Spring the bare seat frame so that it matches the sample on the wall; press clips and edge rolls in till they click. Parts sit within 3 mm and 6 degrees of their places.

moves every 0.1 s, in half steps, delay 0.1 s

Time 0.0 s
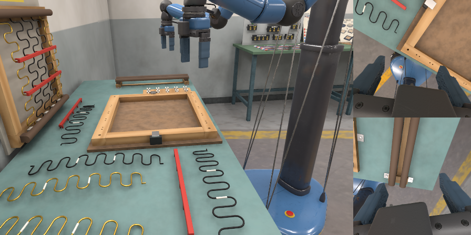C523 R485554638500600500454500589094e553511599 L511538442500600500454500589094e585500462

hold
R500504500 L500504500
R500518500e500518500 L500518500e500518500
R500536500e500536500 L500536500e500536500
R500546500e500544500 L500546500e502544500
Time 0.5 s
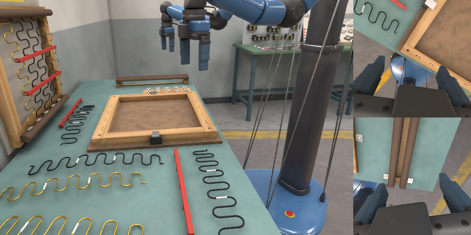C523 R486559638500600500454500589094e553515599 L511542442500600500454500589094e585504462

R500544500e500542500 L500544500e502542500
R500536500e500540500 L500538500e500540500
R502522500e498532500 L500522500e498530500
hold
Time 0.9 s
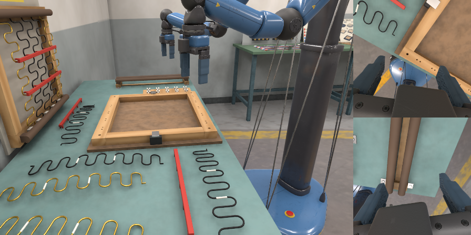C523 R485567638500600500454500589094e553524599 L511550442500600500454500589094e585513462

hold
hold
hold
hold
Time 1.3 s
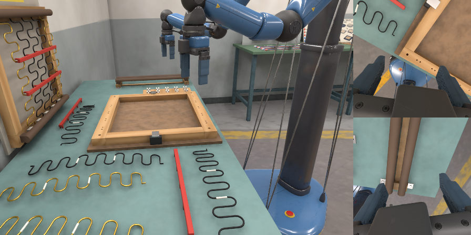C523 R486566638500600500454500589094e553524599 L511550442500600500454500589094e585513462

R506506479500504500460 L513504477498498502500
R515514455500508500460 L527506453498494504500
R526522432500512500460 L546510431495492508500
R534524415500514500500 L561512418493490509500
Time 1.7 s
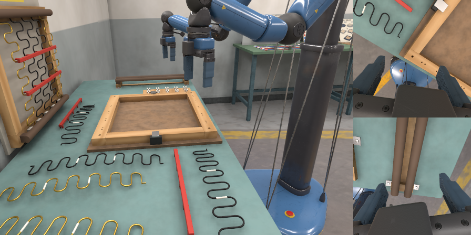C523 R488570630500600500459500591092e558528594 L516551433497600498450501587094e590516460

R536528407500516500460 L579514426493488509500
R535530405500516500461 L591512442493488509500
R534532407498516500500 L599510459493488509500
R534530409498518500500 L604508471491488509500
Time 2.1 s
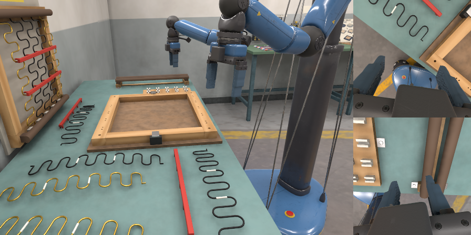C523 R496576609500600500470500595038e570534584 L536554420490599492443501582094e607527458

R534530409498518500500 L607508480491488507500
R534530407500516500500 L606508484493488507500
R534530407500516500500 L608508488493488509500
R534532409498516500500 L610508492493488509500
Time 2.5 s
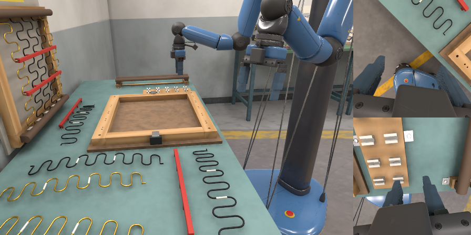C523 R504583588500600501483499599038e582538577 L559556416483597485435501576094e627536465

R531534419498514500500 L609508496493488507500
R526532432498510500500 L607506498493488507500
R517532454 L599506499493488507500
R509528473 L588506502493490507500
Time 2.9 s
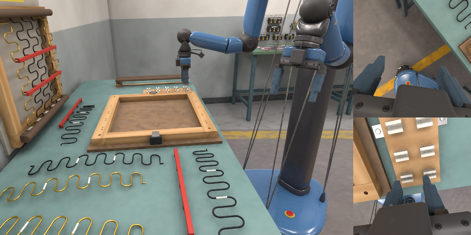C523 R509590574500600500491500600038e589539574 L583557415479595478429500570094e645539477

R503516488 L566504501495494506500
L546502499496496502500
L524502499
hold
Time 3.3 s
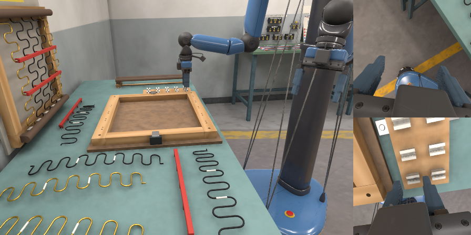C523 R510592572500600500491500600038e589539574 L594557415477594475426500568094e652539485

R500500500
hold
R500502500
R502516502
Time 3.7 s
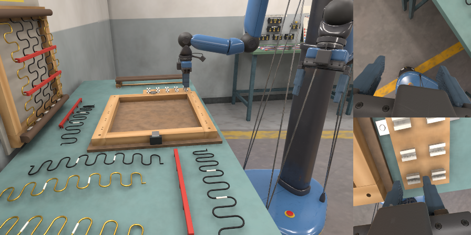C523 R510592572500600500490500600038e589539574 L593558415477594475426500568094e652539485

R504532504
R502534504
R500526500
R500514500
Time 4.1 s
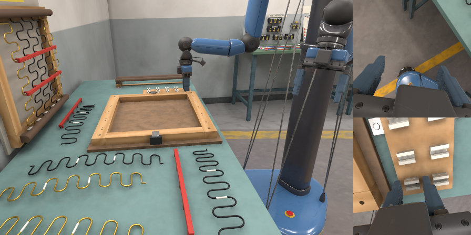C523 R510599573500600500490500600038e590539574 L593558415477594475426500568094e652539485

hold
R502500500
R502500500500500502462
R500500500
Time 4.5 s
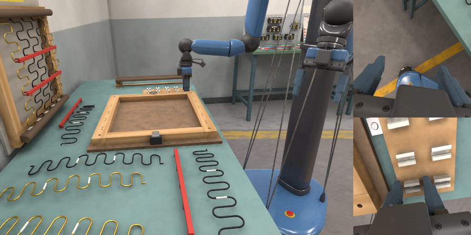C523 R510600573500600500490500600038e590539574 L593558415477594475426500568094e652539485

hold
hold
hold
hold
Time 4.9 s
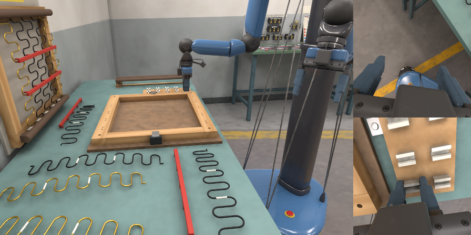C523 R510600573499600500490500600026e590539574 L593558415477594475426500568094e652539485

hold
hold
R500482500
R500464498
R501448490
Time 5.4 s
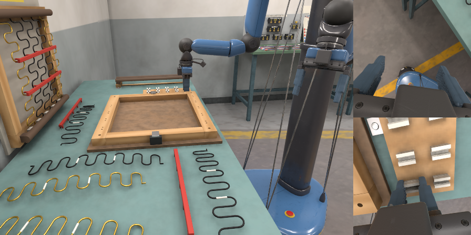C523 R510598573499600500490500600026e590539574 L593558415477594475426500568094e652539485

R505440476
R510452445
R515472415
R517488401
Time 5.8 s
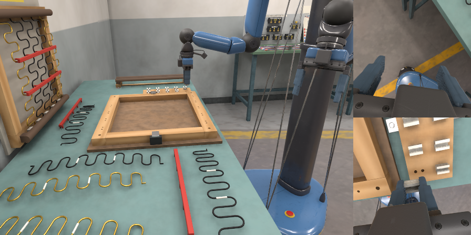C523 R512586564499600500491500600026e591539574 L593558415477594475426500568094e652539485

R517496399
R516500407
R513502421
R509502439
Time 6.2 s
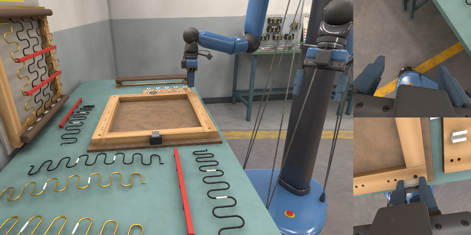C523 R515585543499600500490500600026e589539571 L593558415477594475426500568094e652539485

R507502458
R504502478
hold
hold
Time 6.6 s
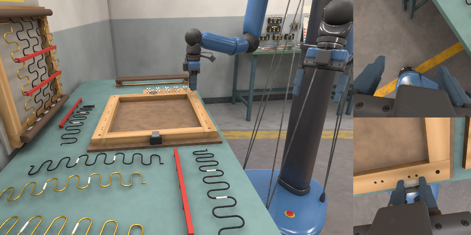C523 R517586535499600500490500600026e588538570 L593558415477594475426500568094e652539485

hold
R500514504
R501528506
R502528504
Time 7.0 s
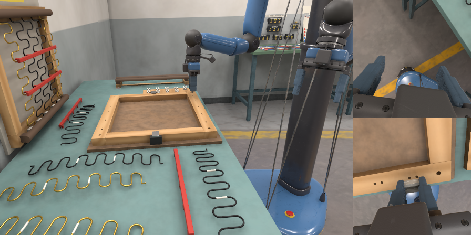C523 R517589536500600500491500600026e588538571 L593558415477594475426500568094e652539485

R500524502
R500524500
R500524500
R500526500
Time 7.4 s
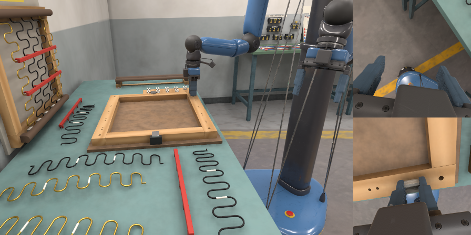C523 R517594536500600500490500600026e589538571 L594558415477594475426500568094e652539485

R500524502
R500518502
R500510502
R500502502
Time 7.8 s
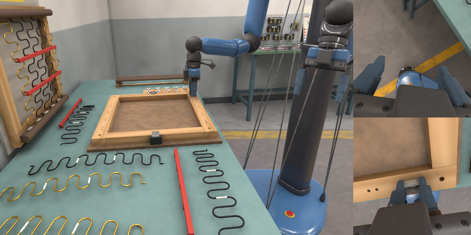C523 R517594536499600500490500600026e589538571 L594558415477594475426500568094e652539485

R500496502
R500494500
hold
hold
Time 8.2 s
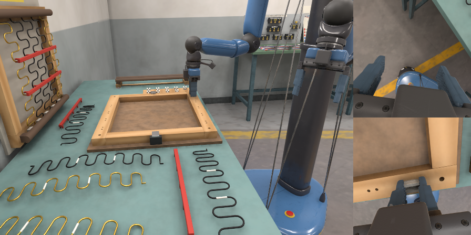C523 R517594536500600500490500600026e589539571 L593558415477594475426500568094e652539485

hold
hold
R500500502
R500504502500500500513
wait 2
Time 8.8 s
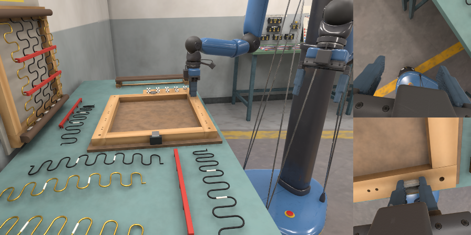C523 R517594536499600499491500600026e589538571 L594558415477594475426500568094e652539485

hold
hold
R500502500
R502496500
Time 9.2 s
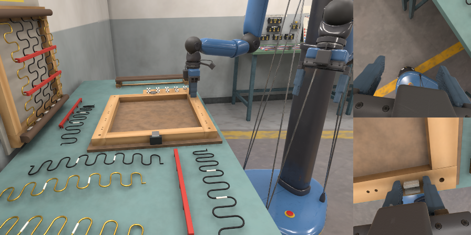C523 R516594536500600500491500600039e589539571 L593558415477594475426500568094e652539485

R502478504
R498460514
R492468549
R486488587
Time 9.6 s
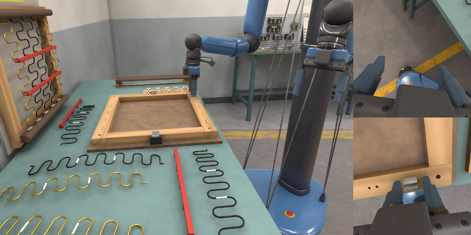C523 R516589539499600499490500600039e590539572 L594558415477594475426500568094e652539485

R482498605
R480500608
R482500609502500500500
R484502607
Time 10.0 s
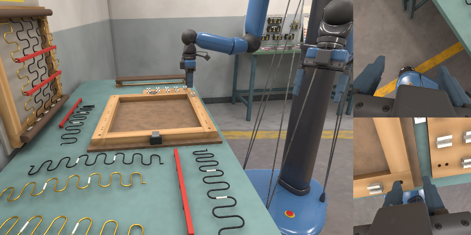C523 R512588562500600499490501600039e591539574 L593558415477594475426500568094e652539485

R485506597
R485510585
R487516563
R494520538
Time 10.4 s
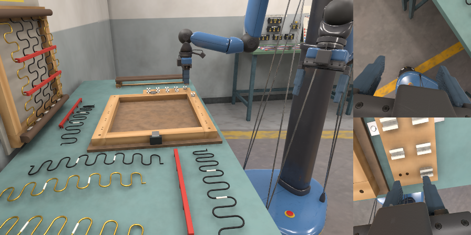C523 R509590581500600499490501600039e588539575 L593558415477594475426500568094e652539485

R498514516
hold
hold
hold
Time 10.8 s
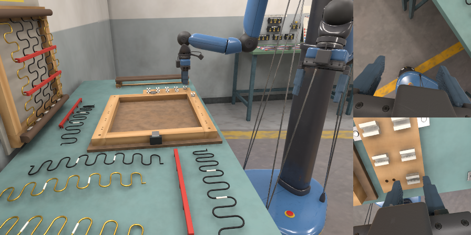C523 R509592585500600500490500600039e588539576 L593558415477594475426500568094e652539485

R502516502
R502534504
R502536502
R502526500
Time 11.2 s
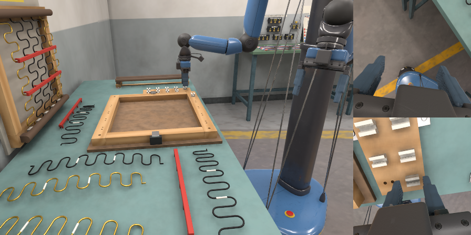C523 R509597585500600500490500600039e588539576 L593558415477594475426500568094e652539485

R500514500
R500504500
hold
R500500500500500500462
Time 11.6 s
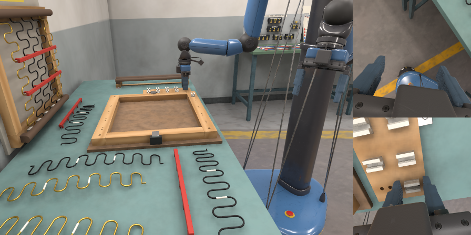C523 R509599585500600500490500600039e589539576 L593558415477594475426500568094e652539485

R500500500
hold
hold
hold
hold
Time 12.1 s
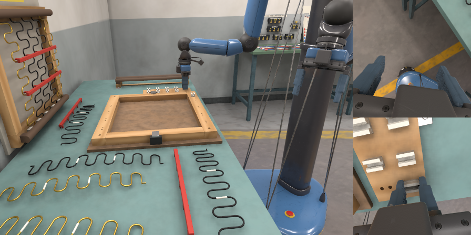C523 R509599585500600500490500600026e588539576 L593558415477594475426500568094e652539485

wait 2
R500484500
R500464500
R501448492
R504442478
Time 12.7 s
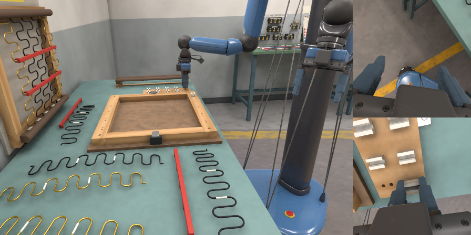C523 R509594585499600500491500600026e589539576 L593558415477594475426500568094e652539485

R508454449
R511470421
R513486405
R513496401
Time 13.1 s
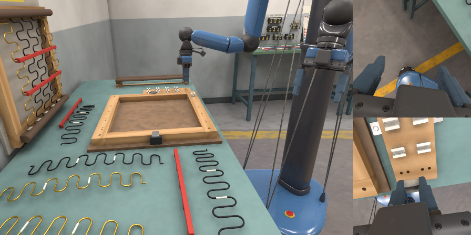C523 R511585572499600501490499600026e590539574 L593558415477594475426500568094e652539485

R515500401
R515500401
R515500401
R513502401
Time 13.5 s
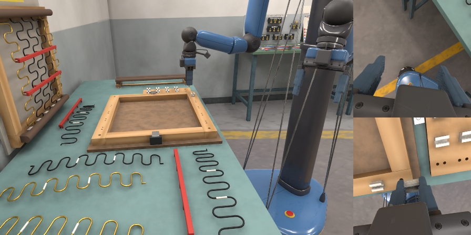C523 R514585550499600501490499600026e589539572 L593558415477594475426500568094e652539485

R513502401
R513500401
R512500411
R510500425
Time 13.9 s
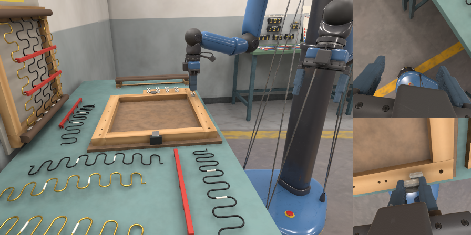C523 R517585529499600501490499600026e585538567 L593558415477594475426500568094e652539485

R506500442
R504502460
R502502478
hold
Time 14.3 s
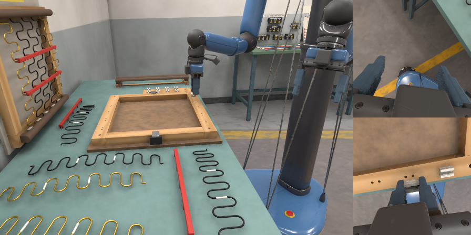C523 R518585517499600500491500600026e582537564 L593558415477594475426500568094e652539485

hold
hold
R502514502
R502528502
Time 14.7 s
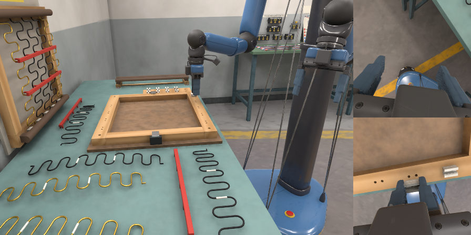C523 R518587517500600500491500600026e583537564 L593558415477594475426500568094e652539485

R500530502
R500524502
R500522500
R502524500
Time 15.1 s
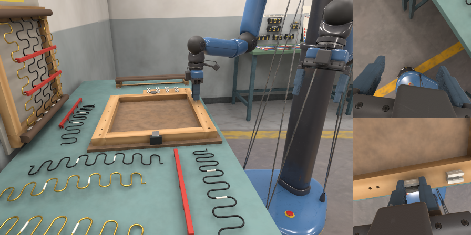C523 R518593517500600500490500600026e583537564 L593558415477594475426500568094e652539485

R500524500
R500524502
R500518502
R500510502
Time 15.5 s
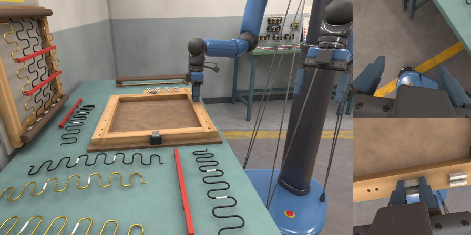C523 R518593517499600500490500600026e583537564 L594558415477594475426500568094e652538485

R502502502
R502496502
R500494502
hold
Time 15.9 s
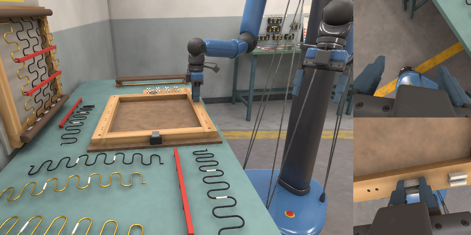C523 R518593517500600500490500600026e583537565 L593558415477594475426500568094e652539485

hold
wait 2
R500498502
R500504502500500500513
hold
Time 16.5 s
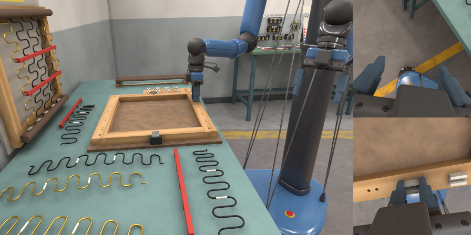C523 R518593517500600500490500600026e583537564 L593558415477594475426500568094e652539485

hold
hold
R500496500
R500478502
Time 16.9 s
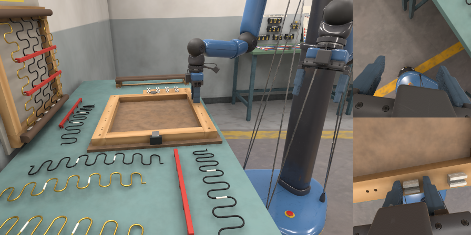C523 R518594518500600500490500600039e583537565 L593558415477594475426500568094e652539485

R497462510
R483468542
R469486577
R463496595
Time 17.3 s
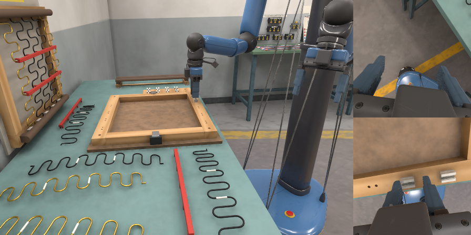C523 R516588524500600500490500600039e584538567 L594558415477594475426500568094e652539485

R461500598
R461500596
R463500597
R463500597
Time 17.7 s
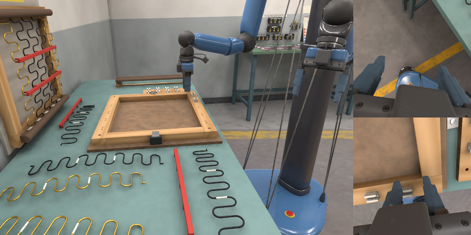C523 R507588545500600499490501600039e583538571 L593558415477594475426500568094e652539485

R461502594
R464504589
R469510577
R478516552
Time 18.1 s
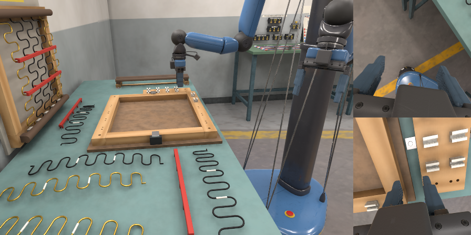C523 R500589565500600499490501600039e578537573 L593558415477594475426500568094e652539485

R487518531
R494512513
hold
hold
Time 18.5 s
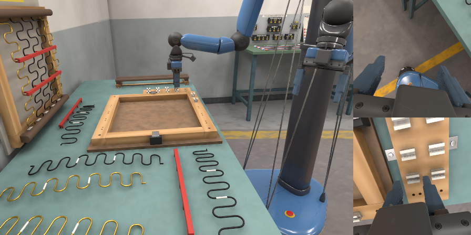C523 R497592571500600500490500600039e577537574 L593558415477594475426500568094e652539485

hold
R500518502
R502534504
R502536502
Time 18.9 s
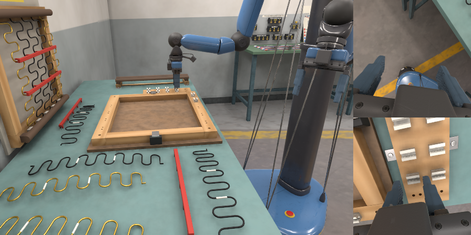C523 R498595571500600500490500600039e577537574 L593558415477594475426500568094e652539485

R502528500
R500514500
hold
hold
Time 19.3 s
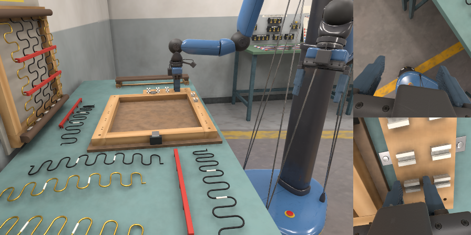C523 R498599571500600500490500600039e577537574 L593558415477594475426500568094e652539485

R500500500500500500462
hold
hold
hold
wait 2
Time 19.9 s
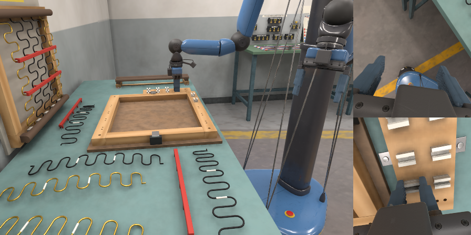C523 R498600571500600500490500600026e577537574 L593558415477594475426500568094e652539485

hold
hold
R500480500
R500460498
R506446487
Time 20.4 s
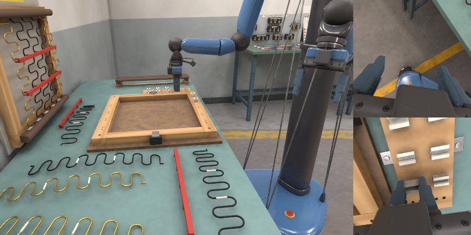C523 R498595571500600500490500600026e578537574 L593558415477594475426500568094e652539485

R511440469
R521454440
R528476413
R531490399
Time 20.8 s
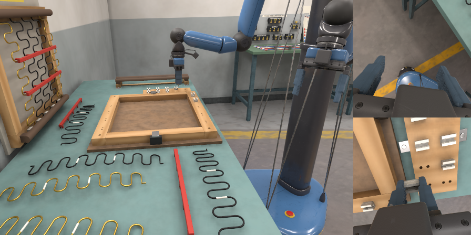C523 R502586559500600500490500600026e580537572 L593558415477594475426500568094e652539485

R532498397
R532500397
R532502397
R532502397
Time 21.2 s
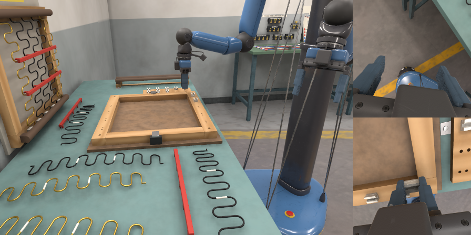C523 R509585536500600501490499600026e581537568 L593558415477594475426500568094e652539485

R532500395
R532500395
R532500397
R529500405
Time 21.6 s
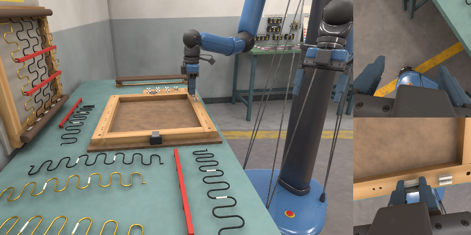C523 R516585514500600501490499600026e579536561 L593558415477594475426500568094e652539485

R525500416
R519502436
R513502457
R506502479
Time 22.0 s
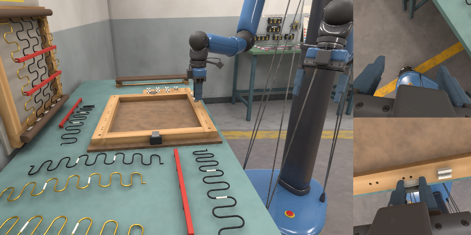C523 R520586499500600500490500600026e577534555 L593558415477594475426500568094e652539485

R503500494
hold
hold
R500514502
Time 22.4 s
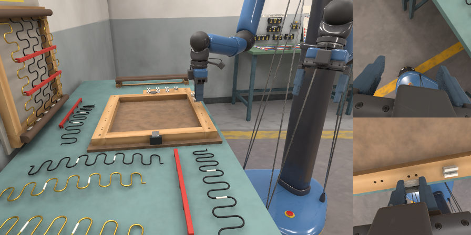C523 R520586498500600500490500600026e577534554 L593558415477594475426500568094e652539485

R500528502
R500530502
R500526500
R500522500
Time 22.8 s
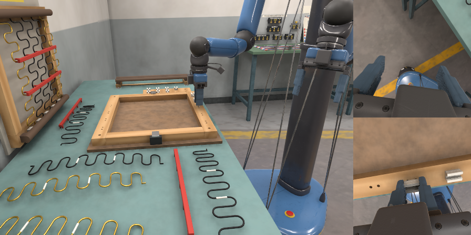C523 R520592498500600500490500600026e577534555 L593558415477594475426500568094e652539485

R502522502
R500522500
R500526502
R500520502
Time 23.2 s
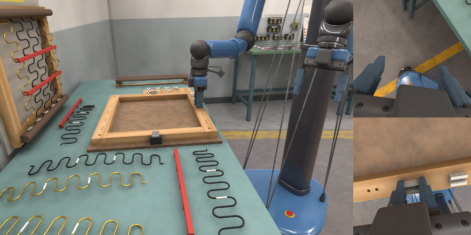C523 R520594498500600500490500600026e577534554 L594557415477594474426500568094e652538485

R500510502
R500502502
R500496502
hold
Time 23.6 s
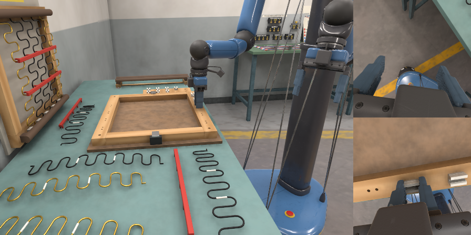C523 R520594498500600500490500600026e577535555 L593558415477594475426500568094e652539485

R500494502
hold
hold
R500500502
R500504502502500500513
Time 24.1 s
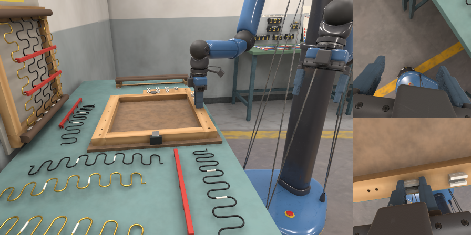C523 R520594498500600500490500600026e577535555 L593558415477594475426500568094e652539485

R500506502
R500506502500500500500
hold
hold
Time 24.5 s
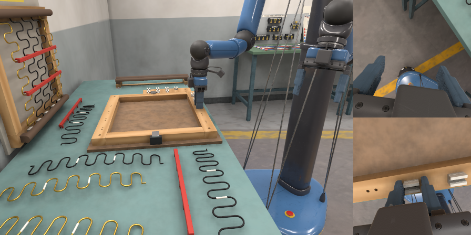C523 R520594499500600500490500600039e577535555 L593558415477594475426500568094e652539485

hold
R500494500
R500476504
R496460516
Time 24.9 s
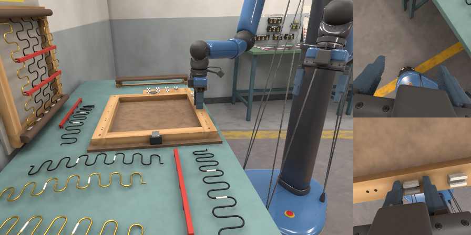C523 R520592499500600500490500600039e577535555 L593558415477594475426500568094e652539485

R486468553
R474486588
R470498605
R470500609
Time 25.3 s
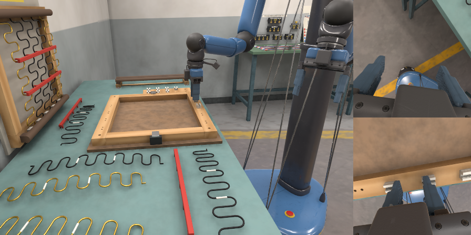C523 R515588515500600500490500600039e580536562 L593558415477594475426500568094e652539485

R470500609
R470500607
R470500607
R470500607
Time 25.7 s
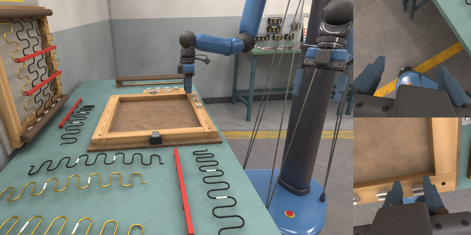C523 R509588539500600499490501600039e583538569 L593558415477594475426500568094e652539485

R468500607
R468500609
R468500609
R468502607
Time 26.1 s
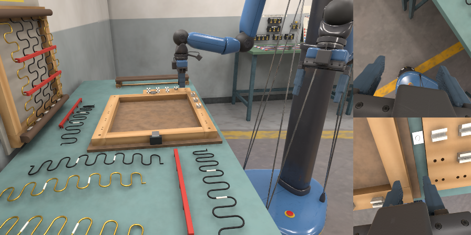C523 R502588563500600499490501600039e581537573 L593558415477594475426500568094e652539485

R471504599
R474508588
R481516562
R488520539
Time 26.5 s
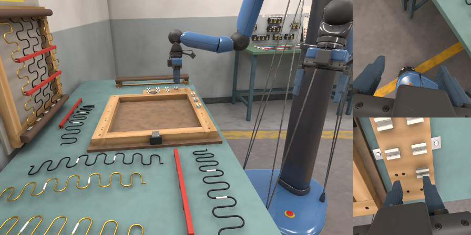C523 R497589580500600499490501600039e577537575 L593558415477594475426500568094e652539485

R496514518
hold
hold
hold
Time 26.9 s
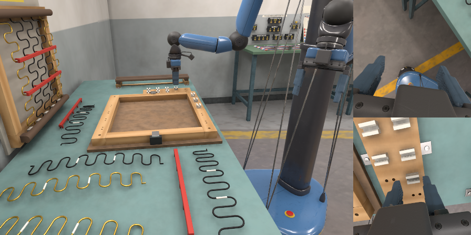C523 R496592583500600500490500600039e576536577 L593558415477594475426500568094e652539485

hold
R500516502
R502534504
R502536502
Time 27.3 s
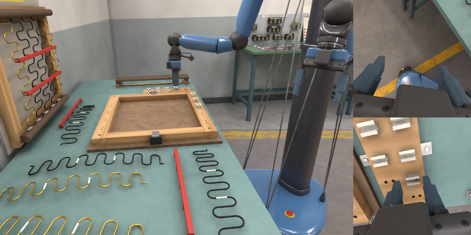C523 R496596584500600500490500600039e576536577 L593558415477594475426500568094e652539485

R502528500
R500514500
hold
hold
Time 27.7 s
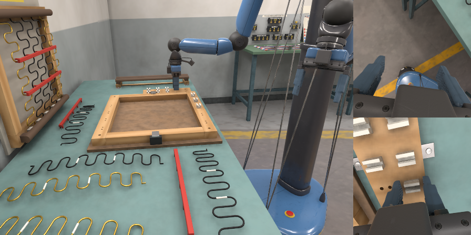C523 R496599584500600500490500600039e576536577 L593558415477594475426500568094e652539485

R500500500500500500462
hold
hold
hold
hold
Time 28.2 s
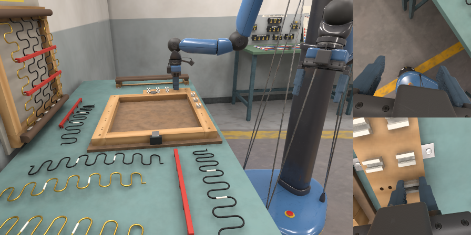C523 R496600584500600500490500600026e576536577 L593558415477594475426500568094e652539485

hold
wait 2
R500482500
R500462498
R503446488
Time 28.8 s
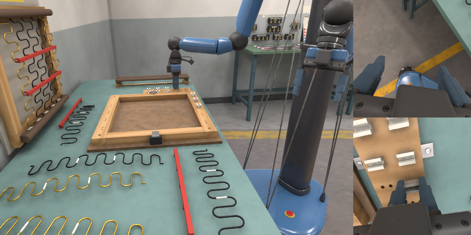C523 R496596584500600500490500600026e576536577 L593558415477594475426500568094e652539485

R509440473
R516454443
R521474416
R523488402
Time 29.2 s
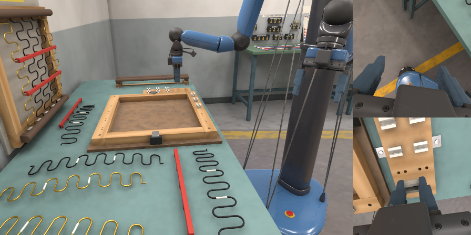C523 R499586572500600500490500600026e579537574 L593558415477594475426500568094e652539485

R523496398
R525500398
R525502398
R525502398
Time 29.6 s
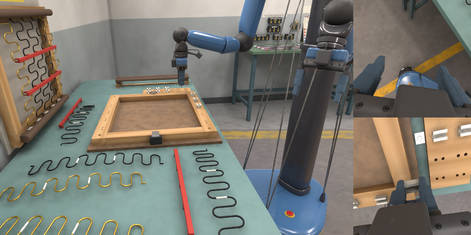C523 R505585550500600501490499600026e581537570 L593558415477594475426500568094e652539485

R525500398
R523500398
R523500398
R524500396
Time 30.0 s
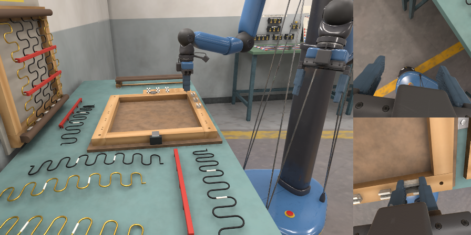C523 R510585528500600501490499600026e580537565 L593558415477594475426500568094e652539485

R524500396
R525502398
R525500398
R525500398
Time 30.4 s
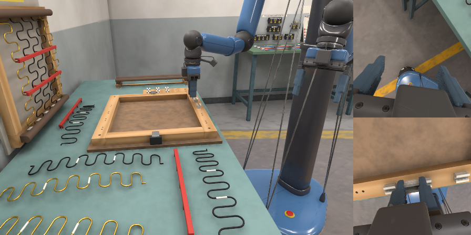C523 R516585505500600501490499600026e576535557 L593558415477594475426500568094e652539485

R523500400
R522500408
R519500420
R515500439
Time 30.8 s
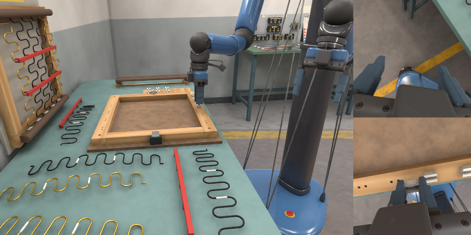C523 R521586485500600501490499600026e572531545 L593558415477594475426500568094e652539485

R511500459
R506500481
hold
hold
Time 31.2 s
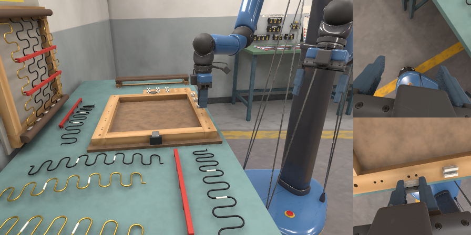C523 R522586479500600500490500600026e571529542 L593558415477594475426500568094e652539485

hold
hold
R500514500
R500526500
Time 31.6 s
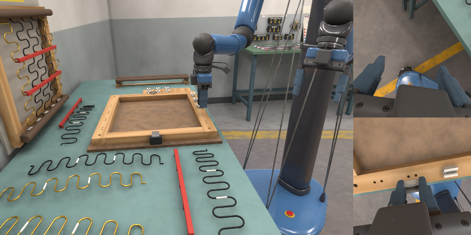C523 R522587479500600500490500600026e571529542 L593558415477594475426500568094e652539485

R500528500
R500524502
R500524502
R500524500
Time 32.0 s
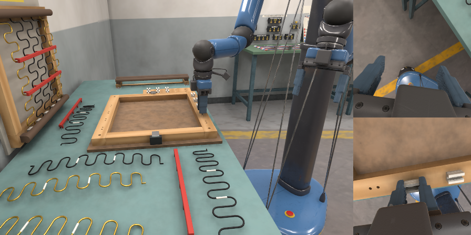C523 R522593479500600500490500600026e571529542 L593558415477594475426500568094e652539485

R500522500
R500524502
R500518502
R500510502
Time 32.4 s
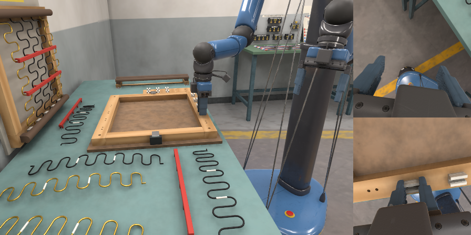C523 R522594479500600500490500600026e571528542 L594557416477594474426500568094e652539485

R500502502
R500496502
R500494500
hold
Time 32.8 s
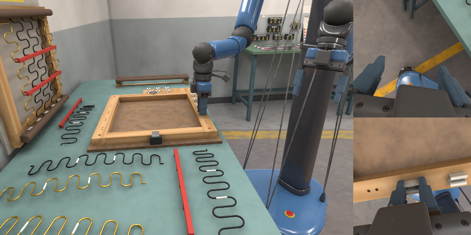C523 R522594479500600500490500600026e571529542 L593558415477594475426500568094e652539485

hold
hold
R500500500
R500504500500500500513
hold
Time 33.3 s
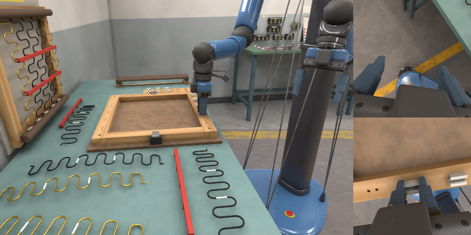C523 R522594479500600500490500600026e571529542 L593558415477594475426500568094e652539485

hold
hold
hold
hold
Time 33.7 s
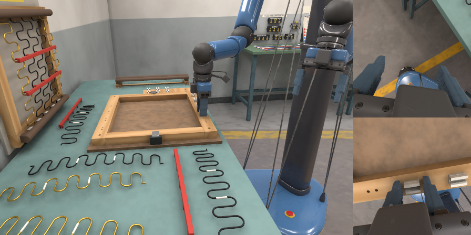C523 R522594479500600500490500600039e571529542 L593558415477594475426500568094e652539485

R502496502
R499478506
R494460515
R481468548
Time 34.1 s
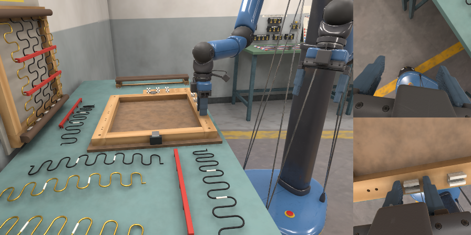C523 R522591480500600500490500600039e572529543 L594558415477594475426500568094e652539485

R467488581
R459498598
R458500602
R458500602
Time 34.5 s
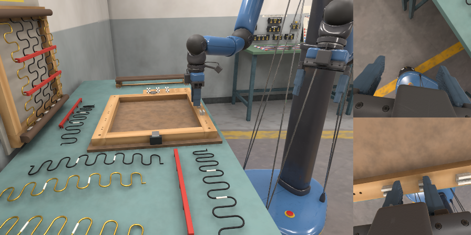C523 R514588498500600500490500600039e573533553 L593558415477594475426500568094e652539485

R458500602
R459500600
R459500600
R459500600
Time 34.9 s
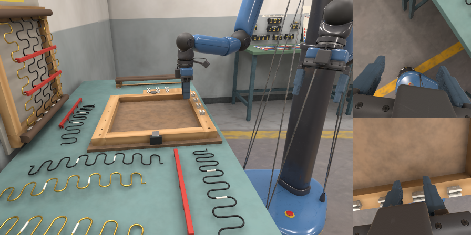C523 R505588520500600499490501600039e574535562 L593558415477594475426500568094e652539485

R459500600
R459500600
R458500602
R458500602502500502500
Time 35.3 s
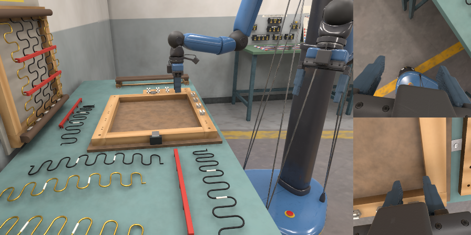C523 R496588542500600499490501600039e571535567 L593558415477594475426500568094e652539485

R459500598
R462504590
R465508581
R475516558
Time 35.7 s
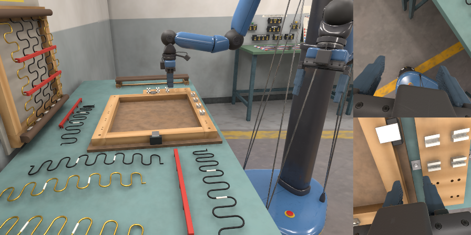C523 R488589563500600500490500600039e566534572 L593558415477594475426500568094e652539485

R486518533
R496512514
hold
hold
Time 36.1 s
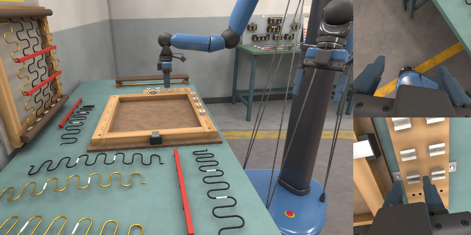C523 R485592570500600500490500600039e565533573 L593558415477594475426500568094e652539485

R500500498
hold
R500510502
R502528504
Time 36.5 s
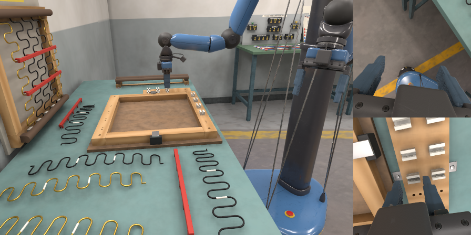C523 R485592570500600500490500600039e565533573 L593558415477594475426500568094e652539485

R504536502
R504532500
R502520500
R500508500
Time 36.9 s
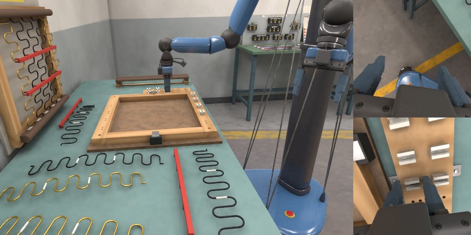C523 R485598570500600500490500600039e565533573 L593558415477594475426500568094e652539485

hold
hold
R500498500500500500462
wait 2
R500500500
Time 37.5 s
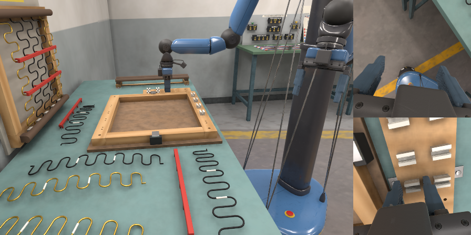C523 R485599570500600500490500600037e565533573 L593558415477594475426500568094e652539485

hold
hold
hold
hold
R500482500
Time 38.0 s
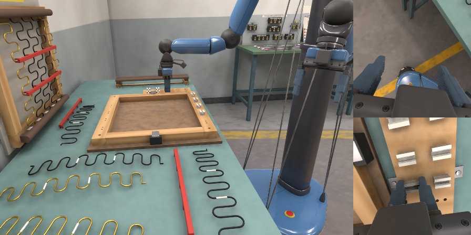C523 R485599570500600500490500600026e565533573 L593558415477594475426500568094e652539485

R500460498
R506444485
R514440465
R523454436
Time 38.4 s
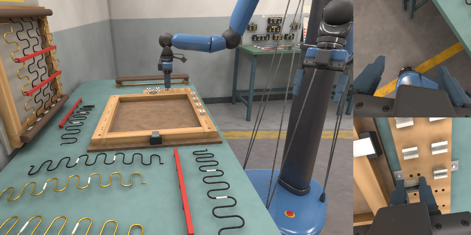C523 R487589566499600500490500600026e567534572 L593558415477594475426500568094e652539485

R532476409
R536492397
R538498396
R538500396
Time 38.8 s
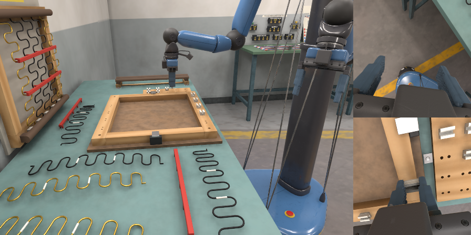C523 R494585545499600501490499600026e571535567 L593558415477594475426500568094e652539485

R538500396
R536500395
R536500395
R536500395
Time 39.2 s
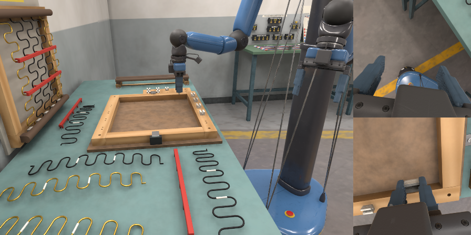C523 R502585522499600501490499600026e572534560 L593558415477594475426500568094e652539485

R538500396
R536500395
R536500395
R536498395
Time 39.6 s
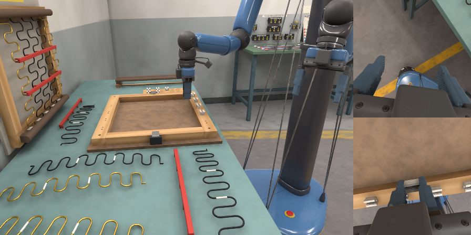C523 R510586499499600501490499600026e570532551 L593558415477594475426500568094e652539485

R538498396
R538500396
R536500397
R533498405
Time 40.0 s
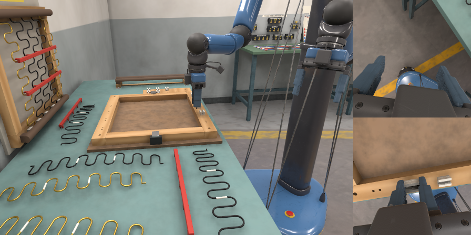C523 R517586479500600501490499600026e569528542 L593558415477594475426500568094e652539485

R529498417
R523500436
R515500455
R508500479
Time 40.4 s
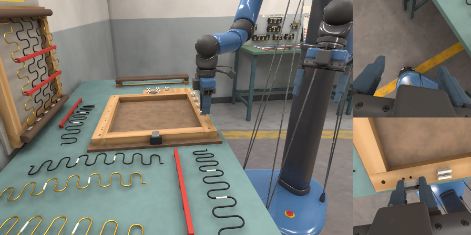C523 R524586461500600501490499600026e567520528 L593558415477594475426500568094e652539485

hold
hold
hold
R498512500
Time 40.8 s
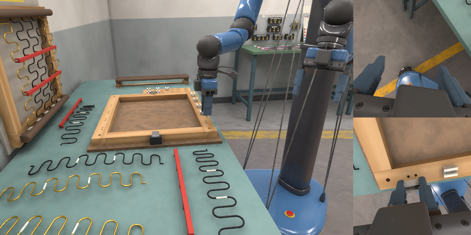C523 R524586461500600500490500600026e567520528 L593558415477594475426500568094e652539485

R498526500
R500528500
R500524500
R500524500
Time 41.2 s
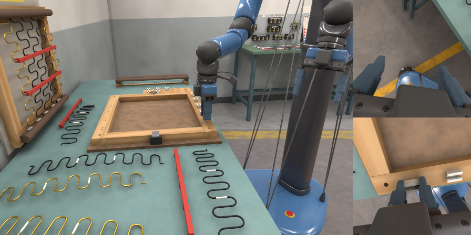C523 R524592460500600501490499600026e566519527 L593558415477594475426500568094e652539485

R500524502
R500522500
R498526500
R498520502
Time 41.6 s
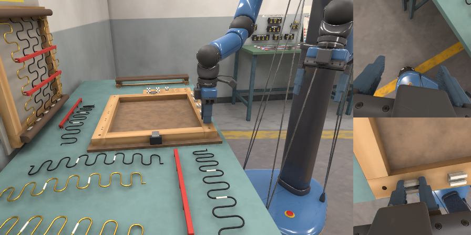C523 R524593461499600500490500600026e566517525 L594557416477594474426500568094e652538485

R498510502
R500502502
R500496502
hold
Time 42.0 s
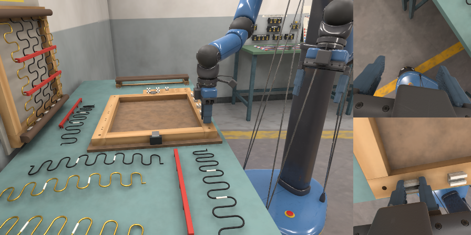C523 R524593461500600500490499600026e566519527 L593558415477594475426500568094e652539485

R498494500
hold
hold
R498500500
R498504500500500500513
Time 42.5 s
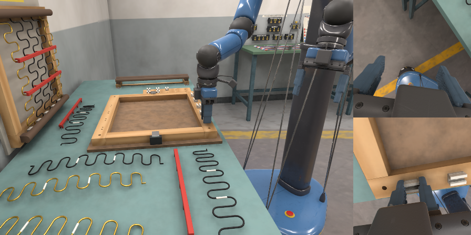C523 R524593461500600500490500600026e566519526 L593558415477594475426500568094e652539485

R498506500
hold
hold
hold
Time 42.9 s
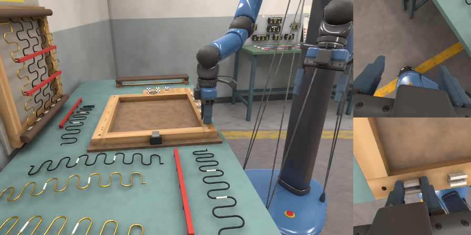C523 R524594461500600500490500600039e566518526 L594558415477594475426500568094e652539485

hold
R502496502
R502484502
R502474500
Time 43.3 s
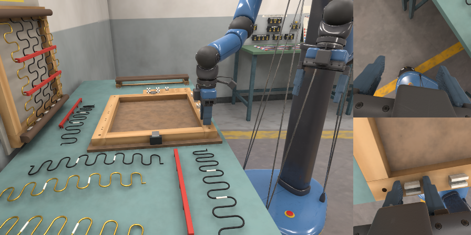C523 R523594460500600500490500600039e566518526 L593558415477594475426500568094e652539485

R500472500
R500476500
hold
R502496500
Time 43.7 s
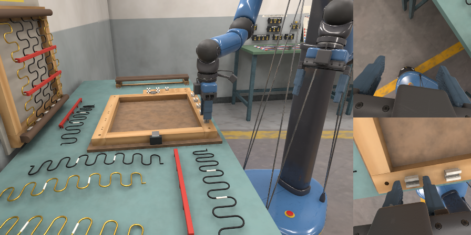C523 R524588460500600500490500600039e567519527 L593558415477594475426500568094e652539485

hold
hold
hold
B502501499
B506502498
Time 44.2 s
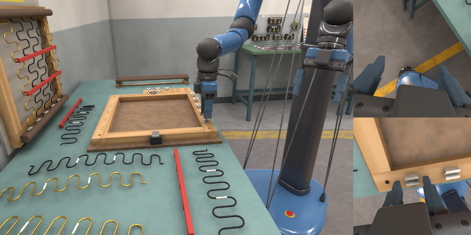C523 R524588460500600500490500600039e567519527 L593558415477594475426500568094e652539485

B510502497
B513503496
R496502500 B517505495
B521506494
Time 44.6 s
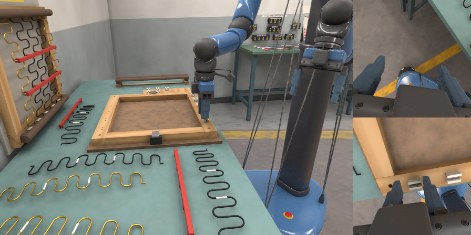C523 R519588459500600500491500600039e562519524 L589558413477594475427500568094e647539481

B525507493
B527508492
B530508491
B532508490
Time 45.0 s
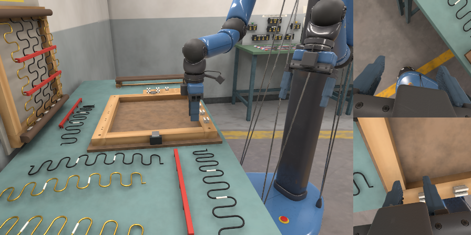C523 R511588454500600500493500600039e555519519 L579558407476594475428500570094e640539475

B534509489
B536510489
B537510489
B538510488
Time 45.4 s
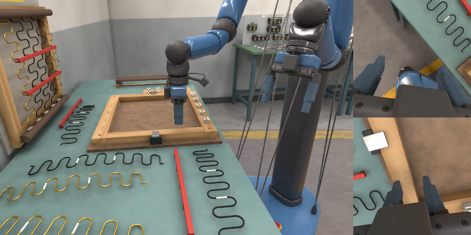C523 R495588447500600500497500600039e540519509 L561558397475594476431500572094e622539462

B538510488
B538511488
B538510488
B537510489
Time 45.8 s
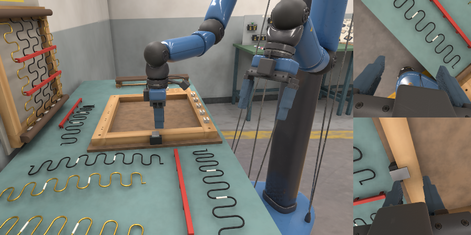C523 R478588441500600500501500600039e526519501 L543558388475594477434500575094e607539450

B535510489
B534509489
B532508490
B529508492
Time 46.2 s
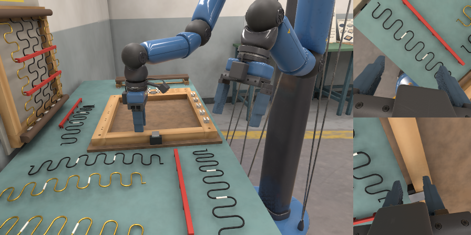C523 R463588435500600501504499600039e514519495 L526558381474594478436500577094e592539441

B526508492
B524506493
B520505494
B516505495
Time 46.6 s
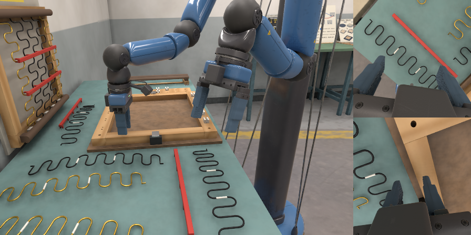C523 R452588431500600501506499600039e505519490 L514558375473594479438500578094e582539435

B513504496
B509502497
B504501498
hold
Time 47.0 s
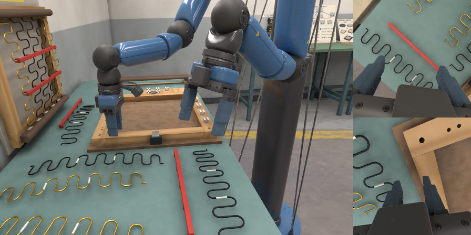C523 R447588430500600501507499600039e501519488 L508558373473594479439500579094e578539432

hold
hold
hold
hold
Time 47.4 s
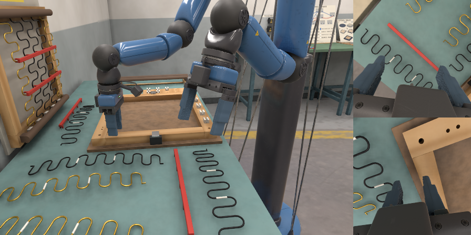C523 R448588430500600500508500600039e501519488 L509558374473594479439500579094e578539432

R501500522
R507500550500498500500
R513500577
R516498593500496500500
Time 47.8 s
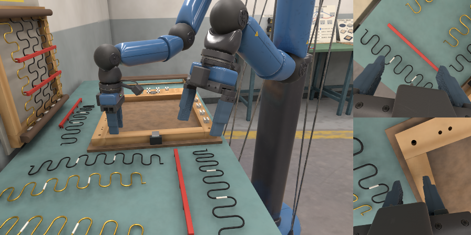C523 R449588437500600500507500600039e506525496 L508558373473594479439500579094e578539432

R514500603500496500500
R515500605500496500500
R514500603
R514500603502496500500
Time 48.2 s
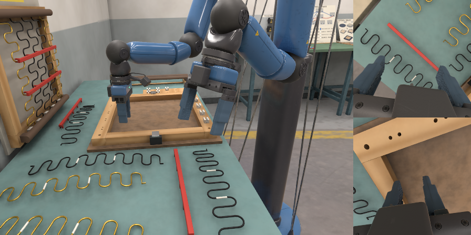C523 R452588460500600500504500600039e516534511 L509558374473594479439500579094e578539432

R514502603502496500500
R516502605502496500500
R518500605
R518500605500496500500
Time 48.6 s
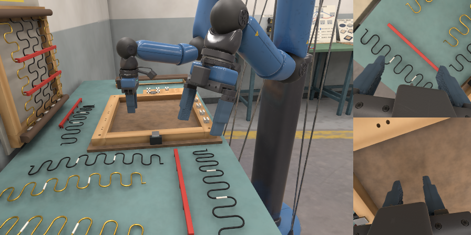C523 R455588483499600500501500600039e526538523 L509558373473594479439500579094e578539432

R518500603500496500500
R522500601502496500500
R524500601502496500500
R526500603502496500500
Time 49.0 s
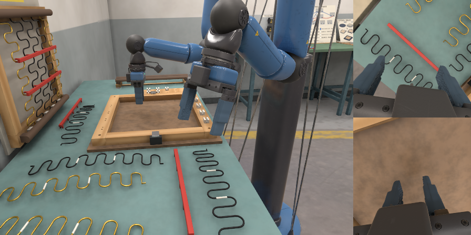C523 R460588505500600500498500600039e537539529 L509558373473594479439500579094e578539432

R528500602
R528500602502496500500
R528502602
R528502600502496500500
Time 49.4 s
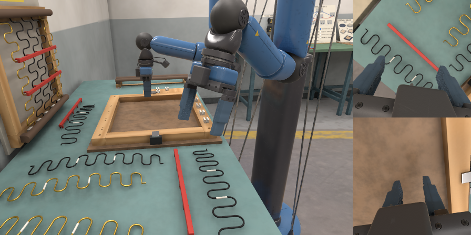C523 R466588528499600499495501600039e547539530 L509558373473594479439500579094e578539432

R530500600502496500500
R530500602502496500500
R530500602502496500500
R530500602
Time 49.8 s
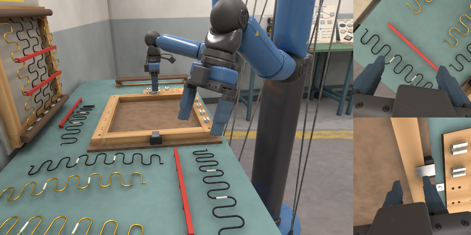C523 R473588550499600499492501600039e549538526 L509558373473594479439500579094e578539432

R530500602502498498500
R530502600502496498500
R528506592
R525510581
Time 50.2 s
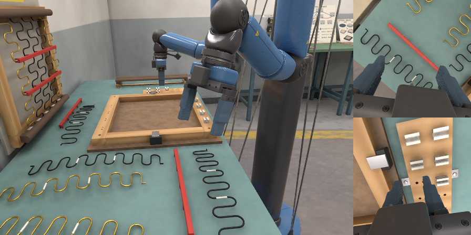C523 R480588571500600499490501600039e544539526 L509558373473594479439500579094e578539432

R516514557
R510518535
R503514518
hold
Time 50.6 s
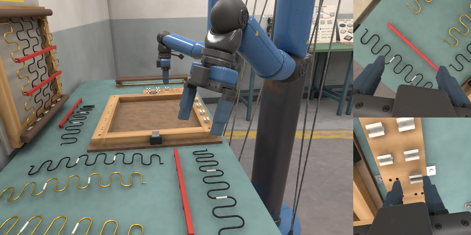C523 R483591582500600499490501599039e542539528 L509558373473594479439500579094e578539432

hold
hold
R502518502
R504536504
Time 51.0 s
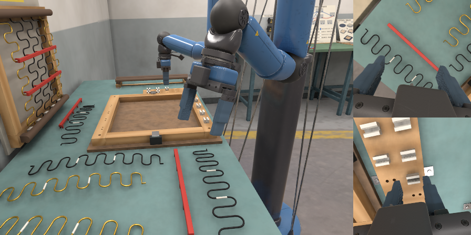C523 R483592582500600500490500599039e542539528 L509558373473594479439500579094e578539432

R504536502
R502526500
R500514500
R500504500
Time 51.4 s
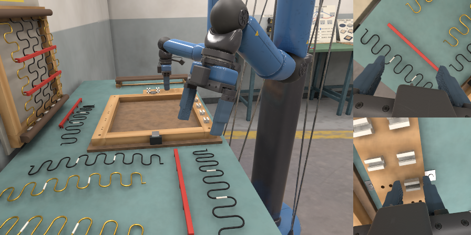C523 R484599582500600500490500600039e542539528 L509558373473594479439500579094e578539432

hold
R500500500502502502462
hold
R500500500500500500500
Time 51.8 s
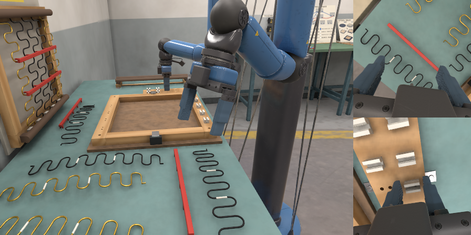C523 R484599583499600501491499600039e542539527 L509558373473594479439500579094e578539432

hold
hold
hold
hold
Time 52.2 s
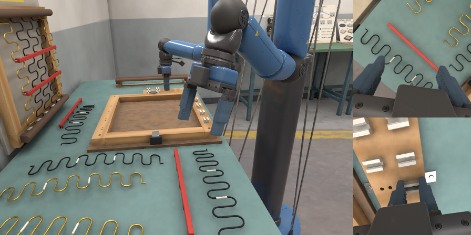C523 R484599583500600500491500600026e542539527 L509558373473594479439500579094e578539432

hold
R500482500
R500464498
R494448492
R483440483
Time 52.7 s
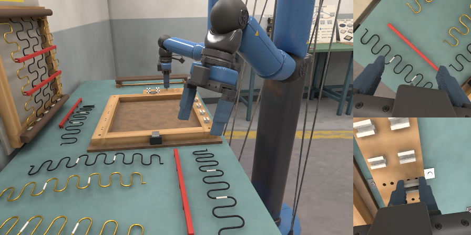C523 R483592582500600501491499600026e542539527 L509558373473594479439500579094e578539432

R460452464
R436472444
R426488434
R424498431
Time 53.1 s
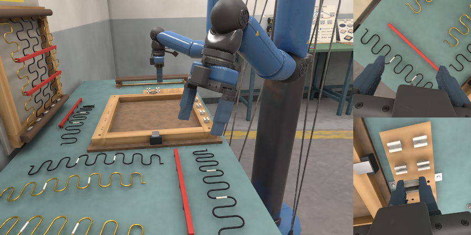C523 R471585571500600501491499600026e539539530 L509558373473594479439500579094e578539432

R426500430
R426500430
R426500430
R424500431
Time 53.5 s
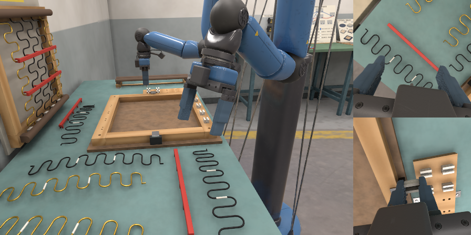C523 R455585556500600501491499600026e530538533 L509558373473594479439500579094e578539432

R424502431
R424502431
R424500433
R426500432
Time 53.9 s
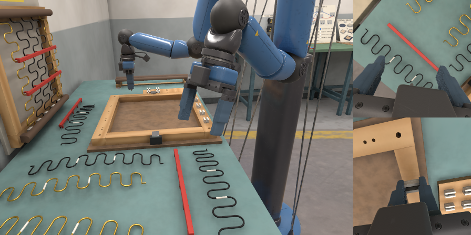C523 R438585541500600501491499600026e517536532 L509558373473594479439500579094e578539432

R432500438
R441500448
R456500461
R470500472
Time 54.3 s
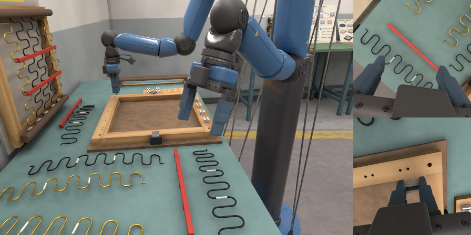C523 R425586529500600501491499600026e505532529 L509558373473594479439500579094e578539432

R485500487
R496498496
hold
hold
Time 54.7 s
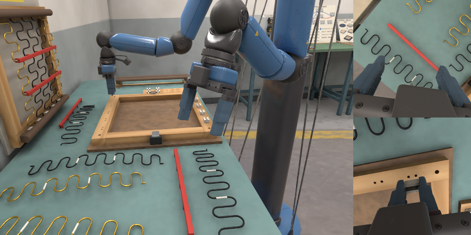C523 R423586527500600501491499600026e503531529 L509558373473594479439500579094e578539432

R502514500
R502528502
R502530502
R500526500
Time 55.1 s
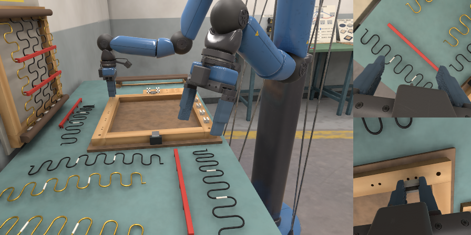C523 R424590527500600501491499600026e503532529 L509558373473594479439500579094e578539432

R500524500
R502524500
R502522500
R502524500
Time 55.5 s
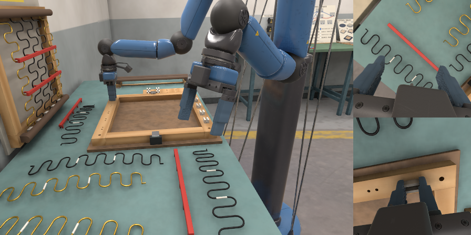C523 R423593527499600501491499600026e503531529 L509558373473594479439500579094e578538432

R502520502
R502510502
R502502502
R502496500
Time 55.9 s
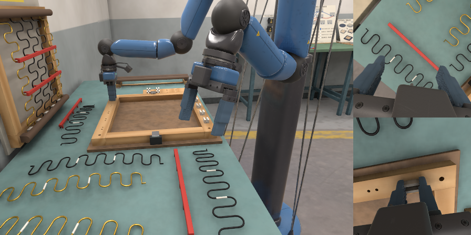C523 R423593527500600500491500600026e503532529 L509558373473594479439500579094e579539432

hold
hold
hold
hold
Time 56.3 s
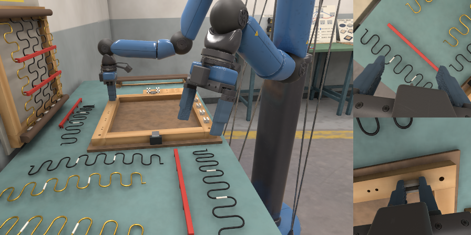C523 R423593527499600501491499600026e503532529 L509558373473594479439500579094e578539432

hold
R502500500
R502504500500500500513
R502506502
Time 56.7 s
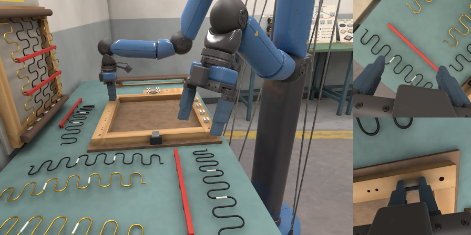C523 R423593527499600501491499600026e503531529 L509558373473594479439500579094e578539432

hold
hold
hold
hold
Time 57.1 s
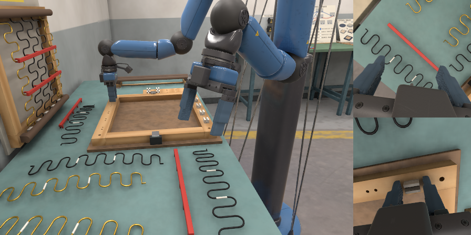C523 R424594527500600501491499600039e503532529 L509558373473594479439500579094e578539432

R500494500
R502478500
R506462504
R532470526
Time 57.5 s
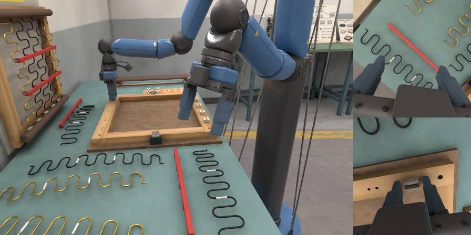C523 R424590528500600501491499600039e504532529 L509558373473594479439500579094e578539432

R557486549
R574496562
R576498565
R576500563
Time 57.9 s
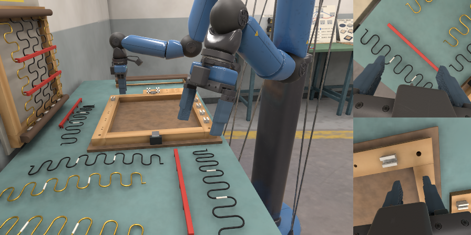C523 R438588540499600500491500600039e518536532 L509558373473594479439500579094e578539432

R576502563
R576502563
R574500564
R576500563
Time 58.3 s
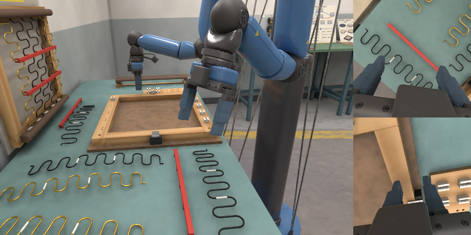C523 R455588554499600500491500600039e532539532 L509558373473594479439500579094e578539432

R574504562
R566508556
R555510549
R538516534
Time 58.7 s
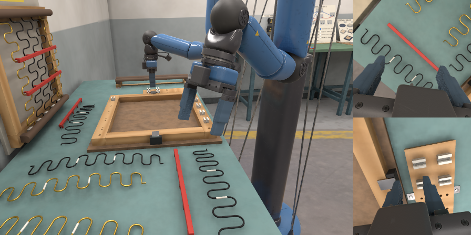C523 R470589566499600500491500600039e540539529 L509558373473594479439500579094e578539432

R521520519
R510514507
hold
hold
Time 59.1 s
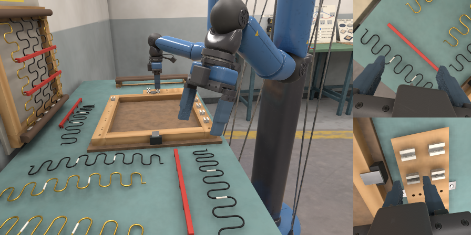C523 R473592569500600500491500600039e542539529 L509558373473594479439500579094e578539432

hold
R500516502
R500532504
R500534504
R500526502
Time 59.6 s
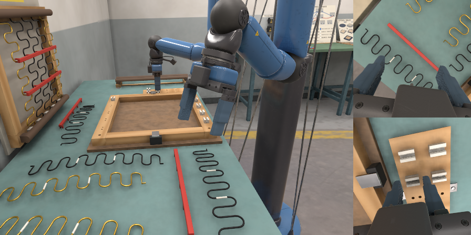C523 R473597569500600500491500600039e542539529 L509558373473594479439500579094e578539432

R502514500
hold
R500500500
R500500500500500500462
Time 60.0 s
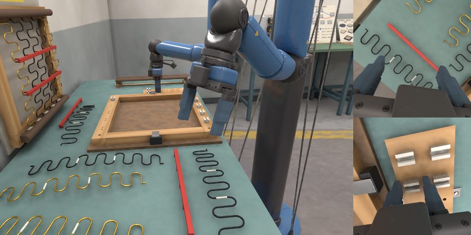C523 R473599569500600500491500600039e542539529 L509558373473594479439500579094e578539432

hold
hold
hold
hold
hold
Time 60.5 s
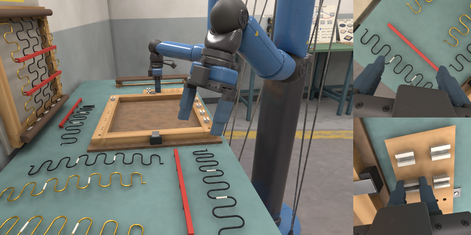C523 R473599569500600500491500600026e542539529 L509558373473594479439500579094e578539432

hold
hold
R500482500
R498460498
R491444489
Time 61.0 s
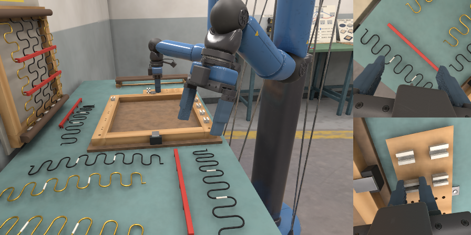C523 R473595569500600500491499600026e542539528 L509558373473594479439500579094e578539432

R480440473
R461454448
R441476427
R433490418
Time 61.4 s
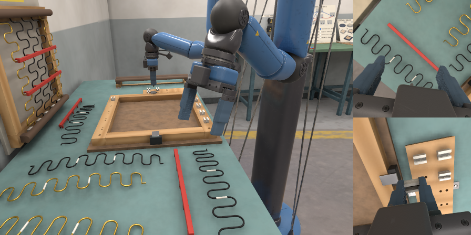C523 R465585559500600501491499600026e538539530 L509558373473594479439500579094e578539432

R433498414
R433500414
R433500414
R433500414
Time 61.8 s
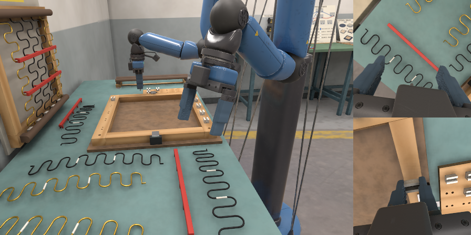C523 R450585540500600501491499600026e528538531 L509558373473594479439500579094e578539432

R433500414
R433500414
R433500416
R439500422
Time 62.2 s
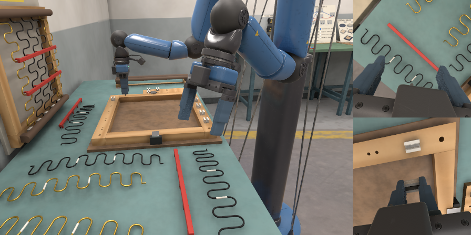C523 R435585521500600501491499600026e514535528 L509558373473594479439500579094e578539432

R446500431
R459500448
R472500466
R487500483
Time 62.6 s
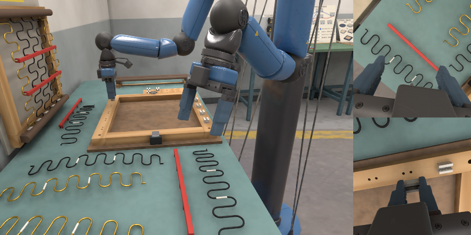C523 R426586509500600501491499600026e504532523 L509558373473594479439500579094e578539432

R496498494
hold
hold
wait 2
R502516500
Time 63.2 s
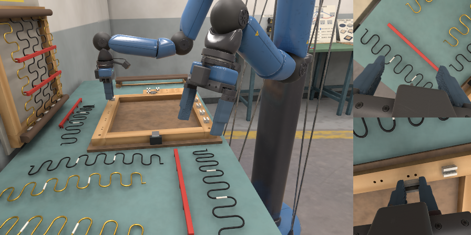C523 R425585508500600500491500600026e504531523 L509558373473594479439500579094e578539432

R502530500
R502530500
R500524500
R500522500
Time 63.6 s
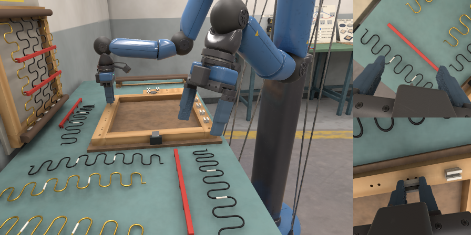C523 R425591508500600500491500600026e504531523 L509558373473594479439500579094e578539432

R500524500
R500524500
R502524502
R502518502
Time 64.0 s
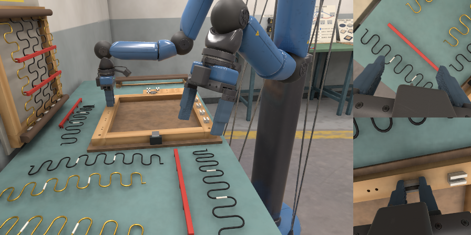C523 R425593508499600501491499600026e503531523 L509557373473594479439500579094e579538432

R502510502
R502502500
R502496500
R502494500
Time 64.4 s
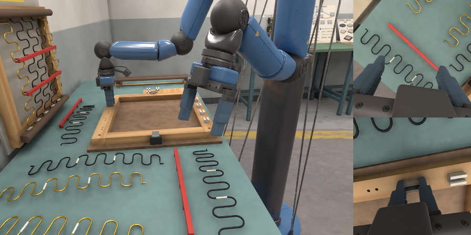C523 R425593508500600501491500600026e504532523 L508558373473594479439500579094e578539432

hold
hold
R502500500
R502504500500498500513
hold
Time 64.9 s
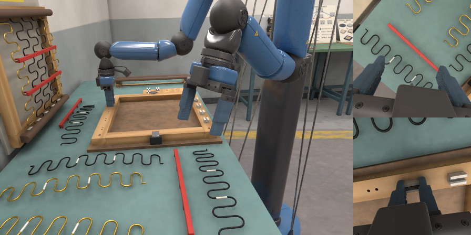C523 R425593508500600501491499600026e504531523 L509558373473594479439500579094e578539432

hold
R500504500
R498498502
R502476504
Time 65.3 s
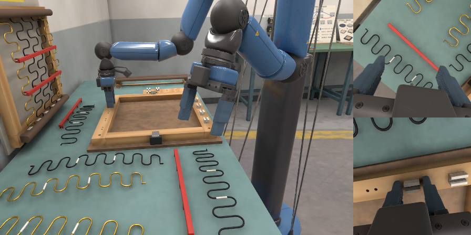C523 R426594508500600501490499599039e504531523 L509558373473594479439500579094e578539432

R509458513
R529468544
R549488575
R558498591
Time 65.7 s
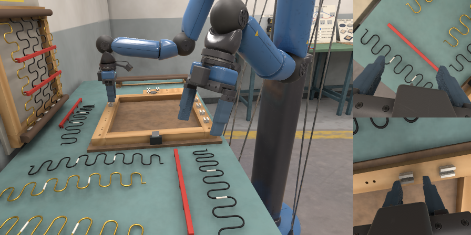C523 R430588515500600500490500599039e511534527 L509558373473594479439500579094e578539432

R558500595
R560502594
R560502592
R558500593
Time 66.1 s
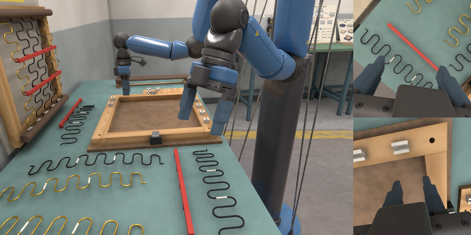C523 R443588536499600500490500599039e524538531 L509558374473594479439500579094e578539432

R558500593
R560502593
R560502593
R558500595
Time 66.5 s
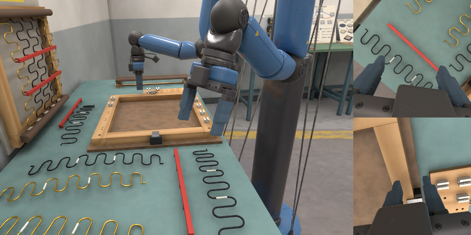C523 R455588556499600500490500599039e532539532 L509558373473594479439500579094e578539432

R556502593
R553506585
R547510575
R533516554
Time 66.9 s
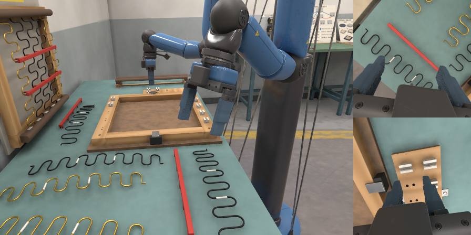C523 R467589575499600500490500599039e535539533 L509558373473594479439500579094e578539432

R520520533
R509514515
hold
hold
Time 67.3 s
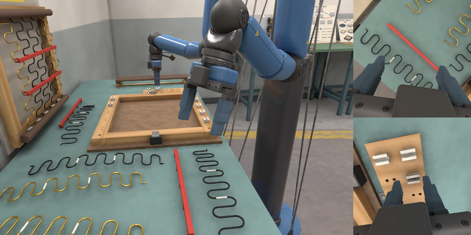C523 R471592581500600500490500599039e535539533 L509558373473594479439500579094e578539432

R500500500
R500504500
R502518502
R502532502500502500500
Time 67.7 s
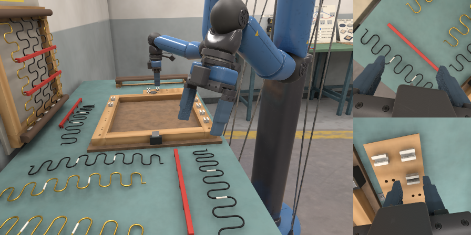C523 R471594581500600500490500599039e535539533 L509558373473594479439500579094e578539432

R502534502
R500526502
R500514500
hold
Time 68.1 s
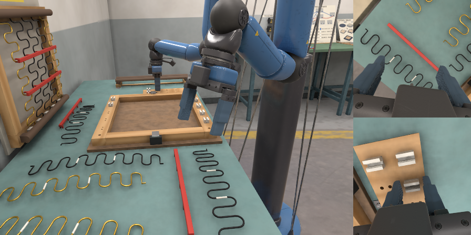C523 R471600582500600500491500600039e535539533 L509558373473594479439500579094e578539432

hold
R500500500500500500462
R500500500
hold
hold
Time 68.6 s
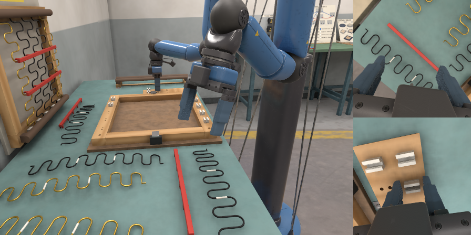C523 R472600581500600500491500600027e535539533 L509558373473594479439500579094e578539432

hold
hold
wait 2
R500480500
R500460498
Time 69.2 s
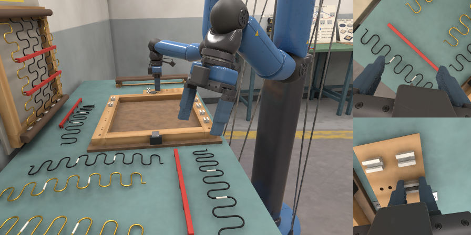C523 R471598581500600500491500600026e535539533 L509558373473594479439500579094e578539432

R493446486
R486440469
R472454440
R459476414
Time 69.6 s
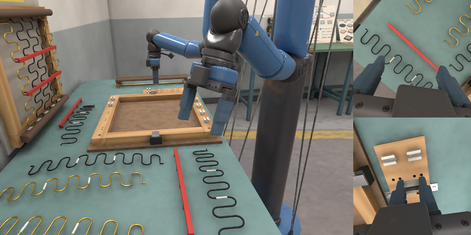C523 R468587574500600501491499600026e536539532 L509558373473594479439500579094e578539432

R452490403
R452498401
R452500401
R452500401
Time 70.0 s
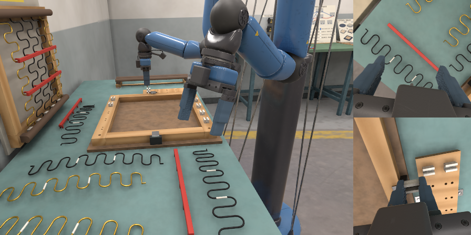C523 R458585553500600501491499600026e534539531 L509558373473594479439500579094e578539432

R452502401
R452502401
R452500401
R452500401
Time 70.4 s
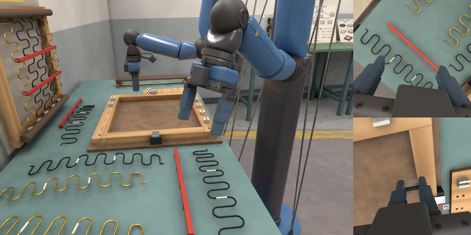C523 R449585534500600501491499600026e529538531 L509558373473594479439500579094e578539432

R452500401
R450500401
R450500401
R452500403
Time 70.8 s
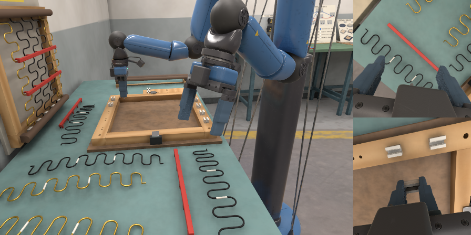C523 R437585510500600501491499600026e514535525 L509558373473594479439500579094e578539432

R456500409
R461500418
R470502438
R479502459
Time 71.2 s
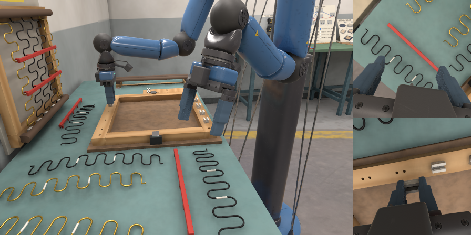C523 R428586492500600501491499600026e504531518 L509558373473594479439500579094e578539432

R491500481
R498498494
hold
hold
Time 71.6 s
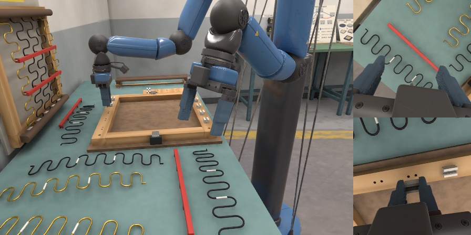C523 R427586489500600500491500600026e502530516 L509558373473594479439500579094e578539432

hold
R500514500498500502500
R500528500498500506500
R502530500
R500524500
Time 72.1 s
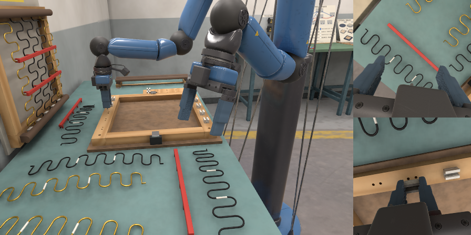C523 R427590489497600500491500600026e504531517 L509558373473594479439500579094e578539432

R500524500
R500524500
R500522500
R500524500
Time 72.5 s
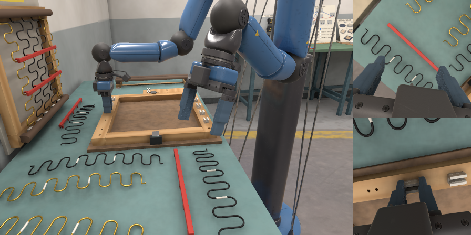C523 R427594489497600500491500600026e503530517 L509558373473594479439500579094e578538432

R500518500
R500510502
R500502500
R500496500
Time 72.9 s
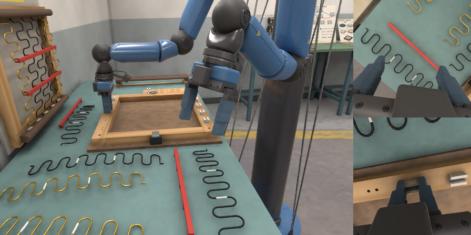C523 R427594489497600500491500600026e503530517 L509558374473594479439500579094e579539432

R500494500
hold
hold
hold
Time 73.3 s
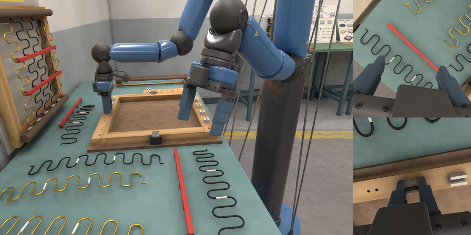C523 R427594489498600500491500600026e503531517 L509558373473594479439500579094e578539432

R500500500
R500504500500500502513
hold
hold
hold
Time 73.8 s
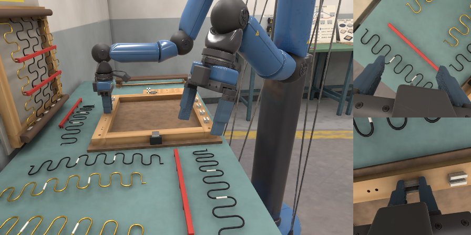C523 R427594489498600500491500600030e503530517 L509558373473594479439500579094e578539432

hold
hold
R502496502
R502478504
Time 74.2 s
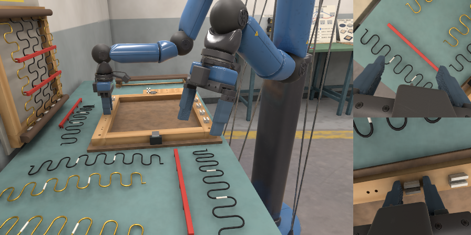C523 R427594489497600500491500600039e504531517 L509558373473594479439500579094e578539432

R505460514
R519470547
R535488580
R544498597500500498500
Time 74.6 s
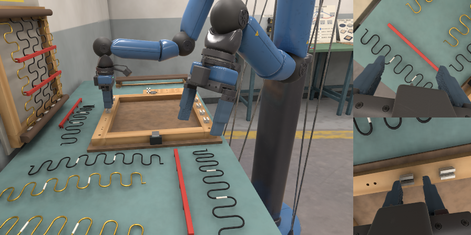C523 R430588496497600500491500600039e510533521 L509558373473594479439500579094e578539432

R544500601
R542502602
R542502600502500498500
R542500598
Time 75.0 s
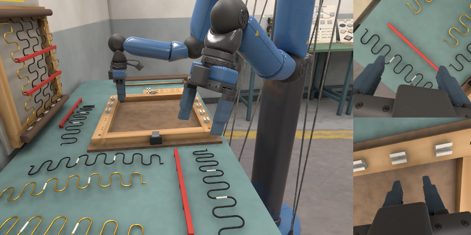C523 R439588519497600499491500600039e521537528 L509558374473594479439500579094e578539432

R542500600
R542502600500500498500
R542502600
R542502602502500498500
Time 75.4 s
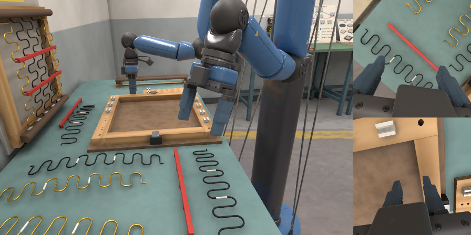C523 R448588540498600499491501600039e529538532 L509558373473594479439500579094e578539432

R542502600
R538504592502500498500
R533510580
R524518557
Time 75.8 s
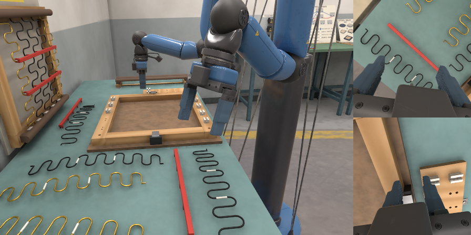C523 R457589561499600499490501600039e532539533 L509558373473594479439500579094e578539432

R514520533
R507514516
hold
hold
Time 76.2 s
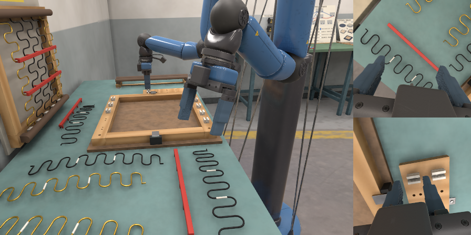C523 R460592567500600499490501600039e532539533 L509558373473594479439500579094e578539432

hold
R500516502
R502532502
R502534502
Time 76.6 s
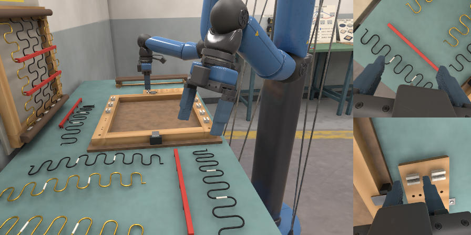C523 R460595568500600500490500600039e532539533 L509558373473594479439500579094e578539432

R500526502
R500514500
hold
hold
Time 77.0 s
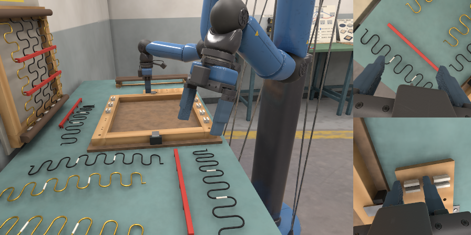C523 R460599568500600500491500600039e532539533 L509558373473594479439500579094e578539432

R500500500502500500462
hold
hold
hold
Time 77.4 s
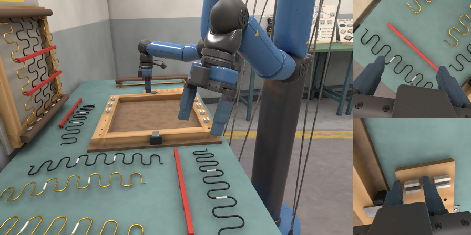C523 R460600568500600501491499600033e532539533 L509558373473594479439500579094e578539432

hold
hold
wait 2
R500480500
R500460498
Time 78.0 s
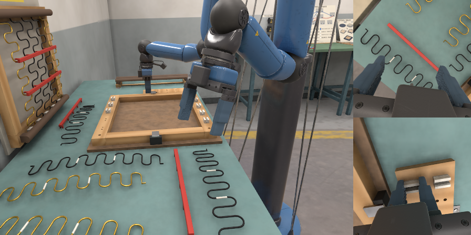C523 R460600568500600501491499600026e532539533 L509558373473594479439500579094e578539432

R495446486
R490440467
R480454437
R470476410
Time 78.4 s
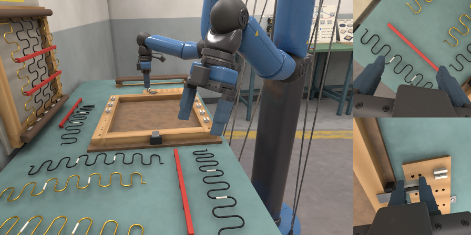C523 R459587563500600501491499600026e532539533 L509558373473594479439500579094e578539432

R466490398
R466498396
R466500396
R468502396
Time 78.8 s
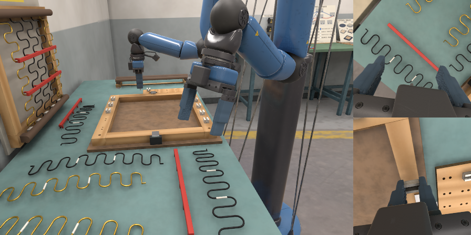C523 R451585540500600501491499600026e529538531 L509558373473594479439500579094e578539432

R467500394
R465500394
R466500396
R466502396
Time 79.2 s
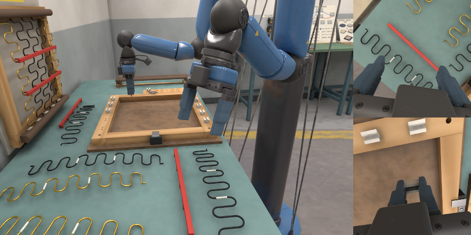C523 R444585517500600501491499600026e521537527 L509558373473594479439500579094e578539432

R465502394
R465500394
R466500396
R466500398
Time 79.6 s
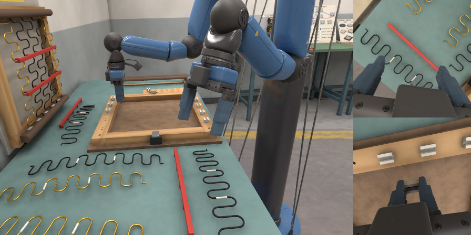C523 R436585494500600501491499600026e510533519 L509558373473594479439500579094e578539432

R470500404
R473500416
R478500435
R485500457
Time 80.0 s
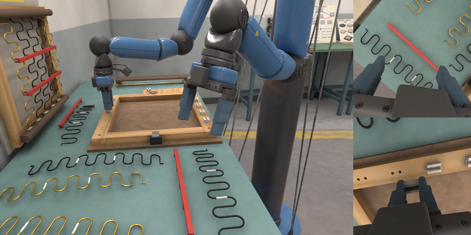C523 R430586475500600501491499600026e500528509 L509558373473594479439500579094e578539432

R493500478
R500500494498500500500
hold
hold
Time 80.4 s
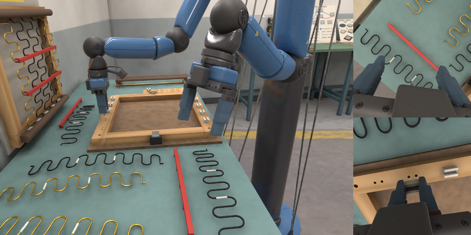C523 R429586470500600500491500600026e499527508 L509558373473594479439500579094e578539432

R500512500
R500526500
R500528500
R500524502
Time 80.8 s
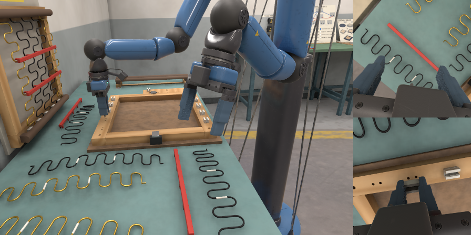C523 R429590470500600500491500600026e499526508 L509558373473594479439500579094e578539432

R500524502
R500524500
R500522500
R500524500
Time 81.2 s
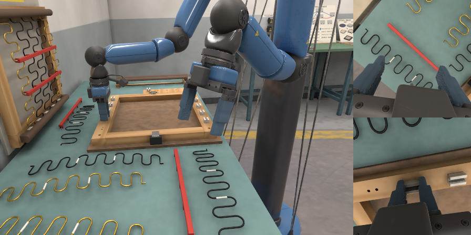C523 R429594470500600500491500600026e498526508 L509558373473594479439500579094e578538432

R500518502
R500510502
R500502502
R500496500
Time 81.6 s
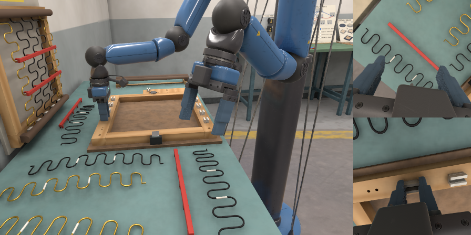C523 R429594470500600500490500600026e499526508 L509558373473594479439500579094e579539432

R500494500
hold
hold
hold
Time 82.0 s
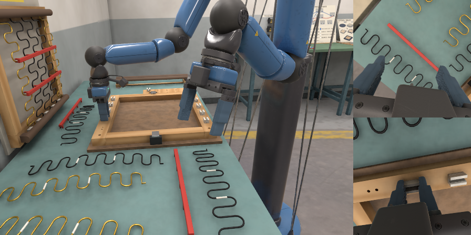C523 R429594470500600500490500600026e499526508 L509558373473594479439500579094e578539432

R500498500
R500504500500500500513
hold
hold
hold
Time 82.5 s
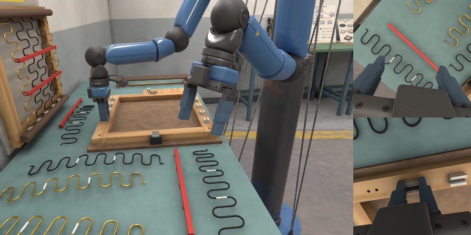C523 R429594470500600501490499600026e498526508 L509558373473594479439500579094e578539432

hold
hold
R502496502
R502478504
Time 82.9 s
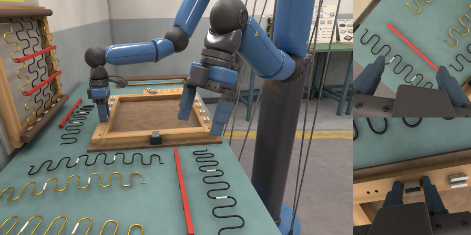C523 R428594470500600500490500600039e499526508 L509558373473594479439500579094e578539432

R505462512
R513470543
R521486577
R526496597
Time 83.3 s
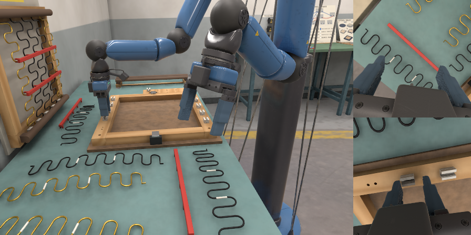C523 R430588477500600500490500600039e504530513 L509558373473594479439500579094e578539432

R528500600
R528502600500500500500
R528500600
R528500598
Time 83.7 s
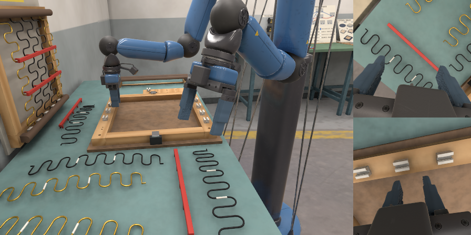C523 R436588499500600500490500600039e514535523 L509558374473594479439500579094e578539432

R526500599
R526500599
R526500599
R526502601
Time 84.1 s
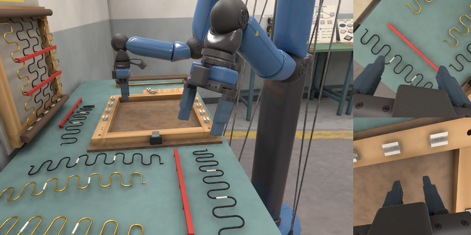C523 R442588521500600499490501600039e523537529 L509558373473594479439500579094e578539432

R528502600
R528500598
R526500599
R526500599
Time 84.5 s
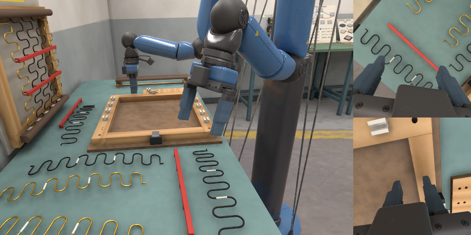C523 R449588543500600499490501600039e527538532 L509558373473594479439500579094e578539432

R526500599
R526500599
R526502599
R524506591
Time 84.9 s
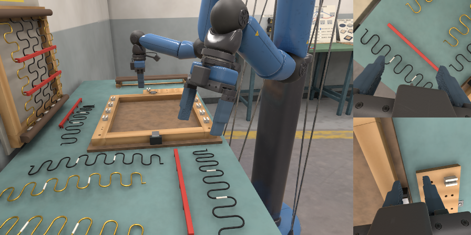C523 R454588561500600499490501600039e528538534 L509558373473594479439500579094e578539432

R519510577
R513514553
R508518532
R503512514
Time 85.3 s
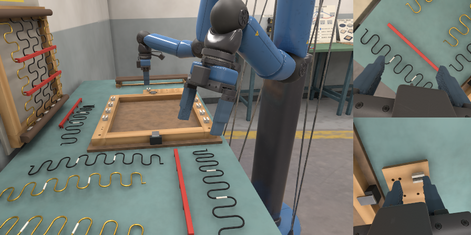C523 R458591579500600499490501600039e527538538 L509558373473594479439500579094e578539432

R500504504
hold
hold
R502516502
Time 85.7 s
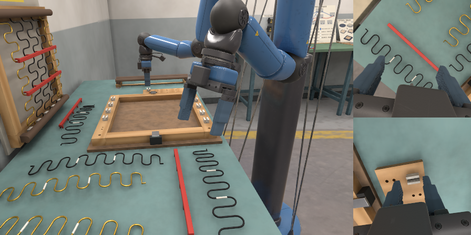C523 R459592580500600500490500600039e527538538 L509558373473594479439500579094e578539432

R502534504
R502536502
R502526500
R502514500
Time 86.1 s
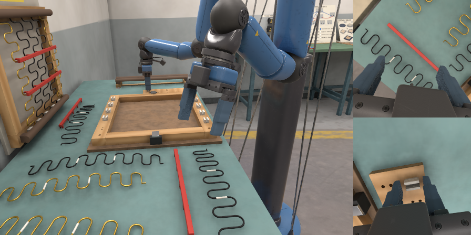C523 R459599580500600500490500600039e527538538 L509558373473594479439500579094e578539432

hold
R500500500
R500500500500500500462
hold
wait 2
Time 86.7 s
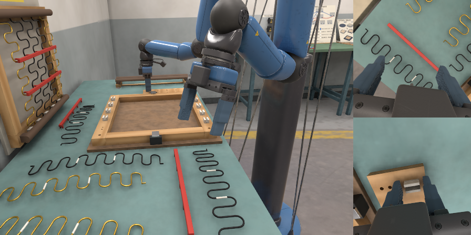C523 R459600580500600500490500600039e527538538 L509558373473594479439500579094e578539432

hold
hold
hold
hold
R500482500
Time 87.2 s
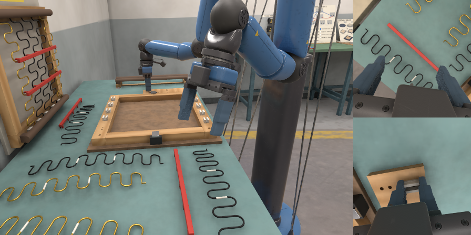C523 R459600580500600500490500600026e527538538 L509558373473594479439500579094e578539432

R500462498
R497446488
R494440472
R486454443
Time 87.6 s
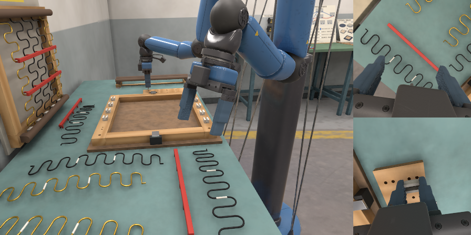C523 R459591578500600500490500600026e527538537 L509558373473594479439500579094e578539432

R481474413
R478488399
R478496397
R478500397
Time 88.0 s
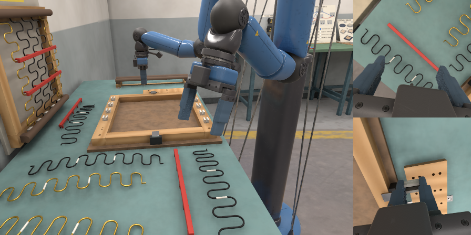C523 R454585560500600501490499600026e529538533 L509558373473594479439500579094e578539432

R478500397
R478500397
R476500395
R476500395
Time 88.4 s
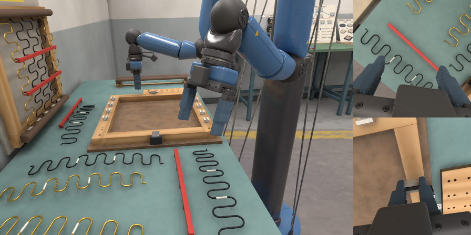C523 R450585537500600501490499600026e528538530 L509558373473594479439500579094e578539432

R476502397
R476502397
R476500395
R478498395
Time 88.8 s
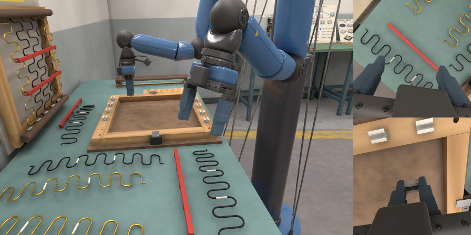C523 R445585515500600501490499600026e522537526 L509558373473594479439500579094e578539432

R478500397
R476500397
R476498395
R476498395
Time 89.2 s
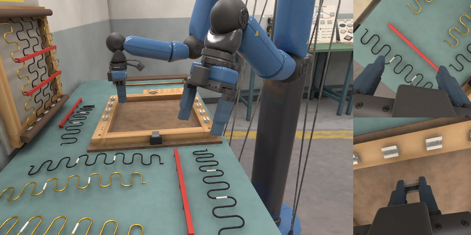C523 R440585492500600501490499600026e512534519 L509558373473594479439500579094e578539432

R478500397
R478500397
R478498399
R478498407
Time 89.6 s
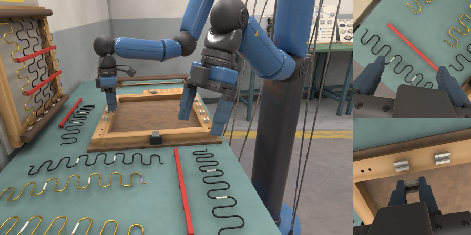C523 R435585469500600501490499600026e502528507 L509558373473594479439500579094e578539432

R483498419
R486500439
R491500458
R495500480
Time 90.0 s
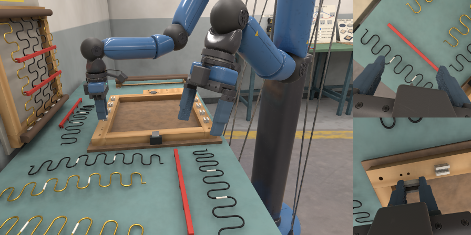C523 R431586453500600501490499600026e496521499 L509558373473594479439500579094e578539432

hold
hold
hold
R500514500
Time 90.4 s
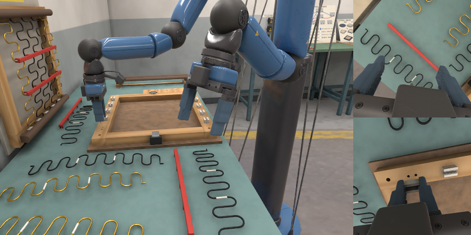C523 R431586452500600500490500600026e495521498 L509558373473594479439500579094e578539432

R500528500
R500528500
R500524500
R500522500
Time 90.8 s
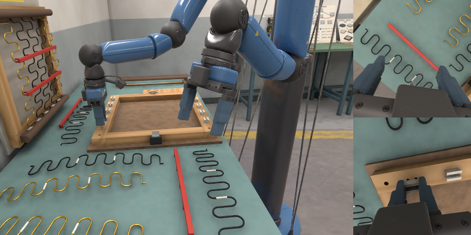C523 R431590452500600500490500600026e495520498 L509558373473594479439500579094e578539432

R500522500
R500522500
R502526502
R502518502
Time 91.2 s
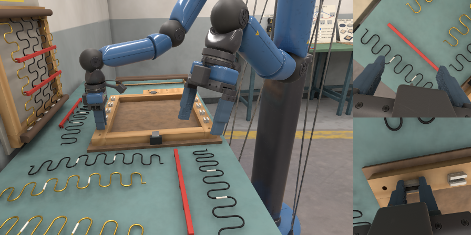C523 R431594452500600500490500600026e494519497 L509557374473594479439500579094e578538432

R502508502
R502500502
R502494502
hold
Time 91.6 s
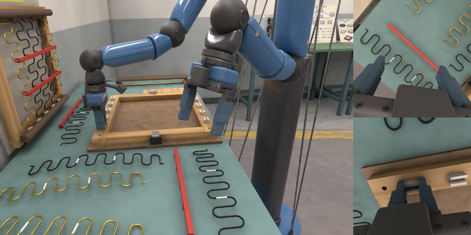C523 R431594452500600500490500600026e495521498 L508558373473594479439500579094e578539432

hold
hold
hold
R500498500
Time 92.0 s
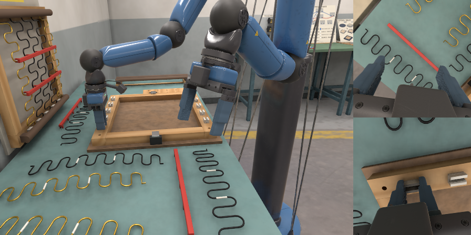C523 R431594452500600500490500600026e495520498 L509558373473594479439500579094e578539432

R502502500500500500513
R502504500
hold
hold
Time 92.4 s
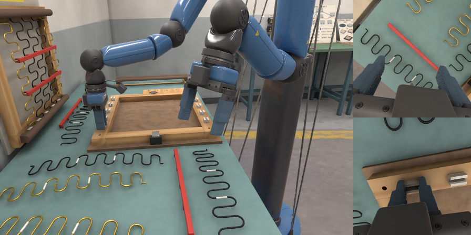C523 R431594452500600500491500600026e494520497 L509558374473594479439500579094e578539432

hold
hold
R500496502
R496476504
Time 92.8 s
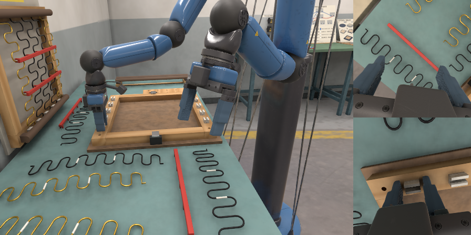C523 R431594452500600500490500600039e495520498 L509558373473594479439500579094e578539432

R489460513500500502532
R464468538499500510500
R438488568499500518500
R425498583499500520500
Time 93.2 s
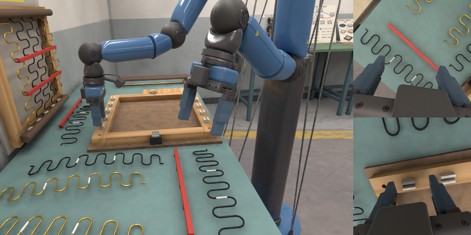C523 R425588457495600499490500600071e495522502 L509558373473594479439500579094e578539432

R423498583497500522500
R423500583497500522500
R425500581499500522500
R430502574499500520500
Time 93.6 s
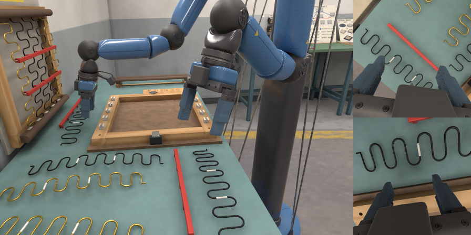C523 R408588476479598498490500600071e493524510 L509558373473594479439500579094e578539432

R440508564499500516500
R457514545499500510500
R476518528
R491512513
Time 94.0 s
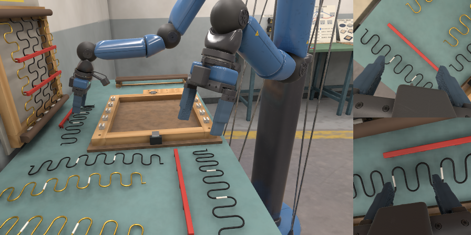C523 R397590488470595497490500600071e489522514 L509558373473594479439500579094e578539432

hold
hold
hold
R500500500
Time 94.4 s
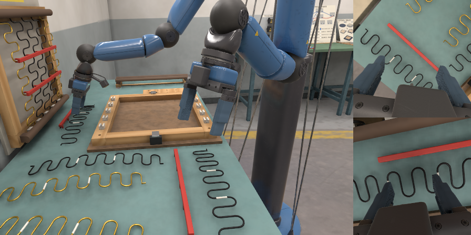C523 R396591489469595497490500600071e489522514 L509558373473594479439500579094e578539432

hold
R500508500
R500522500
R500532500
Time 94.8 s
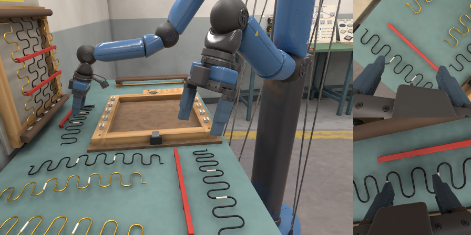C523 R396594489469595497490500600071e489522514 L509558373473594479439500579094e578539432

R500536500
R500534502
R500526502
R500514500
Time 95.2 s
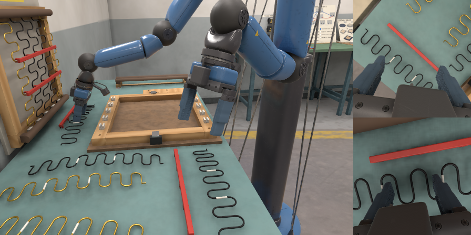C523 R396601489469595497490500600071e486520513 L509558373473594479439500579094e578539432

hold
R502500500
R502500500500500500460
R502500500500500500460
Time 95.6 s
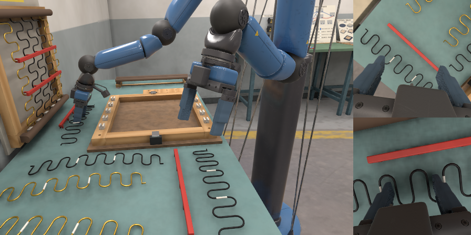C523 R396602489469595497490500600071e486520513 L509558373473594479439500579094e578539432

R500500500500500500460
R500500500500500500460
R500500500500500500490
R500500500500500500490
R500500500500500500490
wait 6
R500482500
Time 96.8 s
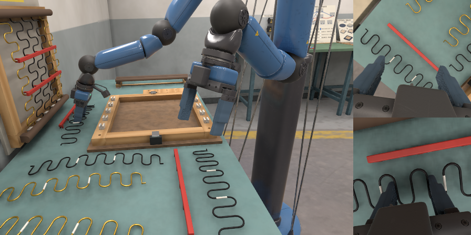C523 R396602489469595497490500600057e486520513 L509558373473594479439500579094e578539432

R500460500
R500438500500498500500
R504426502500494500500
R520432507500482500500
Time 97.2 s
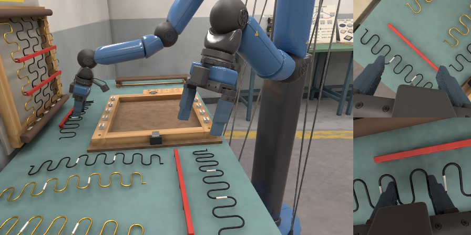C523 R396592489469595496489500599057e490523515 L509558373473594479439500579094e578539432

R539448512500468500500
R551470515500464500500
R557484517500464500500
R561492518502462500500
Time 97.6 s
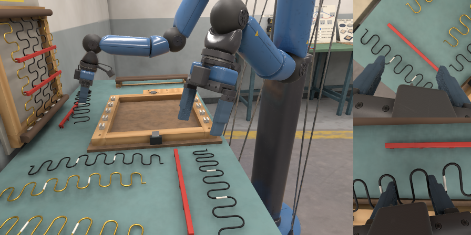C523 R405582491471595489467500594057e501530519 L509558373473594479439500579094e578539432

R563496518502462500500
R563500518500464500500
R561500518500464500500
R561500520500464500500
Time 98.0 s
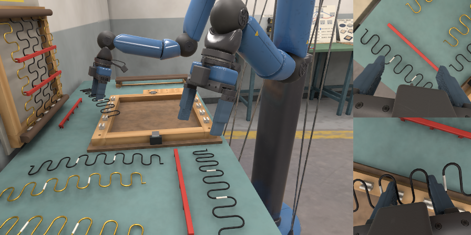C523 R419581495474595482441499581057e513535524 L509558373473594479439500579094e578539432

R563500520500464498500
R563500518500464498500
R561500518500462500500
R563500518500462500500
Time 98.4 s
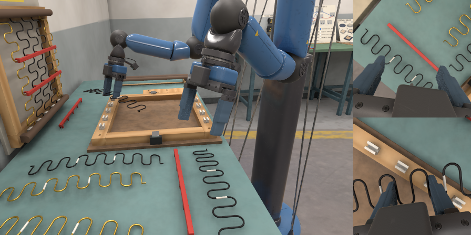C523 R432581500481595476421500561057e523537527 L509558373473594479439500579094e578539432

R563500520500464498500
R563502520502464498500
R563502520500464500500
R563500520500464500500
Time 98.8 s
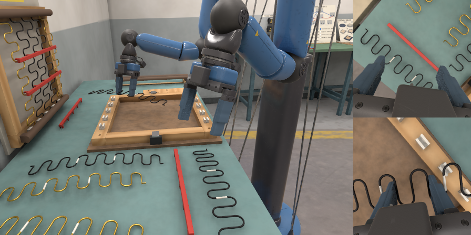C523 R446581504488595472407500536057e533539529 L509558373473594479439500579094e578539432

R563498520500464500500
R563500518500464500500
R561500518500464498500
R559502518502466498500
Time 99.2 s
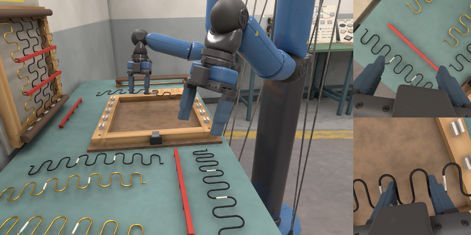C523 R460581508497595469400499509057e542539530 L509558373473594479439500579094e578539432

R553506519502472500500
R541514516500482500500
R529520510500492500500
R514514505
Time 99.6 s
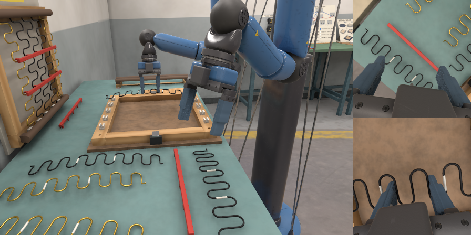C523 R471584512502595469400500491057e549538530 L509558373473594479439500579094e578539432

hold
hold
R500508498500498498500
R502518498
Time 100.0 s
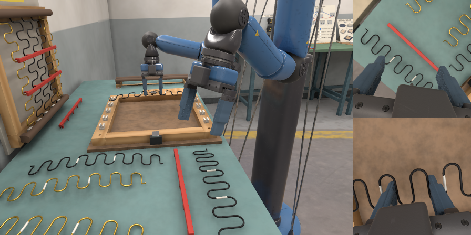C523 R472585512503595470400500491057e549538530 L509558373473594479439500579094e578539432

R502518498
R502516500
R500514500
R500512500
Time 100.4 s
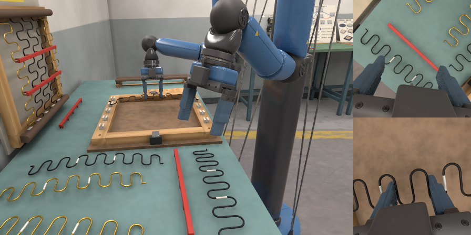C523 R472589512503595470401500490057e550538530 L509558373473594479439500579094e578539432

R500506500
hold
hold
R500504500500500500512
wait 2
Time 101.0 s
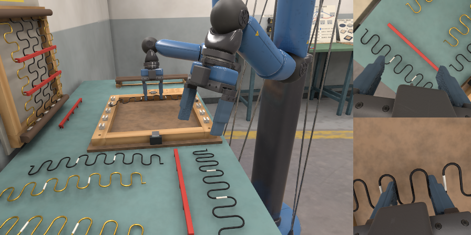C523 R472590512503595469401500490057e550538530 L509558373473594479439500579094e578539432

hold
R500500500
hold
R500486502 L504508502502504498476
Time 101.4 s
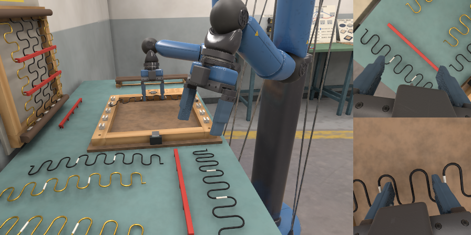C523 R472591512504595469401500490069e550538530 L509558373473594479439500579094e578539432

R498464504500502500500 L510522503504512494500
R496456506500510500500 L516538507503520488500
R493462508500524500500 L523550511505526484500
R489472513498534500500 L527556512507530482500
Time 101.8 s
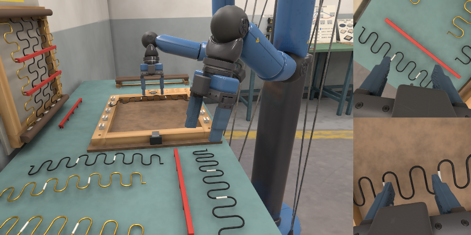C523 R471583513501595469400500499069e550538530 L512566375479597485451502587070e579538434

R487478515498536502500 L527560510509532481500
R489480517500536502500 L527560510509532481500
R489480517500536500500 L525560511507532482500
R487480517500536500500 L523558509507532482500
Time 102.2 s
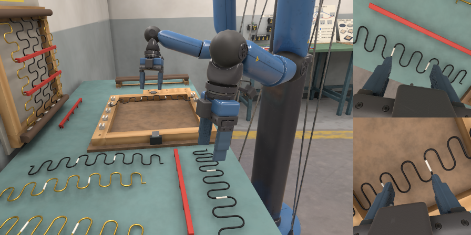C523 R468578517491595470404499527069e552538529 L518579377490599495474502597070e580538434

R487480517500536500500 L518554507507528482500
R487480517500536500500 L514548503505520486500
R487482517498536500500 L508542502502512494500
R487482517498536502500 L504530502500506498500
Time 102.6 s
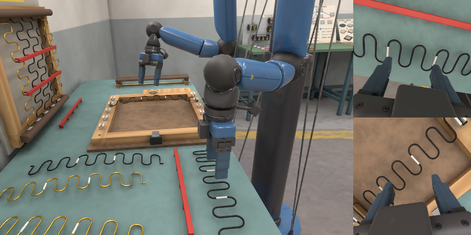C523 R465574520483595473415500552069e552538529 L521590378500600500490500600070e579539433

R489480519500536502500
R489480519500536500500
R487480517500536500500
R487482519500536500500
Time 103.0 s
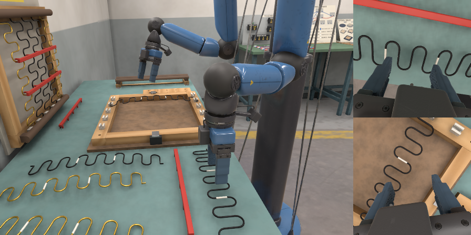C523 R463569525476595478432499574069e553538528 L521592378500600500491500600070e579539433

R487482519500536500500
R489480519500536502500
R489480519498536502500 L500500500
R489480519498536500500
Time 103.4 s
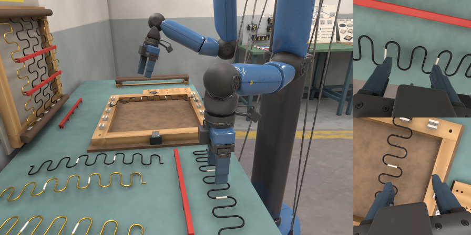C523 R460565529470594485455499589069e552538528 L521592378500600500491500600070e579539433

R489480519500536500500
R489480519500536500500
R489480519500536500500
R489482517500534500500
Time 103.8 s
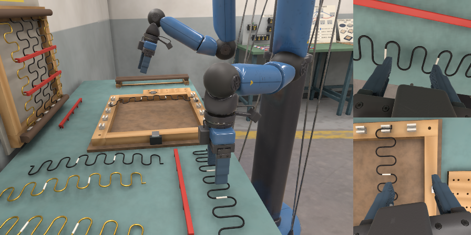C523 R458561533467594494482500598069e550538529 L521592378500600500491500600070e579539433

R491484517500530502500
R493486514500526502500
R495488510500520500500
R496492506500512500500
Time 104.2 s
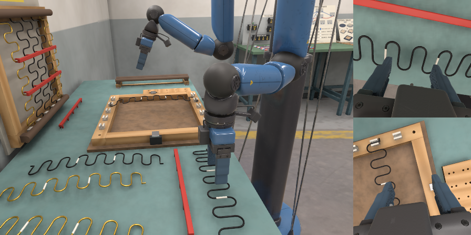C523 R456558536466594501502500600069e547539529 L521592378500600500491500600070e579539433

hold
R500500502
hold
hold
L500512498
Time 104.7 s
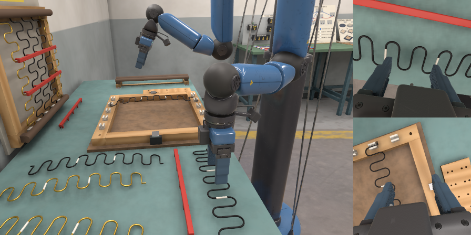C523 R456558536466594501504500600069e547539529 L521592378500600500491500600070e579539433

L498526498
L498534498
L500536498
L502530500
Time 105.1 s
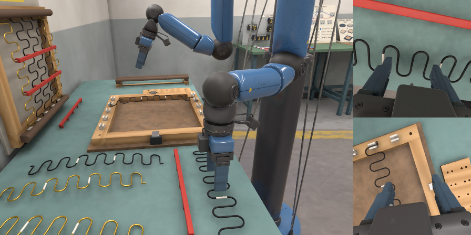C523 R456558536466594501504500600069e547539529 L521599378500600500491500600070e579539433

L500520502
L500510502
hold
hold
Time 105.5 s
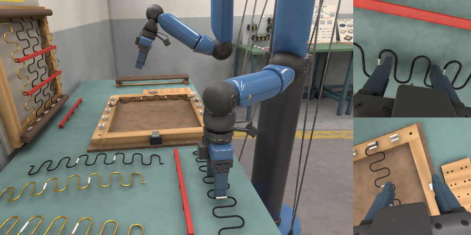C523 R456558536466594501504500600069e547539529 L521602378500600500491500600070e579539433

L500500498500500500460
L500500498500500500460
L500498500500500500460
L500498500500500500460
L500500500500500500490
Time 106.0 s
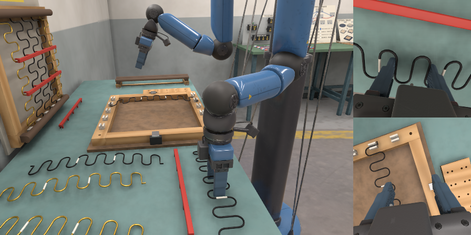C523 R456558536466594501504500600069e547539529 L521602378500600500491500600056e579539433

L500500500500500500490
L500498500500500500490
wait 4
L500480502
L500458502
L500436502
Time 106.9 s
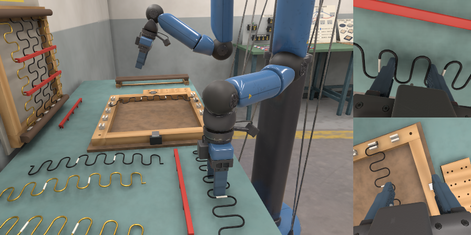C523 R456558536466594501504500600069e547539529 L521599378500600500491500600056e579539433

L496424508500502500500
L484432535500514500500
L472450562502526500500
L465472576502534500500
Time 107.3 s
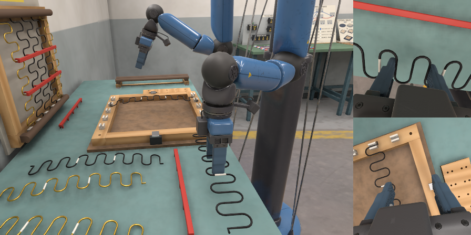C523 R456558536466594501504500600069e547539529 L518584383500600499498501600056e580538433

L463488580500536500500
L465498580500538500500
L465500578502538500500
L463500578502538500500
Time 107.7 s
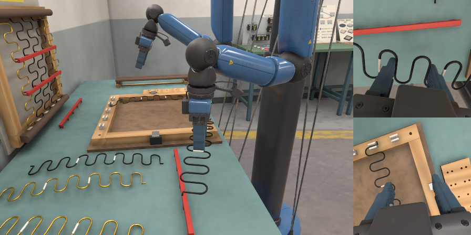C523 R456558536466594501504500600069e547539529 L511581400500600499526501597056e583538431

L463502578502540500500
L463502580502540500500
L463500580502538500500
L463500580502538500500
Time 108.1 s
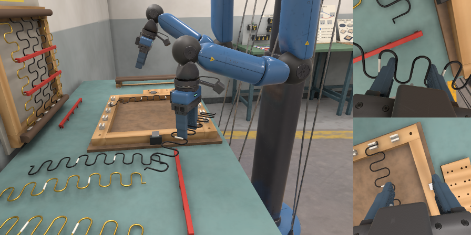C523 R456558536466594501504500600069e547539529 L502581418501600499553501585056e579539428

L463502578502538500500
L463500578502538500500
L463500580502540500500
L463500580500540500500
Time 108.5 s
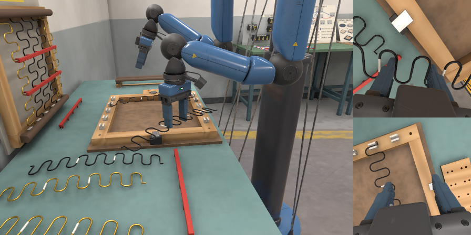C523 R456558536466594501504500600069e547539529 L494581435501600499575500566056e571539427

L463500580500538500500
L465500578502538500500
L465500578502538500500
L463500578502538500500
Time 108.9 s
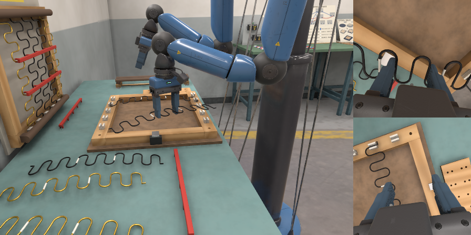C523 R456558536466594501504500600069e547539529 L487582452501600499591500542056e560538431

L463500578502538502500
L465500576500536502500
L468504570500530500500
L477512552502518500500
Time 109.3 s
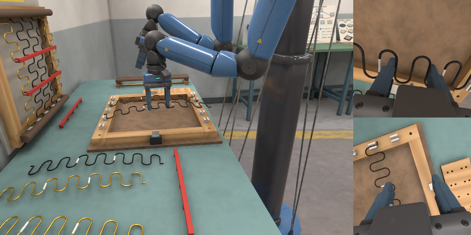C523 R456558536466594501504500600069e547539529 L479582469500600499599500515056e549535438

L486516531
L493510514
L498502504500500500500
hold
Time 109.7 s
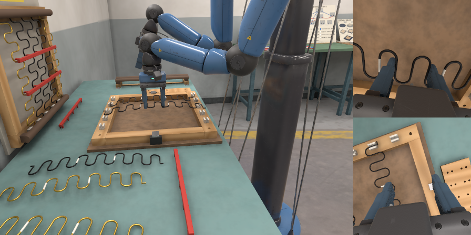C523 R456558536466594501504500600069e547539529 L476585476500600500600500510056e547534440

hold
L502510500
L502520500
L502520500
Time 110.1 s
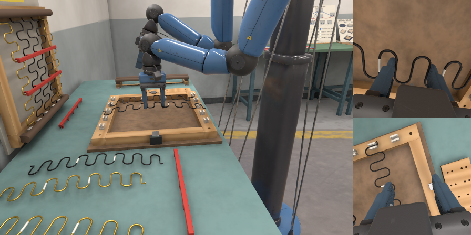C523 R456558536466594501504500600069e547539529 L476586475500600499600500510056e547534440

L500516500
L500514500
L502516498
hold
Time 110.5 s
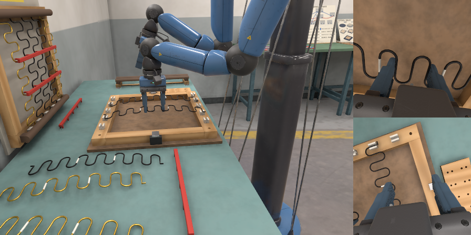C523 R456557536466594501504500600069e547539529 L475589476501600499600499510056e546534440

L504510498500502502500
hold
hold
L504502498
L504494498
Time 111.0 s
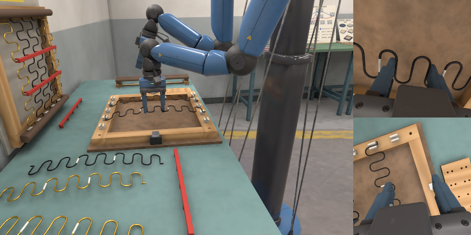C523 R456558536466594501504500600069e547539529 L475589475500600500600500510056e547534440

L504484500
L504476502
L504480500
L502484500
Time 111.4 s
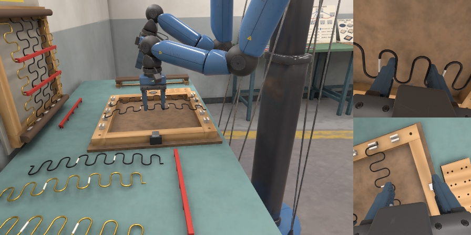C523 R456557536466594501504500600069e547539529 L476586475500600500600500509056e547534440

hold
hold
L498498500
hold
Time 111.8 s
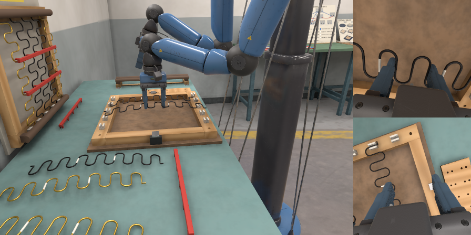C523 R456558536466594501504500600069e547539529 L476585475500600499600500509056e547534440

hold
hold
L500510498
L498518498
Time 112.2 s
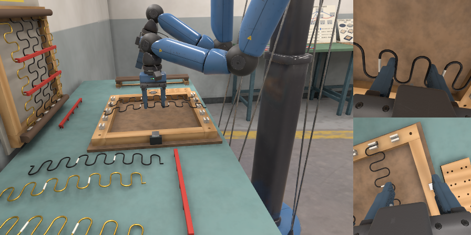C523 R456558536466594501504500600069e547539529 L476586475500600499600500509056e547534440

L500520498
L500518500
L500516500
L502512500500500500500
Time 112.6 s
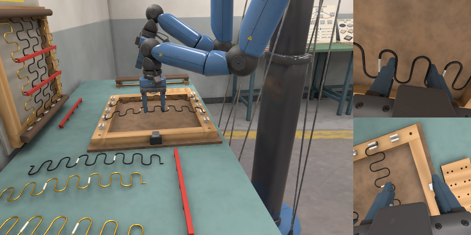C523 R456558536466594501504500600069e547539529 L475590475499600499600501509056e547534440

hold
hold
L502502500
hold
L502502500500500498512
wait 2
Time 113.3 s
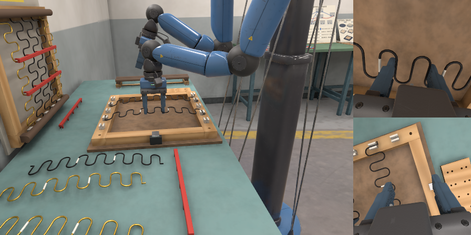C523 R456558536466594501504500600069e547539529 L475590475498600499600502509056e548535440

hold
L502502500
hold
L500496500
L500484500
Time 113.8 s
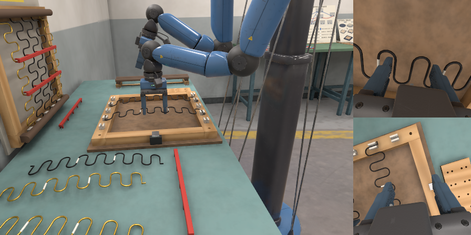C523 R456558536466594501504500600069e547539529 L476591475499600499600501509068e548535440

L500472500
L500470500
L500474500
L500484500
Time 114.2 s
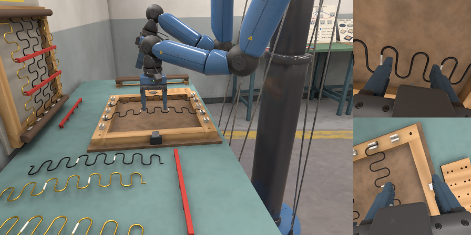C523 R456558536466594501504500600069e547539529 L476585475499600500600501509068e547535440

hold
hold
hold
B500500497
B500502488
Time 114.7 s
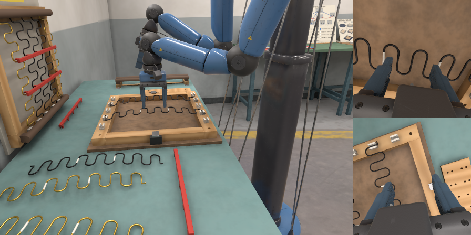C523 R456558536466594501504500600069e547539529 L476584475499600499600501509068e547534440

B500505475
B499507462
B499509450
B500510441
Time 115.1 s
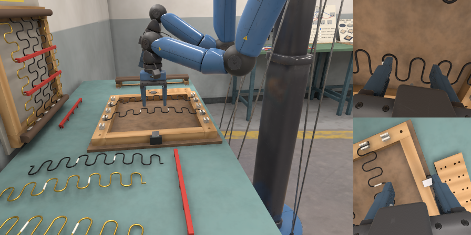C523 R462558545466594505513500599069e553539529 L476584482499600500600501500068e543534441

B500512433
B500512428
B500513426
B500513427
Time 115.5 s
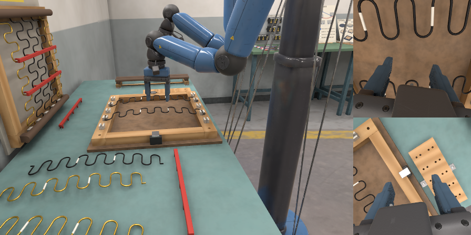C523 R478558562467594511533500594069e565539528 L479584498499600500598501479068e536534443

B500513428
B500511434
B500510442
B499509451
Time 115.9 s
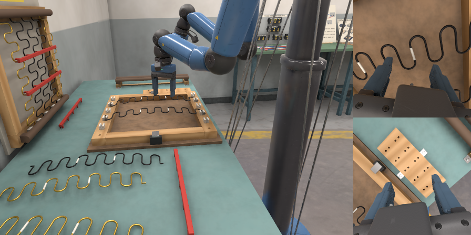C523 R498557575471594518552500585069e575539524 L485584512499600500591501459068e530534447

B499507462
B500504475
B500502489
hold
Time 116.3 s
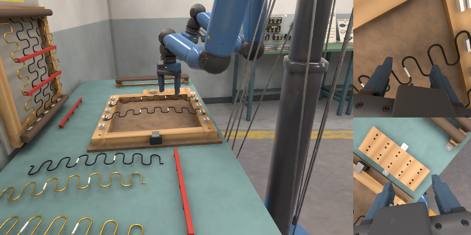C523 R509557580472594521560500580069e579539522 L490584519499600500587501450068e528534449

hold
hold
E501500
E514502
E540505
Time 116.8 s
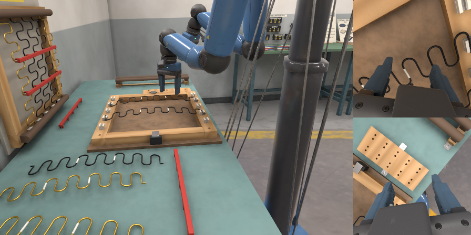C523 R509558580473594521560500580069e579539522 L490584519499600500587501450068e528534449

E566508
E578510
E567509
E542505
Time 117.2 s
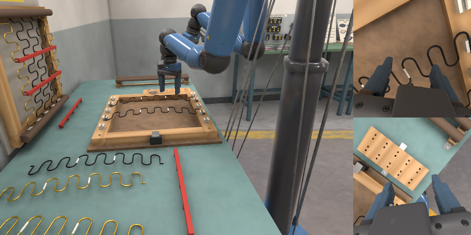C523 R509558580473594521560500580069e579539522 L490584519499600500587501450068e528534449

hold
hold
hold
hold
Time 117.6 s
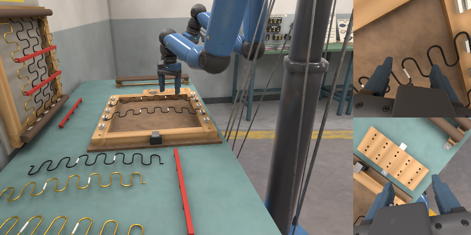C523 R509558580473594521560500580069e579539522 L490584519499600500587501450068e528534449

hold
hold
L491500478500496500500
L479500454500494500500
L465500429500490500500
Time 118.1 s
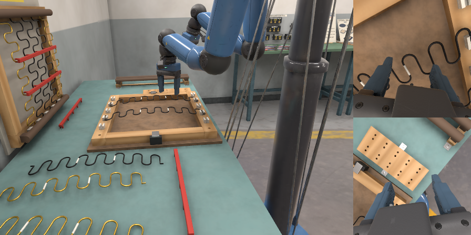C523 R509558580473594521560500580069e579539522 L487584514499600500588501452068e528535446

L458500411500486500500
L456500405500482500500
L455500403500482500500
L453500403500484500500
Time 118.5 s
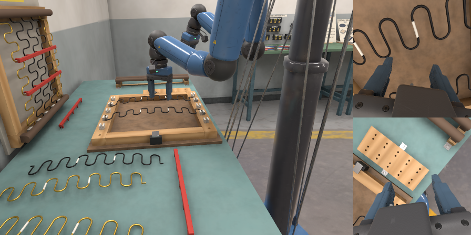C523 R509558580473594521560500580069e579539522 L478584494499600501593501463068e531538435

L454500405498484501500
L454500405498482501500
L455500403498482501500
L453500402500484500500
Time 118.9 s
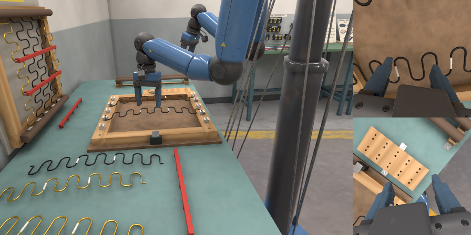C523 R509558580473594521560500580069e579539522 L468584473500600500597500476068e534539429

L453500402500484500500
L453498403498482501500
L453498403498482501500
L451500404498484501500
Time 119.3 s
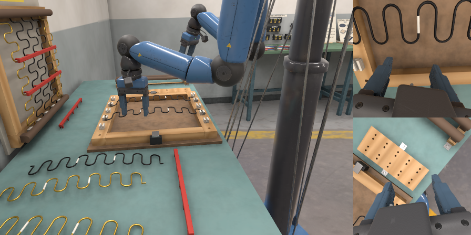C523 R509558580473594521560500580069e579539522 L458584451500600501599500489068e533539427

L451500404498484501500
L453500403498484501500
L453500403498484501500
L453502402498484501500
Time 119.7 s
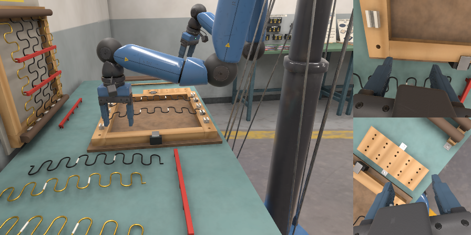C523 R509558580473594521560500580069e579539522 L448584430500600501600500501068e526538425

L451504404499484503500
L457514415500490500500
L464524430500494500500
L478530455498498501500
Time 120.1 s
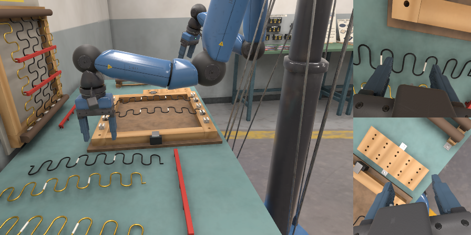C523 R509558580473594521560500580069e579539522 L439587411500600501600500509068e518536421

L489530478
L496518495
L498506501
hold
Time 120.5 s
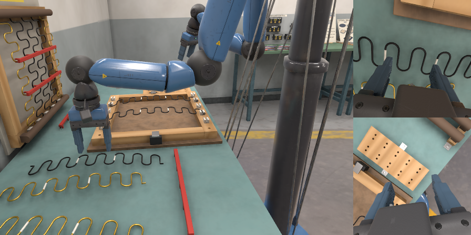C523 R509558580473594521560500580069e579539522 L437592408500600500600500509068e516535420

hold
hold
hold
L499512498
L499526496
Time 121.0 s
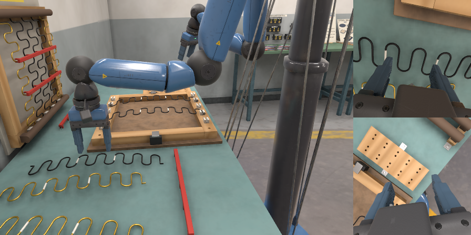C523 R509558580473594521560500580069e579539522 L437593408500600500600500509068e516535420

L499534496
L499536498
L500530500
L500520500
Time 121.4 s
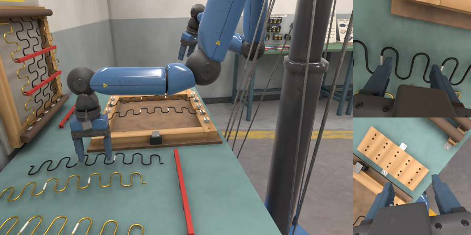C523 R509558580473594521560500580069e579539522 L437600408500600500600500509068e516535420

L500510500
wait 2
L502498499500500500460
L502500499500500500460
L500500500500500500460
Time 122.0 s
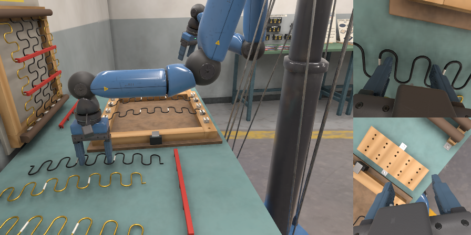C523 R509558580473594521560500580069e579539522 L437601408500600500600500509068e516535420

hold
L500498500500500500460
L500498500500500500490
L500500500500500500490
L500500500500500500490
hold
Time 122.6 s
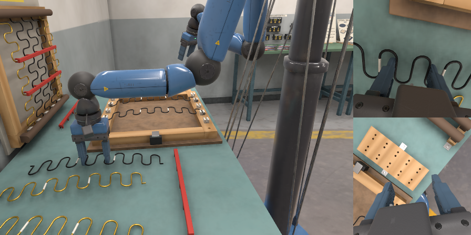C523 R509558580473594521560500580069e579539522 L437602408500600500600500509056e516535420

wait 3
L500480500
L500460500
L501438502
L504424507
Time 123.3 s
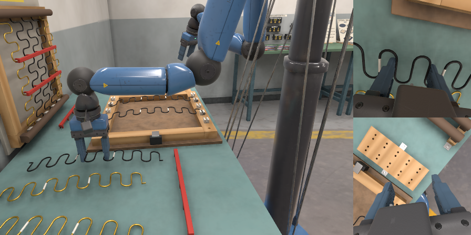C523 R508558580473594521560500580069e579539522 L437596408500600500600500509056e516535420

L518430536
L530448568
L538468589
L541486598
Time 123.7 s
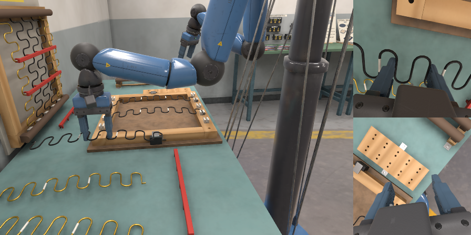C523 R509558580473594521560500580069e579539522 L441582418499600500600501509056e521537423

L543498600
L543500600
L543500600
L543500600
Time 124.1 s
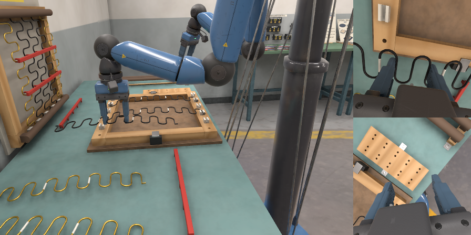C523 R509558580473594521560500580069e579539522 L451581440500600499600500509056e529538427

L543500600
L544500602
L542500602
L541500600
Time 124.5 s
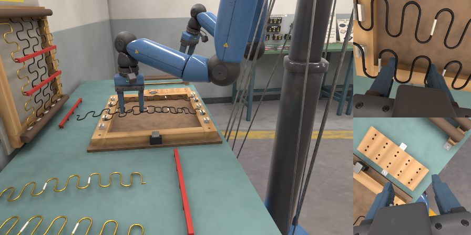C523 R509558580473594521560500580069e579539522 L460581462500600499600500509056e531538429

L541500600
L541500600
L539502593
L534506582
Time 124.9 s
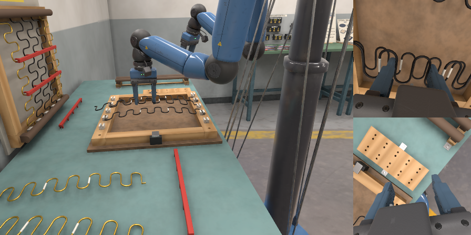C523 R509558580473594521560500580069e579539522 L469582483500600499600500509056e530538434

L526514557
L515518535
L505512517
hold
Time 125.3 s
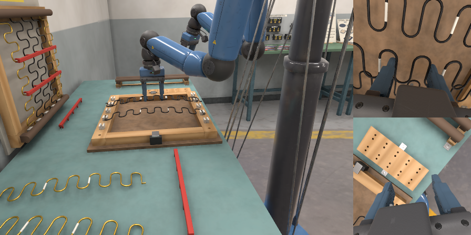C523 R509558580473594521560500580069e579539522 L474585494500600500600500509056e529537437

hold
L501508497
L501518497
L502522499
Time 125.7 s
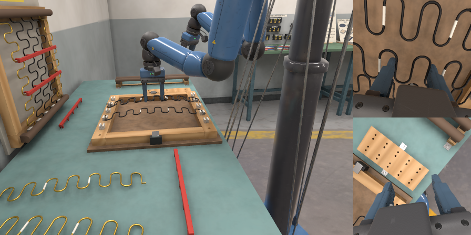C523 R509558580473594521560500580069e579539522 L474586494500600500600500509056e529537437

L500518500
L500514500
L500516500
hold
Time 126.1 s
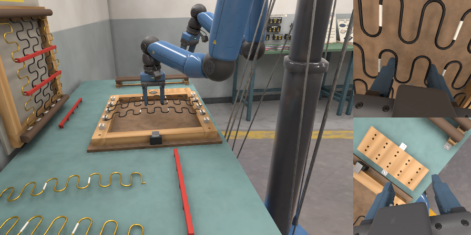C523 R509558580473594521560500580069e579539522 L474590494500600500600500509056e529537437

L504502501500500500500
hold
hold
L504504499500500500512
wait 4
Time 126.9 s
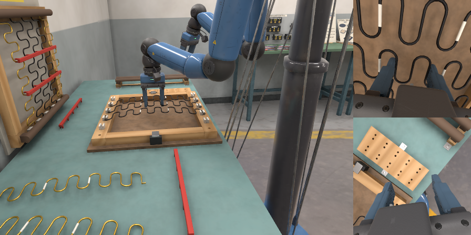C523 R509558580473594521560500580069e579539522 L474590494500600500600500509056e529537437

hold
hold
L501498502
L500486500
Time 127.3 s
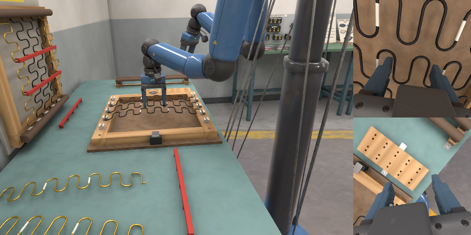C523 R509558580473594521560500580069e579539522 L474591494500600500600500509068e529537436

L499466496
L488462474
L473476441500498500500
L465490414
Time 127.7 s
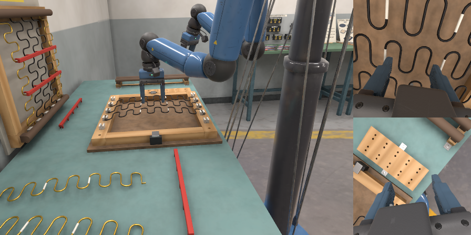C523 R509558580473594521560500580069e579539522 L471584488500600500600500510068e530538434

L462498405500498500500
L462500403500498500500
L460500404498498501500
L460500406498496501500
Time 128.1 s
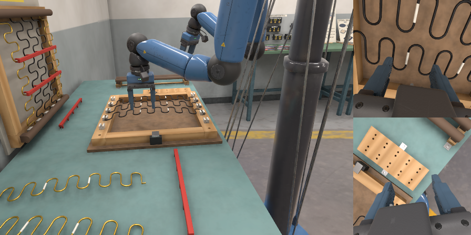C523 R509557580473594521560500580069e579539522 L464584469500600501599500511068e532538430

L460500406
L460500406498498501500
L460500404498498501500
L460500404498498501500
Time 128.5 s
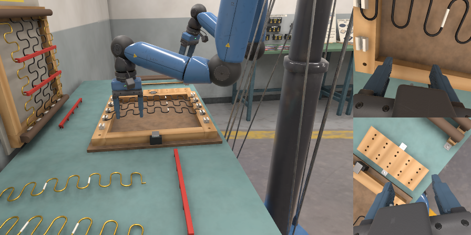C523 R509558580473594521560500580069e579539522 L454584446500600501599500513068e531538427

L458500404498496501500
L458500404
L460500404500498500500
L460500406500498500500
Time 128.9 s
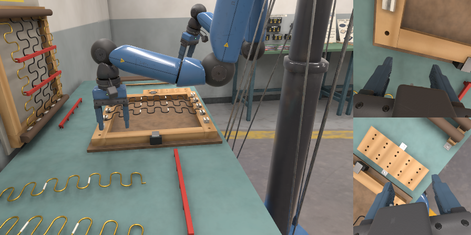C523 R509558580473594521560500580069e579539522 L445584425500600501599500516068e524537424

L458500404498496501500
L460500404
L460500404498498501500
L460500404498498501500
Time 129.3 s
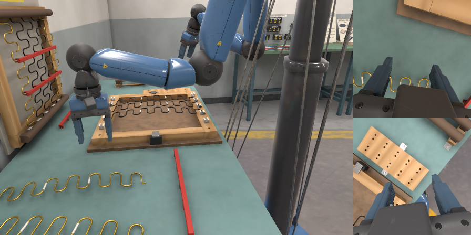C523 R509558580473594521560500580069e579539522 L437584404500600501598500518068e514535419

L460502406498498501500
L463510413
L468520424500498500500
L477528444
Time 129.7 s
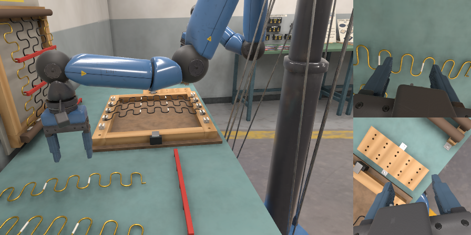C523 R509558580473594521560500580069e579539522 L429587385501600501598499519068e504530411

L487532471
L495524489
L499510498
L501500502499500503500
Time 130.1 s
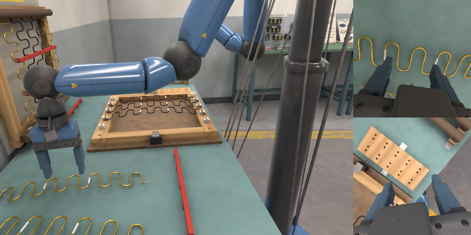C523 R509558580473594521560500580069e579539522 L427592381500600501598499519068e501528409

hold
L500500500
L497508499
L496520499
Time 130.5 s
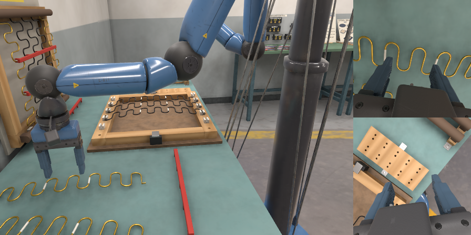C523 R509558580473594521560500580069e579539522 L427592381499600500598501519068e502528409

L497530499
L497536499
L500534500
L500524500
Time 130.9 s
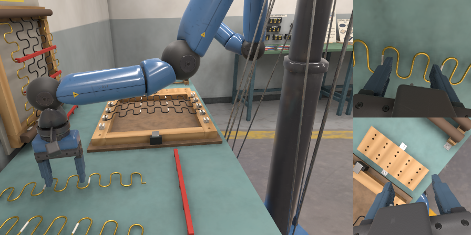C523 R509558580473594521560500580069e579539522 L426600381500600500598500519068e500528408

L500514500
hold
hold
L502500499500500500460
L502500499500500500460
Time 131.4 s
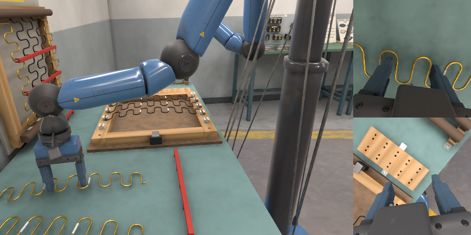C523 R509558580473594521560500580069e579539522 L426602380499600500598500519068e500527408

L500500500500500500460
L500498500500500500460
L501498502500500500490
L500500500500500500490
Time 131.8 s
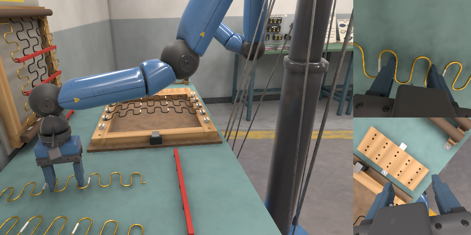C523 R509558580473594521560500580069e579539522 L426602381500600500598500519056e500528408

L500500500500500500490
hold
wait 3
L500480500
L500458500
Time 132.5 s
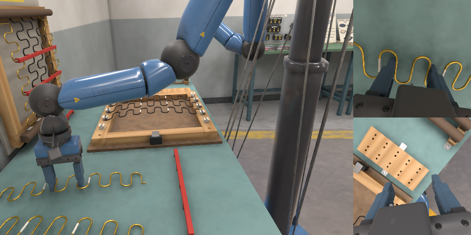C523 R509558580473594521560500580069e579539522 L426601381500600500598500519056e500528408

L501436502
L503422510
L513430542
L524450576
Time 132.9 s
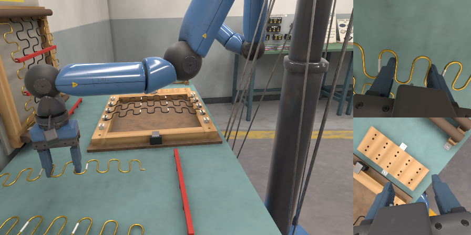C523 R509558580473594521560500580069e579539522 L427587382499600500598501519056e503530411

L528472598499502498500
L531488606
L531498608502502499500
L531500608502504499500
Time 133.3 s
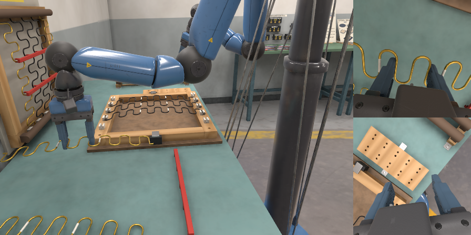C523 R509558580473594521560500580069e579539522 L433582404500600499598501518056e512534419

L531500606
L531500606
L533500607502502499500
L531500608
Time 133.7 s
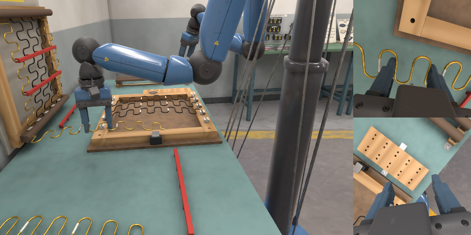C523 R509558580473594521560500580069e579539522 L440582427500600500599500517056e519536425

L531500608502502499500
L531502608500504500500
L531500608
L531500606502502499500
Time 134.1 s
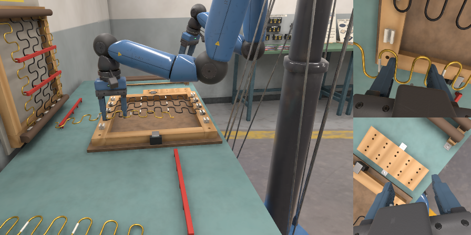C523 R509558580473594521560500580069e579539522 L447582450499600499599501515056e523537430

L531500606
L529500608502502499500
L529500608
L531500608502502499500
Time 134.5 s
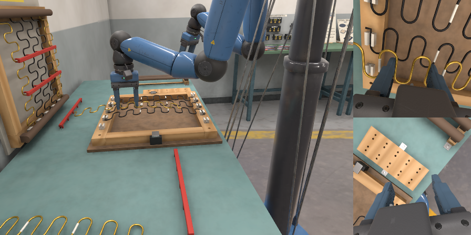C523 R509558580473594521560500580069e579539522 L453582474500600500599500514056e522536436

L529498608502504499500
L529498608
L531500608
L531500608500502500500
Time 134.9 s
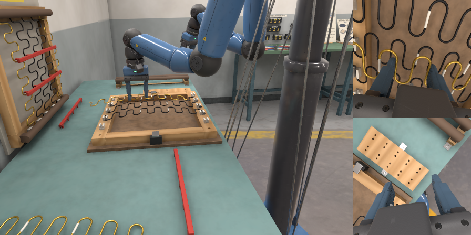C523 R509558580473594521560500580069e579539522 L460582497500600500599500512056e518533446

L531498608
L531498606502502499500
L526500599503502501500
L525504587503502501500
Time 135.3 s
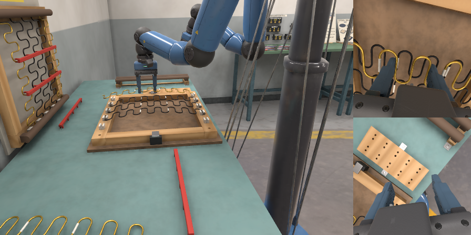C523 R509558580473594521560500580069e579539522 L467582520500600499599500511056e515528459

L520512563502502499500
L511518536
L503512516
hold
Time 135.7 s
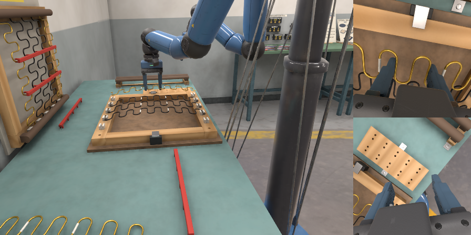C523 R509558580473594521560500580069e579539522 L470585532500600500600500510056e514524465

hold
hold
L502508499
L502518499
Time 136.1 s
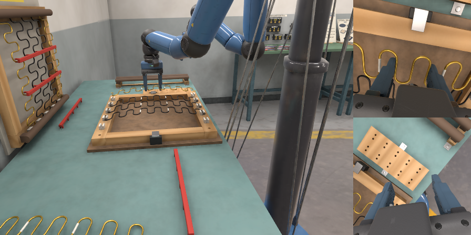C523 R509558580473594521560500580069e579539522 L470585532500600501600500510056e514524465

L501520497
L499516498
L500514500
L500512500
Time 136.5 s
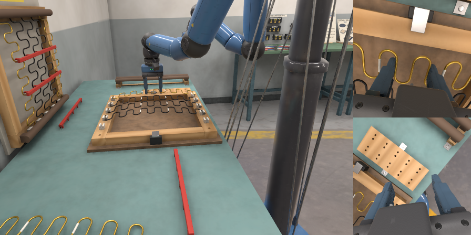C523 R509558580473594521560500580069e579539522 L470589532499600500600500510056e514524465

hold
L502504499
hold
hold
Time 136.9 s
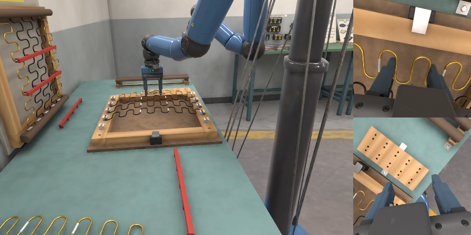C523 R509558580473594521560500580069e579539522 L470590532500600500600500510056e514524465

L502504499500500500512
hold
hold
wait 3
L499486498
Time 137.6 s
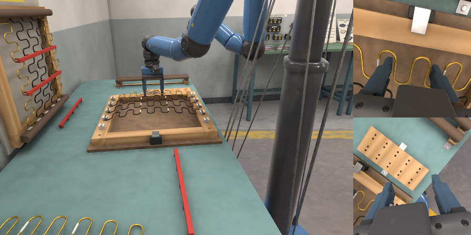C523 R509558580473594521560500580069e579539522 L470591532500600500600500510068e514524465

L498464494
L494460468
L487476431
L480492402
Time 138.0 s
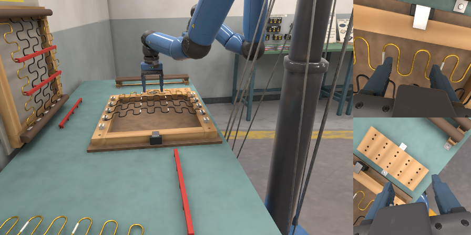C523 R509558580473594521560500580069e579539522 L469585527499600501600501509068e516528459

L477498392
L477500392498502501500
L478502394498504501500
L480502393
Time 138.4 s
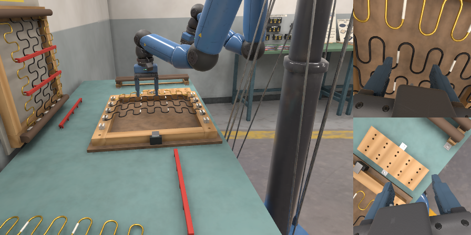C523 R509557580473594521560500580069e579539522 L464584504499600501600501508068e520534445

L480500393498504501500
L478500394
L477500392499502498500
L477500392499502498500
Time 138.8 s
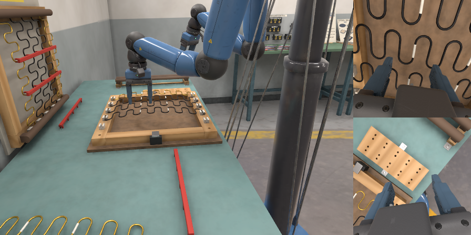C523 R509558580473594521560500580069e579539522 L460584481499600500600501506068e525537434

L478500394498504501500
L478500394
L478500394498502501500
L480500393498504501500
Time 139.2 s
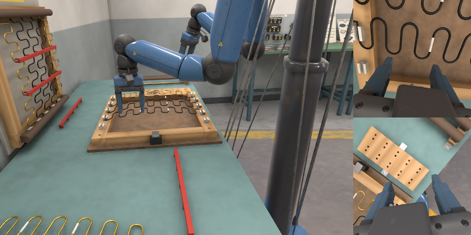C523 R509558580473594521560500580069e579539522 L455584457500600501600500504068e529538428

L477500392
L477502392498502501500
L478500394498504501500
L478500394
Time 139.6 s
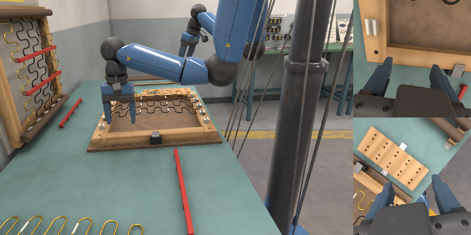C523 R509558580473594521560500580069e579539522 L450584434500600500600500501068e529538425

L477500392500502500500
L477500392500504500500
L477500392
L475500393498502501500
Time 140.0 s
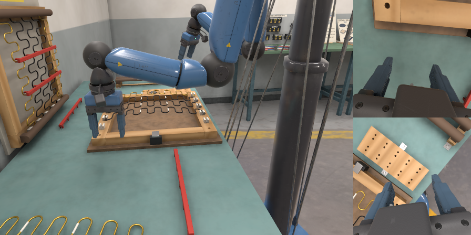C523 R509558580473594521560500580069e579539522 L446584410500600501600500499068e523537421

L475498393498502501500
L477498392498504501500
L477500392
L477500392498502501500
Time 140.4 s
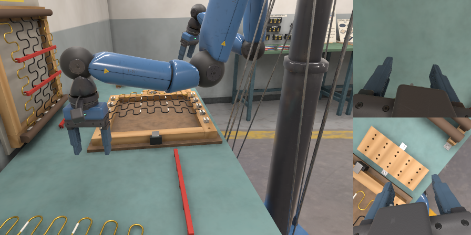C523 R509558580473594521560500580069e579539522 L441584387500600501600500496068e514534413

L475498393498504501500
L477498392
L477500392
L477508400
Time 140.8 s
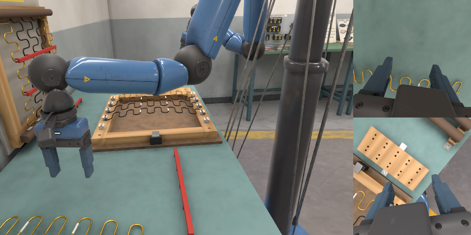C523 R509558580473594521560500580069e579539522 L436584363500600501600500495068e504528401

L481518412498502501500
L486528433
L491532463498500501500
L496526487
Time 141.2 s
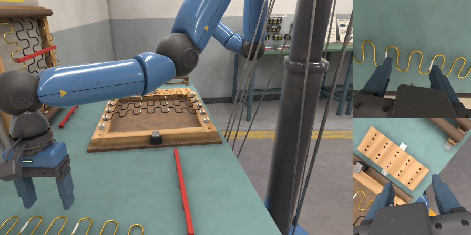C523 R509557580473594521560500580069e579539522 L432589346500600501600500494068e496520392

L499512498
hold
hold
hold
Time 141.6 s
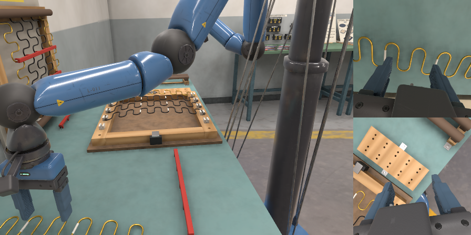C523 R509558580473594521560500580069e579539522 L432592345500600500600500494068e496520391

hold
hold
L498500501
hold
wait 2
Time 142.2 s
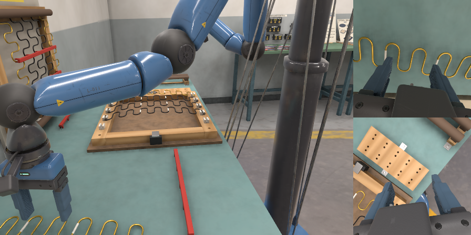C523 R509558580473594521560500580069e579539522 L432592345500600500600500494068e496520391

L499512498
L497526497
L497534497
L500536500
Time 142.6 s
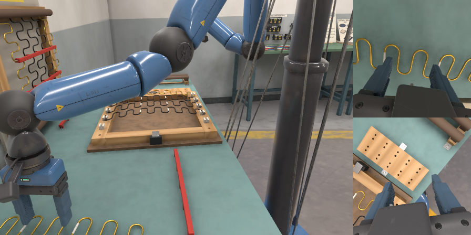C523 R509558580473594521560500580069e579539522 L431597345500600500600500494068e494518390

L500528500
L500520500
L500510500
hold
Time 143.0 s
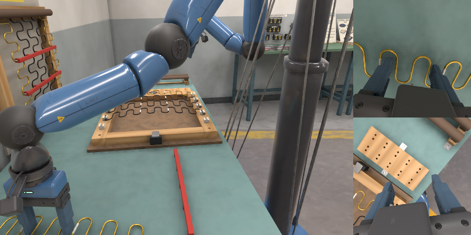C523 R509558580473594521560500580069e579539522 L431602345500600500600500494068e493517389

hold
L500498500500500500460
L500500500500500500460
L500500500500500500460
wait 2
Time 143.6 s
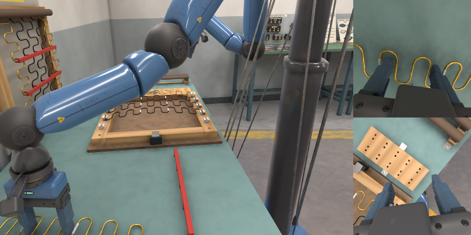C523 R509558580473594521560500580069e579539522 L431602345500600500600500494057e493517389

L500498500500500500460
L500498500500500500490
L500498500500500500490
L500500500500500500490
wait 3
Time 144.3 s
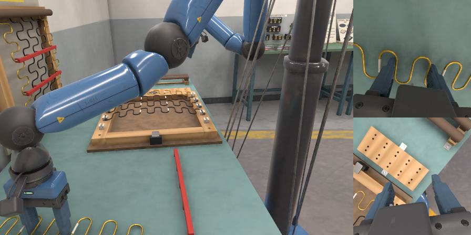C523 R509558580473594521560500580069e579539522 L431602345500600500600500494056e493516389

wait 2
L502480499
L502458499
L501436502
L503424510
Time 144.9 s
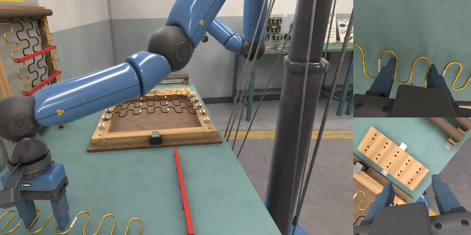C523 R508558580473594521560500580069e579539522 L431593345500600500600500494056e495519391

L517430541
L531448574500498500500
L540472594499496498500
L542488602501496497500
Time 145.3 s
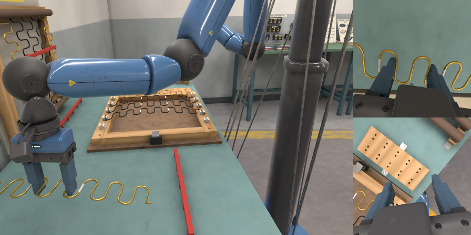C523 R509558580473594521560500580069e579539522 L437582359499600499600501495056e505528401

L543498604502496499500
L544502602502496499500
L544502602502496499500
L543502604502496499500
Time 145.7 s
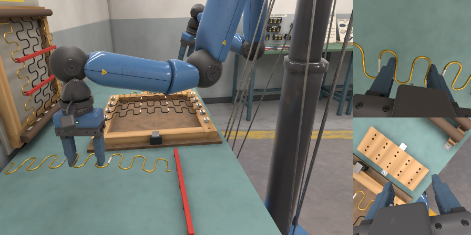C523 R509558580473594521560500580069e579539522 L446581381499600500600501499056e518535414

L543502604502494499500
L543500604
L543500604502496499500
L543502604501496497500
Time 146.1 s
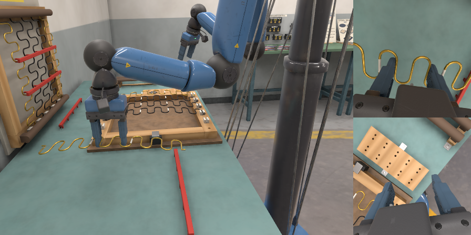C523 R509558580473594521560500580069e579539522 L455581403499600500600501502056e532538422

L543502604502496499500
L542500602502496499500
L544500602502496499500
L545502603502496499500
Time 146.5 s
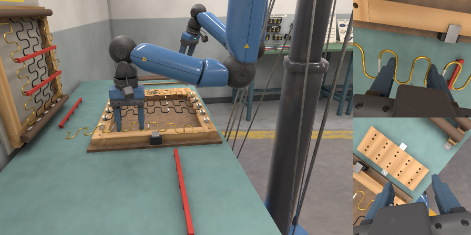C523 R509558580473594521560500580069e579539522 L463581423500600500600500505056e541539424

L543502604502496499500
L540502603502496499500
L538502595502496499500
L534506584502496499500
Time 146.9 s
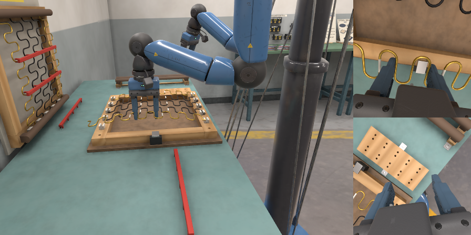C523 R509558580473594521560500580069e579539522 L474582448499600500600501508056e548539422

L525514561
L516518537
L507512517
hold
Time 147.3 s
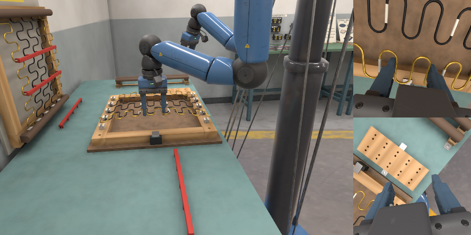C523 R509558580473594521560500580069e579539522 L477584457500600500600500509056e548539421

hold
L500500500
L500502500
L503510501
L502518499
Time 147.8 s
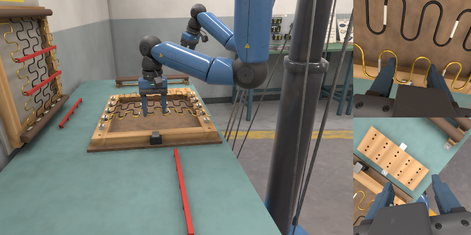C523 R509558580473594521560500580069e579539522 L477585457500600500600500509056e548539420

L502518499
L500516500
L500514500
L502512499
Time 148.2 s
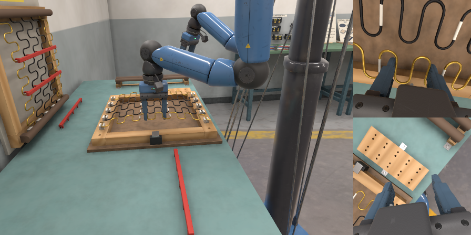C523 R509558580473594521560500580069e579539522 L477589457500600500600500510056e548539420

L503508501
hold
hold
L503504501500500500512
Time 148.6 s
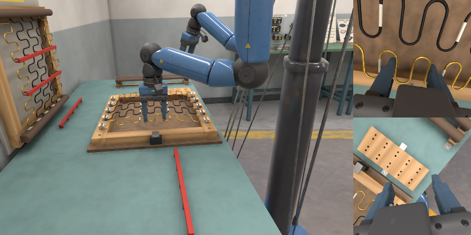C523 R509558580473594521560500580069e579539522 L477590457500600500600500510056e548539420

hold
hold
L502500499
L500490500
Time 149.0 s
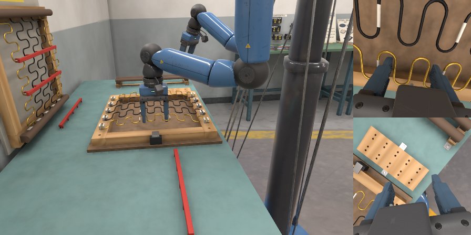C523 R509558580473594521560500580069e579539522 L478591457500600500600500510068e549539420

L500478500
L500470500
L500470500
L500480500
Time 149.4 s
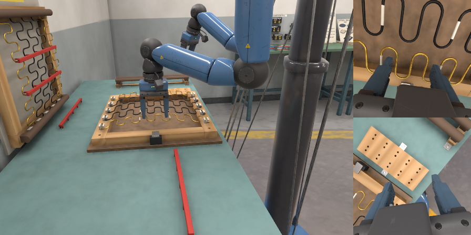C523 R509558580473594521560500580069e579539522 L478585457500600500600500510068e548539420

L500492500
hold
hold
B500499502
B500496510
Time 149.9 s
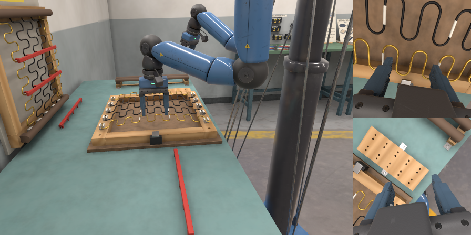C523 R508558580473594521560500580069e579539522 L478584457500600500600500510068e548539421

L500498500 B500491521
B501486532
B501482543
B501479552
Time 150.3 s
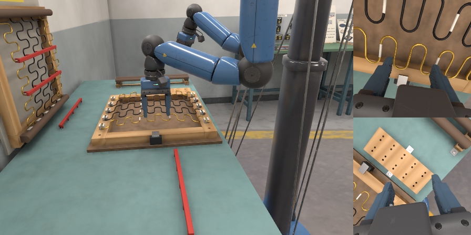C523 R500557579471594518553500585069e575539528 L481584453500600500598500519068e554539424

B501476560
B502473567
B502470572
B503469575
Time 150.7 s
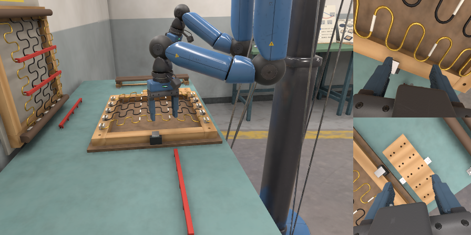C523 R482557573468594512535500594069e566539538 L488584445500600500592500538068e566539432

B503469577
B503469577
B502469576
B502471573
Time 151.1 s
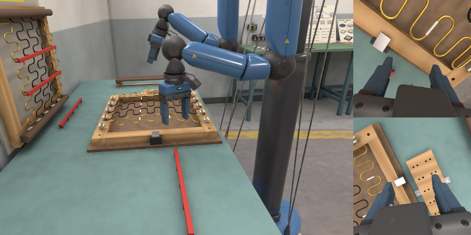C523 R462558562466594504512500599069e553539547 L499584439500600500581500559068e578539444

B502473567
B502475560
B501479552
B501483543
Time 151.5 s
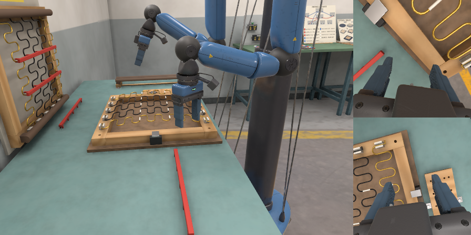C523 R449558549466594498493500600069e541539552 L508584436500600500568500573068e584539455

B501487533
B500491522
B500496510
hold
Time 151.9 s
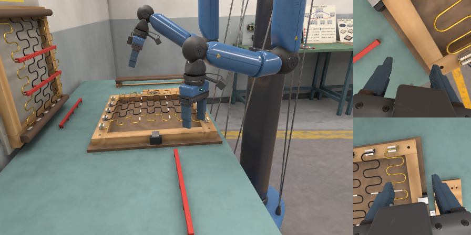C523 R445558544466594495486500599069e536539553 L511584435500600500563500578068e587539460

hold
hold
hold
hold
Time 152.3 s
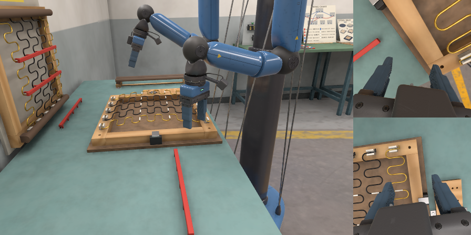C523 R445558544466594495486500599069e536539553 L511584435500600500563500578068e586539460

R487506495497508501464 L502494492499492502500
R473510488494518499500 L508488481500482504500
R461514479489526499500 L510482473501474507500
R454516475489530499500 L511480467500468509500
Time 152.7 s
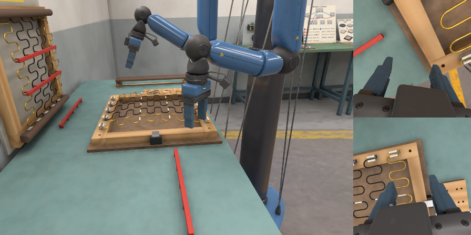C523 R440560542466594495498505600046e532539553 L513582432497600500553502585068e588539461

R450518475488534498500 L512478465498464508500
R450518475487536500500 L512478465498462508500
R450518475487536500500 L512478465500462509500
R450518478487534500500 L512478465500464509500
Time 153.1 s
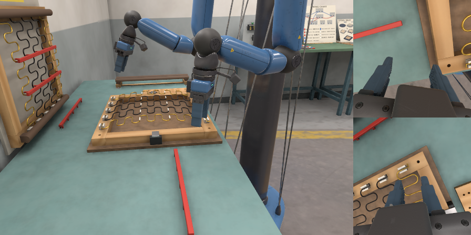C523 R429564536466594496525514596033e522539551 L515577424490599497527505596068e589538463

R451518476487534500500 L512478465497464510500
R450518475487536500500 L512478465497464510500
R450518475487536500500 L512478465500464509500
R451518476487534500500 L512476465500464509500
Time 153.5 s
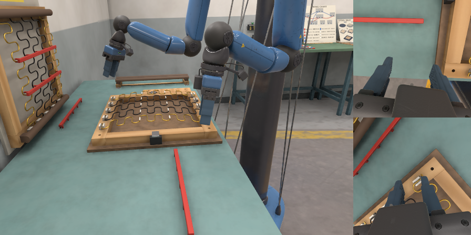C523 R418568531465594496550522584033e513537549 L518572416484598493499507600068e589538464

R451518476487534500500 L512478465500464509500
R451518476487534500500 L513478464498464508500
R451518476487536500500 L513478464498464508500
R450518475487536500500 L512476465499462511500
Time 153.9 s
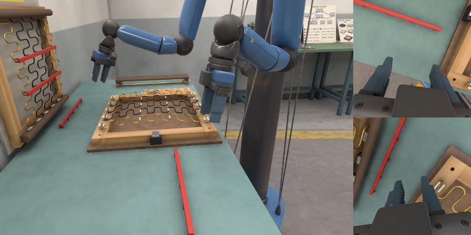C523 R407573526465594496570529565033e503535546 L520567408480597487471507596068e588538465

R450518475487534500500 L513476464499462511500
R450518478487534500500 L514478465500464509500
R450518478487536500500 L514478465498464508500
R451518476487536500500 L513478466498464508500
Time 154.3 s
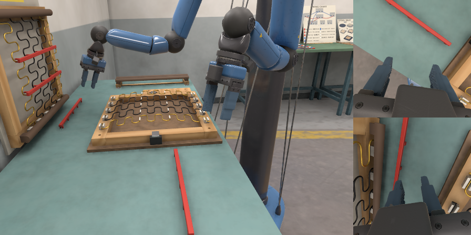C523 R395577520464593496585534540033e493531543 L523562400477595481445504583068e587538465

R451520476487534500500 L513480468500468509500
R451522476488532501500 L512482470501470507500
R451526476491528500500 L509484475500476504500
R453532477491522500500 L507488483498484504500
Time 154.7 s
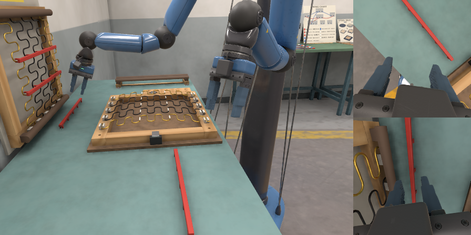C523 R385583515464593497592536515033e482525539 L526558394477594476428500569068e584539464

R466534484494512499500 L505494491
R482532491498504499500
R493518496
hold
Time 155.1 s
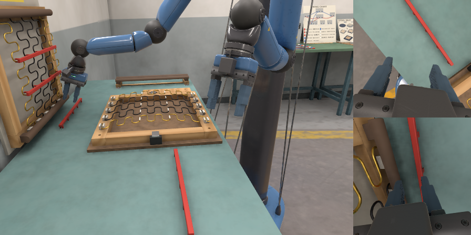C523 R379589512465594497593535509033e476520537 L526557393477594474426500567068e584539463

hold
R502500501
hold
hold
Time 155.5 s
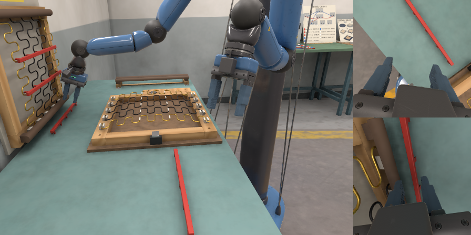C523 R379589512465593496593536509033e476520537 L526557393477594474426500567068e584539464

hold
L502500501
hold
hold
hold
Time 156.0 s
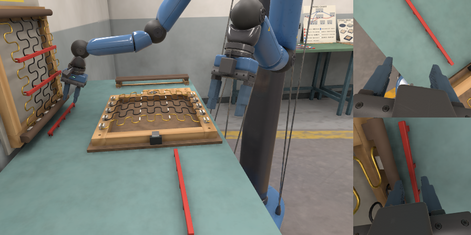C523 R379589512465593496593536509033e476520537 L526557393477594474426500567068e584539464

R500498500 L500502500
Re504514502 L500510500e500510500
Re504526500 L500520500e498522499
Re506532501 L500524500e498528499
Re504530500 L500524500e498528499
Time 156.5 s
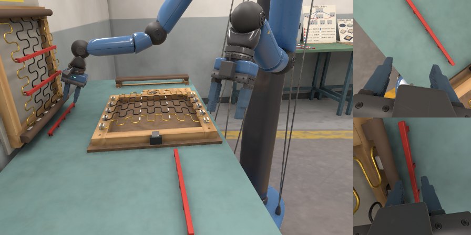C523 R379589513464593496593536509033e476525537 L526561393477594474426500567068e584543464

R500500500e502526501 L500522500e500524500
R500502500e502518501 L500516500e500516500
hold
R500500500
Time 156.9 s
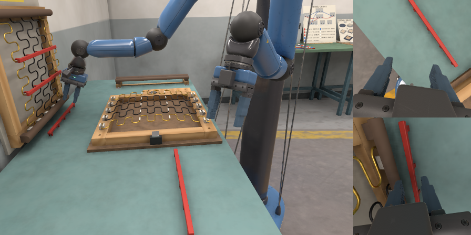C523 R379589512464593496593536509033e477529537 L526565393477594474426500567068e584546464

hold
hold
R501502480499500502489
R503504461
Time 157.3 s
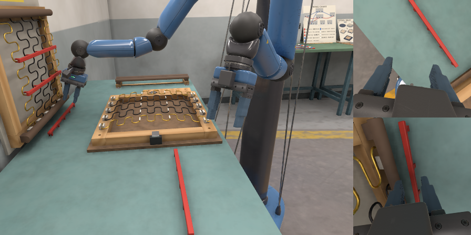C523 R379589512464593496593536509033e477528537 L526565393477594474426500567068e584546464

R506506446501500503500
R506506442
R505504448
R503504465499500502500
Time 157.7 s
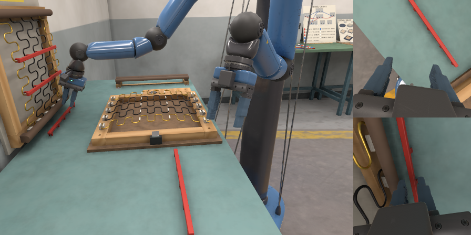C523 R380591500463593497592537509022e476526531 L526565393477594474426500567068e584546464

R502502483
hold
hold
hold
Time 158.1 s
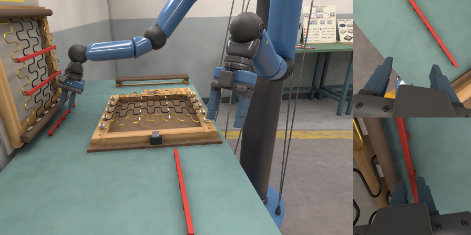C523 R381591497462593496592538509022e476526530 L526565393477594474426500567068e584546464

R496510500
R488522501
R487530500
R487534500
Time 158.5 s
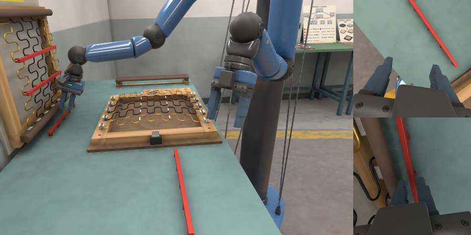C523 R379594497462593496592538509022e473523529 L526565393477594474426500567068e584546464

R487530500
R489524499
R494516499
R496510498
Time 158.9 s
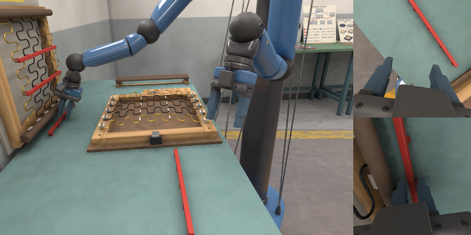C523 R376601497462593496592538509022e468518527 L526565393477594474426500567068e584546464

hold
R500500500
hold
R502500501500500500479
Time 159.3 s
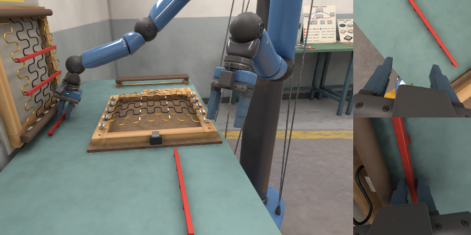C523 R376602497462593496592538509022e467517527 L526565393477594474426500567068e584546464

hold
hold
R500500500
hold
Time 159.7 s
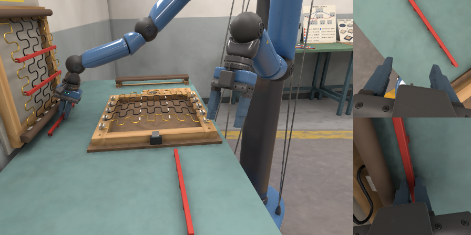C523 R376601497462592496592538509011e467517527 L526565393477594474426500567068e584546464

L500500500
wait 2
R506488501
R512470502
R520446501
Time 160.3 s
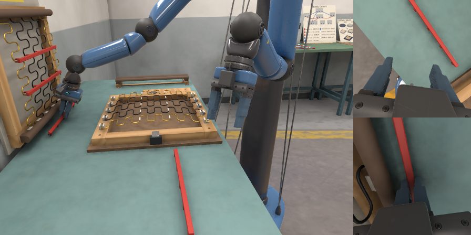C523 R377600497462593496592538509011e471521528 L526565393477594474426500567068e584546464

R530432503
R548428503501502498500
R564434500501502494500
R583454497501500489500
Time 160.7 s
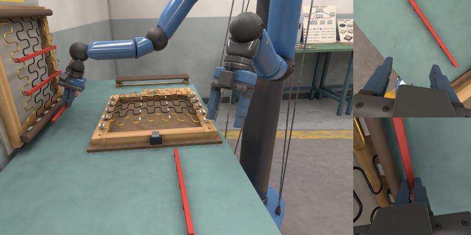C523 R386585497463593497592537509011e482531532 L526565393477594474426500567068e584546464

R598476496501500485500
R605492495502500483500
R606498493503500481500
R608502492503500481500
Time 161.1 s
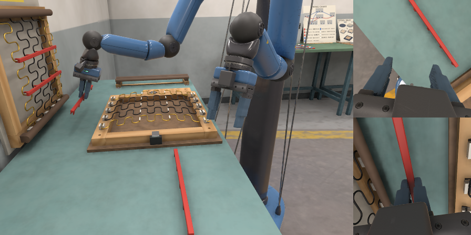C523 R407580496473596497596527509011e494538534 L526565393477594474426500567068e584546464

R608502492500500482500
R608502494500500482500
R608502494503500481500
R607502491503500481500
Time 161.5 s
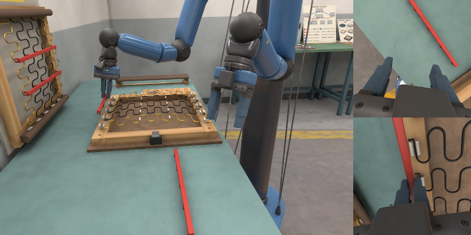C523 R431580495485599498598515510011e506542538 L526565393477594474426500567068e584546464

R606502493500500482500
R596502495501500485500
R584502495500500487500
R565502494500500491500
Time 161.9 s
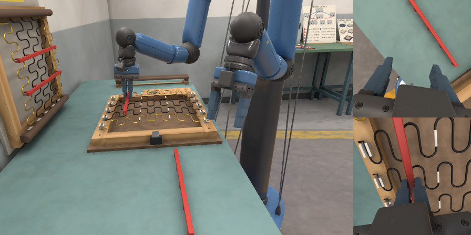C523 R452581493496600500599504510011e515545542 L526565393477594474426500567068e584546464

R543502496
R522502498
hold
hold
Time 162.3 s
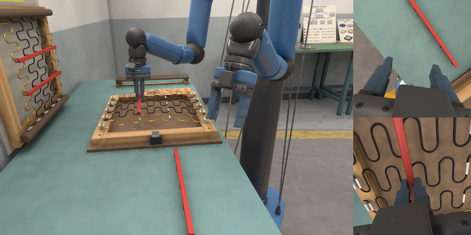C523 R460581493499600500600501510011e518545543 L526565393477594474426500567068e584546464

hold
R500510500
R500520500501500498500
R500522500
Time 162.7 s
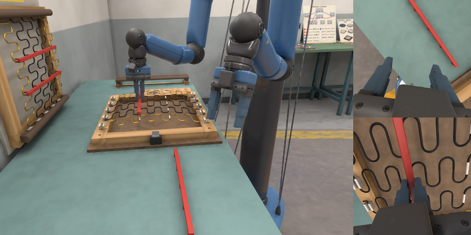C523 R460583493500600500600500510011e518545543 L526565393477594474426500567068e584546464

R500518500
R500518500
R500516500
R499508502
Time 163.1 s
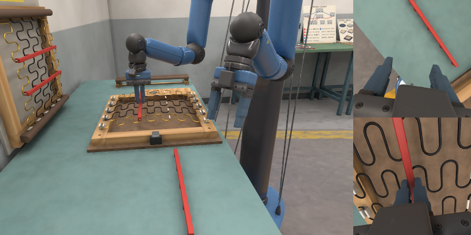C523 R460587493500600500600500510011e519546544 L526565393477594474426500567068e584546464

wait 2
R499504502500500500500
hold
R499504502500500500510
R499504502500500500509
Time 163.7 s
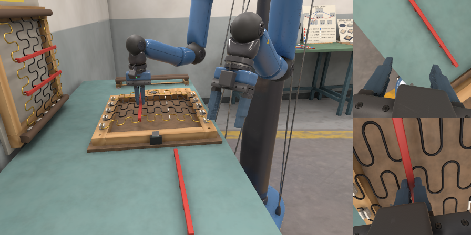C523 R460587493500600500600500510011e519546544 L527565393477594474426500567068e584546464

hold
hold
R500498500
R503486499
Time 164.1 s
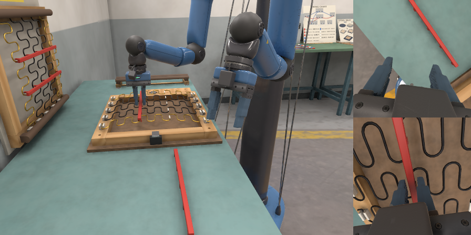C523 R460588493500600500600500510020e519546544 L526565393477594474426500567068e584546464

R503472499
R500470500
R498476499
R500486500
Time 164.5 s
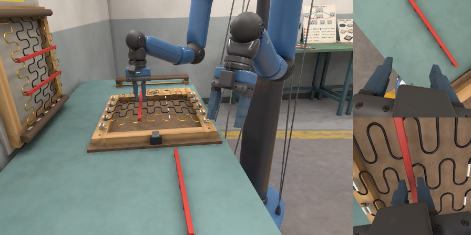C523 R460582493500600500600500510020e518545543 L526565393477594474426500567068e584546464

hold
hold
R500498500 L502498501
R500490500e500490500 L502488501e500490500
R500474500e500474500 L500474500e500474500
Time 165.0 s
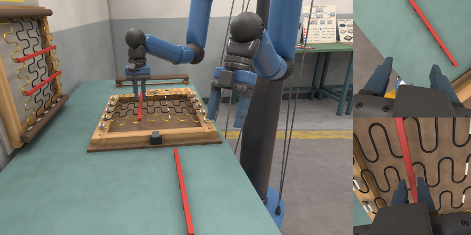C523 R460581493500600500600500510020e518545543 L527565393477594474426500567068e584545464

R500464500e500464500 L498466499e500464500
R500468500e502466501 L500468500e500464500
R500480500e502478501 L502480501e502478501
hold
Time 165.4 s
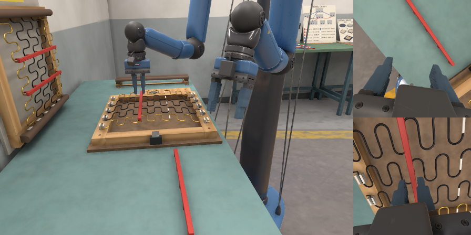C523 R460574493500600500600500510020e518538543 L526558393477594474426500567068e584539464

hold
hold
hold
L500498500
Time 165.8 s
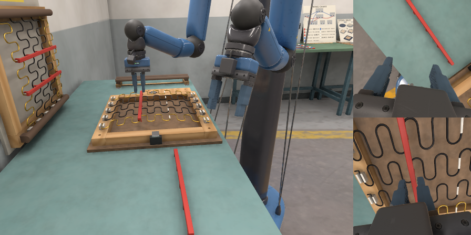C523 R460574493500600500600500510020e518538543 L527558393477594474426500567068e584539464

R494498503502496501500 L495502497503496499464
R481496506503488504500 L485512494505488498500
R468494508503480504500 L474524489508480498500
R459492512504472505500 L466530484511472497500
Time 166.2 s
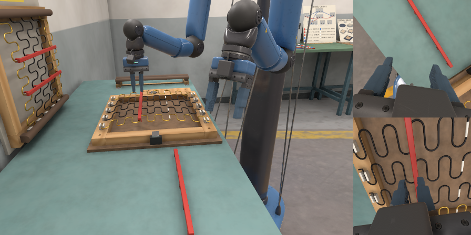C523 R456573494498600501598502518020e516538542 L524560392480595476420499560068e582539460

R457488518505466507500 L462534482514468496500
R458486523505464507500 L459534483514468496500
R463486530505464507500 L461534484514468496500
R469486536505464507500 L463534485514466496500
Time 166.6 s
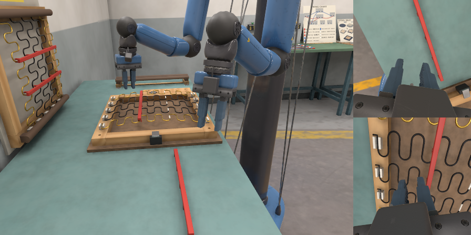C523 R447571499493600503590505544020e513537541 L515568388489598482408497539032e574539452

R476484541507466508500 L463536485514466496500
R482484542507466508500 L461536484514468496500
R485486544505464507500 L461538484514468496500
R489486546505464507500 L465538486514466496500
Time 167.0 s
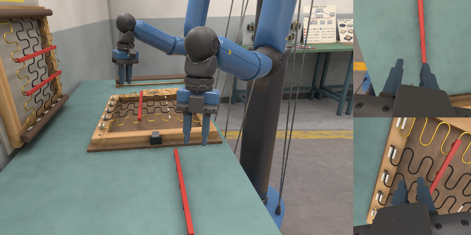C523 R443568507487599505577507564020e514537543 L507575384495599490401497517032e567537445

R493486546507464508500 L468540487514468496500
R498486546508464506500 L473540490513472498500
R500486547506466506500 L481540492507480499500
R500486547505466507500 L489538494503490499500
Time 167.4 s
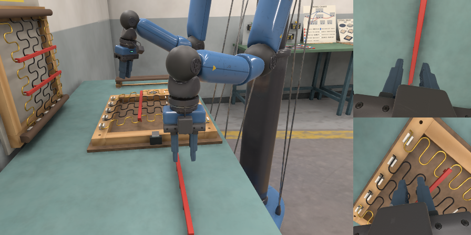C523 R442564518480598504553507584020e520539548 L500586382500600499400500492032e558534437

R501486546505464507500 L494528499
R505488546507464508500
R505488546507464508500 L500500500499500502500
R505488546506464506500
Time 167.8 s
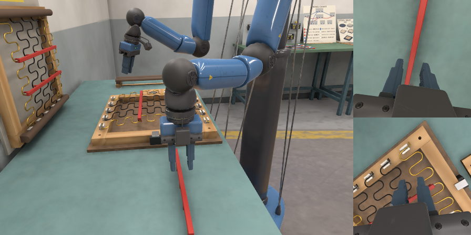C523 R442562529473596502528506596020e526539552 L499590381500600500400500491032e557534437

R507488547506466506500
R508488545507466508500
R507488542507466508500 L500500500
R509490539506470506500
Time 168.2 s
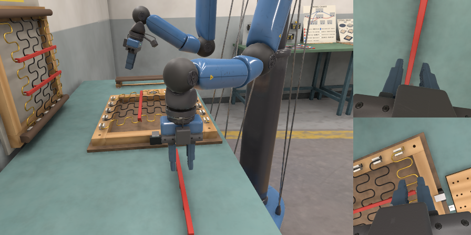C523 R444559538468595498501502600020e533539553 L499590381500600500400500491032e558534437

R507490533504476505500
R505492525503482504500
R503496515502488501500
hold
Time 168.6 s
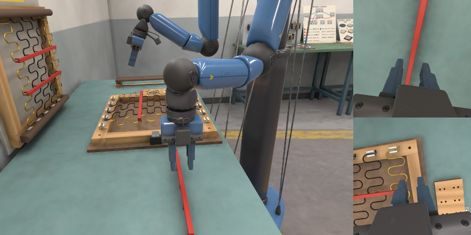C523 R445557544466594495486500599020e536539553 L500590381500600500400500491032e558534437

R501500503
hold
hold
L500520500
L498540499
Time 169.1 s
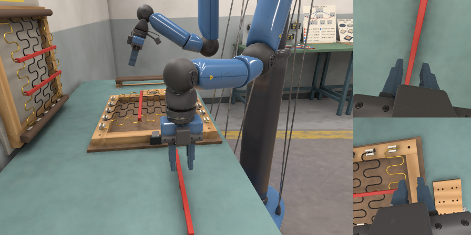C523 R445557544466594495486500599020e536539553 L499590381500600500400500491032e557534437

L498548499
L500544500
L500534500
L500522500
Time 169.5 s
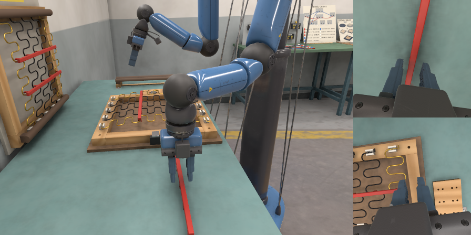C523 R445557544466594495486500599020e536539553 L499600381500600500400500491032e557534436

L500510500
hold
L502500501
L502500501500500500468
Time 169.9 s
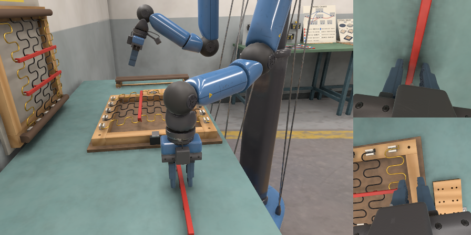C523 R445557544466594495486500599020e536539553 L499602381500600500400500491032e557534436

hold
hold
hold
hold
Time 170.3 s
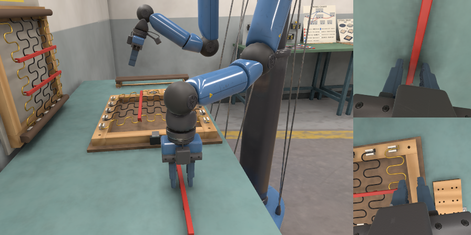C523 R445557544466594495486500599020e536539553 L499602381500600500400500491021e557534436

hold
hold
hold
L500482500
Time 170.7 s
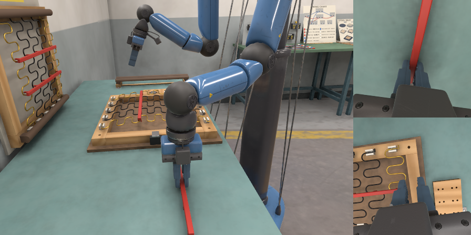C523 R445557544466594495486500599020e536539553 L499602381500600500400500491011e557534436

L500460500
L500440500
L500426504
L497426530
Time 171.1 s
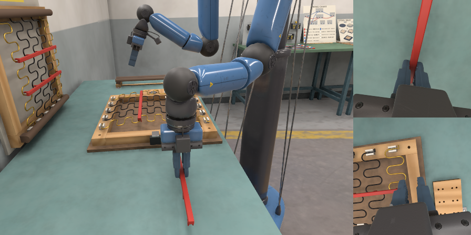C523 R445557544466594495486500599020e536539553 L499590382500600499400499491011e558534437

L493436560
L490460586
L489482601
L490496608
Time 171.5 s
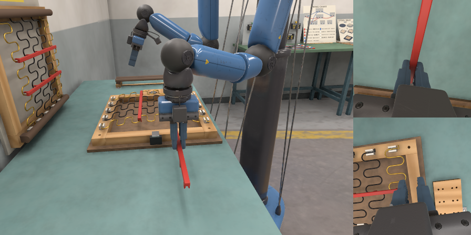C523 R445558544466594495486500599020e536539553 L497581398500600499400500491011e561536445

L490500608
L490502608
L488502607
L488502607
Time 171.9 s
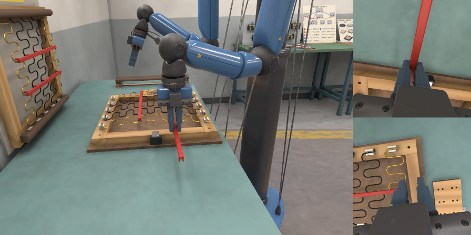C523 R445557544466594495486500599020e536539553 L495580422500600499400500491011e567538452

L488500607
L490500608
L488502607
L488502607
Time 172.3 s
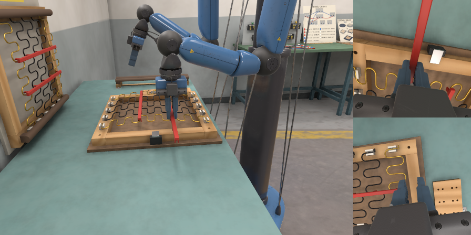C523 R445557544466594495486500599020e536539553 L492580445500600499400500491011e570539456

L490502608
L490500608
L488500607
L488502607
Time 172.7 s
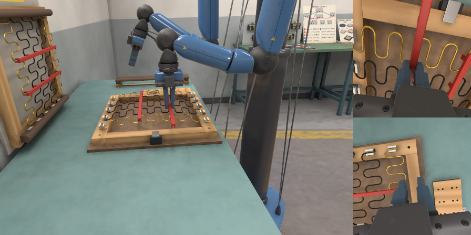C523 R445557544466594495486500599020e536539553 L490580468500600499400500491011e568538459

L488502607
L488500598
L490502586
L492506566
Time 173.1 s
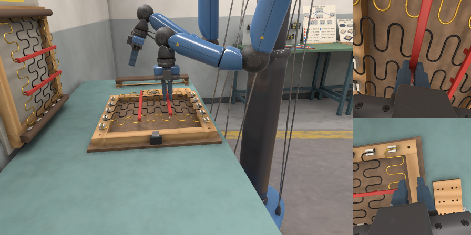C523 R445557544466594495486500599020e536539553 L488581489500600499400500491011e562537464

L494506545
L498504521
L501502507
hold
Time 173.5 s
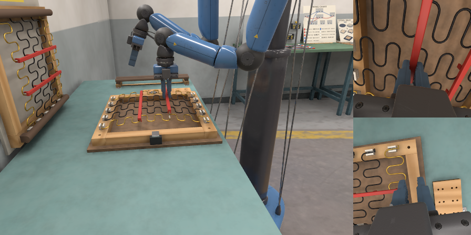C523 R445557544466594495486500599020e536539553 L487582495500600500400500491011e560537466

hold
L501510498
L501520498500498500500
L501522498
L500520500
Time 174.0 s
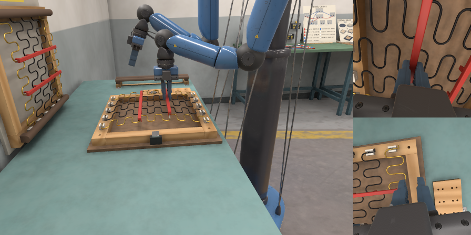C523 R445557544466594495486500599020e536539553 L487585495500600500400500490011e560537465

L500518500
L502514501
L500508500
hold
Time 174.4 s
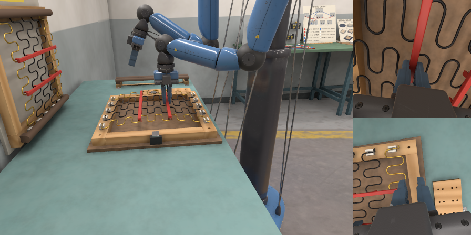C523 R445557544466594495486500599020e536539553 L487588495500600500400500490011e561537465

hold
hold
L500502500500500500510
L500502500500500500509
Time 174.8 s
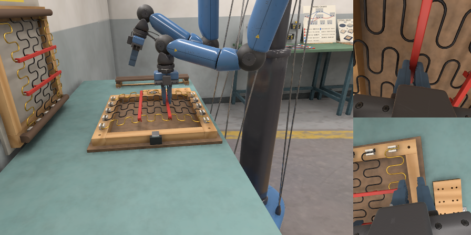C523 R445557544466594495486500599020e536539553 L487588495500600500400500490011e561537465

hold
hold
hold
hold
L504488497
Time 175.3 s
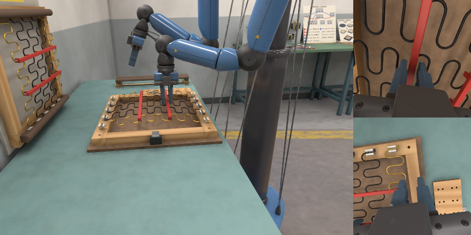C523 R445558544466594495486500599020e536539553 L487588495500600500400500490020e561537465

L504466493
L512456470
L526462434500502500500
L536470411497508501500
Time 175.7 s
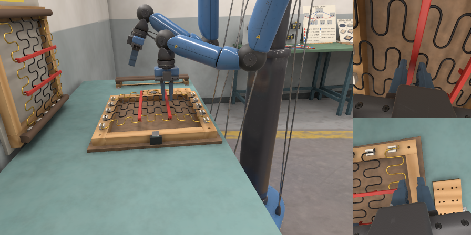C523 R445558544466594495486500599020e536539553 L489581490499600500400499490020e564538462

R501498498 L539474401493518501500
R504500497502496501540 L541476397487524502500
R506506497503488499540 L540476396487526502500
R512512495504480497540 L540476396487526502500
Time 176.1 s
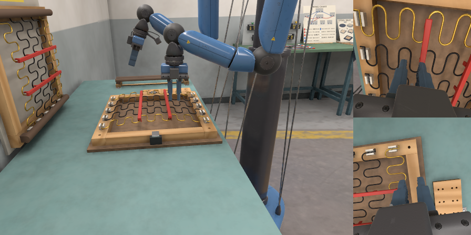C523 R446558544466594495484499599020e536539553 L498576469497600495400498504020e576539458

R515514492505474496540 L539478398487526502500
R516514491507468495540 L539478398487526502540
R518516492507466495529 L540476396486526504540
R519516490507466495500 L539476398486526504540
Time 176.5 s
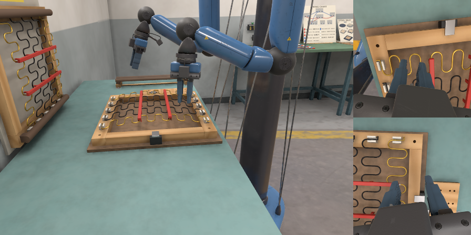C523 R449561542471595492463496593060e538539553 L506570446493599488403496524020e587539458

R519514490507466495500 L539476398487528502540
R518516492506466494500 L539474398487528502540
R516516491506466494500 L539474398486526504540
R518516492508466493500 L537476397486526504534
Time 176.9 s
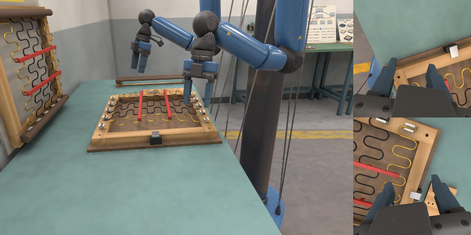C523 R453565540477597490440494580068e539538554 L514565424487597482410496544060e591538463

R518516492508466493500 L537476397487526502500
R518516492507466495500 L537476402487524502500
R518516492507466495500 L534478411487522502500
R518516492507466495500 L528482427490518502500
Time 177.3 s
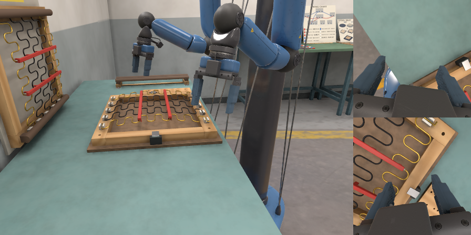C523 R457568538484598491421493561068e540538554 L522560403480595477420498560094e587538465

R518516492506466494500 L520488445493514501500
R517514493506466494500 L512492465
R517514493507466495500 L503496486497502501500
R517516493507466495500
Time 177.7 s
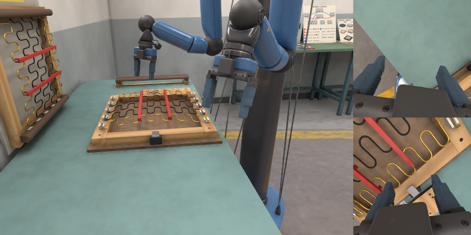C523 R461572537490599493407494537068e541538555 L526557393477594475425499567094e584539463

R517516493507466495500 L502500501498500499500
R517514493507466495500
R518516492506466494500
R518516492506468494500
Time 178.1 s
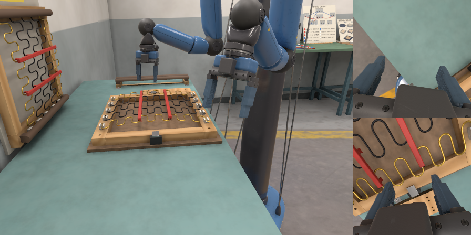C523 R465575535496600497401496512068e541538556 L526557393477594474426500567094e584539463

R516514495507470495500
R517514493505478496500
R519518490501488498500
R515514492500494500500
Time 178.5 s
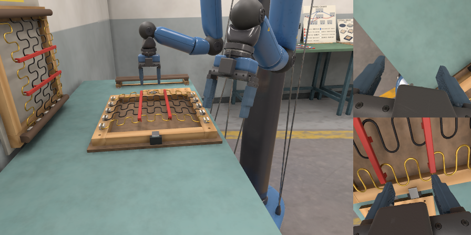C523 R468579533500600500400500492068e543538557 L526558393477594474426500567094e584539463

R508506498
hold
hold
hold
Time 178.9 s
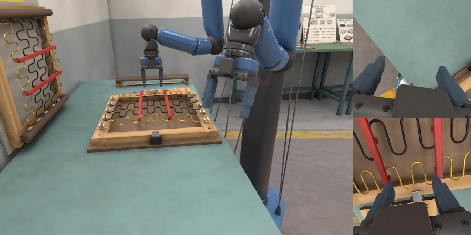C523 R470580533500600500400500490068e544538558 L526557393477594474426500567094e584539463

R498512499
R498526499
R500536500
R500538500
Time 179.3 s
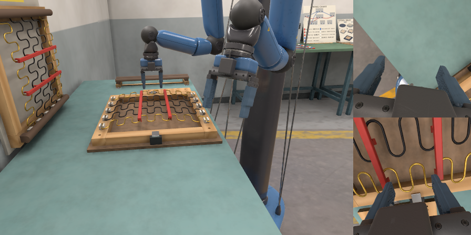C523 R470584532500600500400500490068e544538558 L526558393477594474426500567094e584539463

R502530501
R502520501
R500510500
hold
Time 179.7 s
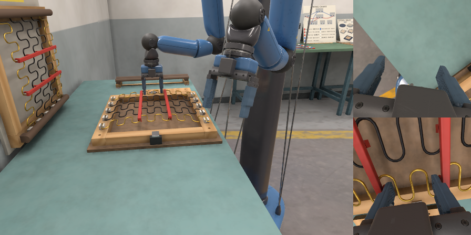C523 R470590532500600500400500490068e545537558 L526558393477594474426500567094e584539463

hold
R500498500500500500460
R500498500500500500460
R500500500500500500460
hold
R500500500500500500460
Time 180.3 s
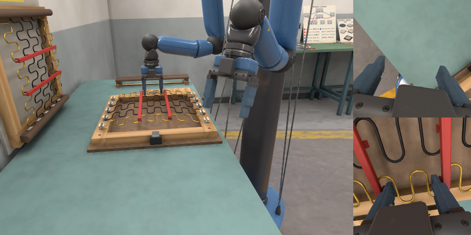C523 R470590532500600500400500490058e545537558 L526558393477594474426500567094e584539463

R500500500500500500490
R500500500500500500490
R500500500500500500490
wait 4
R499500497
hold
R500500496
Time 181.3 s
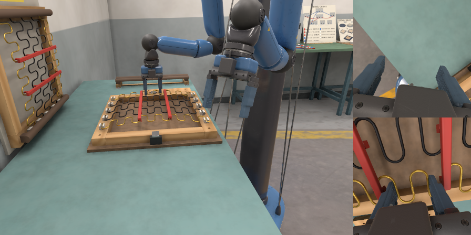C523 R470590532500600500400500491057e545537558 L526557393477594474426500567094e584539463

hold
hold
hold
R498500499500500500512
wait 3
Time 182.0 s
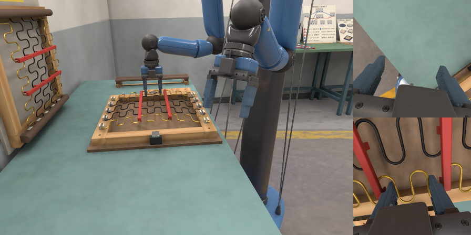C523 R470590532500600500400500490057e545537558 L526557393477594474426500567094e584539463

hold
hold
R502488501
R502470501
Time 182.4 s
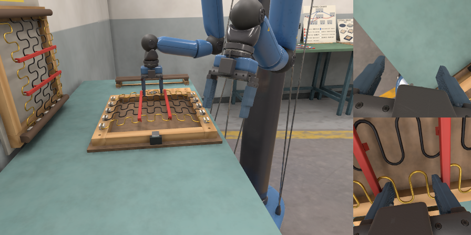C523 R470590532500600500400500490069e545537558 L526558393477594474426500567094e584539463

R498460483500500500460
R488462450500500500460
R481472424500500500460
R477486411500500500461
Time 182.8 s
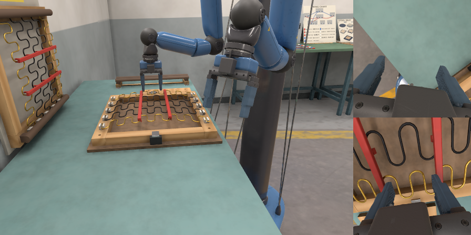C523 R468582525500600500400500491055e538538557 L526557393477594474426500567094e584539463

R477492408
R478494409
R480494414
R483494425
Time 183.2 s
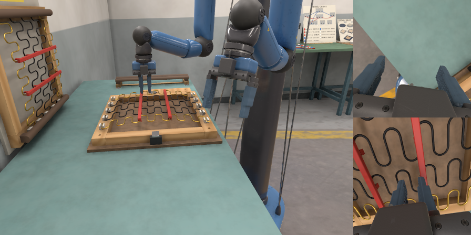C523 R463580505500600501400500490023e525539549 L526558393477594474426500567094e584539463

R486494441
R490496456
R494498474
R497500489
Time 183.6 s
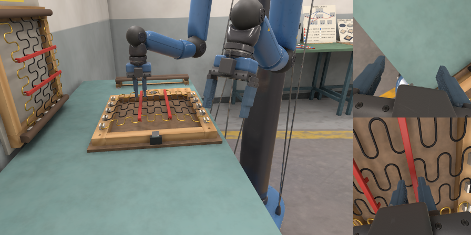C523 R460579493500600501400500490023e519538544 L526558393477594474426500567094e584539463

hold
L500498500
hold
R502506501
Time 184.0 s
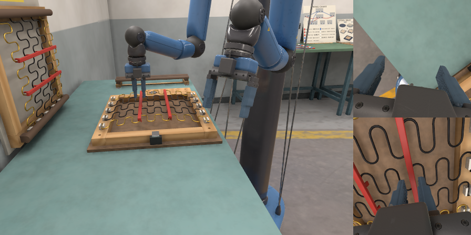C523 R460579492500600500400500490023e519538544 L526557393477594474426500567094e584539463

R501518503
R499528502
R500530500
R502526501
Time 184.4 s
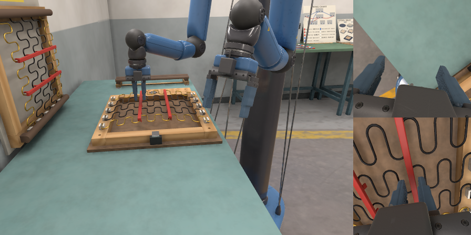C523 R460584492500600500400500490023e519538544 L526557393477594474426500567094e584539463

R502520501
R500512500
hold
hold
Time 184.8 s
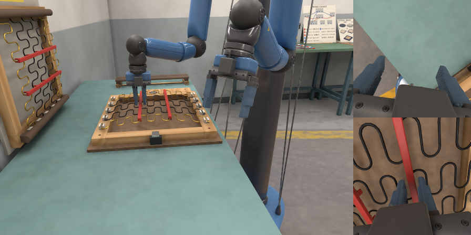C523 R460588492500600500400500490023e520538545 L526557393477594474426500567094e584539463

R500498500498500499478
hold
R500500500500500500500
hold
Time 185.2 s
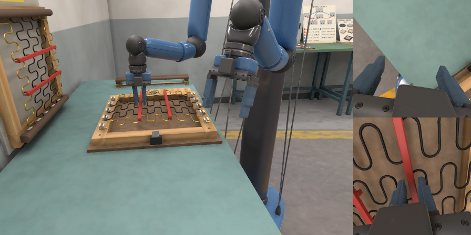C523 R460588492500600500400500490013e520538545 L526557393477594474426500567094e584539463

hold
hold
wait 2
R501498503
hold
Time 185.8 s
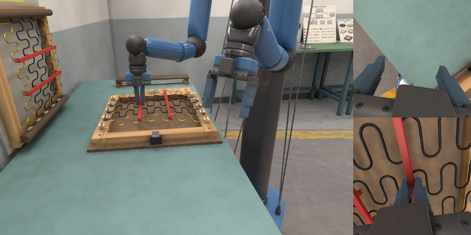C523 R460588492500600500400500490011e520538545 L526557393477594474426500567094e584539463

R501498503
R501500503
hold
R499500502
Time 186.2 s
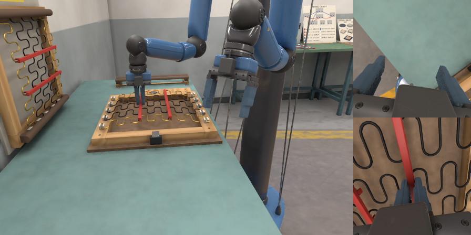C523 R460588493500600500400500490011e520538545 L526557393477594474426500567094e584539463

hold
R500500500
hold
hold
R500500500500500500510
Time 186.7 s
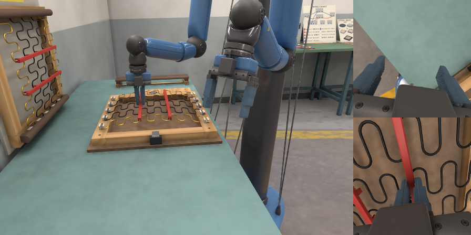C523 R460588493500600500400500490011e520538545 L526557393477594474426500567094e584539463

R500500500500500500509
hold
hold
hold
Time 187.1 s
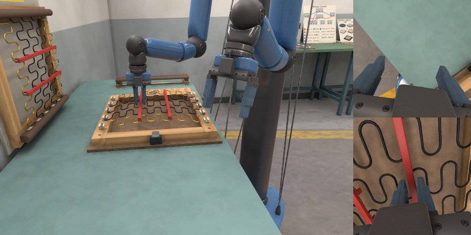C523 R460588493500600500400500490020e520538545 L526557393477594474426500567094e584539463

hold
R501488503
R501466507
R500462534500504500500
R502478573500512500500
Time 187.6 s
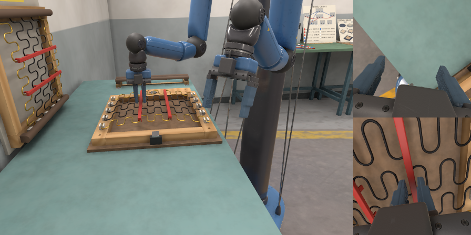C523 R460583494500600499400500491020e521538546 L526557393477594474426500567094e584539463

R503494597500522500500
R501500600500532500500
R501500596502536501515
R500500593503538499500
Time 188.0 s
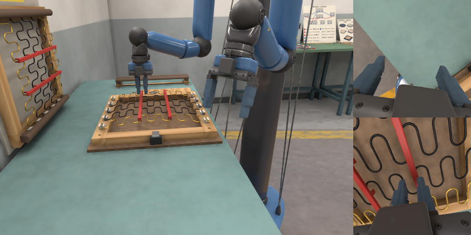C523 R460581515500600499400500510020e530539553 L526557393477594474426500567094e584539463

R501502591503540499500
R501502591502540501500
R500500593502538501500
R500500593500538500500
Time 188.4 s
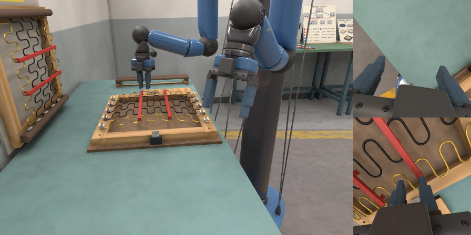C523 R461582535500600500408500538035e537539554 L526557393477594475426500567094e584539463

R502502594500540500500
R502502594502540501500
R500500593503538499500
R500500593503538499500
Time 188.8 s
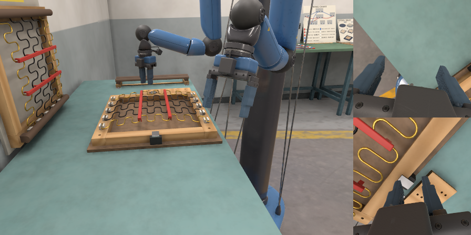C523 R461582555500600499423501563035e539538552 L526557393477594474426500567094e584539463

R500500593503540499500
R499502595503540499500
R499502595502538501500
R501500596502538501500
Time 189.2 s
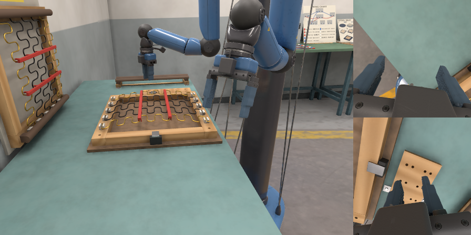C523 R461582575500600499444501583035e535539550 L526557393477594474426500567094e584539463

R501500596503540499500
R500500593503540499500
R499500595502538501500
R500500598500538500500
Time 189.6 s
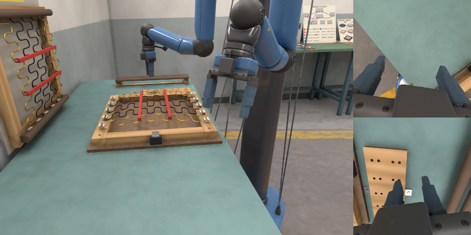C523 R462582593500600499468500595035e529539553 L526557393477594474426500567094e584539463

R500502598501532498500
R499506595503518499500
R500512580503508499500
R501518553
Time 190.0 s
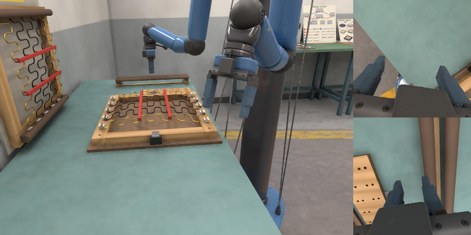C523 R462583616500600499490501599035e518538563 L526557393477594474426500567094e584539463

R500516530
hold
hold
hold
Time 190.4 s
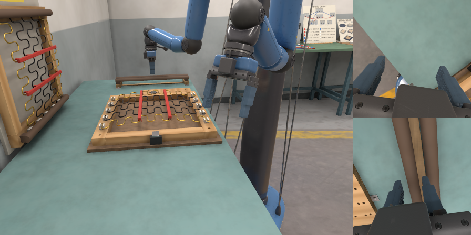C523 R462586622500600500490500600035e517537565 L526557393477594474426500567094e584539463

hold
R497514501
R497528501
R498536499
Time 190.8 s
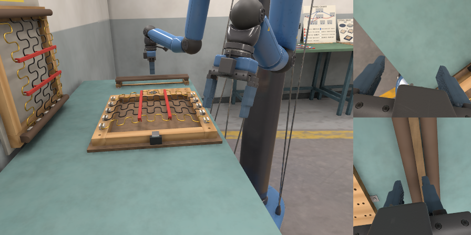C523 R462588622500600500490500600035e517537565 L526557393477594474426500567094e584539463

R498538499
R500530500
R500520500
hold
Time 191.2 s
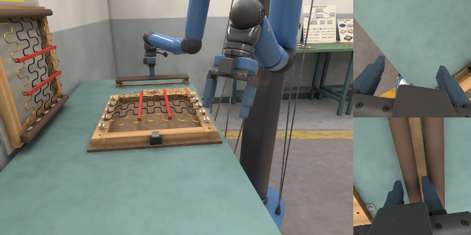C523 R461595621500600500490500600035e517538564 L526557393477594474426500567094e584539463

R500502500
hold
R500500500499502502465
hold
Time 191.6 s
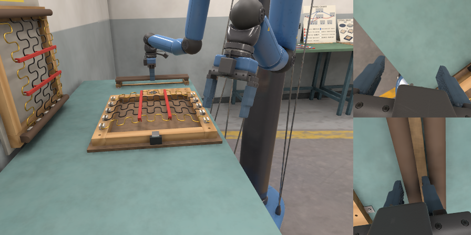C523 R461596621500600500491500600035e517538564 L526557393477594474426500567094e584539463

R502498501500500500500
hold
R500500500
hold
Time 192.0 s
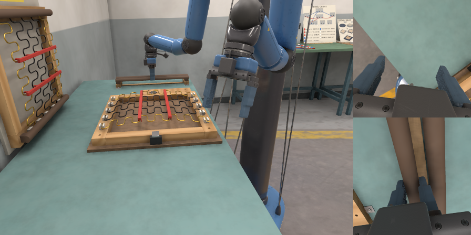C523 R461596622500600500491500600025e517538564 L526557393477594474426500567094e584539463

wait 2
R500482500
R501460498
R501438498
R500424491
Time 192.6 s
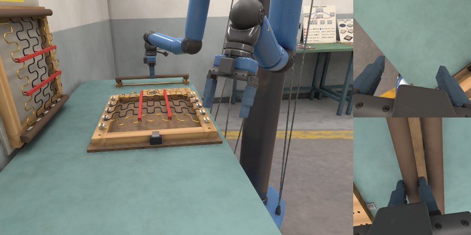C523 R462590621500600500491500600025e517538564 L526557393477594474426500567094e584539463

R497430460500496500500
R494448422500492500500
R492472400500482500500
R491488393498472499500
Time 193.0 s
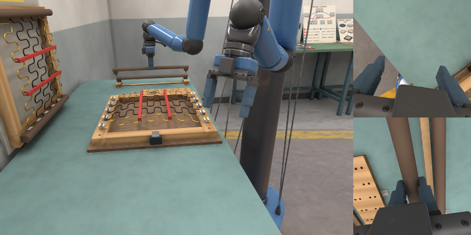C523 R460577610499600501486499599025e521539559 L526557393477594474426500567094e584539463

R493498390498466499500
R492500392497464501500
R492500392497464501500
R493500390500464500500
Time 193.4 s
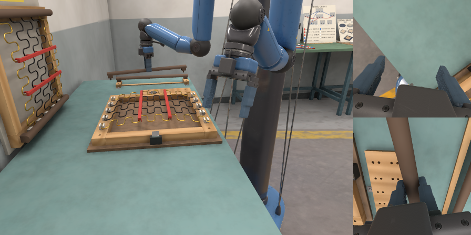C523 R459576586500600500462500592025e529539552 L526557393477594474426500567094e584539463

R493502390500464500500
R495502391497466501500
R501500392497466501500
R512500393498464499500
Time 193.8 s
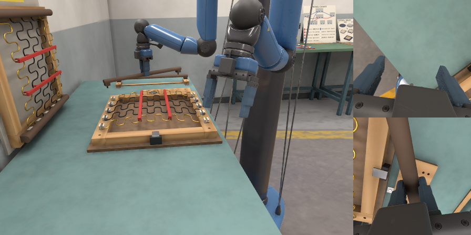C523 R457576562500600501439499579025e534539552 L526557393477594474426500567094e584539463

R531500396498464499500
R547500403497464501500
R562502410497466501500
R570500415498466499500
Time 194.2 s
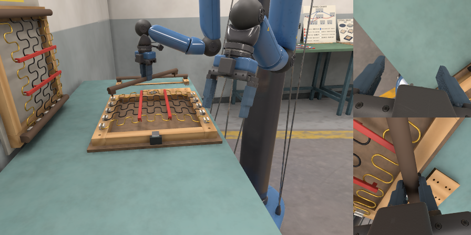C523 R465576540499600501420499560025e542538556 L526557393477594474426500567094e584539463

R578500422498464499500
R582502428498464499500
R586502433498464499500
R589500436498464499500
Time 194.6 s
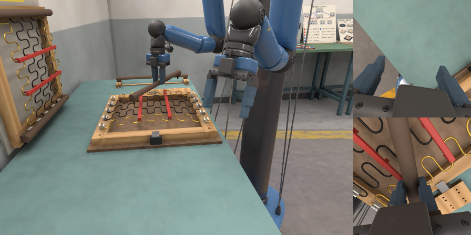C523 R482576524499600501407499537025e548536567 L526557393477594474426500567094e584539463

R592500438498466499500
R594500439499466497500
R593502441499464497500
R590502442499466497500
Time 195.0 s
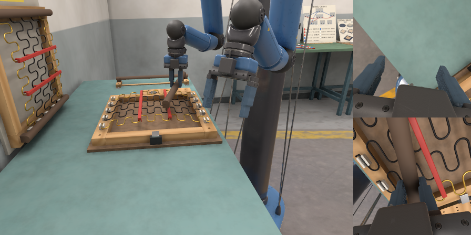C523 R502576510499600501401499511025e542535577 L526557393477594474426500567094e584539463

R582508444499472497500
R571516452499478497500
R547526468498486499500
R524530485
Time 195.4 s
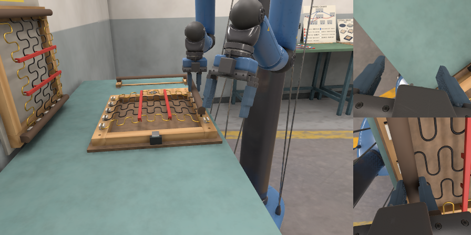C523 R518578499499600500400499492025e533536576 L526557393477594474426500567094e584539463

R509520496
hold
hold
R500500500
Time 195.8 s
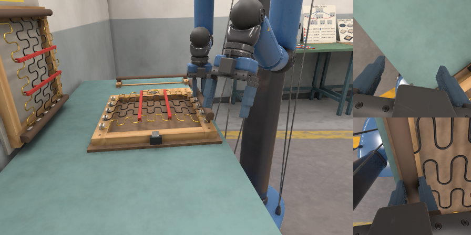C523 R520582498499600500400499491025e532536576 L526557393477594474426500567094e584539463

R501502498
R501512498
R501522498
R503526499
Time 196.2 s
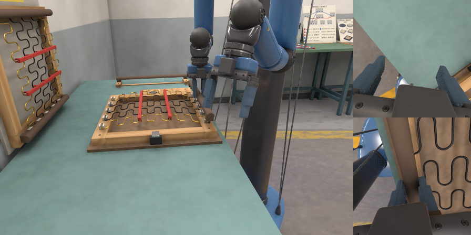C523 R520584498499600500400499491025e532536577 L526557393477594474426500567094e584539463

R502524501
R500518500
R500514500
R501510498
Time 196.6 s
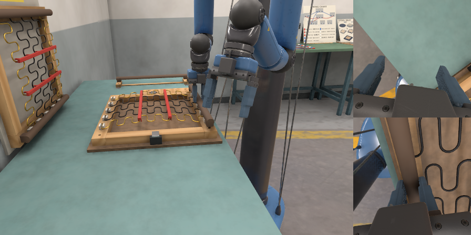C523 R520589498499600500400499491025e532536577 L526557393477594474426500567094e584539463

hold
hold
R501508498
R501520498
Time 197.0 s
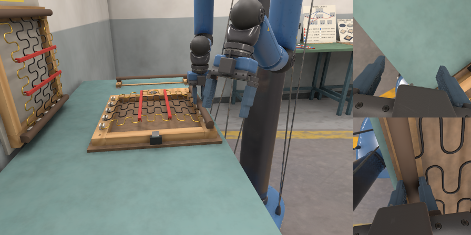C523 R520590498499600500400499491025e532536577 L526557393477594474426500567094e584539463

R501524498
R501530498
R501522498
R501512498
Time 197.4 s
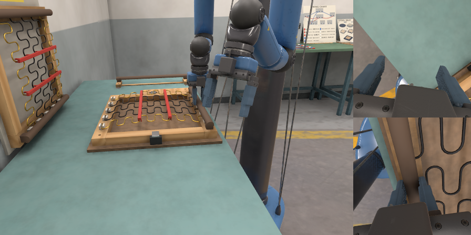C523 R520591498499600500400499491025e532536577 L526557393477594474426500567094e584539463

R501502498
R501496498
hold
hold
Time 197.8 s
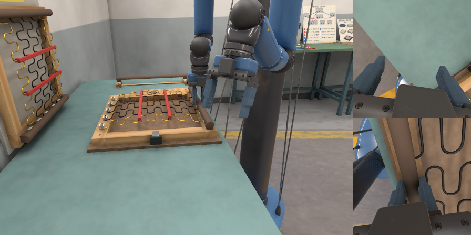C523 R520591498499600500400499491025e532536577 L526557393477594474426500567094e584539463

R502494496
hold
hold
R502498496
R502502496499500497510
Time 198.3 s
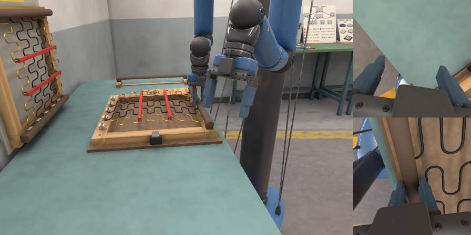C523 R520591498499600500400499491025e532536577 L526557393477594474426500567094e584539463

R502502496499500497505
hold
hold
hold
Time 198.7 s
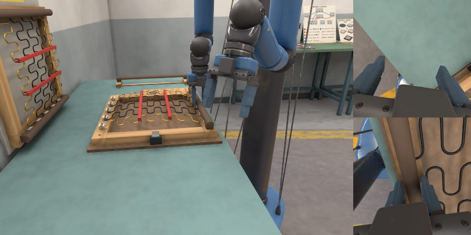C523 R520591498500600500400500491031e532536577 L526557393477594474426500567094e584539463

hold
R499498502
R498478504
R494458508
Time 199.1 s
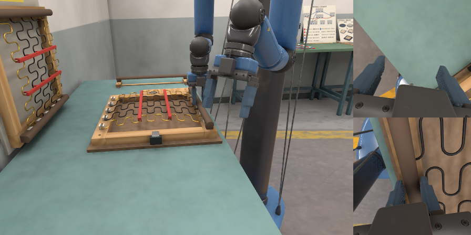C523 R520589498500600499400500491030e533536577 L526557393477594474426500567094e584539463

R466460525500502500500
R437472546502506501500
R421484560502516501500
R416496564500526500500
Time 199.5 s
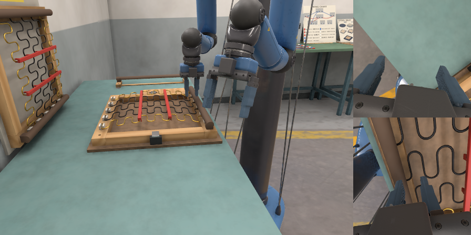C523 R509582507500600500400500497030e540534579 L526557393477594474426500567094e584539463

R414500563499532502500
R414500563501534503504
R414500563504536502500
R413500565502536501500
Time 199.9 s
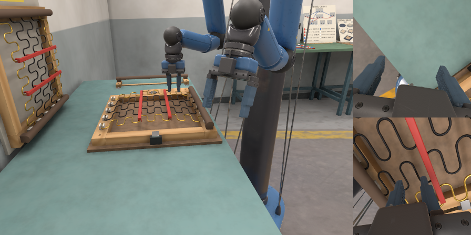C523 R490582520501600499402501522030e551534571 L526557393477594474426500567094e584539463

R413500565502536501500
R413502565502536501500
R418502569504536502500
R424500578504536502500
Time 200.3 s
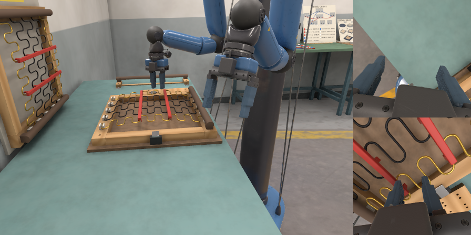C523 R472582535501600499412501547034e547537558 L526557393477594474426500567094e584539463

R437500584502534501500
R448500593502536501500
R462500600502536501500
R472498603502536501500
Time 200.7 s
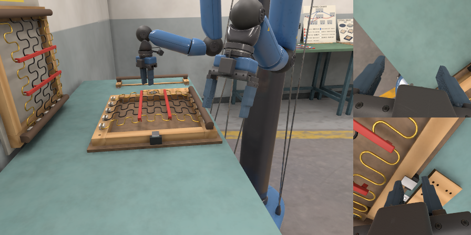C523 R460582554500600499427501569034e539538552 L526557393477594474426500567094e584539463

R483500604502536501500
R488500607502536501500
R494500608503536499500
R497500607503536499500
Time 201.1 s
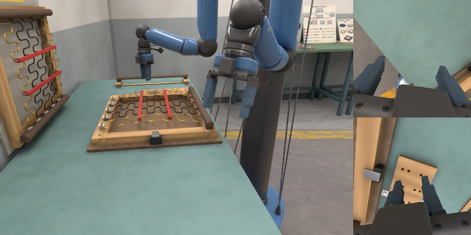C523 R458582577500600499448501586034e532539551 L526557393477594474426500567094e584539463

R502500607503534499500
R504500607503534499500
R506500608503536499500
R506500608502536501500
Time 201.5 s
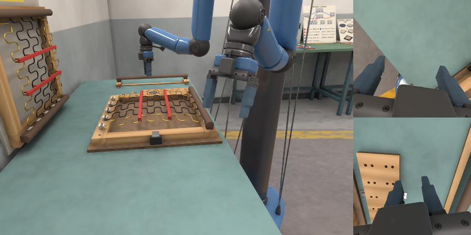C523 R459582600500600499472501596034e523539556 L526557393477594474426500567094e584539463

R506500608502530501500
R507500606503524499500
R505504596503514499500
R505508584501506498500
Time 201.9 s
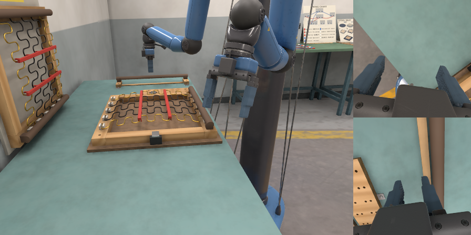C523 R460583623499600499490501599034e515537566 L526557393477594474426500567094e584539463

R504514561
R501516537
R500512516502500501500
hold
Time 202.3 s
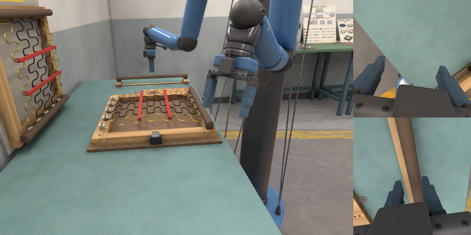C523 R461586632500600499490501600034e512535572 L526557393477594474426500567094e584539463

hold
hold
hold
hold
R499512502
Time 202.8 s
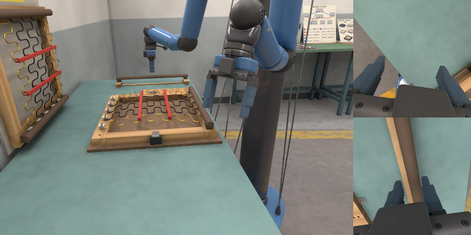C523 R461586632500600500490500600034e512536572 L526557393477594474426500567094e584539463

R500526504
R501534503
R500536500
R500532500
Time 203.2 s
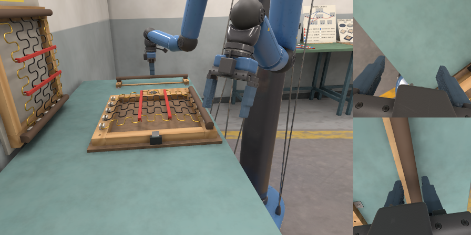C523 R461592632500600500490500600034e512535572 L526557393477594474426500567094e584539463

R500522500
hold
hold
R500500500500500500466
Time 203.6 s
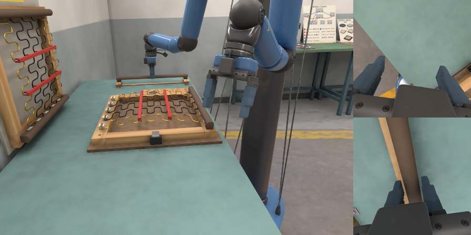C523 R460596632500600500490500600034e512535572 L526557393477594474426500567094e584539463

R500500500
hold
hold
hold
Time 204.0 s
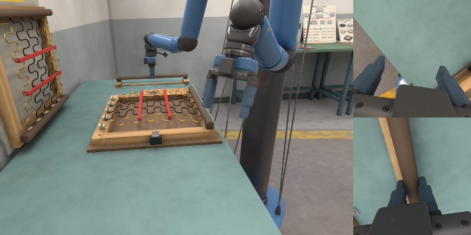C523 R460596632500600500490500600025e512535572 L526557393477594474426500567094e584539463

hold
R500482500
R500460500
R501440498
R499428493
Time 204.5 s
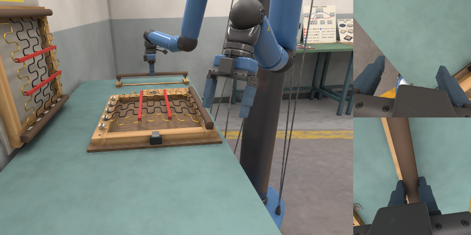C523 R460588632500600500490500600025e512535572 L526557393477594474426500567094e584539463

R492432464500498500500
R484446432500492500500
R480468410500482500500
R477486399498472499500
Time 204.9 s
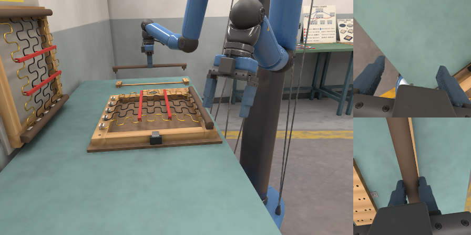C523 R457576620500600501484499599025e514537566 L526557393477594474426500567094e584539463

R476496396498466499500
R476500396500464500500
R476502396499464502500
R476502396497466501500
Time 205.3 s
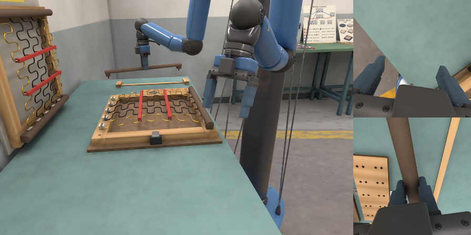C523 R452576597500600501458499591025e519538558 L526557393477594474426500567094e584539463

R476500396498466499500
R476500396500464500500
R476502396499464502500
R476500396497464501500
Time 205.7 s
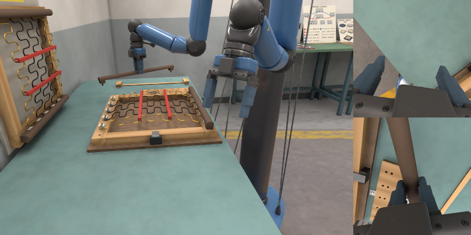C523 R447576574500600501436499577025e521539554 L526557393477594474426500567094e584539463

R475500398498466499500
R475500398498466499500
R474500396497464501500
R476500396497464501500
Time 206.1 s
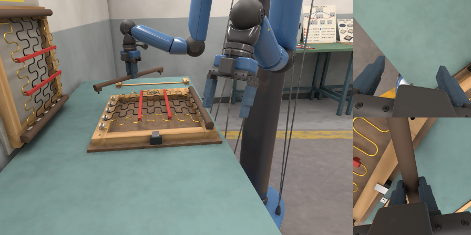C523 R442576552500600501418500557025e518538552 L526557393477594474426500567094e584539463

R476500396500464500500
R474500396500464500500
R474500396497466501500
R474500396497466501500
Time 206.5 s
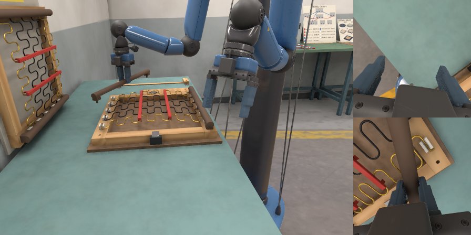C523 R436576529500600501406500534025e511537548 L526557393477594474426500567094e584539463

R476500396500464500500
R476500396500464500500
R474498396497466501500
R475500398497466501500
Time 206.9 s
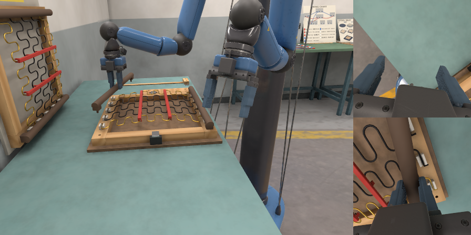C523 R431576507500600501400500508025e502534540 L526557393477594474426500567094e584539463

R478508409500472500500
R482516423500480500500
R488524450497488501500
R493528478497494501500
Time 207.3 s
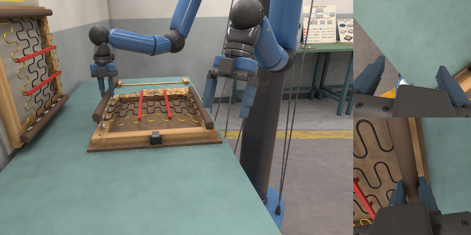C523 R427580490500600501400500491025e495530532 L526557393477594474426500567094e584539463

R498520495
hold
R500498500
hold
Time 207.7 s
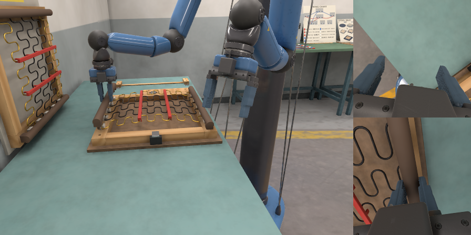C523 R427582490500600500400500490025e495530531 L526557393477594474426500567094e584539463

hold
hold
R501512498
R501524498
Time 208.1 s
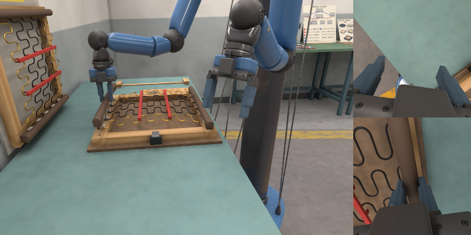C523 R427583489500600500400500490025e495530531 L526557393477594474426500567094e584539463

R502526501
R502522501
R502520501
R500516500
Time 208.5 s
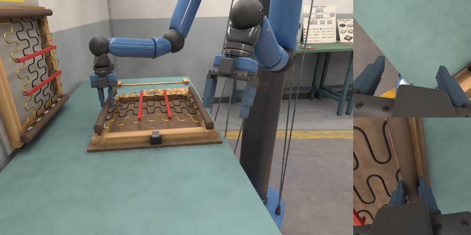C523 R427589489500600500400500490025e495530532 L526557393477594474426500567094e584539463

R500508500
hold
hold
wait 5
R501508498
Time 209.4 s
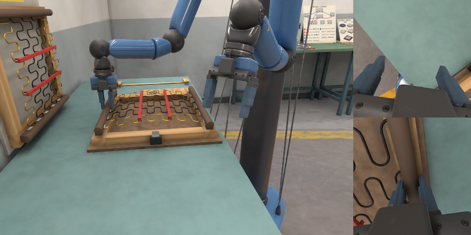C523 R427590489500600500400500490025e495530532 L526557393477594474426500567094e584539463

R500518500
R500522500
R502528501
R502520501
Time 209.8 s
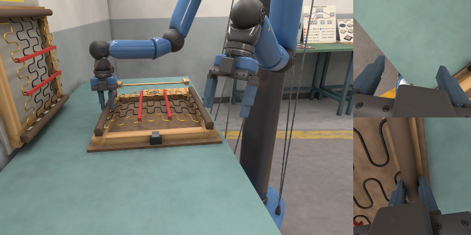C523 R427591489500600500400500490025e494529531 L527557393477594474426500567094e584539463

R501508498
R501500498
R501494498
R501492498
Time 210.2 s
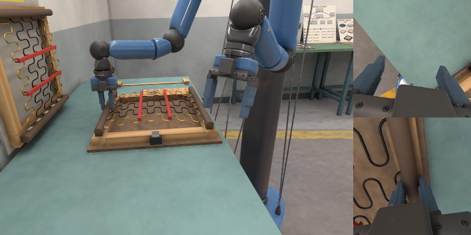C523 R427591489500600500400500490025e495530532 L526558393477594474426500567094e584539463

hold
hold
R501496498
R501498498500500500510
R501500498500500500505
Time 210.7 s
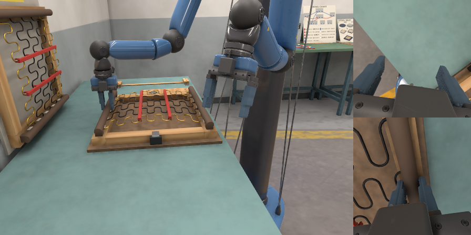C523 R427591489500600500400500490025e495530532 L526557393477594474426500567094e584539463

hold
hold
hold
hold
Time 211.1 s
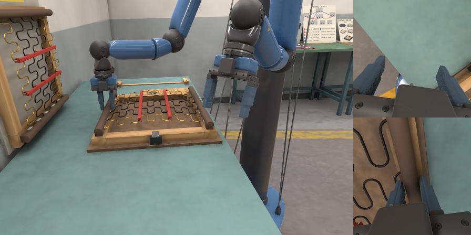C523 R427591489500600500400500490030e495530531 L526557393477594474426500567094e584539463

R502496501
R503476504
R504456509500502500500
R509450525499512502500
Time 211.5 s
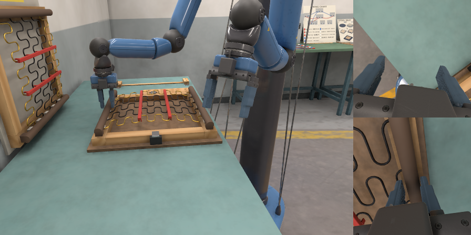C523 R427586490499600500400499491030e496530532 L526557393477594474426500567094e584539463

R516452542496522503500
R517462548494530503500
R515474544493534505500
R514480542493536505500
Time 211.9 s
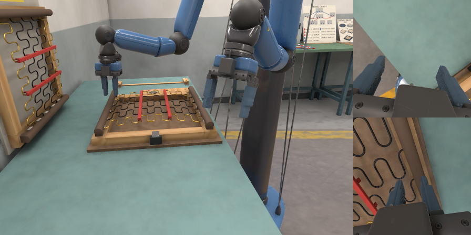C523 R431577499496600496401496512030e502534538 L526557393477594474426500567094e584539463

R514482542493536505500
R514482542494536506500
R514482542494536506540
R513482543493536505540
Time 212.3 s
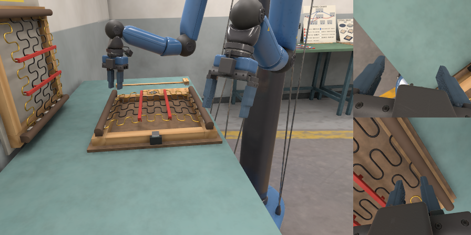C523 R434573508489599493408493539030e510537544 L526557393477594474426500567094e584539463

R513482543493536505540
R513482543493536505540
R514482542493536505540
R514480542493536505540
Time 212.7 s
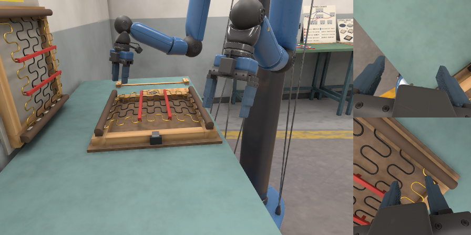C523 R437569518483598490423493563060e518538549 L526557393477594474426500567094e584539463

R514480542493536505534
R513482543493534505500
R513482543494534506500
R513480543494536506500
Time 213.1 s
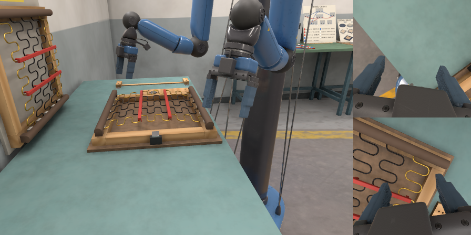C523 R440565527476597491443494582094e525539552 L526557393477594474426500567094e584539463

R513480543493536505500
R513482543493536505500
R513482543493536505500
R512482541495532504500
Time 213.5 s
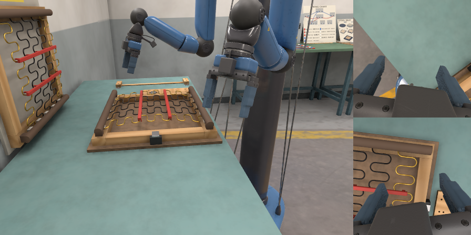C523 R443561537470595492468497595094e532539553 L526557393477594474426500567094e584539463

R512484536495528504500
R510488528495522504500
R507492522496516503500
R503494511
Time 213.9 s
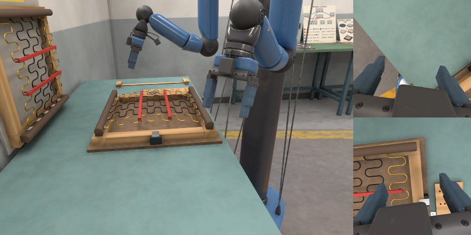C523 R445558543466594495485500599094e536539553 L526557393477594474426500567094e584539463

L500500500
R500500500
hold
hold
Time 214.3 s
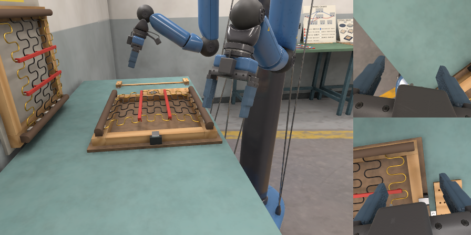C523 R445558544466594495486500599094e536539553 L526557393477594474426500567094e584539463

hold
hold
hold
hold
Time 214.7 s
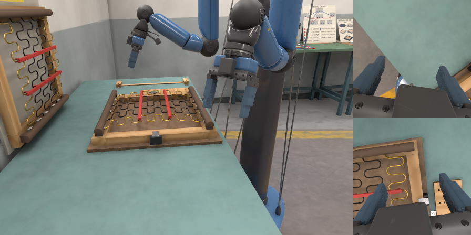C523 R445558544466594495486500599094e536539553 L526557393477594474426500567094e584539463

done
